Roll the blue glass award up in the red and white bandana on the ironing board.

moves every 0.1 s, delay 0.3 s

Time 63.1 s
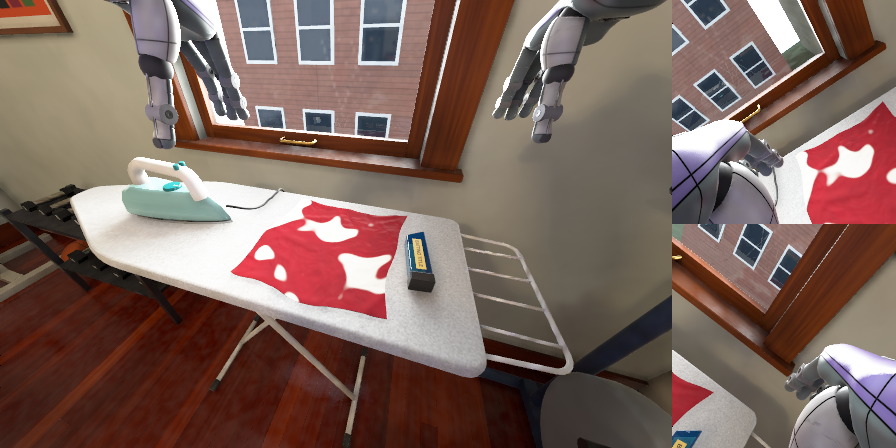C537 R558517326500600500523500597096t515488623i521606624m504606625r487607622e601504255 L465515315500600500477500403096t515512623i521394624m504394625r487393622e397507280

hold
R497508500500508500500t500506501i500494501m500494500r500494500
R492520501500520500500t500511501i500489501m500488500r500488500
R489529502500528500500t500511501i500488501m500488500r500488500
R487532503500531500500t500512500i500488500m500488500r500488500
R488532502500532500500t500512500i500489500m500488500r500488500e479492516
R488531502500532500500t500506500i500498500m500498500r500495500e476485513
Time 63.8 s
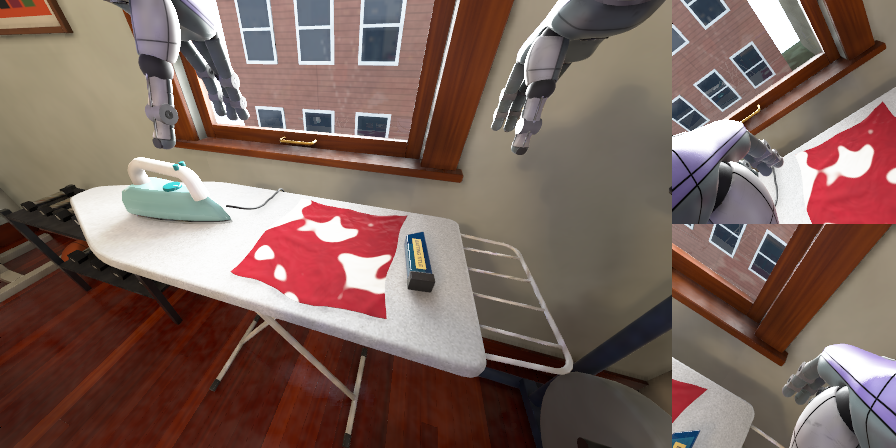C537 R557522326500600500539500592085t515497624i521596626m504597625r487597622e600504257 L465515315500600500477500403096t515512623i521394624m504394625r487393622e396507280

R488530502500532500500t501519499i500491500m500495500r500496500e472482513
R488530502500531500500t500501500i500500499m500499500e470486515
R488531502500532500500t501513499i500491499m500493499e468489516
R488532502500532500500t499494500i500501500m500498500e466493517
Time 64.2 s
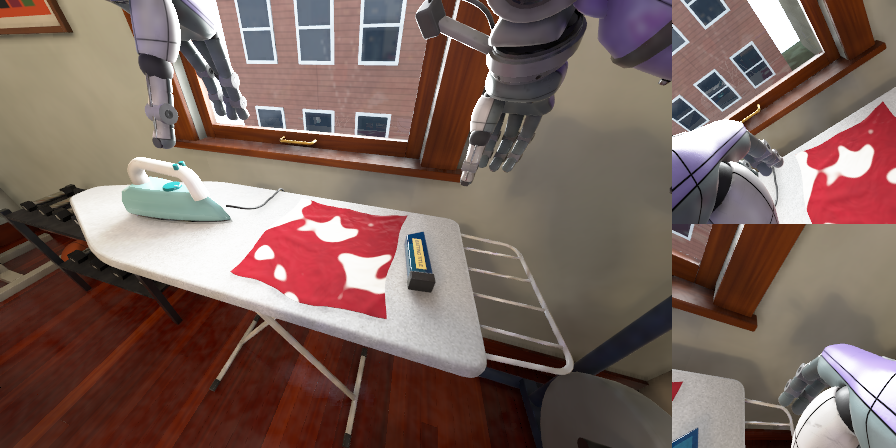C537 R552533326500600500572500570063t515508624i521586626m504586625r488586622e592501263 L465515315500600500477500403096t515512623i521394624m504394625r487393622e397507280

R488532502500532500500e465497517
R488535502500532500500e465502517
R489539502500530500500t500497500m500501500e470512519
R490543502500526500500
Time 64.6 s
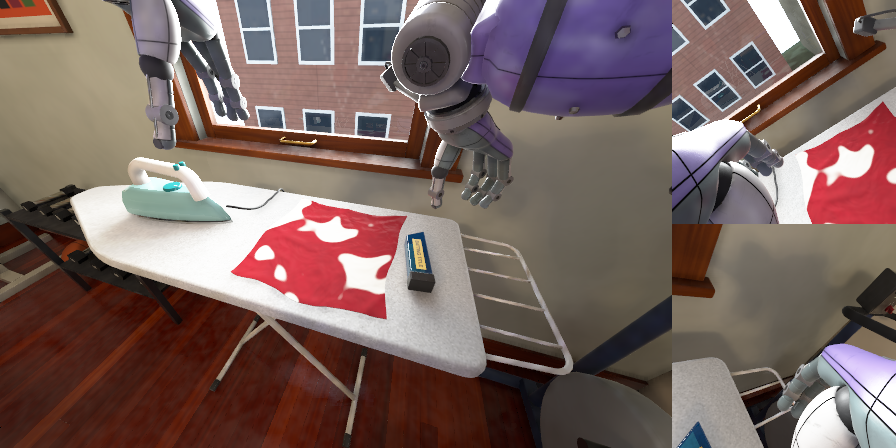C537 R547546327500600500595500531048t516518624i521580625m504582625r488584622e579497270 L465515315500600500477500403096t515512623i521394624m504394625r487393622e396507280

R493534501500518500500
R496518500500509500500
hold
hold
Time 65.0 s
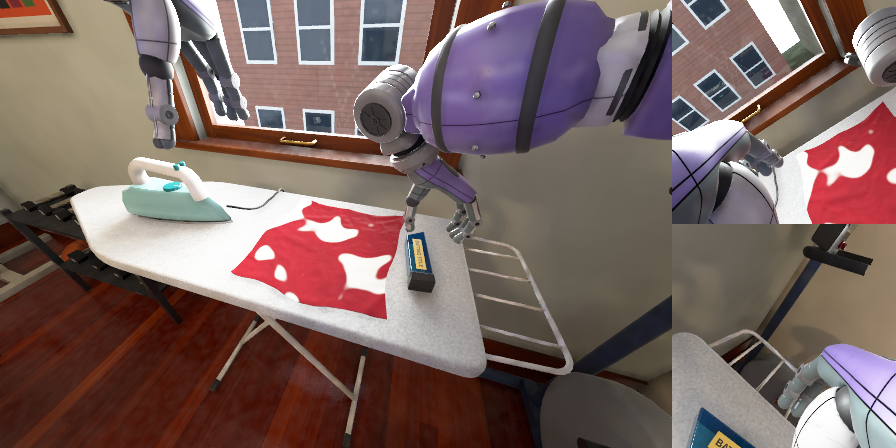C537 R542564328500600499599500486057t515511624i521583625m504583625r488584622e567501277 L465515315500600500477500403096t515512623i521394624m504394625r487393622e397507279

R500502500t500501500m500499500
R499512500t500503500i500499500r500497500
R498524500t501513499i500493499m500496499
R498528500t500503500i500498500m500499500
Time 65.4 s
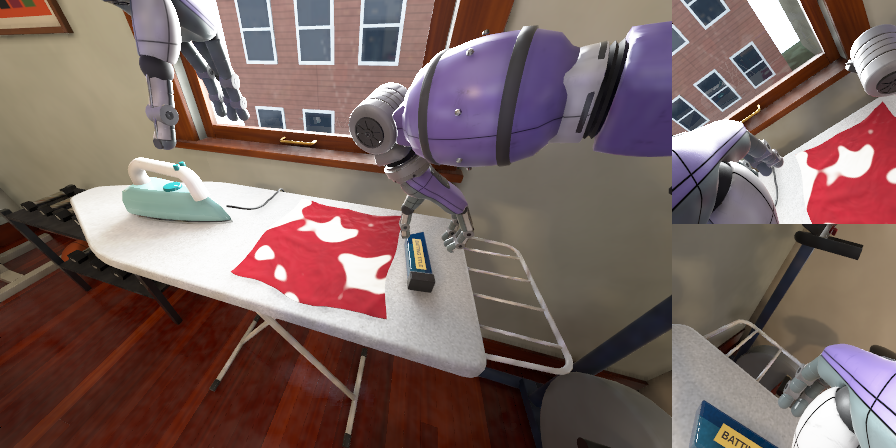C537 R542567328500600500598500482057t515511624i521583625m504583625r488584622e565504279 L465515315500600500477500403096t515512623i521394624m504394625r487393622e396507280

R499526500t500498500m500499500
R499523500
R499521499m500499500
R500513499
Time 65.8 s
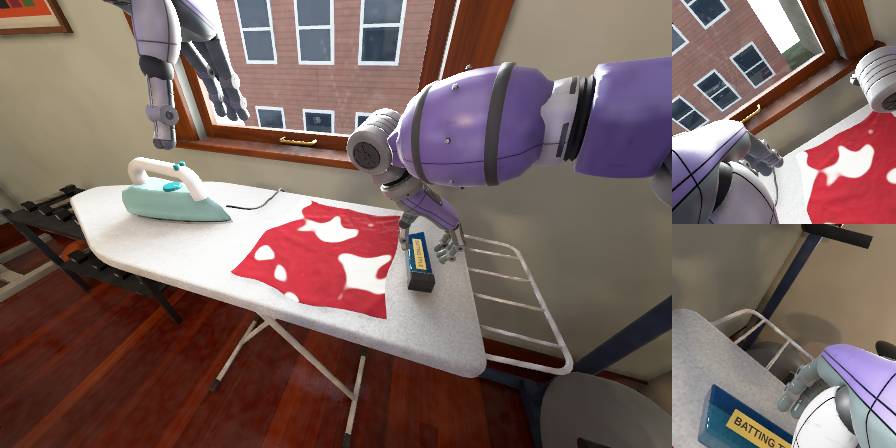C537 R541575328500600499598500482048t515517624i521579625m504581625r488581622e565508280 L465515315500600500477500403096t515512623i521394624m504394625r487393622e396507279

hold
hold
R500500500t500503500i500497500m500497500r500497500
Rt500508500i500492500m500492500r500492500
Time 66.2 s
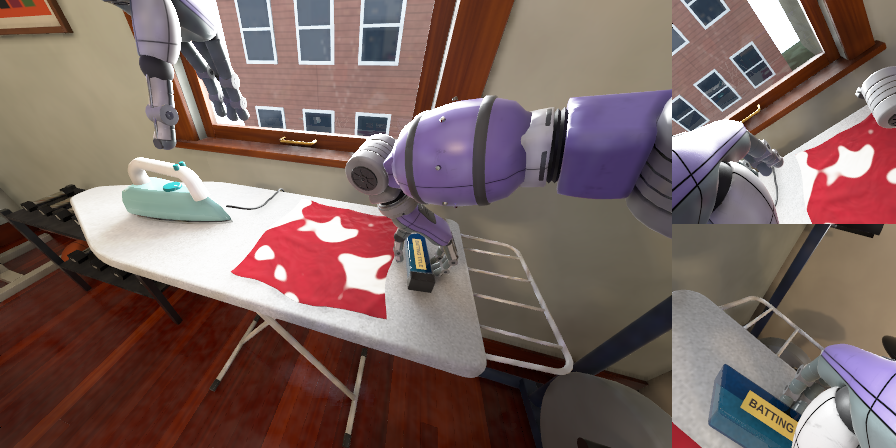C537 R541582328500600500598500482052t515514624i521580625m504580625r488581622e565513282 L465515315500600500477500403096t515512623i521394624m504394625r487393622e396507279

Rt500512500i500488500m500488500r500488500
Rt500508499i500495499m500498500r500494500
Rt502520495i500490497m500496498r500497499
Rt503534488i499483495m500492497r500495499
Rt503535487i499481495m500490497
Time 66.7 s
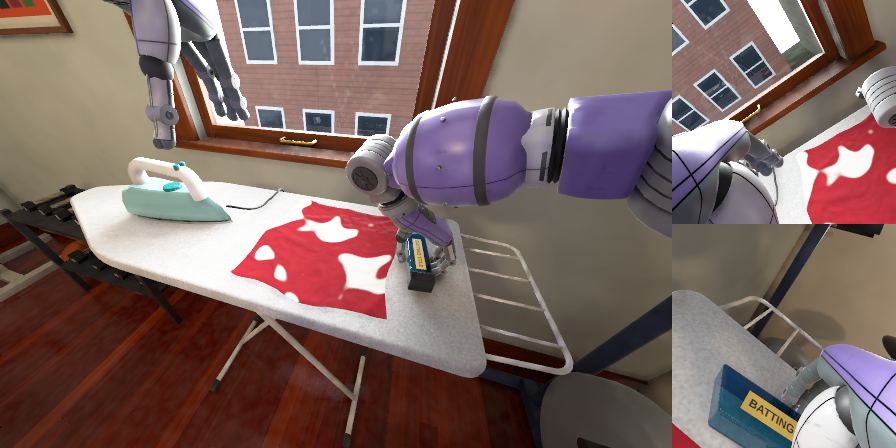C537 R541582328500600500598500482038t515520624i521573626m504573625r488573622e565513282 L465515315500600500477500403096t515512623i521394624m504394625r487393622e396507279

Rt503536487i499479494m500489497r500494499
Ri500478494m501489497r501494498
hold
hold
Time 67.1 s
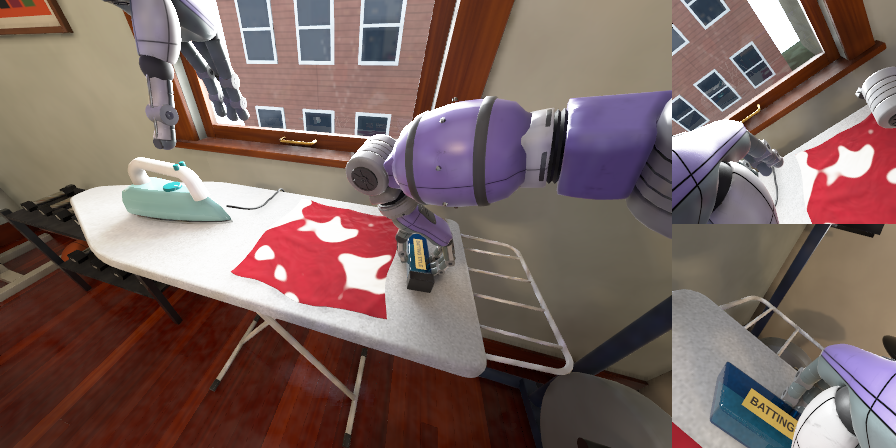C537 R541582328500600500598500482034t516523624i520572625m504572625r487572622e565513282 L465515315500600500477500403096t515512623i521394624m504394625r487393622e396507279

R499481501
R496465501500497500500t501534487i499479494r500495499
R486462503501488500500
R474474504500478500500t501533488i499481495m500490497r500496499
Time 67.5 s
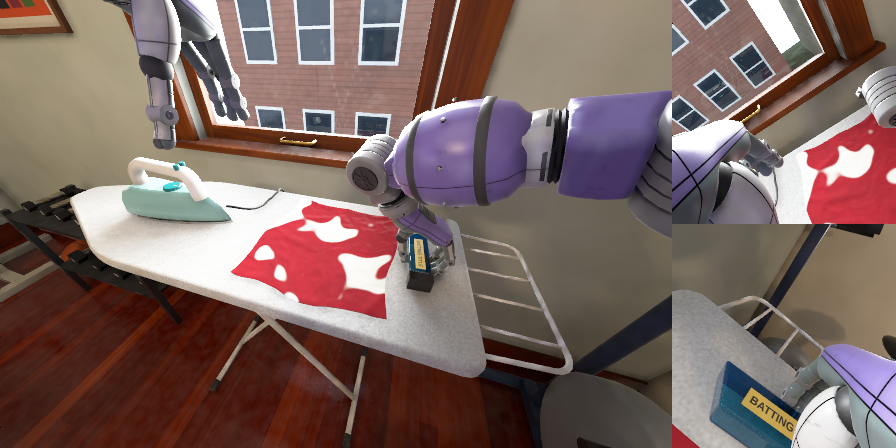C537 R541582328500600500598500482034t516523624i521572625m504572625r488572621e565513282 L465515315500600500477500403096t515512623i521394624m504394625r487393622e396507280

R467486507500472500500e485486498
R465493508500469500500t500532489m500491497
R466497507500469500500t500531489i500481495
R465497507500469500500
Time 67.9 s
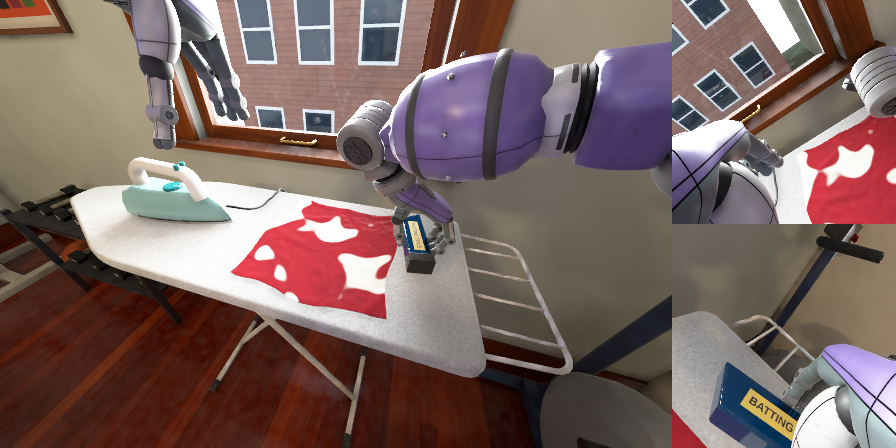C537 R537571329500600500600500493034t516523624i521572625m504572625r487571621e563506280 L465515315500600500477500403096t515512623i521394624m504394625r487393622e396507280

R466498507500469500500
R466498507500470500500
R466498506500470501500
R465498507501469501500t500530490
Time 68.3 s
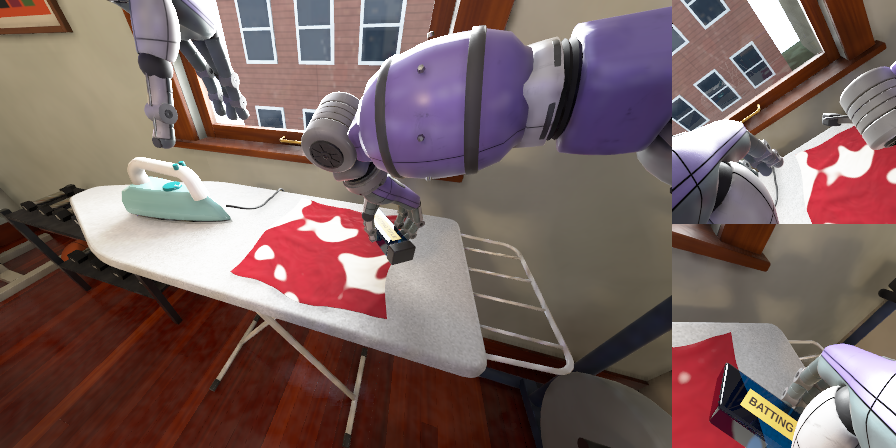C537 R522568332500600499592500540034t516523624i521572625m504572625r487572621e558503280 L465515315500600500477500403096t515512623i521394624m504394625r487393622e397507279

R466498507501469501500
R467500507500470500500
R471509506500474500500
R476519505500479501500
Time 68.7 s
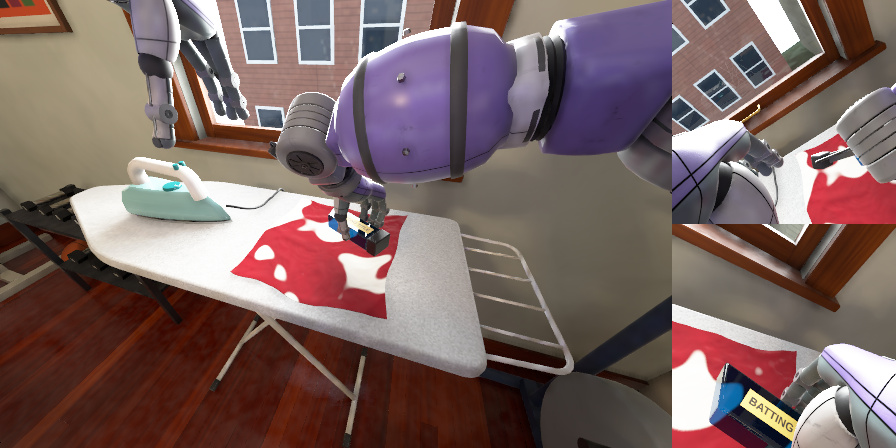C537 R508568335500600500566500575034t516523624i521572625m504572625r487572621e555503280 L465515315500600500477500403096t515512623i521394624m504394625r487393622e397507279

R486526502500488501500t499530490i500482496m501491498e502524508
R496526501500496501500
R501522500
R501514500t500529490i499484495m500491497r501496499
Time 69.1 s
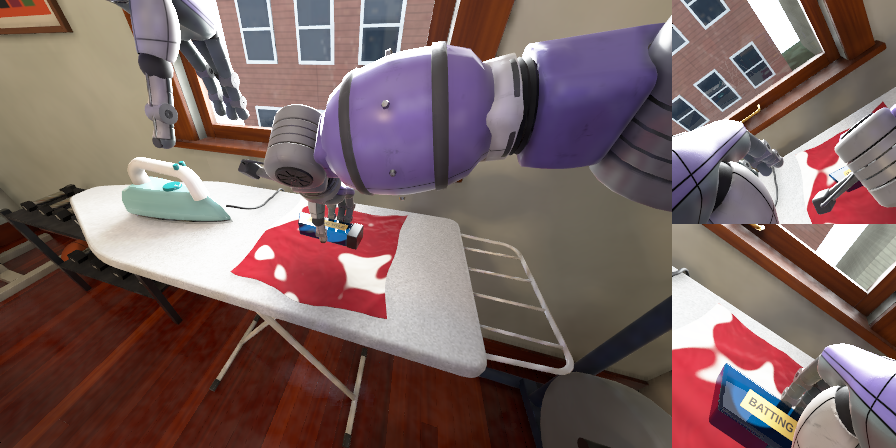C537 R495572337501600500534500594034t516523624i521572625m504572625r487572621e554506282 L465515315500600500477500403096t515512623i521394624m504394625r487393622e397507279

R500506499t500527491m500492497
Rt500526492i499485496
R500499500t500527491
Rt501530491i500484496m500491498
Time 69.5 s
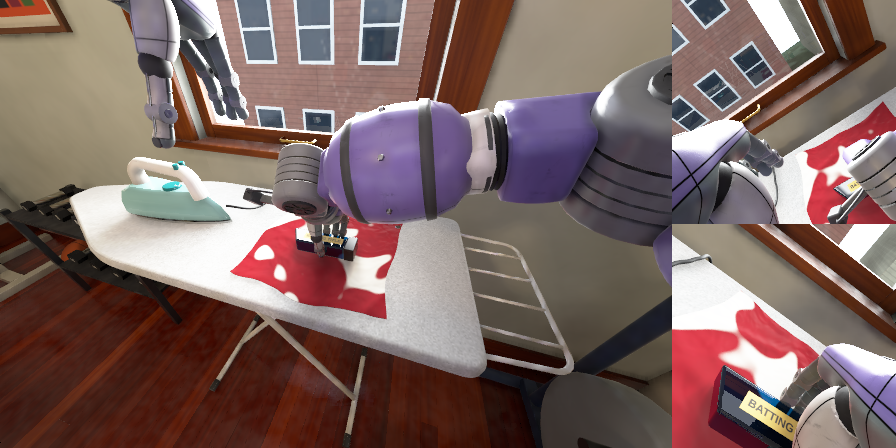C537 R494581337500600499530501595034t515523624i521572626m504572625r488572621e554513284 L465515315500600500477500403096t515512623i521394624m504394625r487393622e397507279

R500500500t500523493i500487497m500493498r500497500 L500502501500501500500t500498501i500502501m500503500r500503500
Rt500508498i500496499m500498499r500499500 L498512504500507500500t500492501i500508501m500508500r500508500
R500497500t500499500i500501500m500501500r500501500 L496523509500514500500t500489501i500511501m500512500r500512500
R500482500t500499500i500501500m500501500 L494529511501518500500t500488500i500512500m500512500r500512500
R501467499500499500500t500499500i500502500m500502500r500502500 L494530512501519499500t500488500i500511500m500512500r500512500
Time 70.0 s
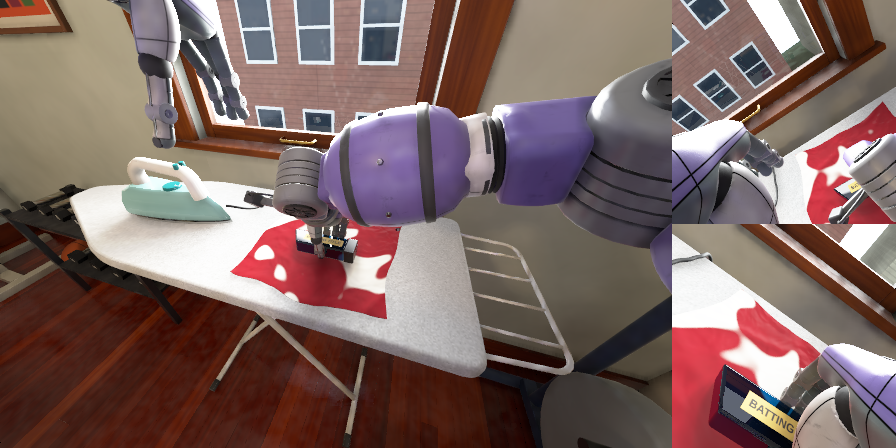C537 R494582337500600500530500595034t514522624i521572625m504572625r488573622e554514284 L465515315500600500477500403096t515512623i521395624m504394625r487394622e396507279

R507463490501494500500t500499500i500502500m500503500r500503500 L495530511501519499500t500488500i500511500m500512500r500512500
R513472481500489500500t500494500i500505500m500506500r500506500 L495530512500519500500t500497500i500501500m500503500r500506500
R518485474500485500500t500493500i500505500 L496529512500518500500t500488500i500505500m500502500r500505500
R521494470500483500500t500496500m500502500 L495529512501518499500t500498500i500502500m500502500r500502500
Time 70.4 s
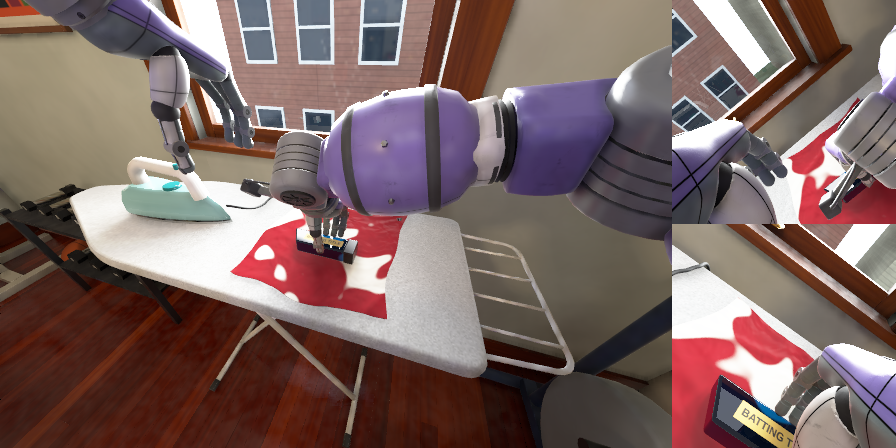C537 R494575337500600500530500595039t514520624i521573625m504574625r488574622e555510283 L463526319500600501456501410072t515497624i521410625m504410625r488410622e391516276

R522499468500481500500 L494530511501518499500t500496500i500504500m500505500r500504500
R521499469500481500500 L495530511501518500500i500504500m500505500
R521499469500481500500 L495534511500519500500t501486498i500508499m500503499
R521500469500482500500 L495537510500518500500t500499500i500502500m500502500e497509495
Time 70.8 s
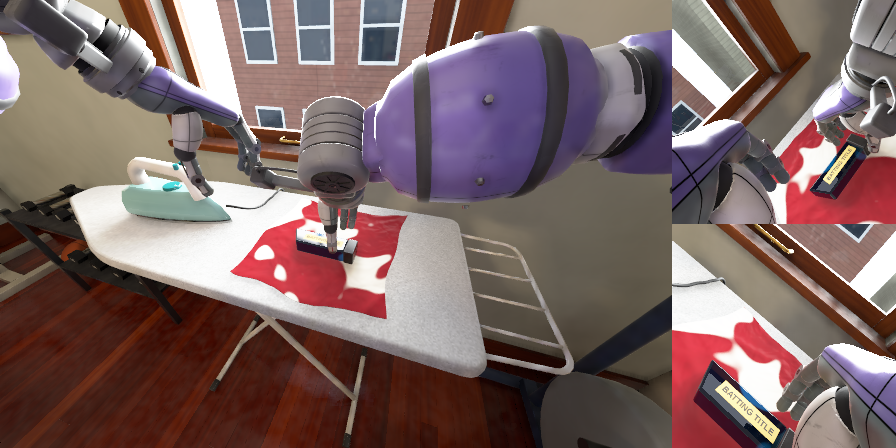C537 R501567327500600501511499599050t514514624i521579625m504579625r488580622e569505278 L461538324501600501433501425055t515486624i521417626m504416625r488418622e386524272

R521500469500482500500 L495541506500514499500e495508493
R521501469500482500500 L495544501501510500500e494508491
R519509472500484500500 L496546496500506500500
R515516478500487500500 L498540493
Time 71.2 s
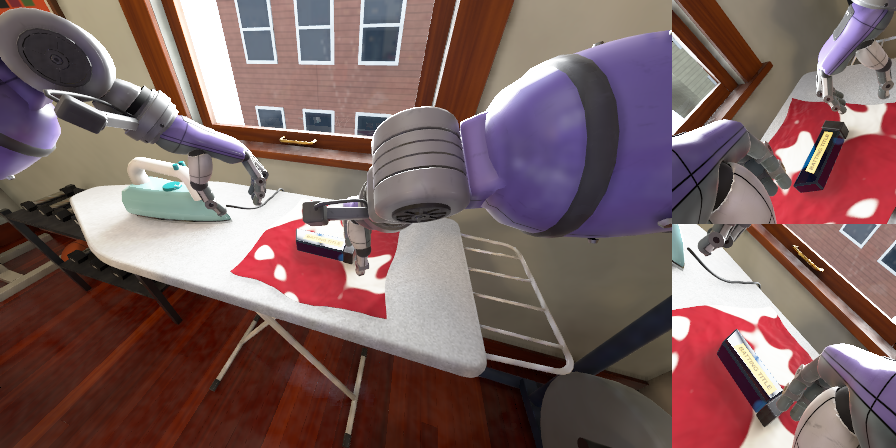C537 R510567315499600502484498599050t514514624i521579625m504579625r488580622e586505270 L459552328502600501416502445043t516479624i521423625m504421625r488420622e385529270

R509514488 L499526494t500501500
R503506496 L499510497
hold
hold
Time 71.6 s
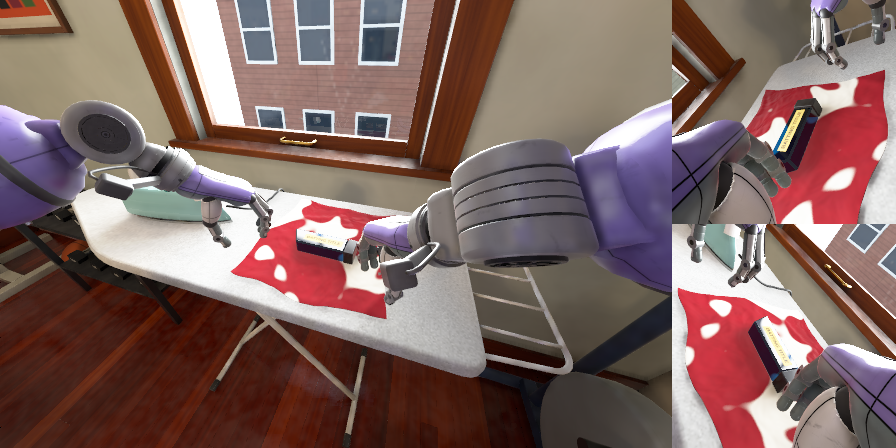C537 R517570304499600503462497592050t514514624i521579625m504579625r488580622e599509261 L457569328502600501411502454049t515485624i521421626m504421625r488420622e382532266

R501511501 L500510499
R502521501500499500500e499510504 L501520498
R501524501 L500523498
R501520501500500500500 L500520499
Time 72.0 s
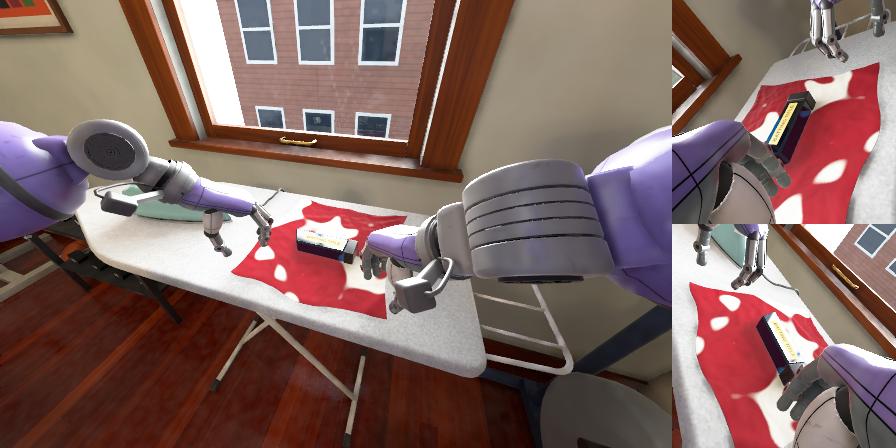C537 R518572303499600502460497592050t514514624i521579625m504579625r488580622e601510260 L457572327502600501411502454050t515486624i521421626m504421625r488420622e382532265

R500515501 L500515499
R500512501t501504500i500497500m500497500r500497500 L501512500t500497500i500503500m500503500r500503500
Rt501506500i500495500m500495500r500495500 L501507500t500495500i500505500m500505500r500505500
R500503501i500495500m500495500r500495500 L502503501t500495500i500505500m500505500r500505500
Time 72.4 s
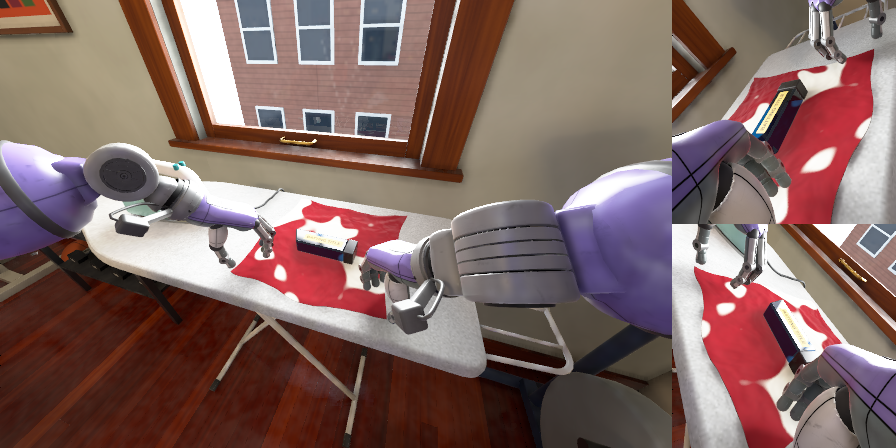C537 R518580303499600502460498591050t514514624i521579625m504579625r488580622e601515261 L457580326502600501411502454050t515486624i521421626m504421625r488420622e381534264

R499503503i500495500m500495500r500495500 L503503502i500506500m500505500r500505500
R499503505i500495500m500495500r500495500 L504503503t501499500i500506500m500505500r500505500
R498503505t501505500i500495500m500495500r500495500 L504503503i500506500m500505500r500505500
R498503505t500506500i500495500m500495500r500495500 L504502503t501498500i500506500m500505500r500505500
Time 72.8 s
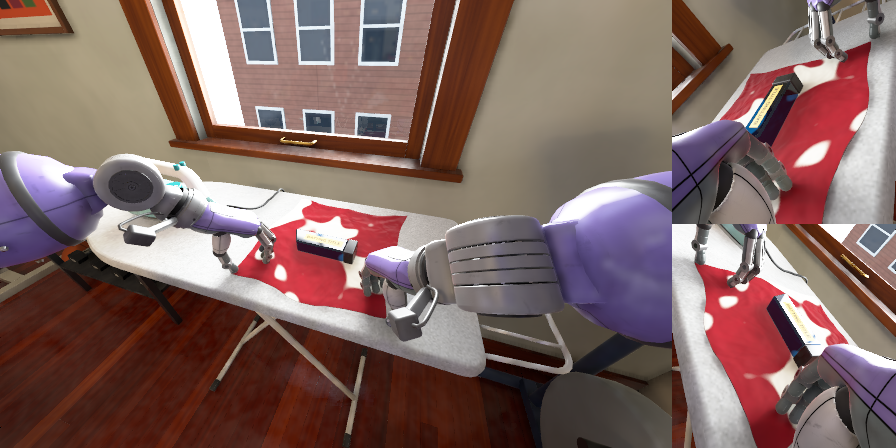C537 R518583303499600502460498592044t514516624i521575625m504574625r488575622e601517263 L458583326502600501411502454045t514485624i521425626m504426625r488425622e382534265

R498503505i500495500m500495500r500495500 L504502503t500498500i500506500m500505500r500505500
R499503505i500495500m500495500r500495500 L504502503i500506500m500505500r500505500
R499503505t501508500i500495500m500495500r500495500 L504502503i500506500m500505500r500505500
R499503505i500495500m500495500r500495500 L505502503i500506500m500505500r500505500
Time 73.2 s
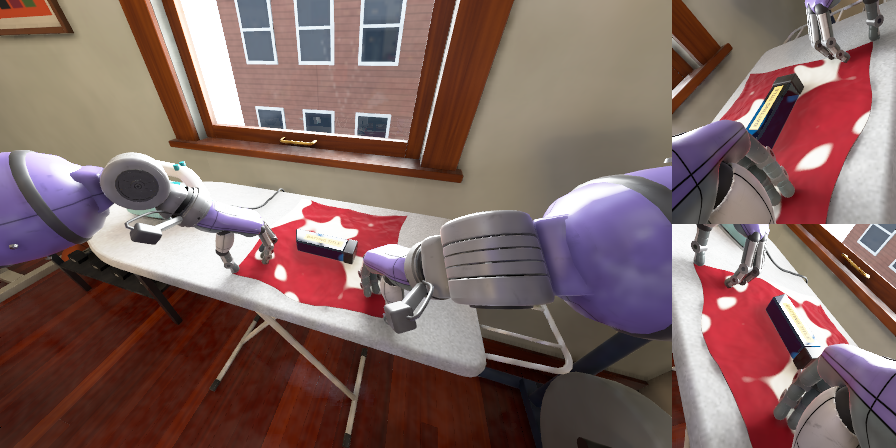C537 R518583305499600502460498592038t514515625i521568625m504568625r488569622e600517263 L459583327502600501411502454042t515489625i521433626m504432625r488431622e382535267

R498503505t501509500i500495500m500495500r500495500 L505502503i500507500m500505500r500505500
R498503505t500509499i500495500m500495500r500495500 L504502503i500507500m500505500r500505500
R499503505t500510499i500495500m500495500r500495500 L504502503i500507500m500505500r500505500
R499503505t500510499i500494500m500495500r500495500 L504502503i500507499m500505500r500505500
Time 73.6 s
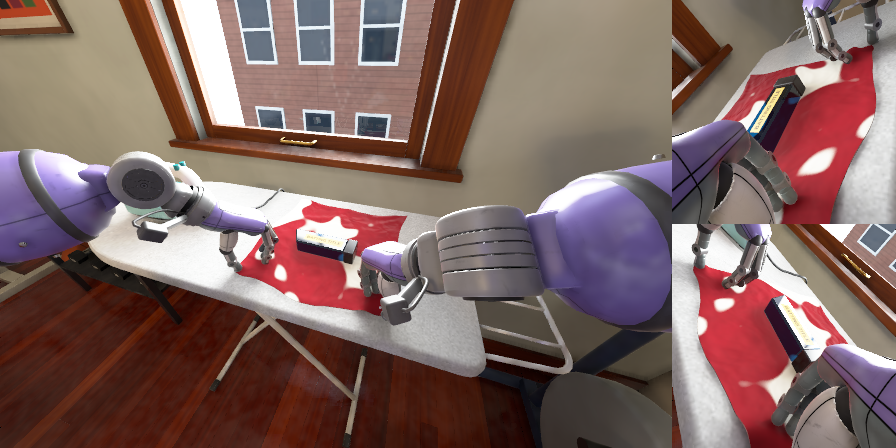C537 R517583306499600501460498592030t515516625i521562625m504562625r488563622e599516264 L460583328502600501411502454036t514490625i521440626m504438625r488438622e383535268

R499503505i500494500m500495500r500495500 L504502502i500507498m500505500r500505500
R498503505t500508500i500494500m500495500r500495500 L504502502m500505500r500505500
Rt500508500i500494499m500495500r500495500 L503502502m500505500r500506500
Rt501509500i500495499m500495500r500495500 Lm500505500r500506500
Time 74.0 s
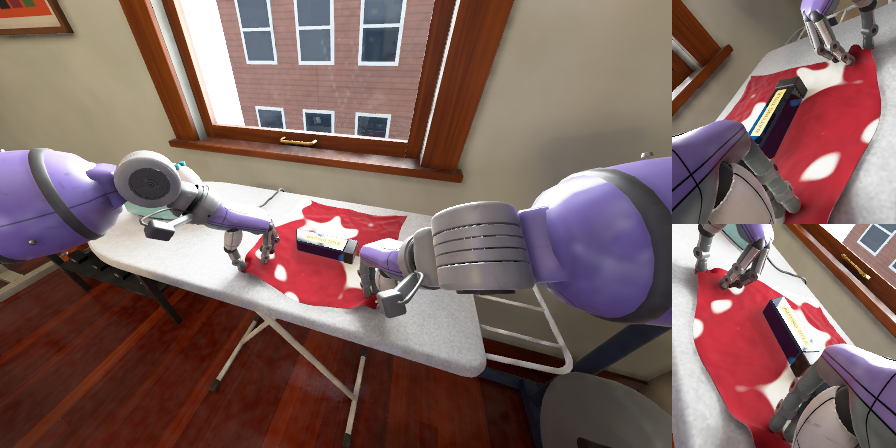C537 R516583308499600502460498592018t515523625i521556626m504555625r488556622e598517265 L462583329502600501411502454028t514490625i521449626m504445626r488444622e384535270

Rt501510499m500496500r500495500 Lt501487499m500501499
Rt501511499 L501502501t501484499i500502499m500501499
Rt500510499 Lt501486499i500503499m500501499
Rt500509500 Lt501490499m500502499
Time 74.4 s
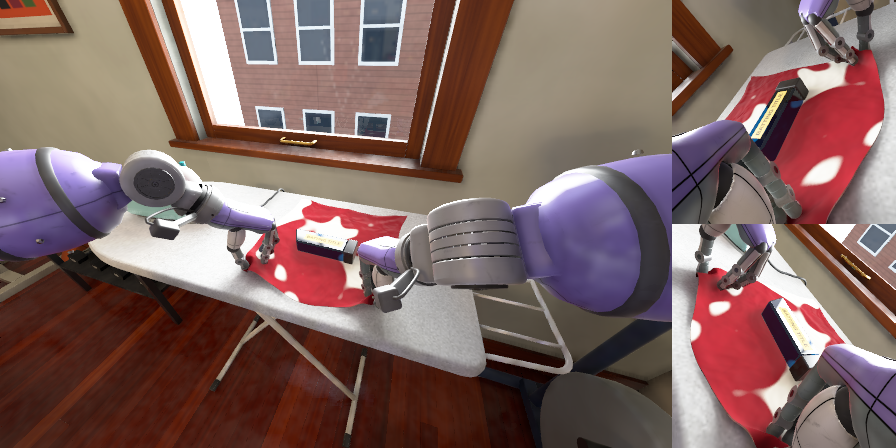C537 R516583309499600502460498592006t514527625i521548625m504549626r488550622e597517266 L463583329502600501411502454022t514490625i521454624m504451626r488451622e385535271

Rt500510499 Lt501493500m500503500
Rt501511499 Lt500494500m500503500
Rt501513498i499500500 Lt500494500
Rt501510497i499498499m500498499 Lt501494499
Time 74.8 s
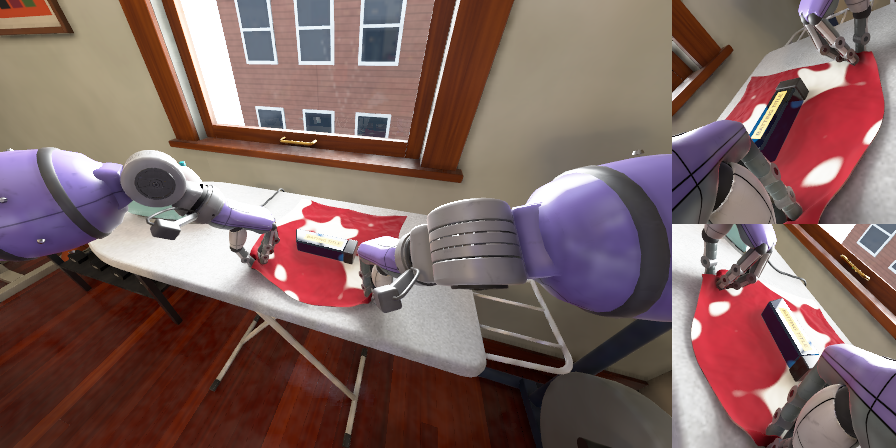C537 R516583309499600502460498592000t514533626i522548625m504547626r488547622e597517266 L463583329502600501411502454007t515476624i521456624m504452625r488453622e385535271

Rt501514496i499495498m500497498
hold
hold
R501501501 L500498501
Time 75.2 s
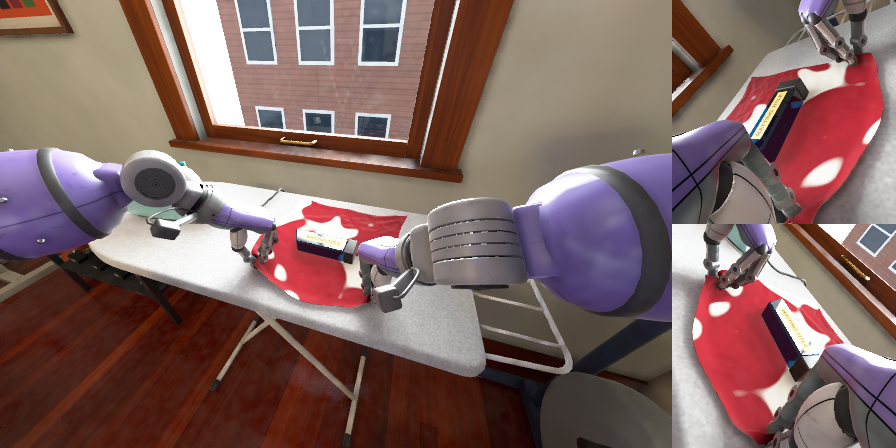C537 R516582309499600502460498592000t514536626i521551626m504548626r488546622e597517266 L463583329502600501411502454002t515473624i521456623m504455625r488453622e385535271

R501498502 L500495501
R501492503 L501490503
R502486504 L501487504
R502484505 L502485505
R502485506 L501486505
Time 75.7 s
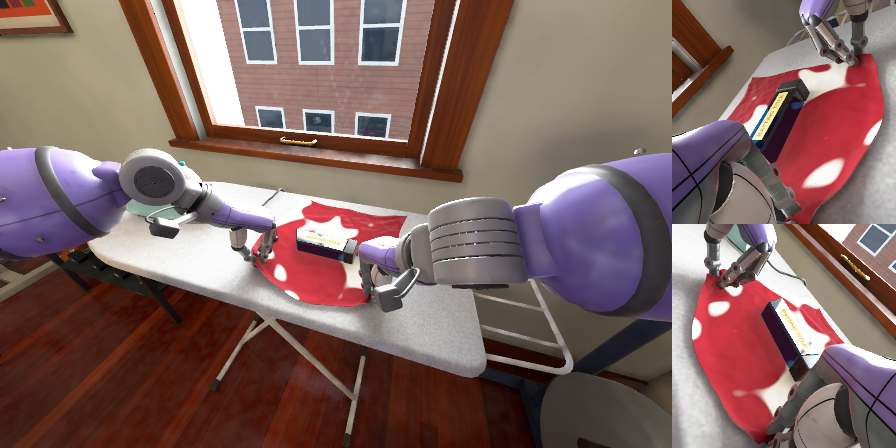C537 R516582309499600502460498592000t514536626i521550626m503548626r488546622e597516265 L463582329502600501411502454000t515471624i521456624m504455625r488453622e385535270

R501491504 L501491504
hold
hold
hold
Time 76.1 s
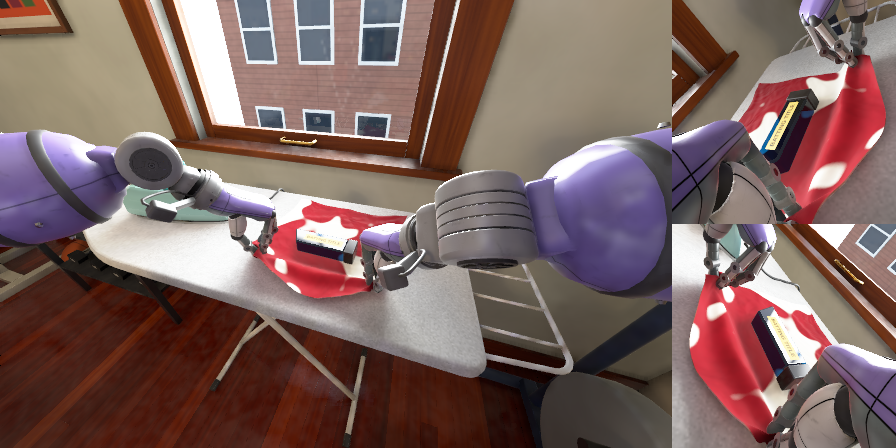C537 R517577311499600502460498592000t514536626i521550626m503548626r488546622e598513264 L464576331502600501411502454000t515470624i521456624m504455625r488453622e386534272

hold
R500500500
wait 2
R504493509495500501500 L502494508495500502500e508493513
R510483522488500504500e498490498 L505486520489500504500e520491529
R514480533483500506500 L509484530484500506500
R516486537481500507500 L510489533482500506500
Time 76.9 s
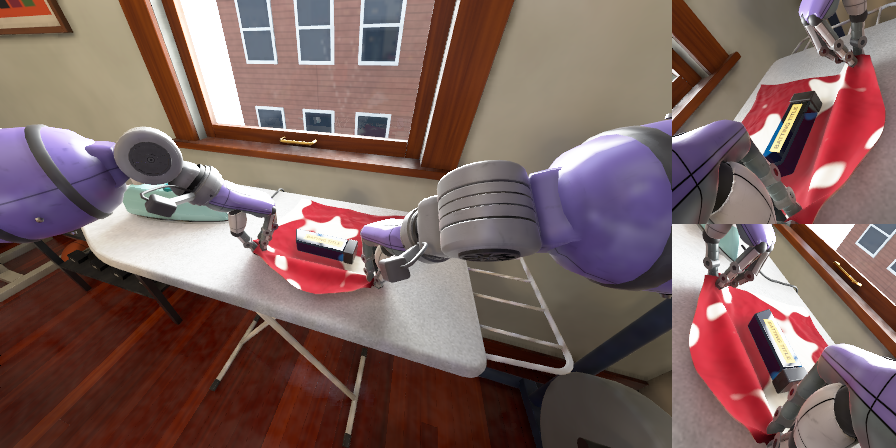C537 R517576311499600502460498592000t514536626i521550626m503548626r488546622e598513264 L464575331502600500411502454000t515470624i521456624m504455625r488453622e386534272

R515499535481500508500 L510497533482500507500
R514506532482500508500 L509504531483500507500
R513513528482500507500 L508511528484500506500
R512518525481500506500 L506516526483500506500
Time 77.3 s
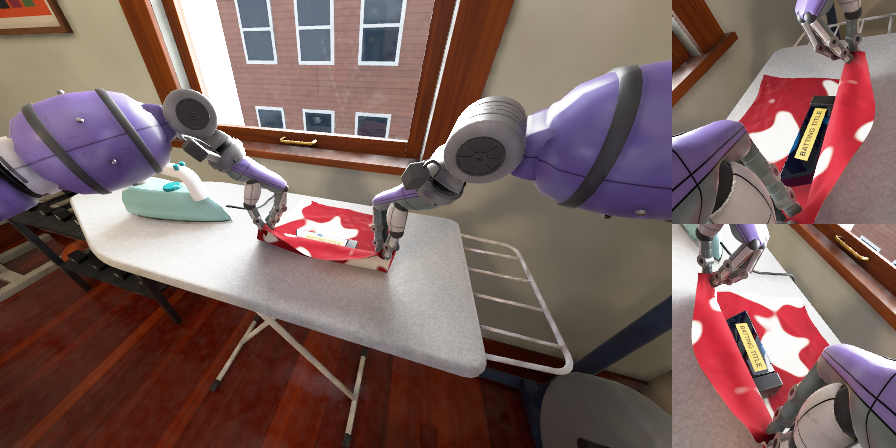C537 R522569323491597478459517590000t514536626i521550626m503549626r488546622e596512265 L467570342495597478412485455000t515470624i521455624m504455625r488453622e398531287

R510522520482500506500 L504520523484500507500
R509524517483500506500 L503523519484500507500
R506518510488501504500 L501517511489499505500
R503509504494501502500 L500509505
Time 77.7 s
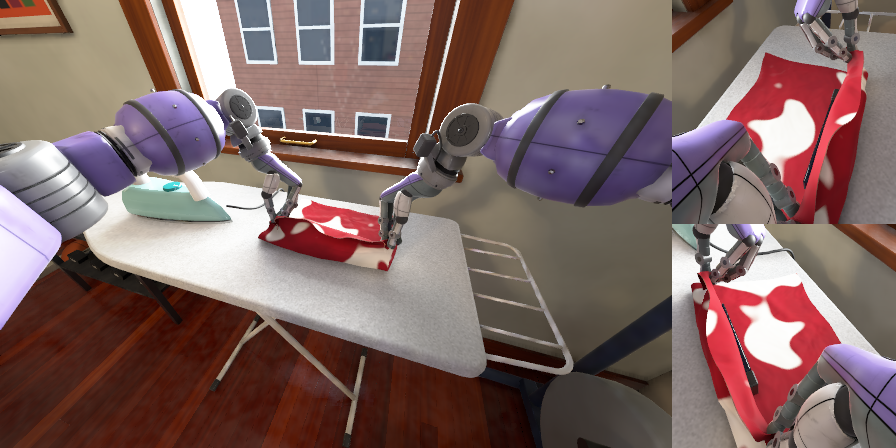C537 R526573333483588456457533584000t514537626i521550626m503549626r488546622e589521273 L469573351488590458413470461000t515470624i521455624m504455625r488453622e418531301

hold
hold
hold
L500500501
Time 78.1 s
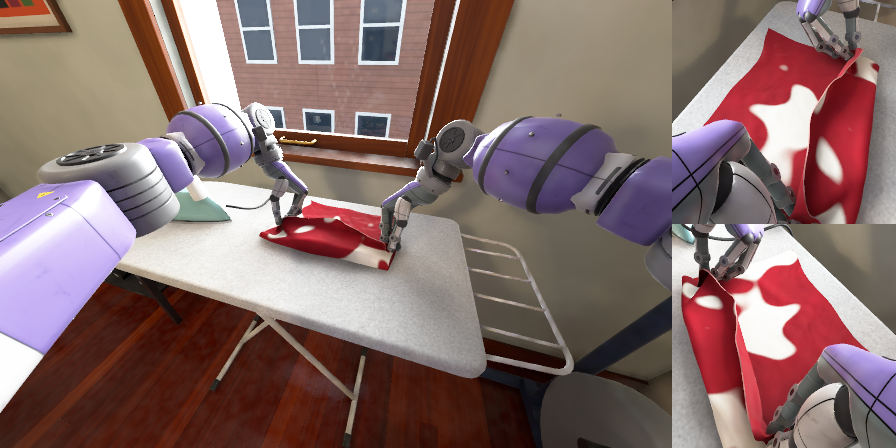C537 R528580336477578441455545577000t515537626i521550626m503549626r488546622e581529278 L470580356482581444416458466000t516470624i521454624m504455625r488453622e436533307

hold
hold
hold
hold
hold
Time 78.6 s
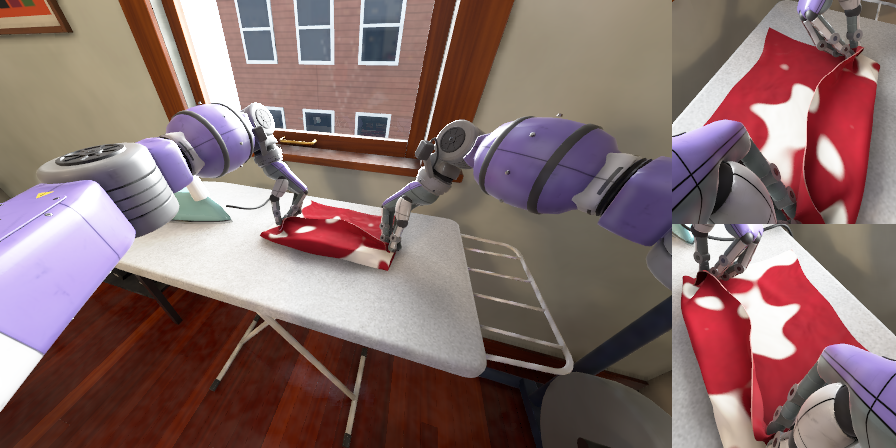C537 R528580336477578442455545577000t514537626i521550626m503549626r488546622e581529278 L470580356482581444416458466000t516470623i521455624m504455625r488453622e436533307

Rt501512496r500501500
Rt501507497i500499499m501501499r499505500 Lt499498500i500497501m500495501r500496500
Rt501500498i500506500m501508499r499510500 Lt499498501i500489502m500488501r499489501
Rt500496498i500514501m500512500r500513500 Li500486502m500485501r500487500
Rt500494499i499510500m500511500r500510500 Li500486501m500489500r500489500
Rt500495500m500506500 Lr500495499
Ri500500499m500502500r500505500
Lr500499500
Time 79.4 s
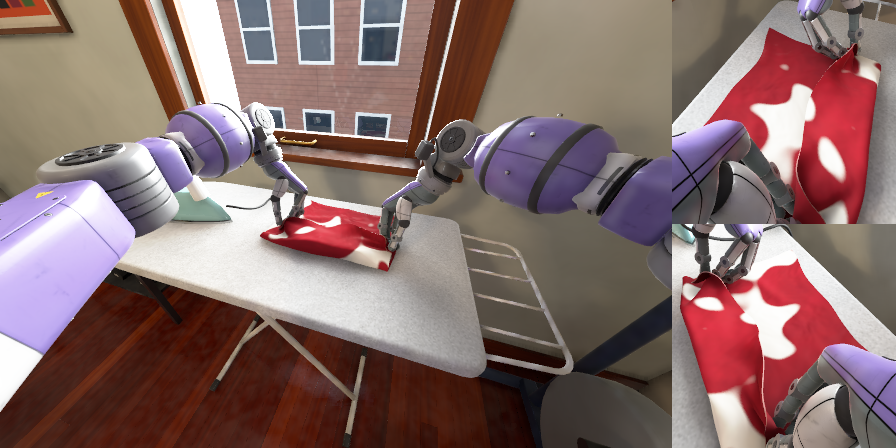C537 R528580336477578442455545577005t515537624i521557626m504556625r487556622e581529278 L470580356482581444416458466008t515468624i521447626m504444625r487443622e436533307

R500497501t500497500i500503500m500503500r500508501 L500497500501500500500t500502500i500498500m500497500r500497500
R500483501t500491500i500509500m500509500r500515501 L500485500504497499500t500508500i500492500m500492500r500491500
R500467500t500486500i500514500m500514500r500521500 L500472499507493497500t500513500i500487500m500487500r500486500e470485492
R502457497501501500500t500483500i500516500m500516500r500517500 L503465495510488496500t500516500i500484500m500484500r500485500
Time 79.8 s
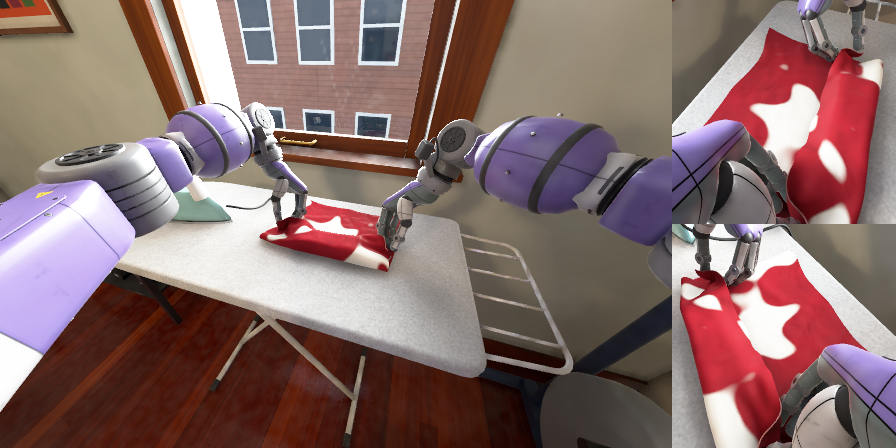C537 R528580336477578442455545577015t515532624i521561625m504562625r488560620e581529278 L470580356482581444416458466014t515468624i521439626m504439625r487439621e436533307

R506456494503503499500t500486500i500514500m500514500r500510500 L509469490513485497500t500517500i500483500m500483500r500484500
R513458488508508497500e527470478 L519480484516483497500t500513500r500489500
R520460482512513495500e538465466 L527490479517482498500t500507500
R527462475515518492500 L531496474518480499500
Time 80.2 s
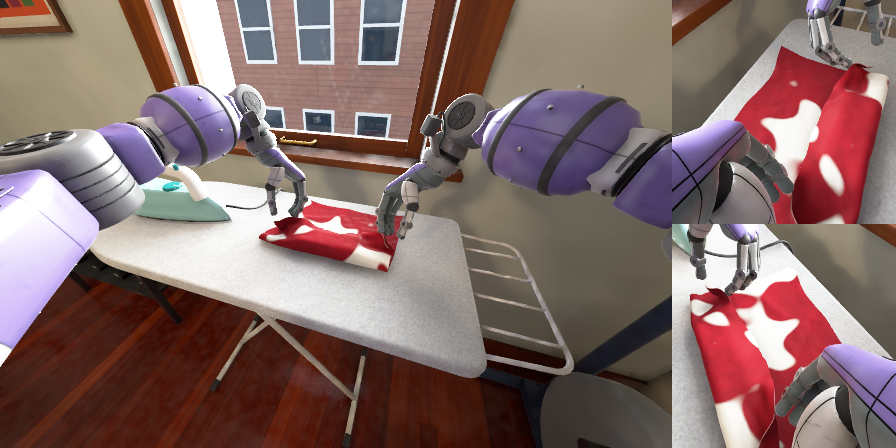C537 R528571336477578442455545577037t515521624i521573625m504573625r488579621e581523278 L471572356487585449418462458035t515478625i521428626m504428625r487427621e425528304

R528467473516520490500 L532498474518480501500
R529469473516521489500 L533499475517480502500
R527472473514520488500e524484461 L532501476516481503500
R526471474512521486500e518492470 L528509480514483503500
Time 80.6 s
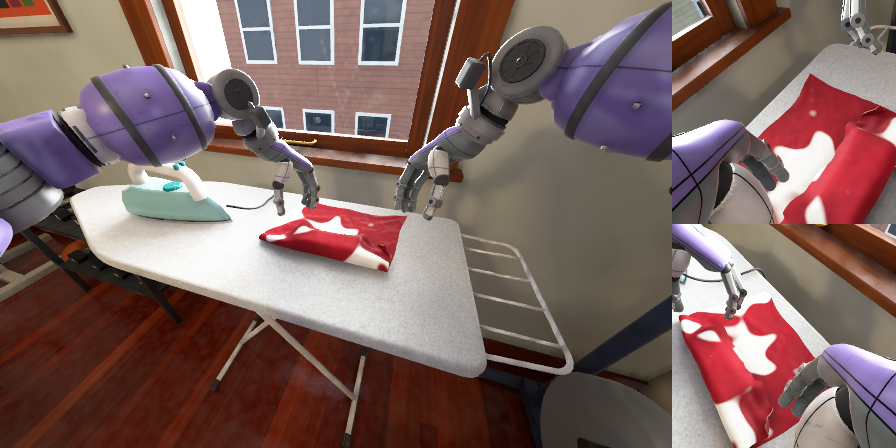C537 R536552330474588459472534590059t515510624i521584625m504584625r488585621e595510265 L481565349501596471433479429064t515493625i521414626m504414625r487414621e410525296

R525472475511522485500e511495479 L521515485511486503500
R524474477509522484500e505495487 L511512492505492502500
R522475479508521484500e501494493
R513484487504513490500e499496499
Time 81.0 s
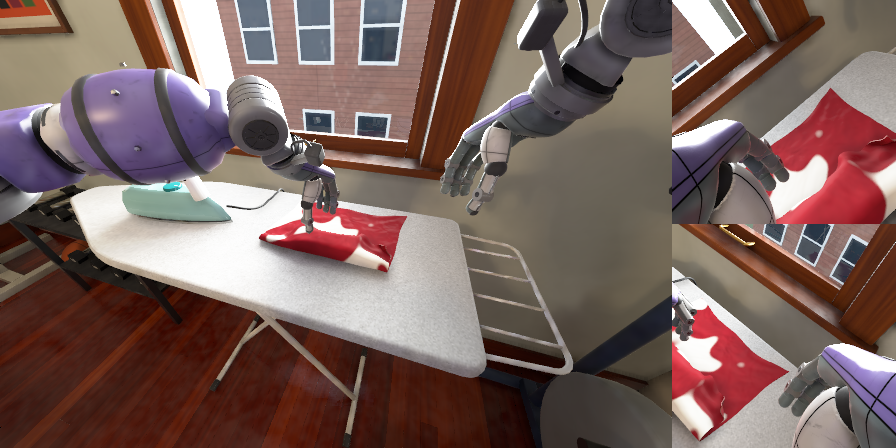C537 R548540320482597486506515599060t515510624i521584625m504584625r488585621e606503248 L493567340501600495455496411064t515493625i521414626m504414625r487414621e410522296

hold
L500501501
hold
hold
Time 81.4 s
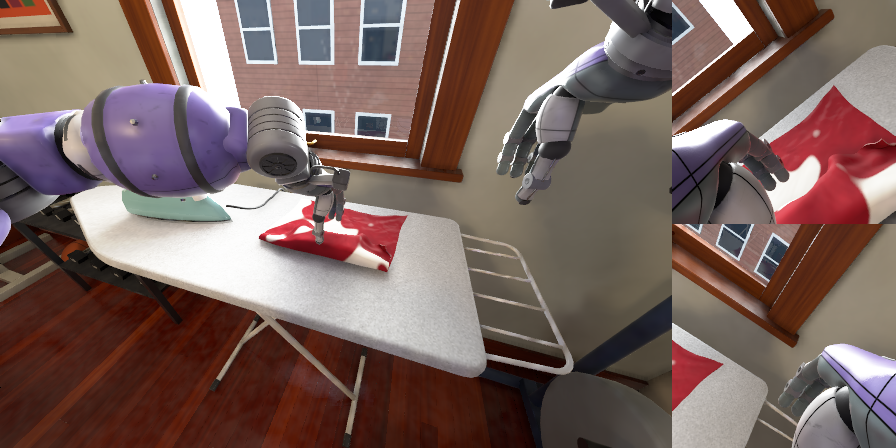C537 R557531313499600501533499594060t515510624i521584625m504585625r488585621e608501244 L496569338500600500462500408064t515493625i521414626m504414625r487414621e413522298

L500501500
L500511499
L500521499500499500500e499507501
L500525500e500508501
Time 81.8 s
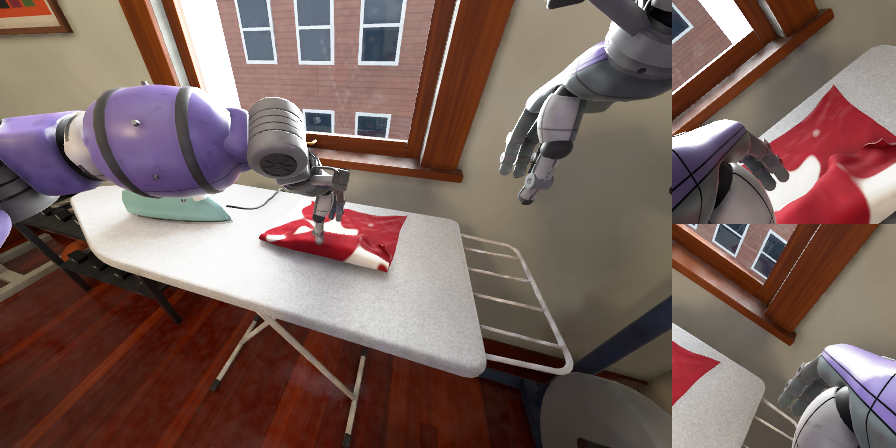C537 R557531313500600500533500594060t515510624i521584625m504585625r488585621e608501245 L496570339500600500462500408064t515493625i521414626m504414625r487414621e413522298

L500522501e500506501
L500513500e501506501
Le499503500
L500500500
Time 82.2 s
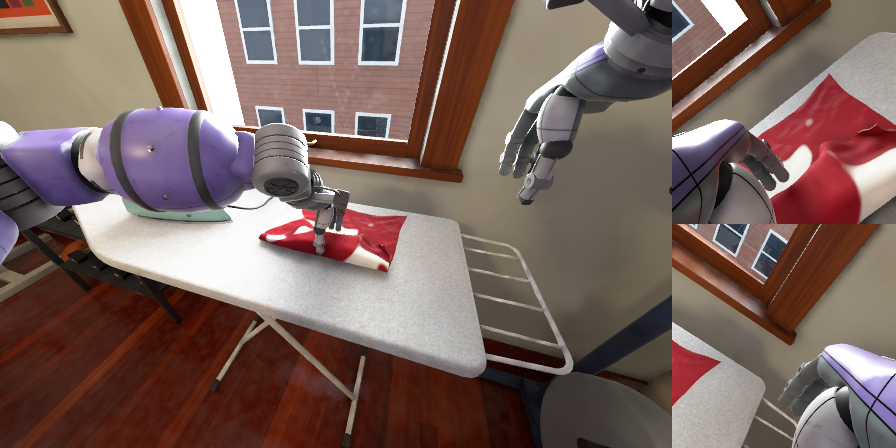C537 R557531313500600500533500594060t515510624i521584625m504585625r488585621e608501245 L496577338500600500462500407064t515493625i521414626m504414625r487414621e413525298

Lt500498500i500502500m500503500r500503500
Lt500492500i500507500m500508500r500509500
Lt500489500i500511500m500512500r500512500
Lt500489500i500511500m500512500r500512500
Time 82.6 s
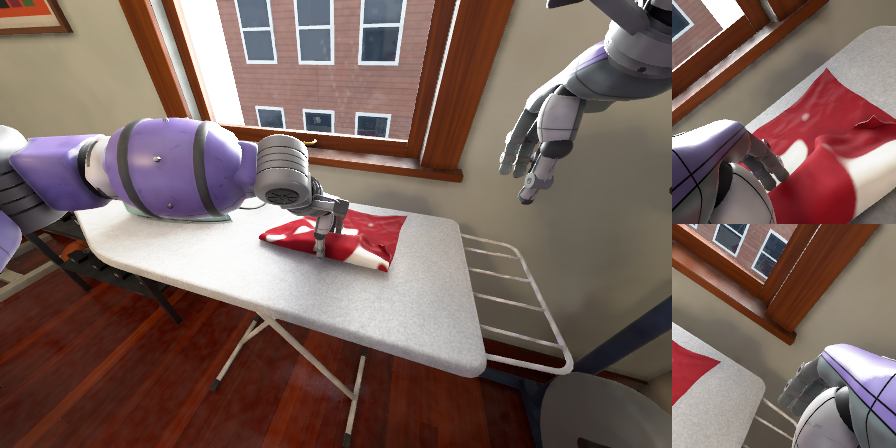C537 R557531313500600500533500594060t515510624i521584625m504585625r488585621e608501245 L496580338500600500462500407064t515493625i521414626m504414625r487414621e413526298

Lt500490500i500505500m500505500r500505500
Lt500497500i500506500m500504500r500504500
Lt500496500
Lt501491498i500507498m500503499r500505500
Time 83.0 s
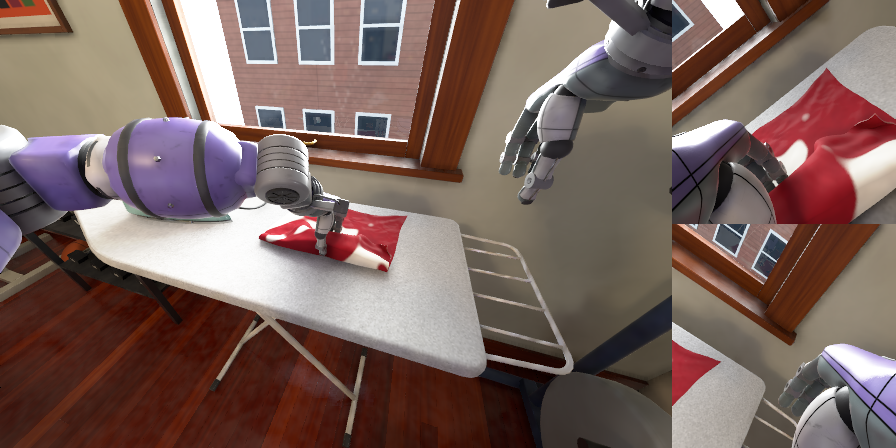C537 R557531313500600500533500594060t515510624i521584625m504585625r488585621e607501245 L496580338500600500462500407041t515482625i521425626m504427625r487427622e413526298

Lt502475494i499515496m500508498r500505500
Lt503463488i499522494m500511497
Lt503462487i499522494
Lr501506498
Lt503465489i500521495
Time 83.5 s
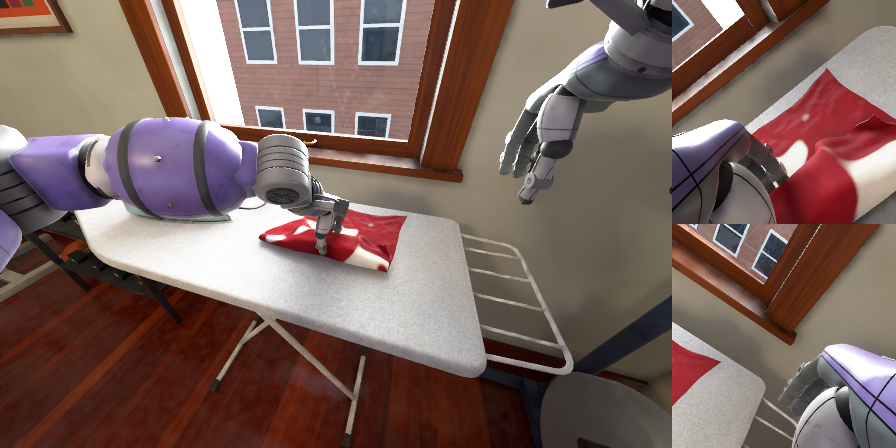C537 R557531313500600500533500594060t515510624i521584625m504585625r488585621e607501245 L496579338500600500462500407040t515482625i521427625m504428625r487430622e413526298

Lt503468490i500520495
Lt502471492i500518496m501510497r500504499
Lt501479495i499514497m500507498r500503499
Lt500487498i500509499m500505499r500502499
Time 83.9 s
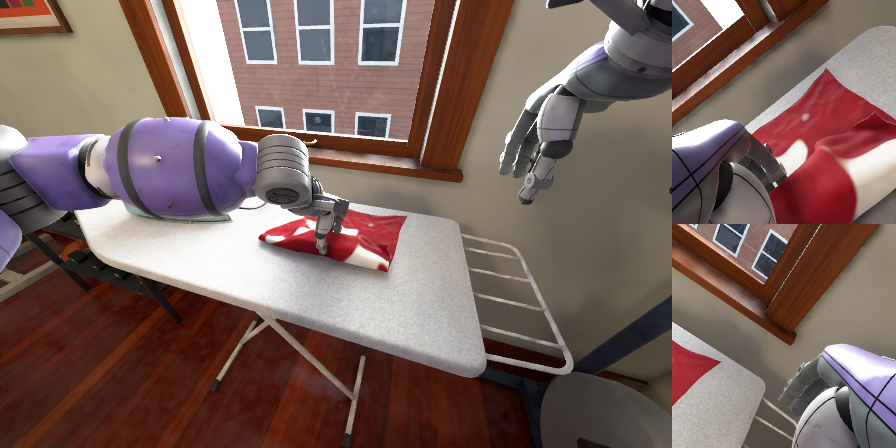C537 R557531313500600500533500594060t515510624i521584625m504585625r488585621e608501245 L496579338500600500462499407039t515481625i521426626m504428626r487430622e413526298

Lt500489498i500508499m500504499
Lr500501500
L500500501497500501500t500488498
L501500503490500504500t501485498i500509499m500505499
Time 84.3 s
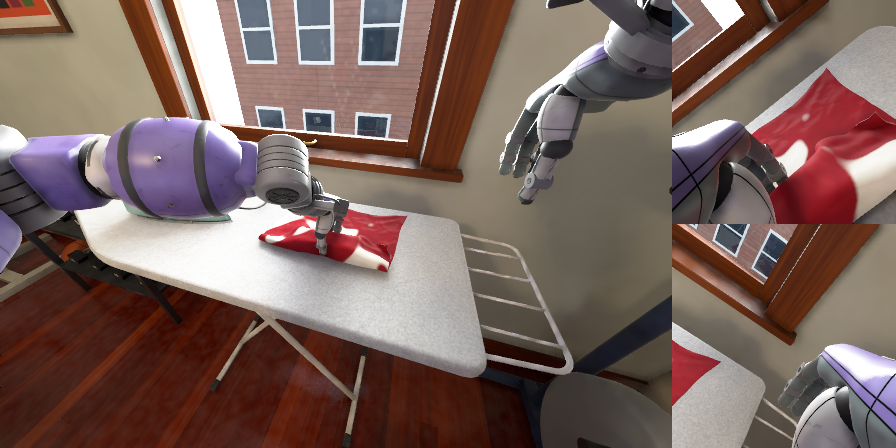C537 R557531313500600500533500594060t515510624i521584625m504585625r488585621e607501245 L496579339500600500462500407040t515482625i521427626m504428626r487431622e413526298

L502499506484500507500t501484497i500510498r500502500
L503498507481500508500
L503498507481500508500
L503499508481500508500r501502499
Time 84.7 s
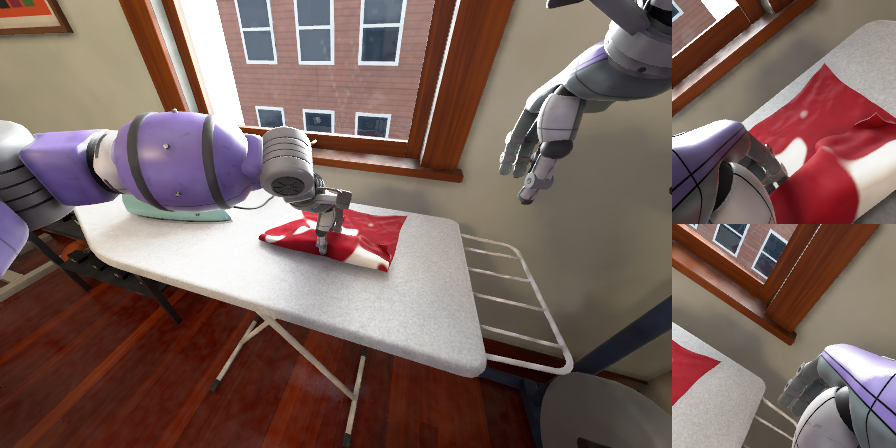C537 R557531313500600500533500594060t515510624i521584625m504585625r488585621e608501245 L496579339496600491463490408040t515482625i521427626m504429626r487431622e415525299

L503499508481500508500t501482497i499510498m500506499r501503499
L503500508481500508500t501481497i499511498
L503501507481500508500t501478496i499512498m500507498
L503501508482500508500t501476495i500513497
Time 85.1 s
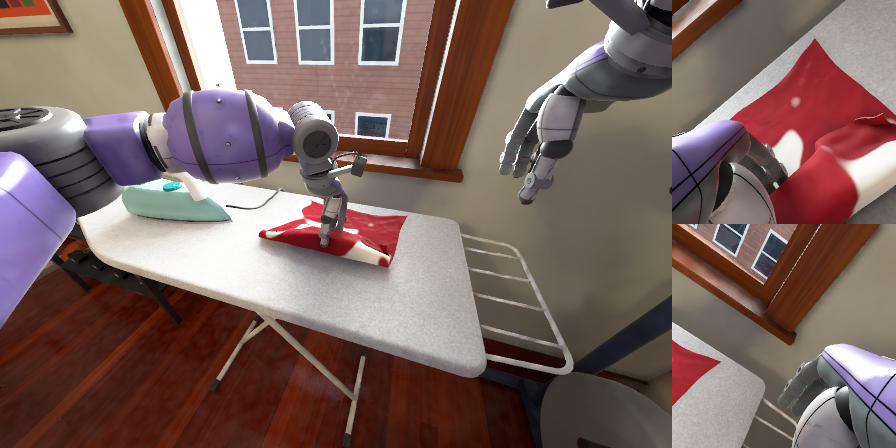C537 R557531313500600500533500594060t515510624i521584625m504585625r488585621e607501245 L497579341485592465465462414040t515483625i521427626m504429626r488431622e426523304

L503502508482499508500t501478495i500512497r500502499
L503503508482499508500t501486497i500507498m501502498r500499500
L503502508486500506500t500496499i500500499m500497499r500494500
L503500509496500502500t500500499i500497500m500495500r500493500
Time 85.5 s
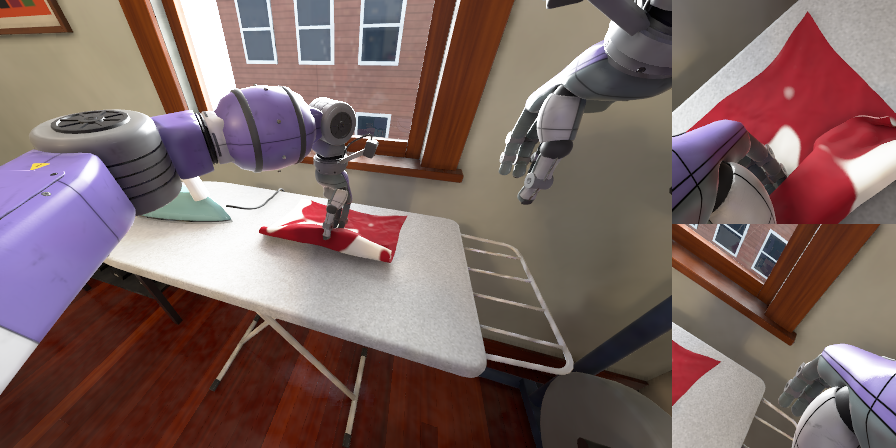C537 R557531313500600500533500594060t515510624i521584625m504585625r488585621e608501245 L498578343477580444470440426039t515482625i521427626m504429626r488431622e441525308

L503499511506500498500t500501500i500495500m500493500r500493500
R500500500 L503498513513500495500t500502500i500494500m500491500r500495500e483491500
L503497514517500494500t500502500m500491500r500496500e475488499
L504496514519500493500t500503500i500497500m500491500r500497500
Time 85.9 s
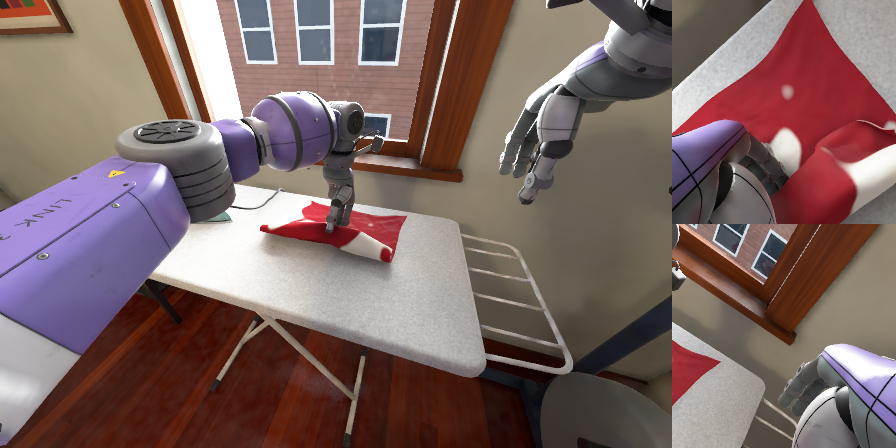C537 R557531313500600500533500594060t515510624i521584625m504585625r488585621e607501245 L499578346472567431475426438042t515484624i521426625m504428625r488425622e457527309

L504496514518500492500m500496500r500498500
L504498512516500492500m500500501
L502496506516499493500m500502500r500499500
L497491493517499493500m500502500
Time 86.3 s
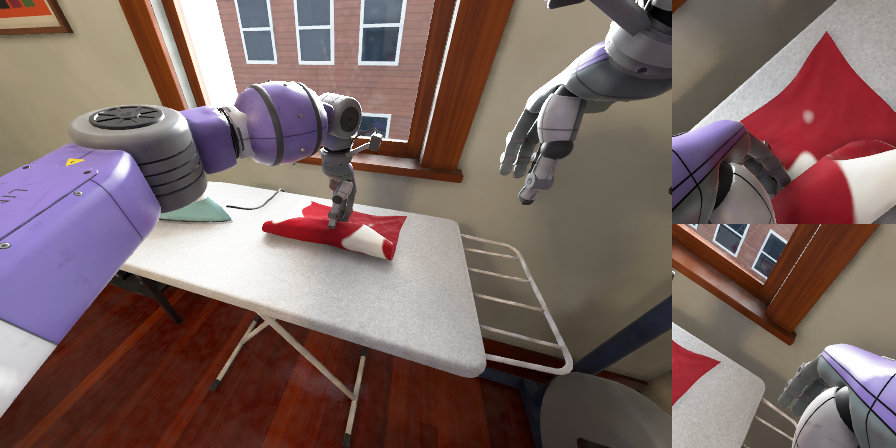C537 R557531313500600500533500594060t515510624i521584625m504585625r488585621e608501245 L501578352478583449469444423053t515486624i521420625m504417625r488420622e449524308

L493490482518500493500
L491494476519500492500t500498500
L493502479518500492500e459500486
L495510486518500492500e469505489
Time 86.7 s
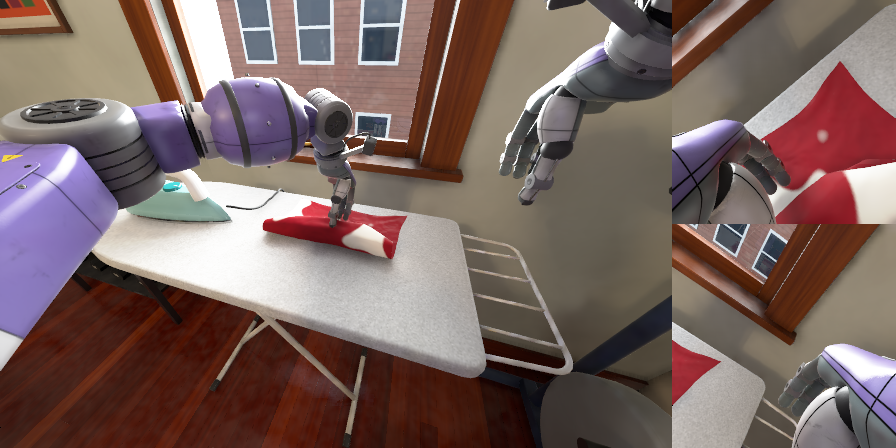C537 R557531313500600500533500594060t515510624i521584625m504585625r488585621e607501244 L501575353487595470465467412054t515488624i521419625m504419625r488419622e437522307

L498512493515500494500e478508492
L500508497508501496500e489506496
L500504499
L500500500500500500500
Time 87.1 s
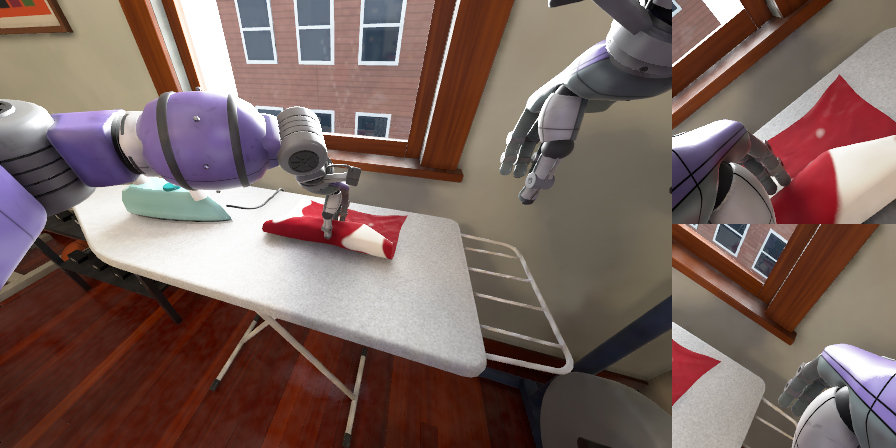C537 R557531313500600500533500594060t515510624i521584625m504585625r488585621e608501245 L499577347498600496463496407053t515487624i521419625m504419625r488419622e420522301

Lt500495500i500505500m500505500r500505500
Lt500490500i500511500m500510500r500511500
Lt500488500i500512500m500512500r500512500
Lt500496500i500502500m500502500r500505500
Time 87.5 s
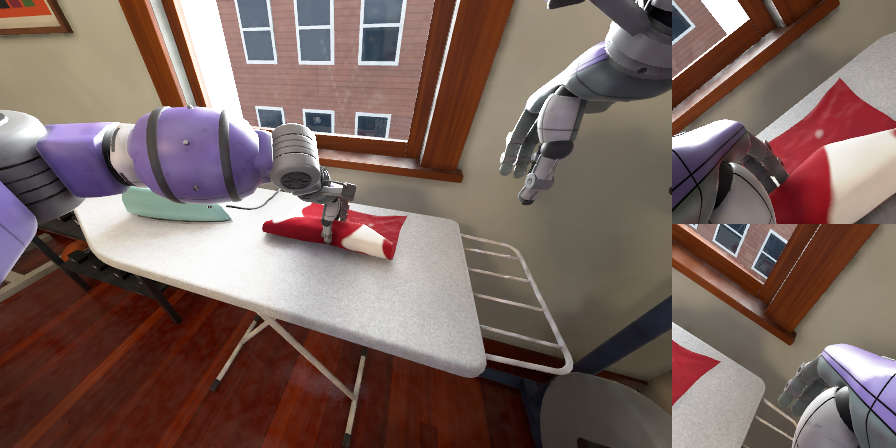C537 R557531313500600500533500594060t515510624i521584625m504585625r488585621e608501245 L499578347500600500463500407052t515487624i521420625m504419625r488419622e418523300

Lt501482496i499510498m500505499r500505500
Lt503469489i499519495m500509497r500505500
Lt504464485i499522493m501511496
Li499524493m501511497
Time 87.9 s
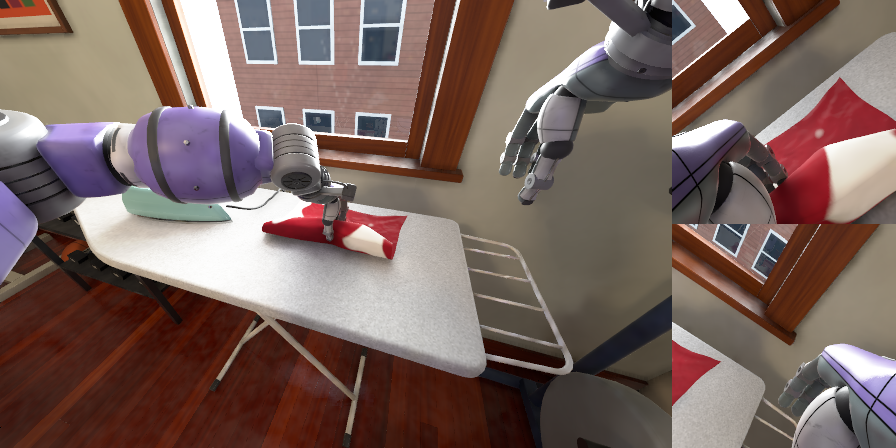C537 R557531313500600500533500594060t515510624i521584625m504585625r488585621e608501245 L499578347500600500463500407033t515476624i521429625m504429625r488430622e418523300

Lr500504499
Lt504466486m500512497
Lt503469488i500523493r500506499
Lt502473490i501520494m500511497
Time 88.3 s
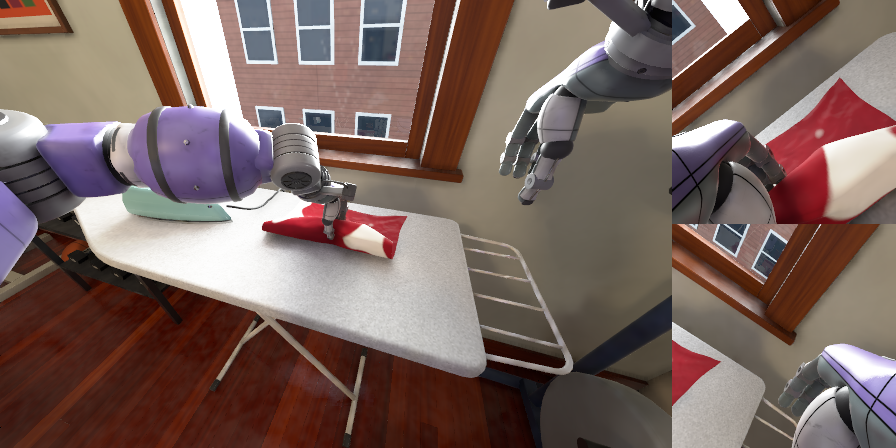C537 R557531313500600500533500594060t515510624i521584625m504585625r488585621e608501245 L499578347500600500462500407029t515473624i520429626m504430625r488432622e418523300

Lt502477493i501517496m501509498
Lt501481495i501515497m501507498
L501501500499500500500t500485497i500512498m500506499r500503499
L502501503494500502500t500487497i500510498m500504499
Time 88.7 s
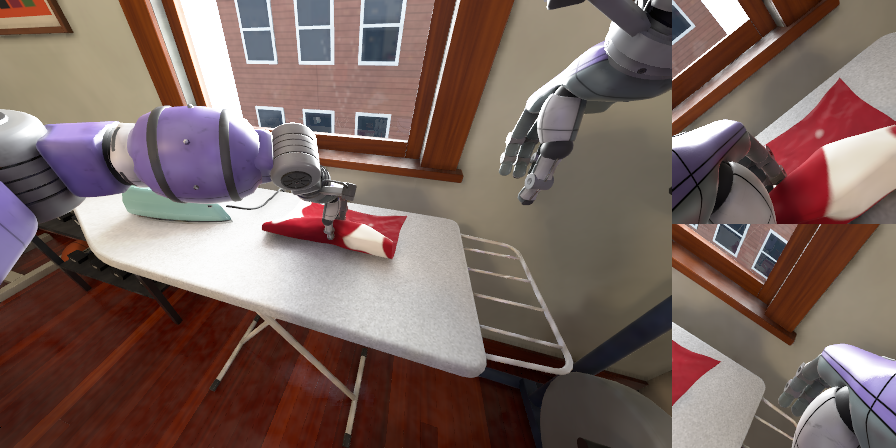C537 R557531313500600500533500594060t515510624i521584625m504585625r488585621e608501245 L499578347500600500462500407029t516474624i520430626m504431625r487434622e418523300

L502500507488500505500t500489498i500508498
L503500509484500507500t500490498i500507498
L503499509483500507500
L503500509483500507500t500488498
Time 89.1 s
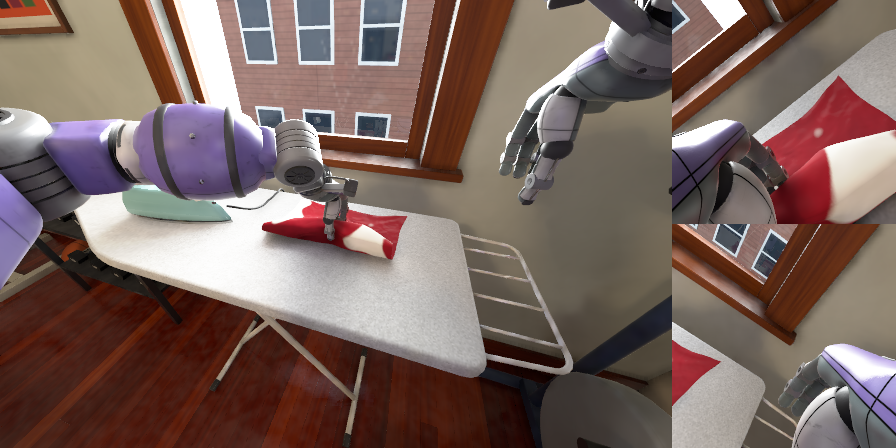C537 R557531313500600500533500594060t515510624i521584625m504585625r488585621e608501245 L499578347498600495463495407029t516477625i521432626m504433625r487436622e419523301

L503500509483500507500t500486497i499507498
L504500508483500508500t500485497i499508499
L503501508483500508500
L503502508483500507500t500487498i500506499m500501500r501500500
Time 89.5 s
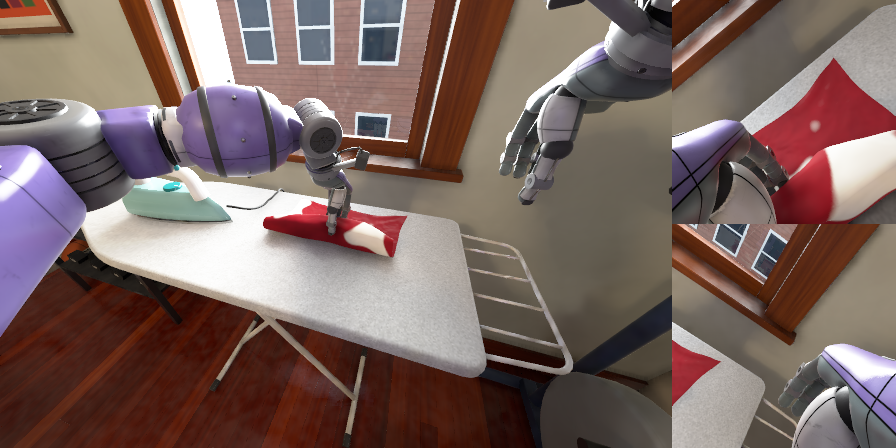C537 R557531313500600500533500594060t515510624i521584625m504585625r488585621e608501245 L500578350488595471464469412030t516478625i521433625m504434625r487436622e429522305

L503502507484500507500t500492499i500503499m500500499r500498500
L503501506492500503500t500502499i500495499m500493500r500491500
L502500505503500499500t500497499i500500499m500499500r500496500e502496501
L500499506510499496500t500503499i500495499m500495500r500494500
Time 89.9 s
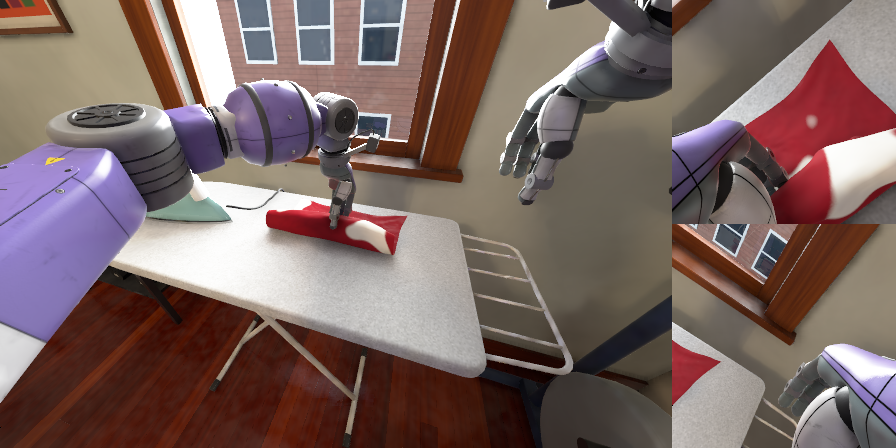C537 R557531313500600500533500594060t515510624i521584625m504585625r488585621e608501245 L501578352480584449468445423030t515477625i521432626m504433625r488435622e445523308

L500498506512499495500t500502500i500498500m500498500r500498500
R500500500 L503497509512500495500t500508500i500492500m500493500r500493500
L505497514512500495500t500502500i500497500m500498500r500498500
L507499520512500495500t500506500i500492500m500494500r500494500
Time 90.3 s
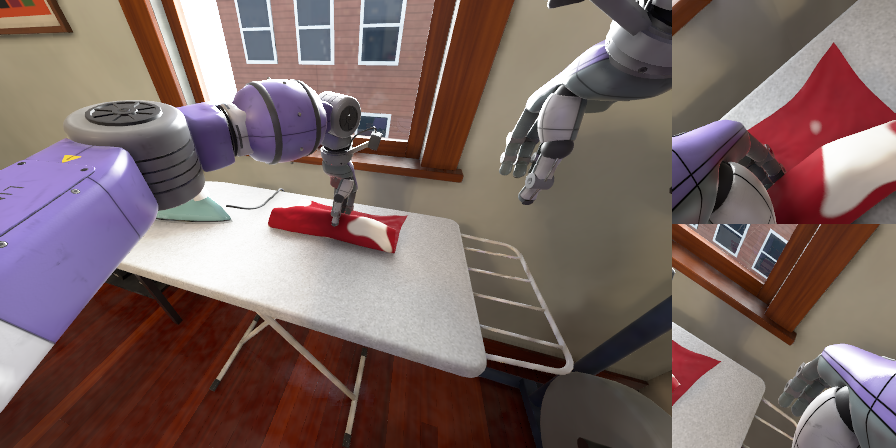C537 R557531313500600500533500594060t515510624i521584625m504585625r488585621e608501245 L502577354481585452468448421035t515478624i521428625m504428625r487428622e449523308

L508502524512500495500t500502500i500499500m500498500r500498500
L505499514511500496500t500507500i500495500m500494500r500493500
L499494498511500496500t500511500i500492500m500490500r500489500
L493493484513500495500t500512500i500490500m500489500r500489500e461491492
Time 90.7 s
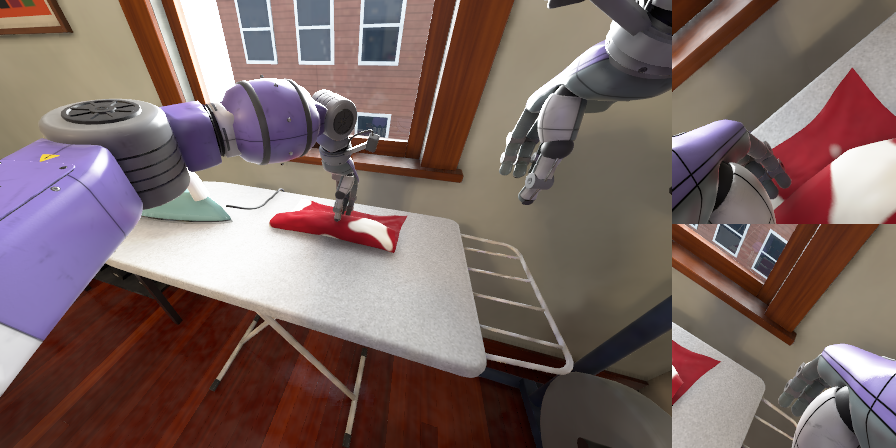C537 R557531313500600500533500594060t515510624i521584625m504585625r488585621e608501245 L504577361487593467465464413047t515484624i521420625m504422625r487422622e444522308

L491498477515500493500t500507500e457492490
L493506480515500493500
L497513489513500494500
L500512496508500496500
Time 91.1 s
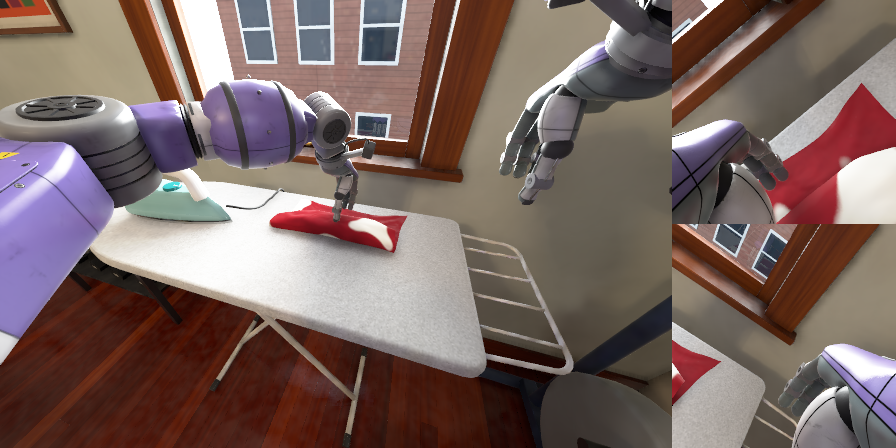C537 R557531313500600500533500594060t515510624i521584625m504585625r488585621e608501245 L504576361493598484463482409069t515495624i521411625m504412625r487411622e437521307

L500506499
L500501500501500500500
Lt500498500i500503500m500502500r500501500
Lt500492500i500508500m500507500r500506500
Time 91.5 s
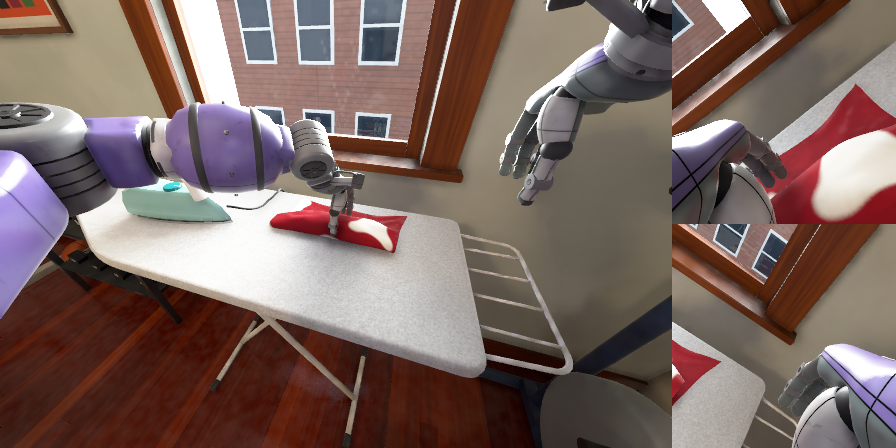C537 R557531313500600500533500594060t515510624i521584625m504585625r488585621e608501245 L503580357500600500463500407071t515496624i521410625m504410625r487410622e425522303

Lt500488500i500513500m500512500r500511500
Lt500488500i500513500m500512500r500511500
Lt500489500i500512500m500512500r500512500
Lt500490500i500505500m500505500r500505500
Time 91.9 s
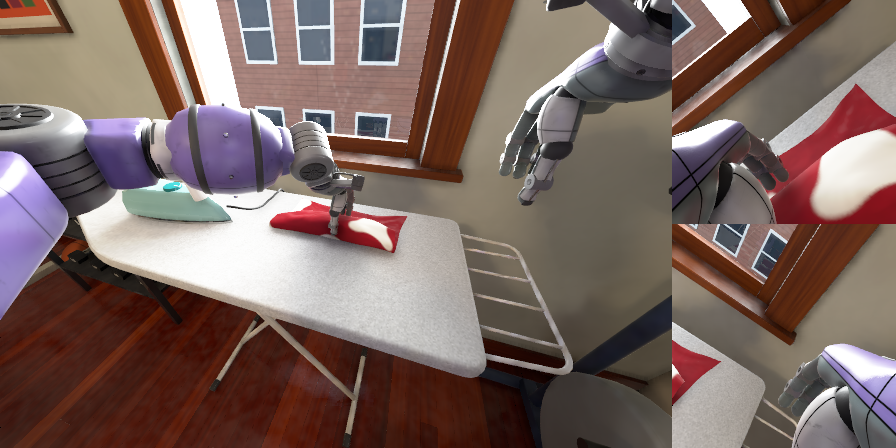C537 R557531313500600500533500594060t515510624i521584625m504585625r488585621e608501245 L503580357500600500463500407061t515492624i521416625m504415625r487414622e425523303

Lt500496500i500504500m500505500r500506500
Lt500496500
Lt501488498i500507499m500504499r500507500
Lt503473493i500516496m500508497r500506500
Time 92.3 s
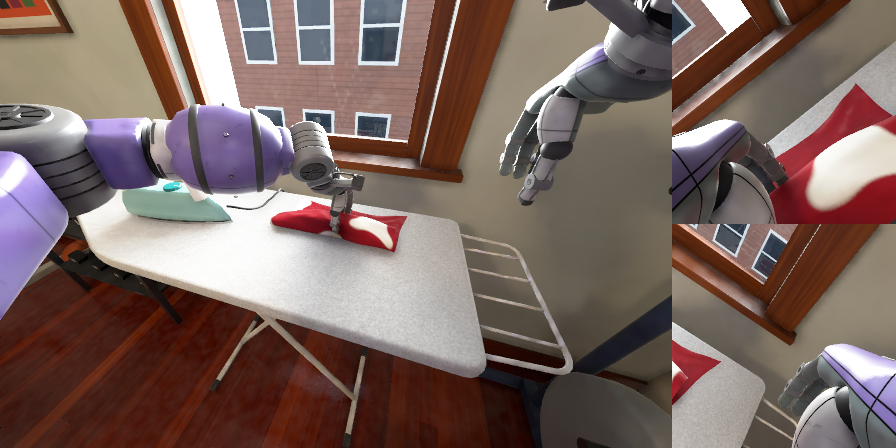C537 R557531313500600500533500594060t515510624i521584625m504585625r488585621e608501245 L503580357500600500463500407041t514482625i521427625m504427625r487426622e425523303

Lt504460486i499523493m500512496r500506499
Lt504463488i499522494
Lt503467490i499520495m501510497r501507498
Lt503468491i500519495r501506498
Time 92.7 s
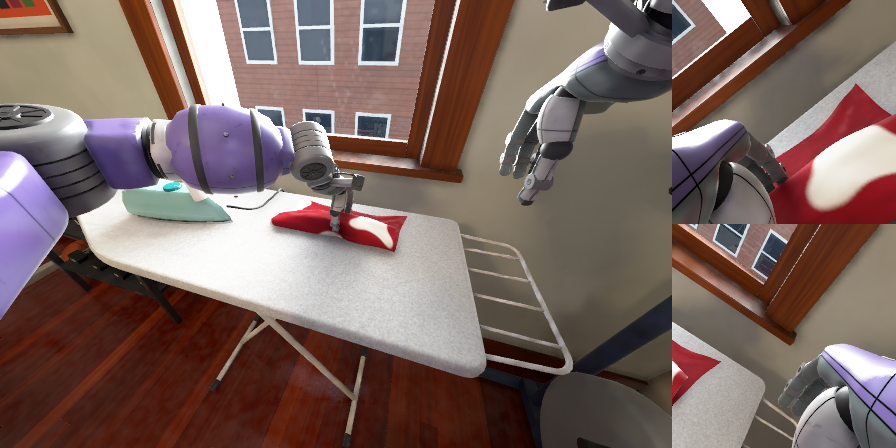C537 R557531313500600500533500594060t515510624i521584625m504585625r488585621e608501245 L503580357500600500463500407039t515482625i521428626m504429625r487430623e425523303

Lt502472493i500518496m501509498r501505498
L500500499t501477495i500515497m500508499r500504499
L497499491t501481496i500512498m500507499r500503499
L493497481t500484497i500511498m500506498r500502499
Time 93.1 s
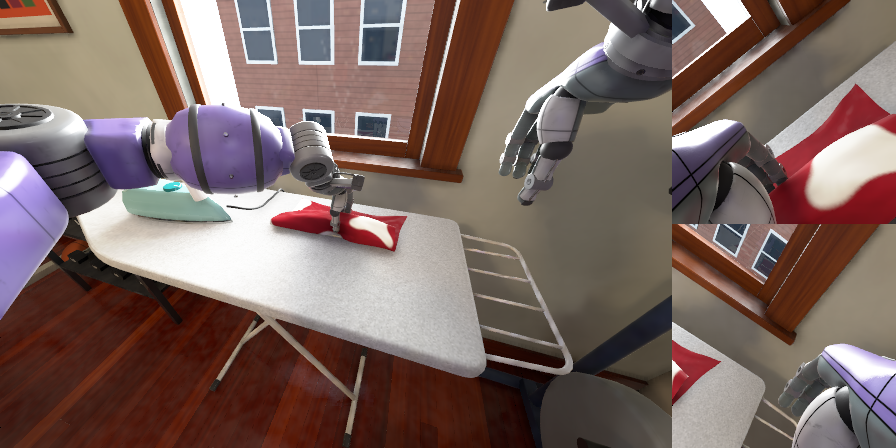C537 R557531313500600500533500594060t515510624i521584625m504585625r488585621e608501245 L503580357500600500463500407038t515482625i521428626m504430625r487431622e425523303

L490497471t500487498i500509498m500505498
L489498467r500501500e479496490
L488499464t500485498i500509498e478496489
L486499461t500483497i500510498m501506499e478496488
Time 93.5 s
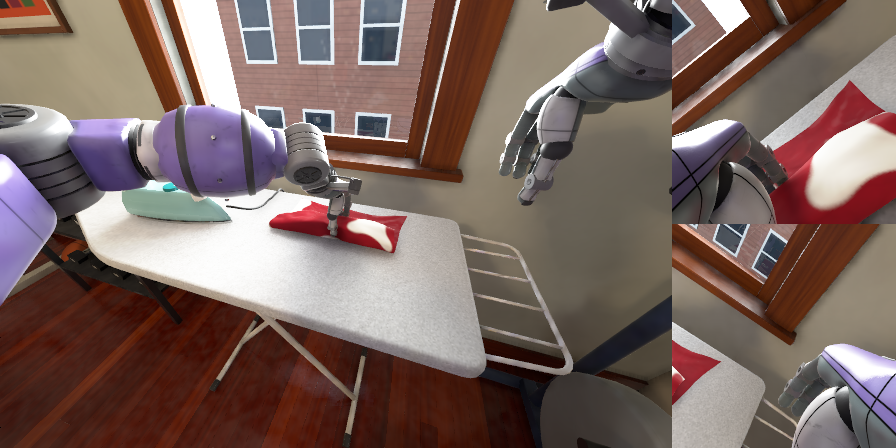C537 R557531313500600500533500594060t515510624i521584625m504585625r488585621e608501244 L501579352500600500463500407039t516483625i521428626m504430626r487431621e422522302

L486498461t500481497i500511498r501502499
L487498463
L489500468t500482497m500506498
L491501473498500500500t500484497i499509498r500501500
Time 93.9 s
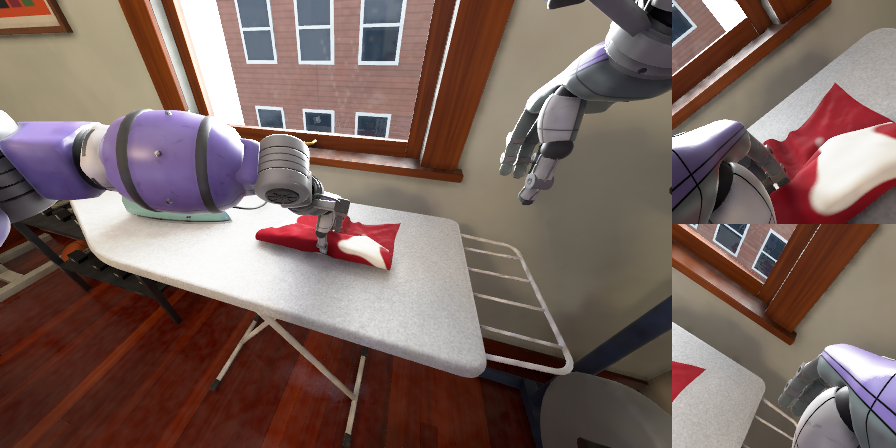C537 R557531313500600500533500594060t515510624i521584625m504585625r488585621e608501244 L496579337500600501463501407039t515483625i521429626m504430626r487431622e414522298

L495501485493500503500t500486497i499508498m500505498
L500500499486500506500t500487498
L503499506482500508500t500486498e519488510
L503498508480500508500t501481497i500511498m500506499r500502499e522489511
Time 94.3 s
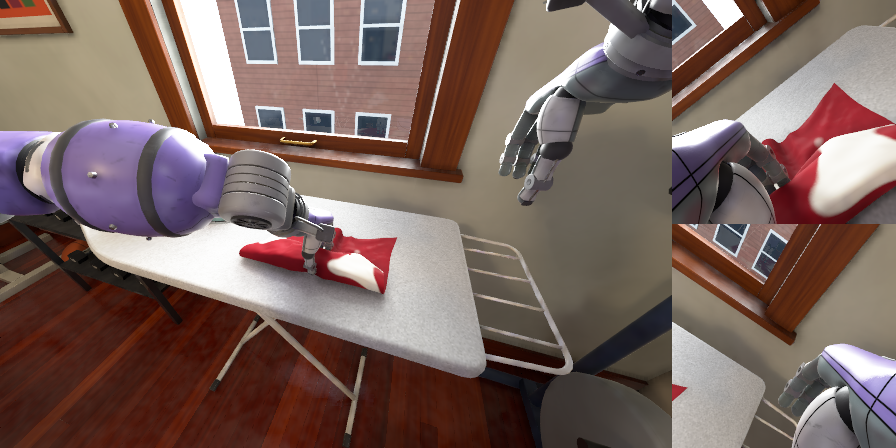C537 R557531313500600500533500594060t515510624i521584625m504585625r488585621e608501245 L492579325500600499463500407039t515483625i521429626m504430626r488430622e407522294

L503498508480500508500t502474495i500514497m500508498r500503499e524494512
L503499508480500508500t502474494e524497512
L503500507481500508500t501476495r500502500e526499512
L503500507481500508500t501478496i499512498m500507498e529499512
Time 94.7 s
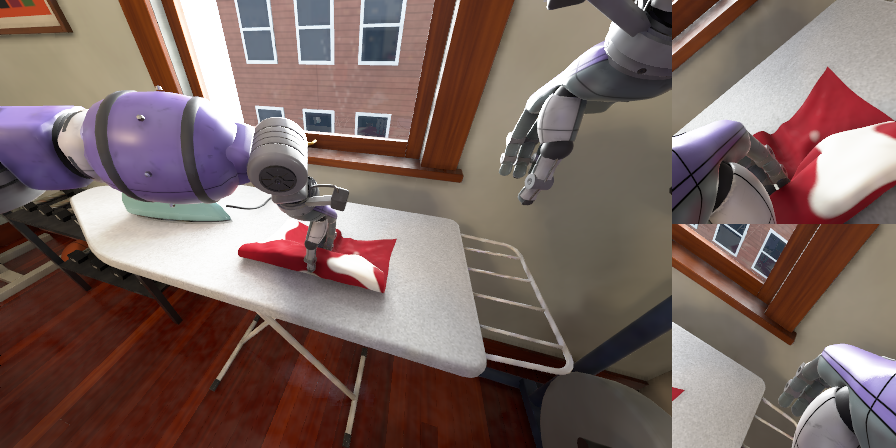C537 R557531313500600500533500594060t515510624i521584625m504585625r488585621e608501245 L492579326490596475464473411039t515483625i521429626m504430626r488431621e413519297

L503501507481500508500t501480496
L503502507482500507500t501481496i500511497m500506498
L503503507482500507500t501484497i500509498m501504498r500501500
L503503507482500508500t500489499i500504499m501501499r500499500
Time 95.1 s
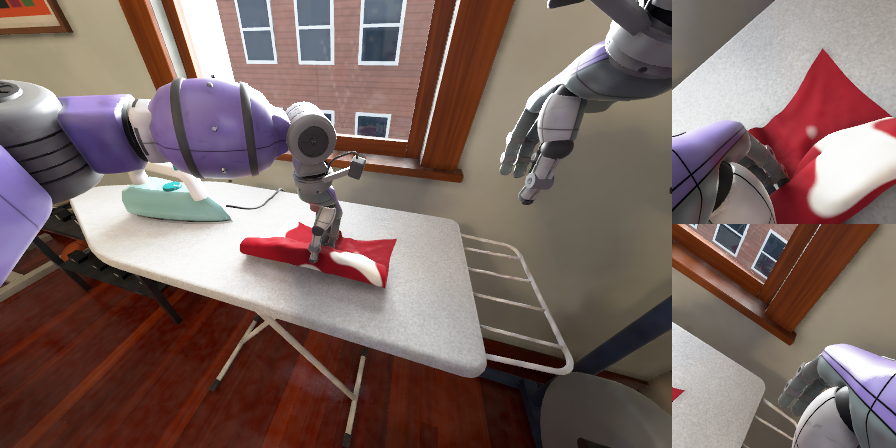C537 R557531313500600500533500594060t515510624i521584625m504585625r488585621e608501245 L493578328480584450469446422039t515483625i521429626m504430626r488431622e424518302

L503502508t500497500i500496500m500495500r500494500
L503500509499500501500t500496500i500498500m500497500r500496500
L503498511509500497500t500501499i500493499m500491500r500492500
L504497513515500494500t500497499i500499500m500495500r500499500
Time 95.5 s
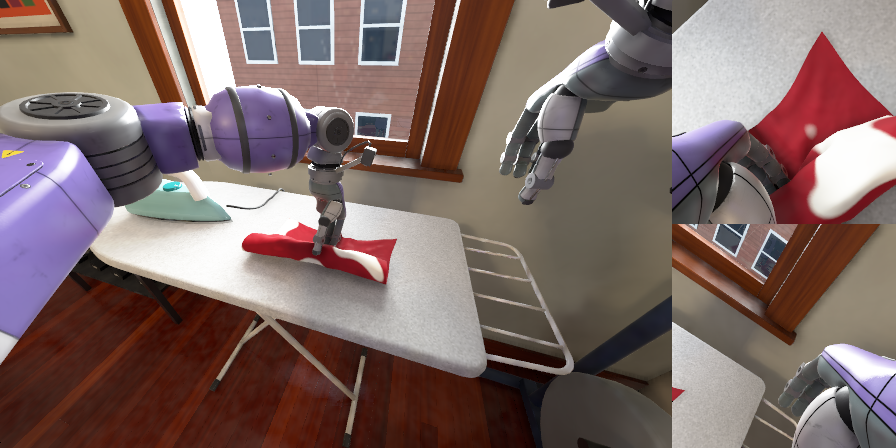C537 R557531313500600500533500594060t515510624i521584625m504585625r488585621e608501245 L494578330473569432474427436039t515483625i521429626m504430625r487430622e437521307

L504497514518500492500t500502499i500495500m500491500r500495500
L504496514519500492500t500501500i500499500m500497500r500499500e482491495
L504497512517500493500t500505500i500496500m500497500r500495500
L504498511515500494500i500497500r500497500
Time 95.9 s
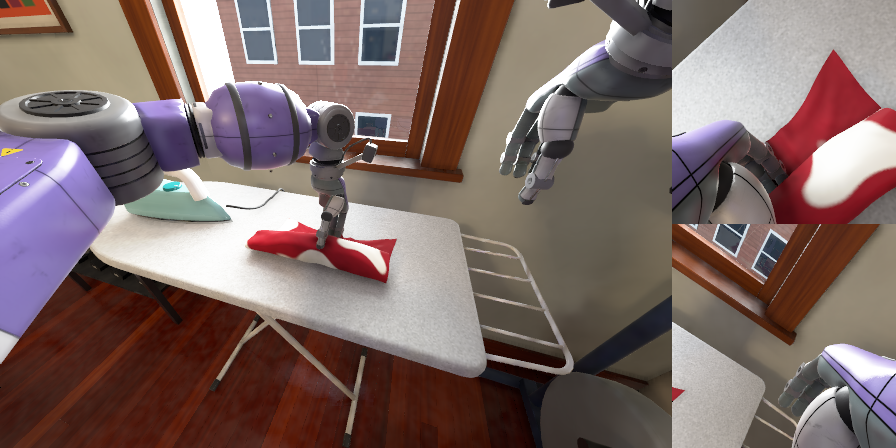C537 R557531313500600500533500594060t515510624i521584625m504585625r488585621e608501245 L495578335476576440471435429044t515483624i521424625m504423625r487424622e438520307

L500495501516500494500t500502500
L495490488518500493500
L492491478519500492500
L491496475519500491500t500499500
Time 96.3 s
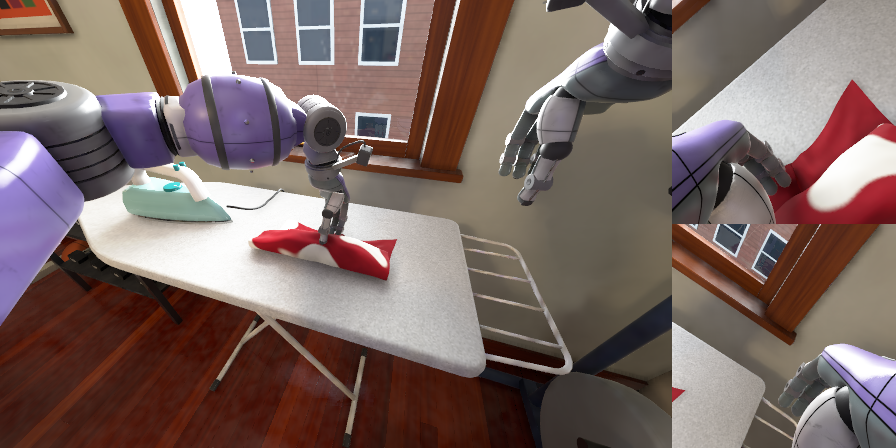C537 R557531313500600500533500594060t515510624i521584625m504585625r488585621e608501245 L497577341483590460466457417056t515490624i521420625m504419625r487419622e431518305

L493506481518500492500t500499500
L496512490517500493500e479509490
L499511496512500495500e487506494
L500505498506500497500
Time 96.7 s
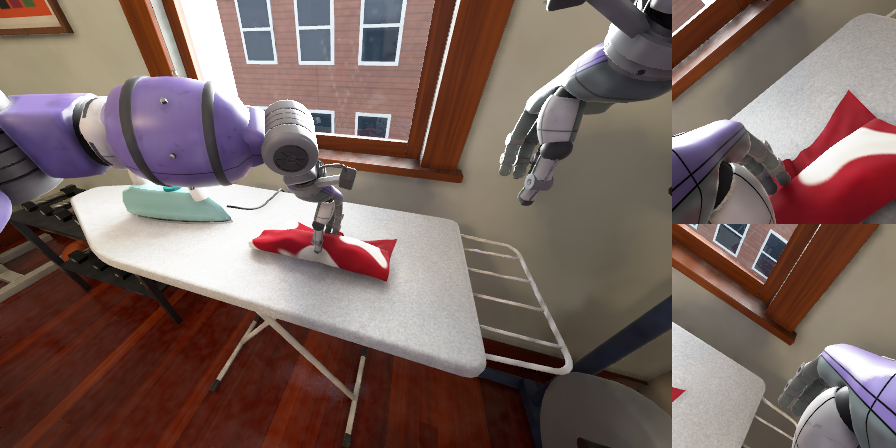C537 R557531313500600500533500594060t515510624i521584625m504585625r488585621e608501245 L495575334494599486463485408054t515488624i521419625m504419625r487419622e417517299

hold
L500501500t500498500i500502500m500502500r500502500
Lt500492500i500507500m500507500r500507500
Lt500488500i500512500m500512500r500512500
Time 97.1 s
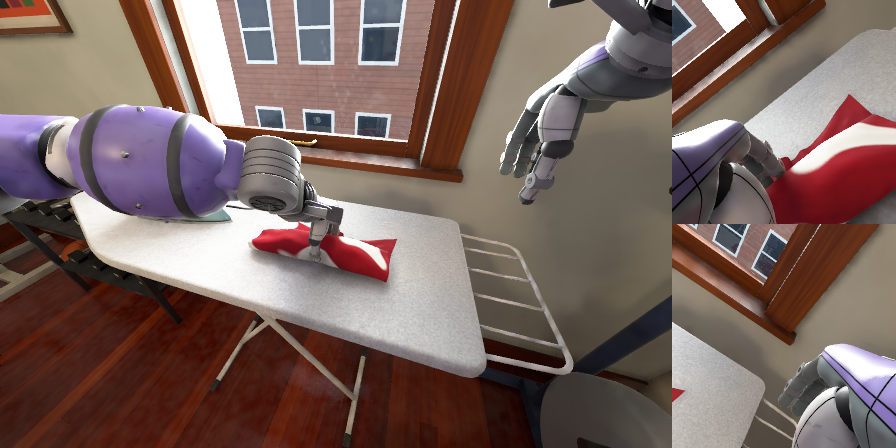C537 R557531313500600500533500594060t515510624i521584625m504585625r488585621e608501245 L494578333500600501463501407054t515488624i521419625m504419625r487419622e411519296

Lt500489500i500512500m500512500r500512500
Lt500496499i500503499m500501499r500505500
Lt501482495i500511497m500505498r500505500
Lt503468489i499519494m500510497r500504500
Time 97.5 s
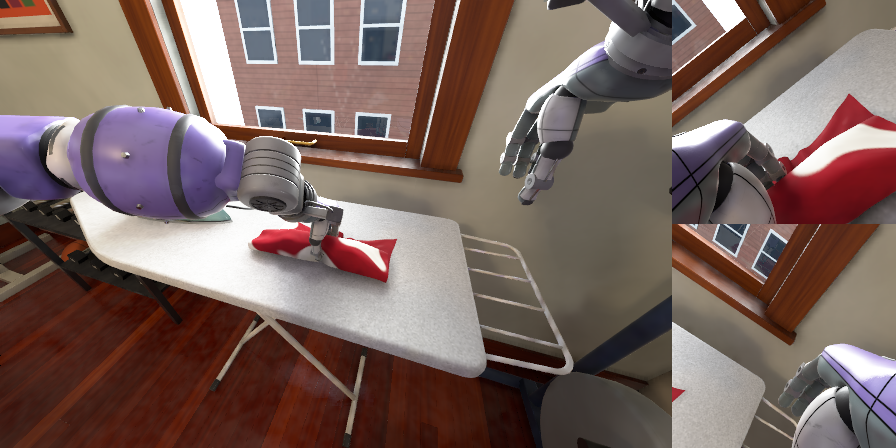C537 R557531313500600500533500594060t515510624i521584625m504585625r488585621e608501245 L494578333500600500463500407040t515481624i521425626m504426625r487426622e411519296

Lt504464486i499523493m500512497
hold
Lt504463485r500504499
Lt503465486
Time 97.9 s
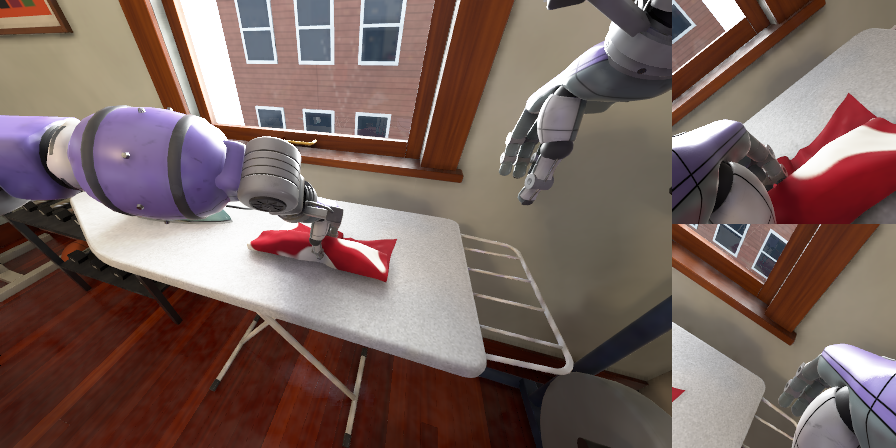C537 R557531313500600500533500594060t515510624i521584625m504585625r488585621e608501245 L494578333500600500463500407030t515475624i521430625m504431625r487432623e411519296

Lt503467488i499521494r500505499
Lt502470489i499520494m501510497
Lt502473492i500518496m501509498r501505499
Lt501476493i500516496m501508498
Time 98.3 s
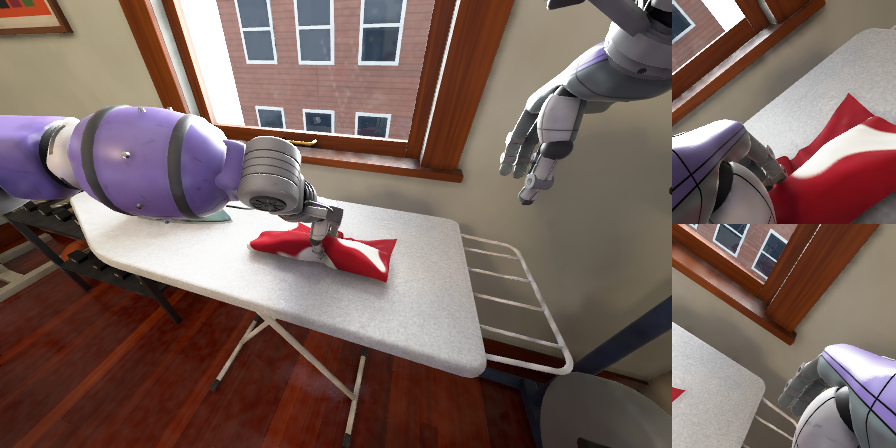C537 R557531313500600500533500594060t515510624i521584625m504585625r488585621e608501245 L494578333500600500463500407029t516475624i521430625m503432625r487433622e411519296

Lt501479494i500514496m500507498r501505498
Lt500482496i500512498
L500500500t500484497i500510498m500505499r500503499
L501500503495500503500
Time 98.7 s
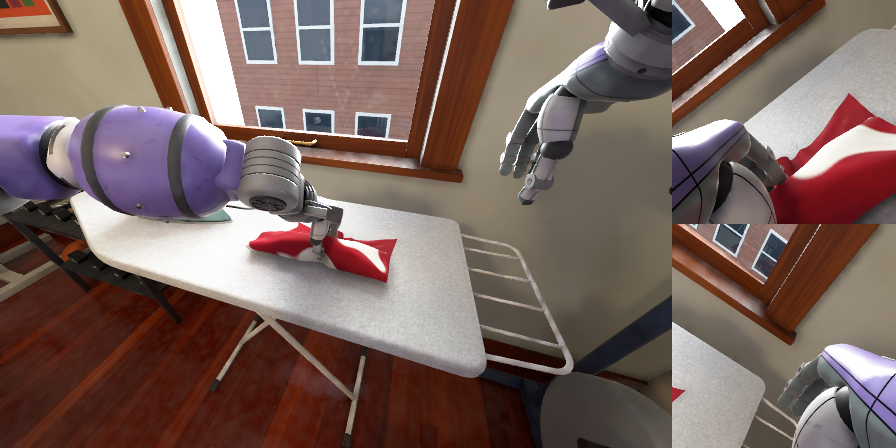C537 R557531313500600500533500594060t515510624i521584625m504585625r488585621e608501245 L494578333500600500463500407029t516476625i521431626m504433625r487435622e411519296

L502500506488500505500t499486497i500509498
L503500508483500507500t499488497i500507498m500503499
L503499508483500507500t499490498i500506499
L503499508483500507500t499491498i500505499r500501500
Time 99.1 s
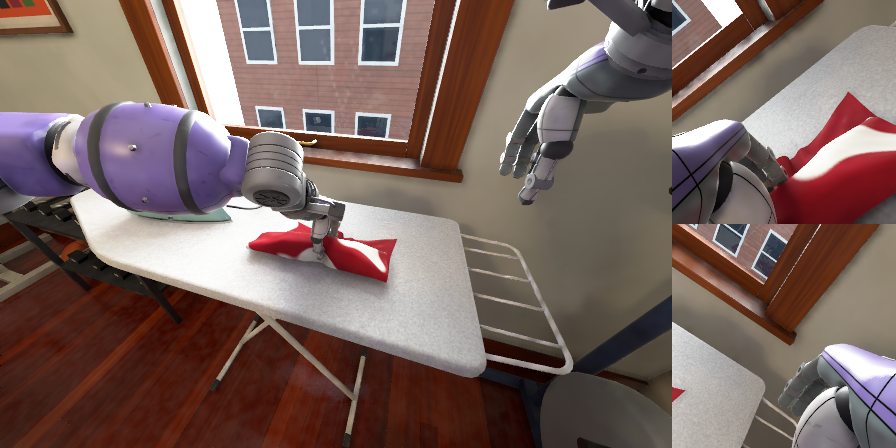C537 R557531313500600500533500594060t515510624i521584625m504585625r488585621e608501245 L495578333498600495463495407030t517477625i521432626m504434625r487436622e412519296

L503500508483500507500t499489498i500506499
L503500508482500507500
L503501508483500507500r500502499e531499511
L503501508483500507500t499491498i500504499m501501500r500500499
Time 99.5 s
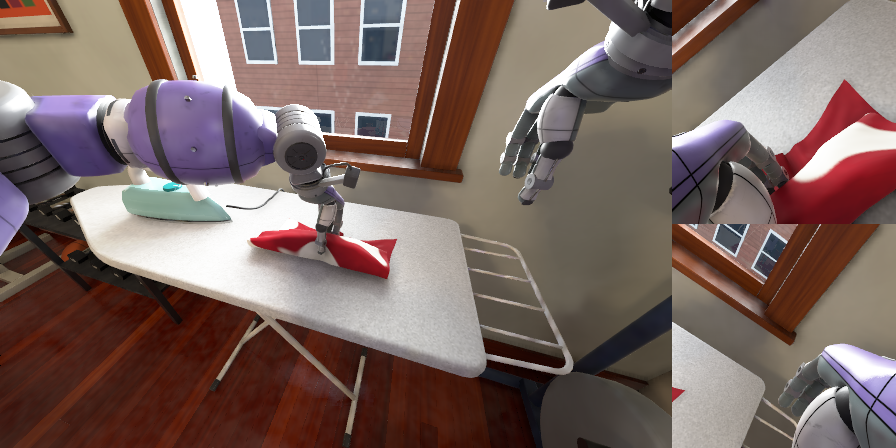C537 R557531313500600500533500594060t515510624i521584625m504585625r488585621e608501245 L495578335488595471464469412030t516478625i521432626m504434625r487436622e420517300

L503501507484500507500t499493499i500502499m500499500r500498500
L503501506492500503500t499501499i500495499m500493500r500490500
L502500506503500499500t499497500i500500499m500498500r501496500
L501499505510500496500t500503500i500495500m500494500r501493500
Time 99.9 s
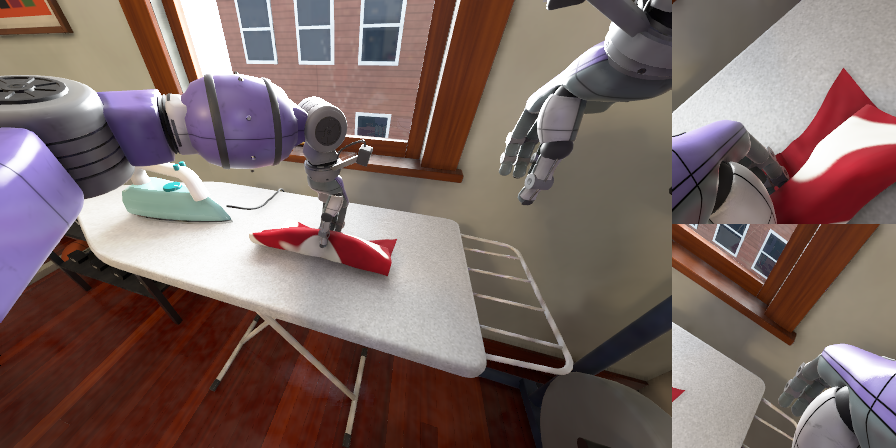C537 R557531313500600500533500594060t515510624i521584625m504585625r488585621e608501245 L496578338480583449469445423030t516478625i521432626m504433625r487435621e432517305

L501498505512500496500t500501500i500498500m500498500r500498500
L503497509512500495500t500507499i500493500m500493500r500493500
L505497514512500495500t500501500i499498500m501500500r500499500
L507499519511500495500t500505500i499494500m500495500r500495500
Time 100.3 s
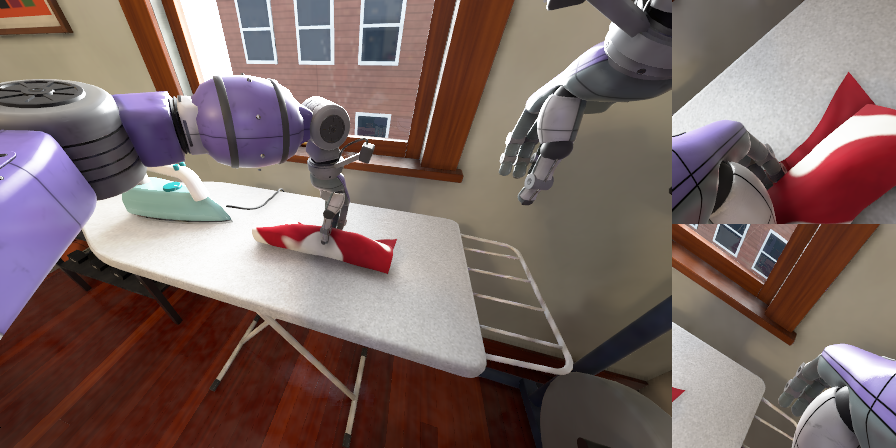C537 R557531313500600500533500594060t515510624i521584625m504585625r488585621e608501245 L497578340481585452468448421037t515479625i521427625m504427625r488427622e434518305

L508502523511500495500t500501500i500499500m500499500r500498500e502501501
L504500513511500496500t500507500i500495500m500493500r500493500e493497497
L499494498512500496500t500511500i500491500m500489500r500489500
L493493484514500495500t500512500i500490500m500489500r500489500
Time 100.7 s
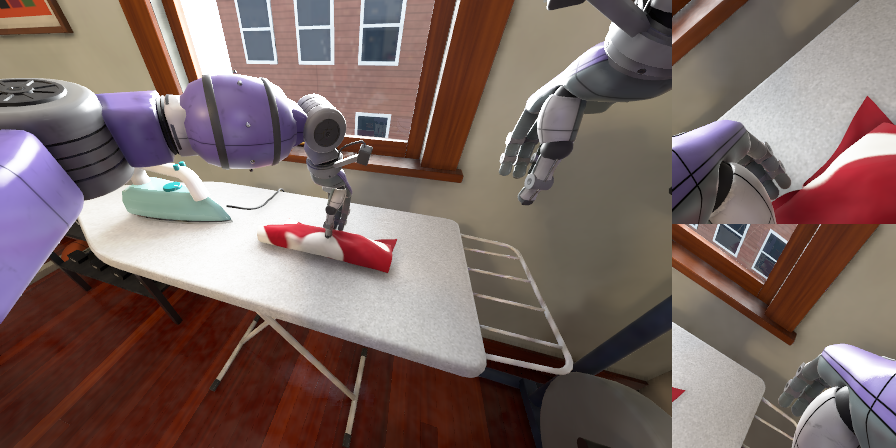C537 R557531313500600500533500594060t515510624i521584625m504585625r488585621e608501245 L499577347487593466465464414046t515483625i521421625m504423626r488423622e431518305

L491497477515500494500
L493506481515500493500
L497513490513500494500
L499512497508500496500
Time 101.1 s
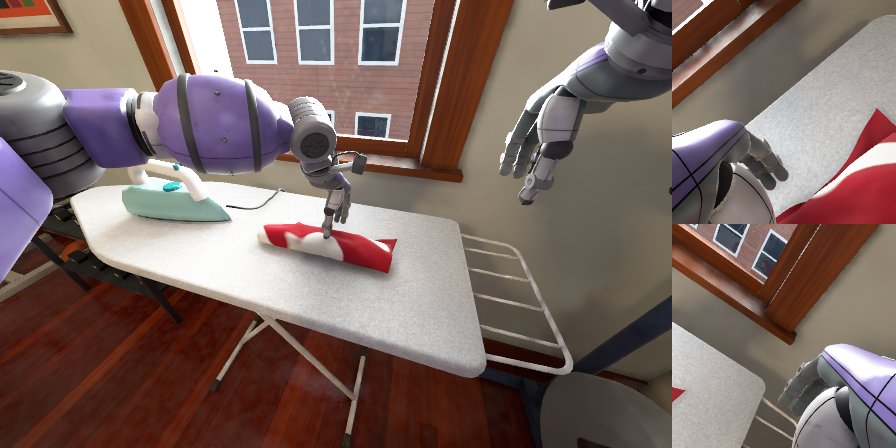C537 R557531313500600500533500594060t515510624i521584625m504585625r488585621e608501245 L499576346493598484463483409068t515495625i521412625m504412626r488411622e426516302

L500506499
hold
L500500500500500500500t500499500i500502500m500502500r500501500
Lt500493500i500507500m500507500r500507500
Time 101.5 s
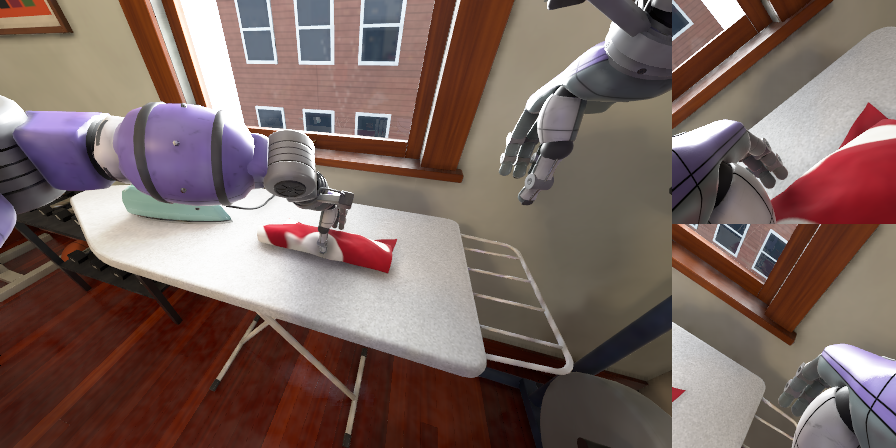C537 R557531313500600500533500594060t515510624i521584625m504585625r488585621e608501245 L498579343500600499463499407071t515497625i521411625m504411626r488410622e417519299

Lt500489500i500512500m500512500r500512500
Lt500489500i500512500m500512500r500512500
Lt500489500i500512500m500512500r500512500
Lt500490500i500505500m500506500r500505500
Lt500490500i500505500m500505500r500505500
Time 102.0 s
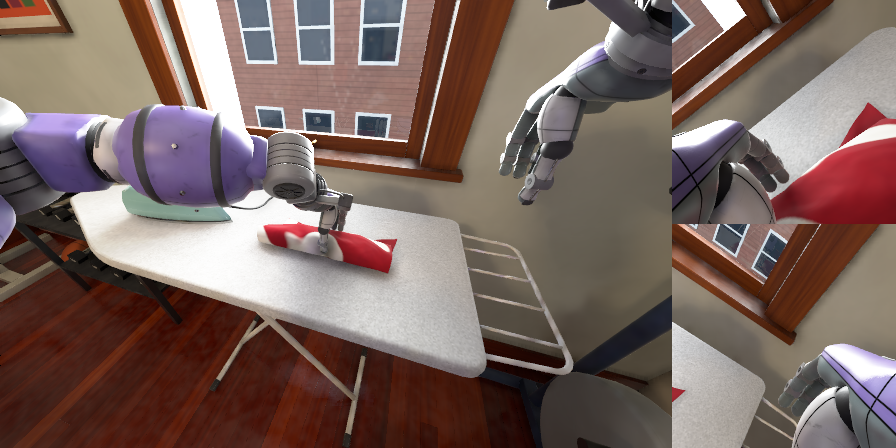C537 R557531313500600500533500594060t515510624i521584625m504585625r488585621e608501245 L498580343500600500462500407058t515491625i521418625m504418626r488417622e416519299

Lt501497499m500503499r500506500
Lt502481496i500514497m500508498r500508500
Lt503466490i500522494m500512496r500507500
Lt503460487i499524492m500513496
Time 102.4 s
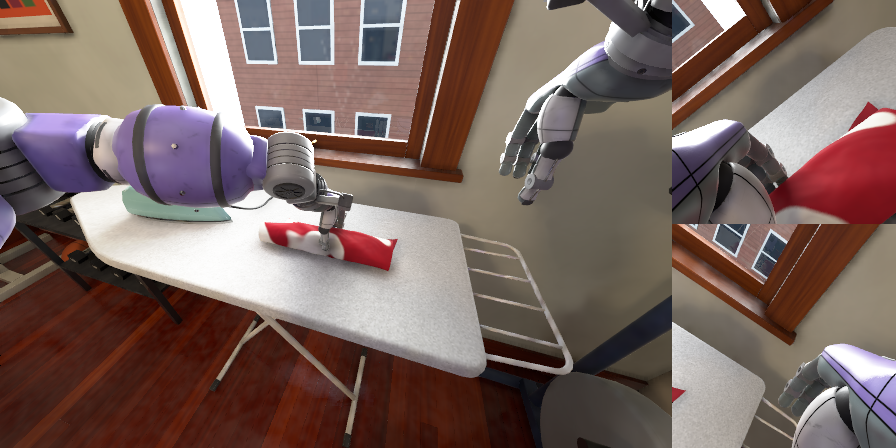C537 R557531313500600500533500594060t515510624i521584625m504585625r488585621e608501245 L498580343500600500463500407042t515484625i521427626m504428626r488427622e416519299

Lt503461488i499523493r500504499
Lt503462488r500505499
Lt502465490i500523494r500506499
Lt502469492i500520495m501512497r501506498
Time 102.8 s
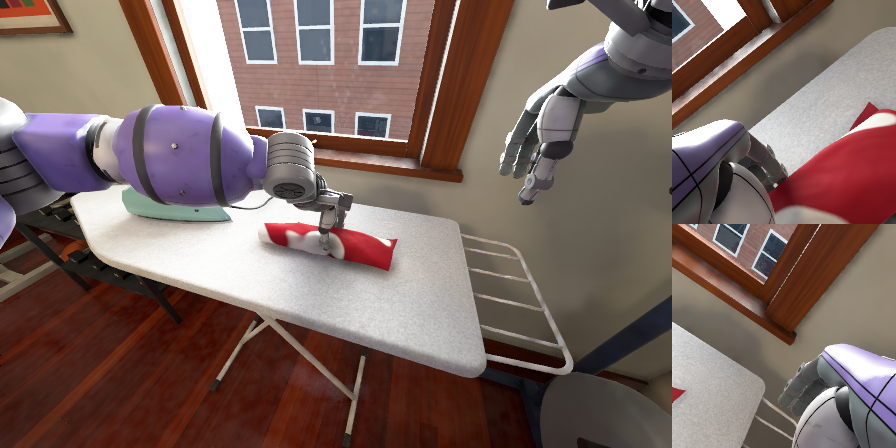C537 R557531313500600500533500594060t515510624i521584625m504585625r488585621e608501245 L498580343500600500463500407039t516484625i521429625m504431625r487433623e416519299

Lt501475495i500517497m501510498
Lt500479496i499514497m500508498r501505498
Lt499483497i499512497m500507498r500503499
Lt499485498i499510498m500506499r500502499
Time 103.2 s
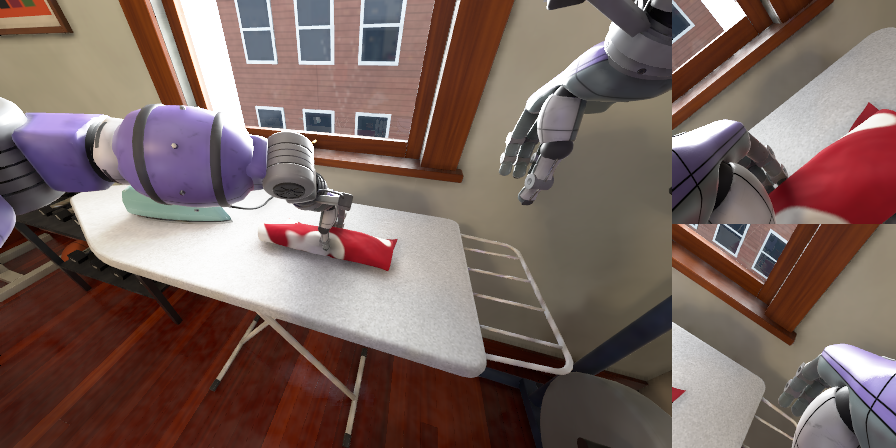C537 R557531313500600500533500594060t515510624i521584625m504585625r488585621e608501245 L498580343500600500462500407040t516485625i521429626m504431626r487434622e416519299

L500500500498500501500t499492499i500506499m500504499r500501500
L501500502492500504500t499487499i500508499m500505499e509492503
L501499504485500506500t500483498i500510498m500506498r500502499
L502498506482500507500t500478497i500512497m500507498r500503499
L503498507481500508500t500479497
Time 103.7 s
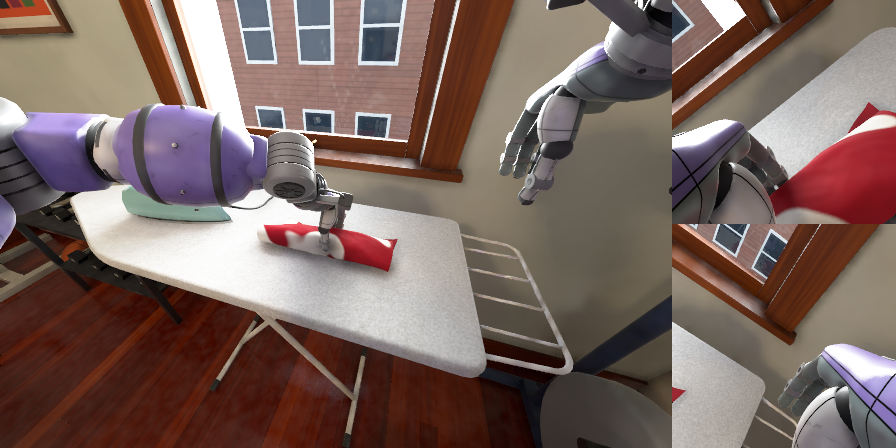C537 R557531313500600500533500594060t515510624i521584625m504585625r488585621e608501245 L498580343500600499462499407041t516487625i521430626m504432626r488434622e416519299

L503498507481500508500r500502500
L503499507481500508500t500480497i499510497
L503499508482500508500t500481497m501506498
L504499508481500508500i500510498
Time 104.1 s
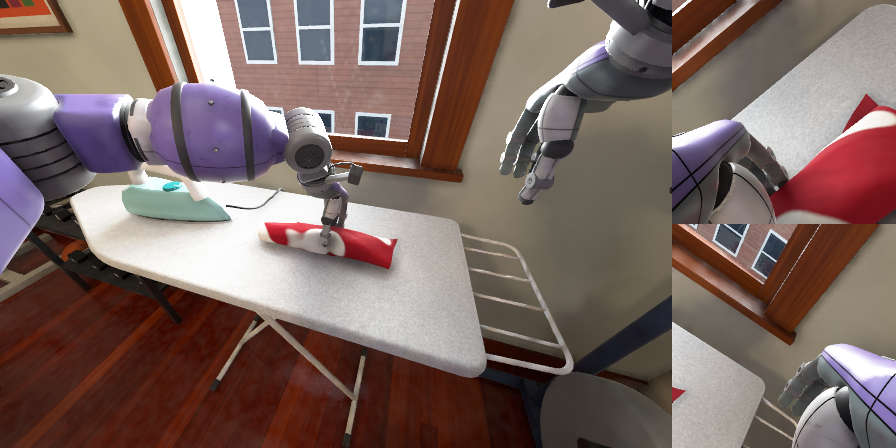C537 R557531313500600500533500594060t515510624i521584625m504585625r488585621e608501245 L498579344490597476464474410040t516487625i521431626m504433626r487435622e425517302

L503500508481500508500t500480497i500511498r500503499
L503501508482500508500t500480497
L503501507484500507500t500484498i500506498m500503498r500499499
L503502507484499507500t500487499i500502499m500500499r500497499
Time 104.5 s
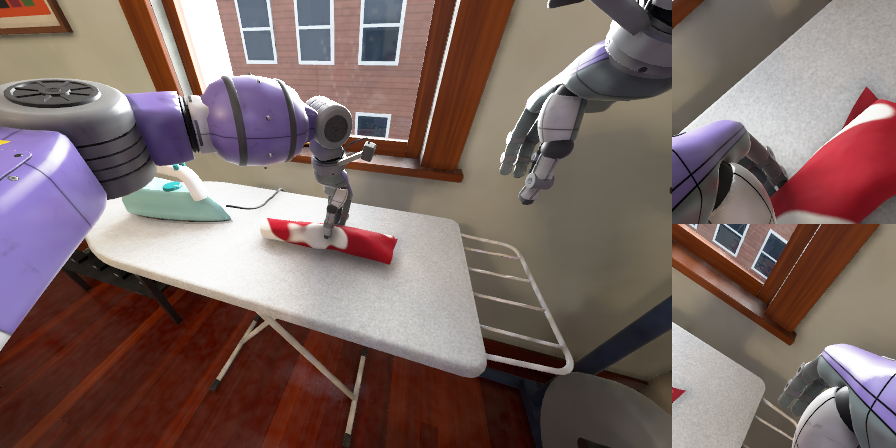C537 R557531313500600500533500594060t515510624i521584625m504585625r488585621e608501245 L499578346480585451468448421040t516487625i521431626m504433626r487435622e439519307

L502500507t499495500i500494499m500492499r501490500
L503499508500500501500t500492499i500498499m500496499r501494500
L502498511508500497500t500498499i500493499m500491499r500492500
L503498514514500495500t500496499i500497500m500494500r500498500
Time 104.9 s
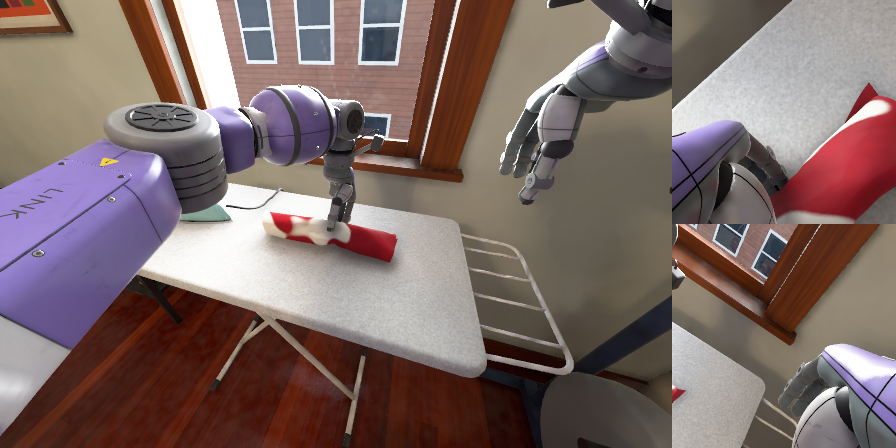C537 R557531313500600500533500594060t515510624i521584625m504585625r488585621e608501245 L500578348473570434473429435040t516486625i521430626m504431626r487433622e460525308

L503497515518500493500t500502500i500494500m500491500r500494500e466483502
L504496514519500492500t500501500i500499500m500499500r500498500
L504498512517499492500t500504500i500497500m500498500r500496500
L504499512515499493500
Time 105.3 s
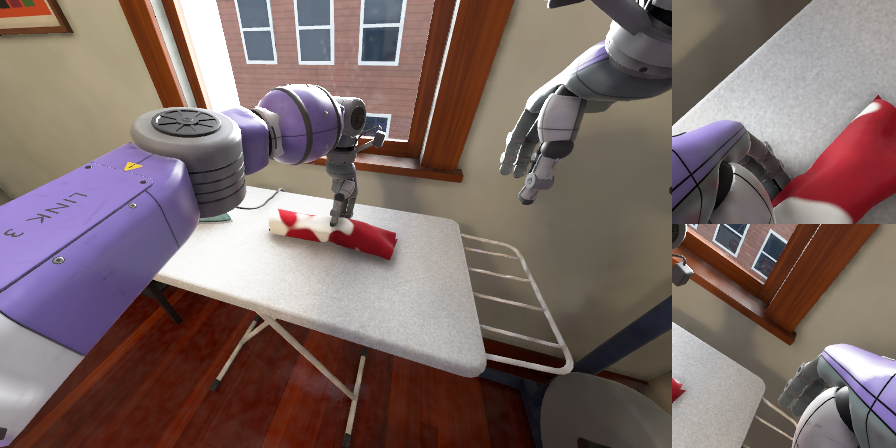C537 R557531313500600500533500594060t515510624i521584625m504585625r488585621e608501245 L501578352474573437473432432045t515483624i521423625m504422625r488423622e461524308

L503500509511500495500
L501501505506500498500t501498500
Lt501496500
hold
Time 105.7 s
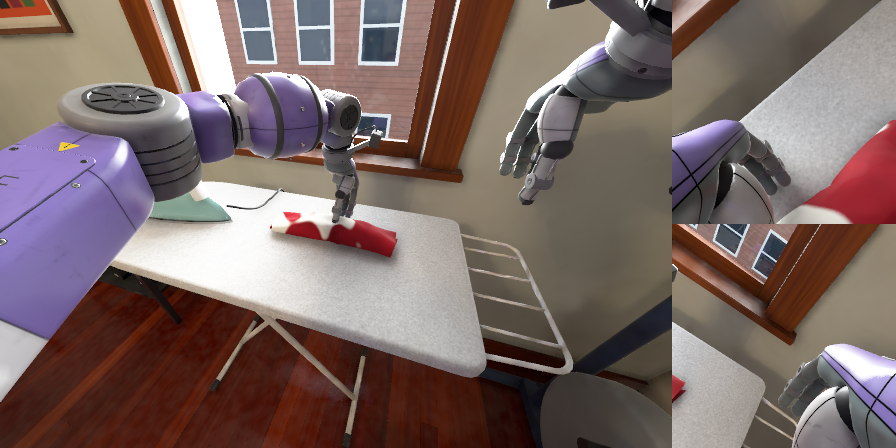C537 R557531313500600500533500594060t515510624i521584625m504585625r488585621e608501245 L503577358483588456467453418056t514490624i521420625m504419625r488419622e449519308

L500502500t501494500
hold
Lt501493500
Lt501494501i500498500m500499500r500498500
L499491499504500498500t501500501i500493500m500493500r500492500
L498473498510500496500t501508501i500488500m500488500r500487500
L490458496514500494500t501511500i500489500m500489500
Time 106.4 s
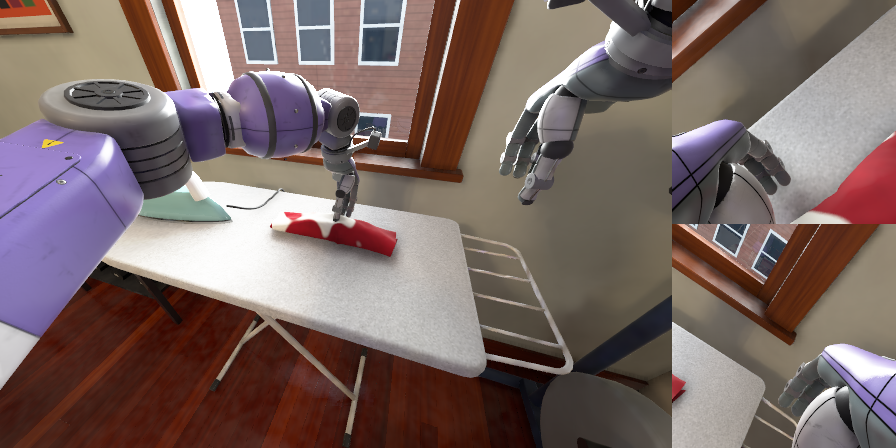C537 R557531313500600500533500594060t515510624i521584625m504585625r488585621e608501245 L504577359484591461466458416056t515490624i521419625m504419625r488419622e447519308

L480454493514499494500t500509499e457475485
L469458491511498495500e455477482
L463460490508498496500
L460463490507499497500
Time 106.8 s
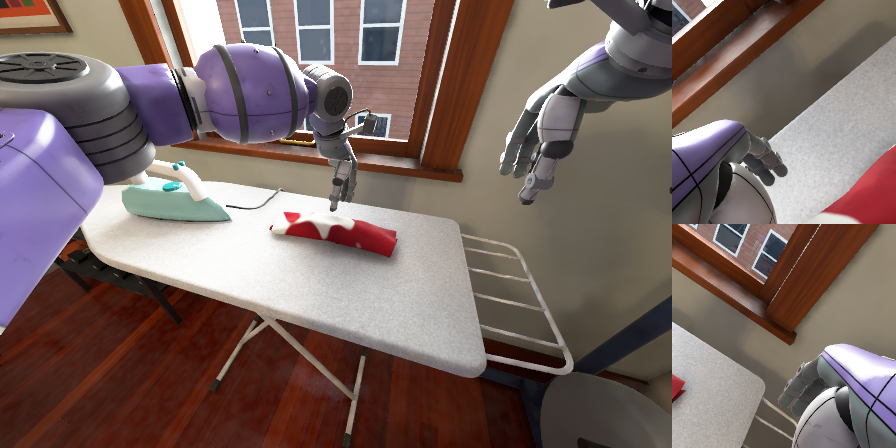C537 R557531313500600500533500594060t515510624i521584625m504585625r488585621e608501244 L503567359488595472464470412074t516497625i521408625m504408625r488407622e439513305

L459463489507499498500
L459462489507499498500e462500479
L459462489506498498500e465508481
L459463489506498498500e468512482
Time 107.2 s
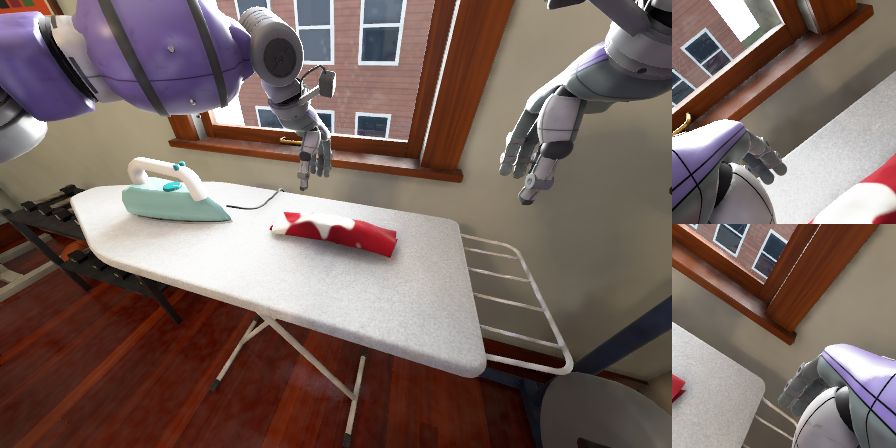C537 R557531313500600500533500594060t515510624i521584625m504585625r488585621e608501245 L487549355495599487465486407080t515501624i521405625m504406625r488406622e421506297

L459464490506499498500e472511482
L469473492505499498500e480507486
L485487496
hold
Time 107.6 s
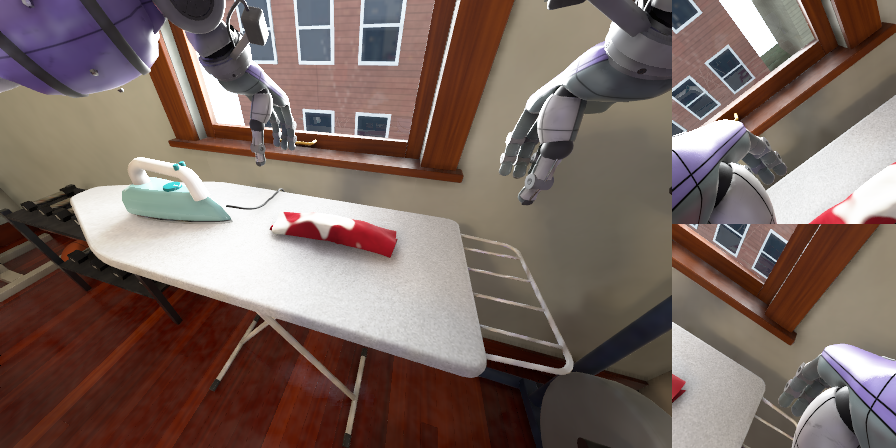C537 R557531313500600500533500594060t515510624i521584625m504585625r488585621e608501245 L472536351498600496467495406080t515501624i521405625m504406625r488406622e406508289

hold
hold
hold
hold
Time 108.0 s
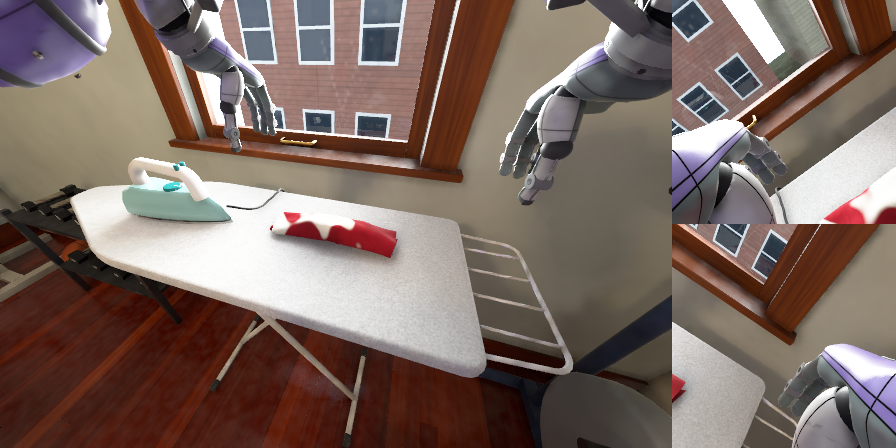C537 R557531313500600500533500594060t515510624i521584625m504585625r488585621e608501245 L464529349500600500468500405080t515501624i521405625m504406625r488406622e400510285

hold
hold
hold
hold
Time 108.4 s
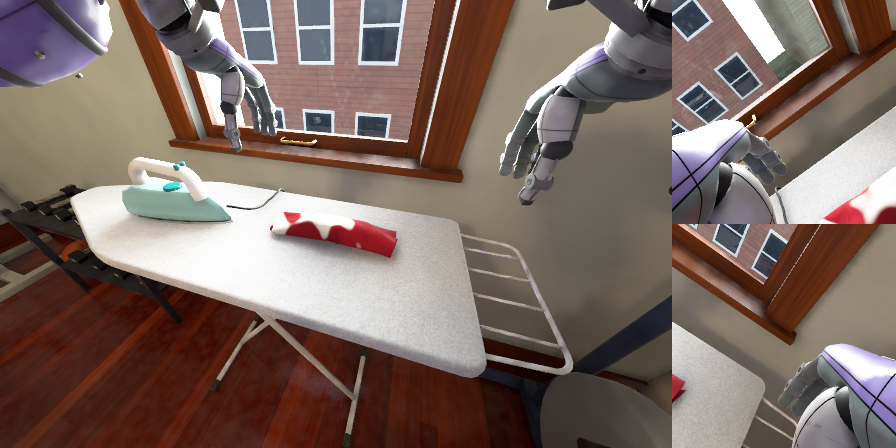C537 R557531313500600500533500594060t515510624i521584625m504585625r488585621e608501245 L464529349500600500468500405080t515501624i521405625m504406625r488406622e401510285

hold
hold
hold
hold
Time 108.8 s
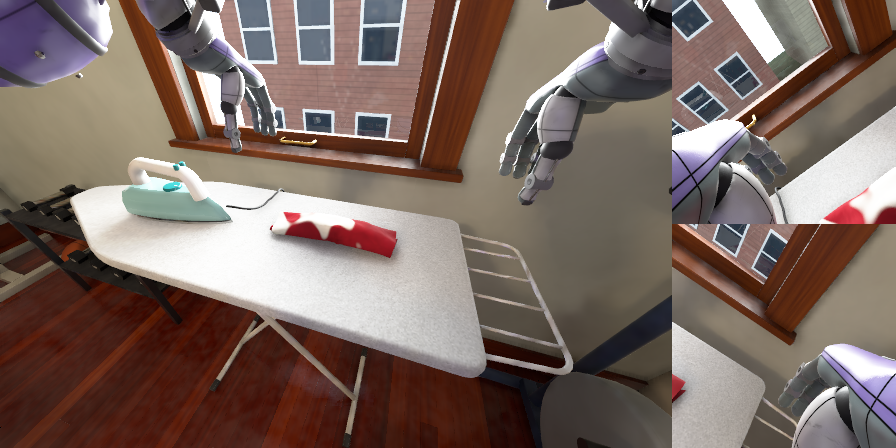C537 R557531313500600500533500594060t515510624i521584625m504585625r488585621e608501245 L464529349500600500468500405080t515501624i521405625m504406625r488406622e401510285

done
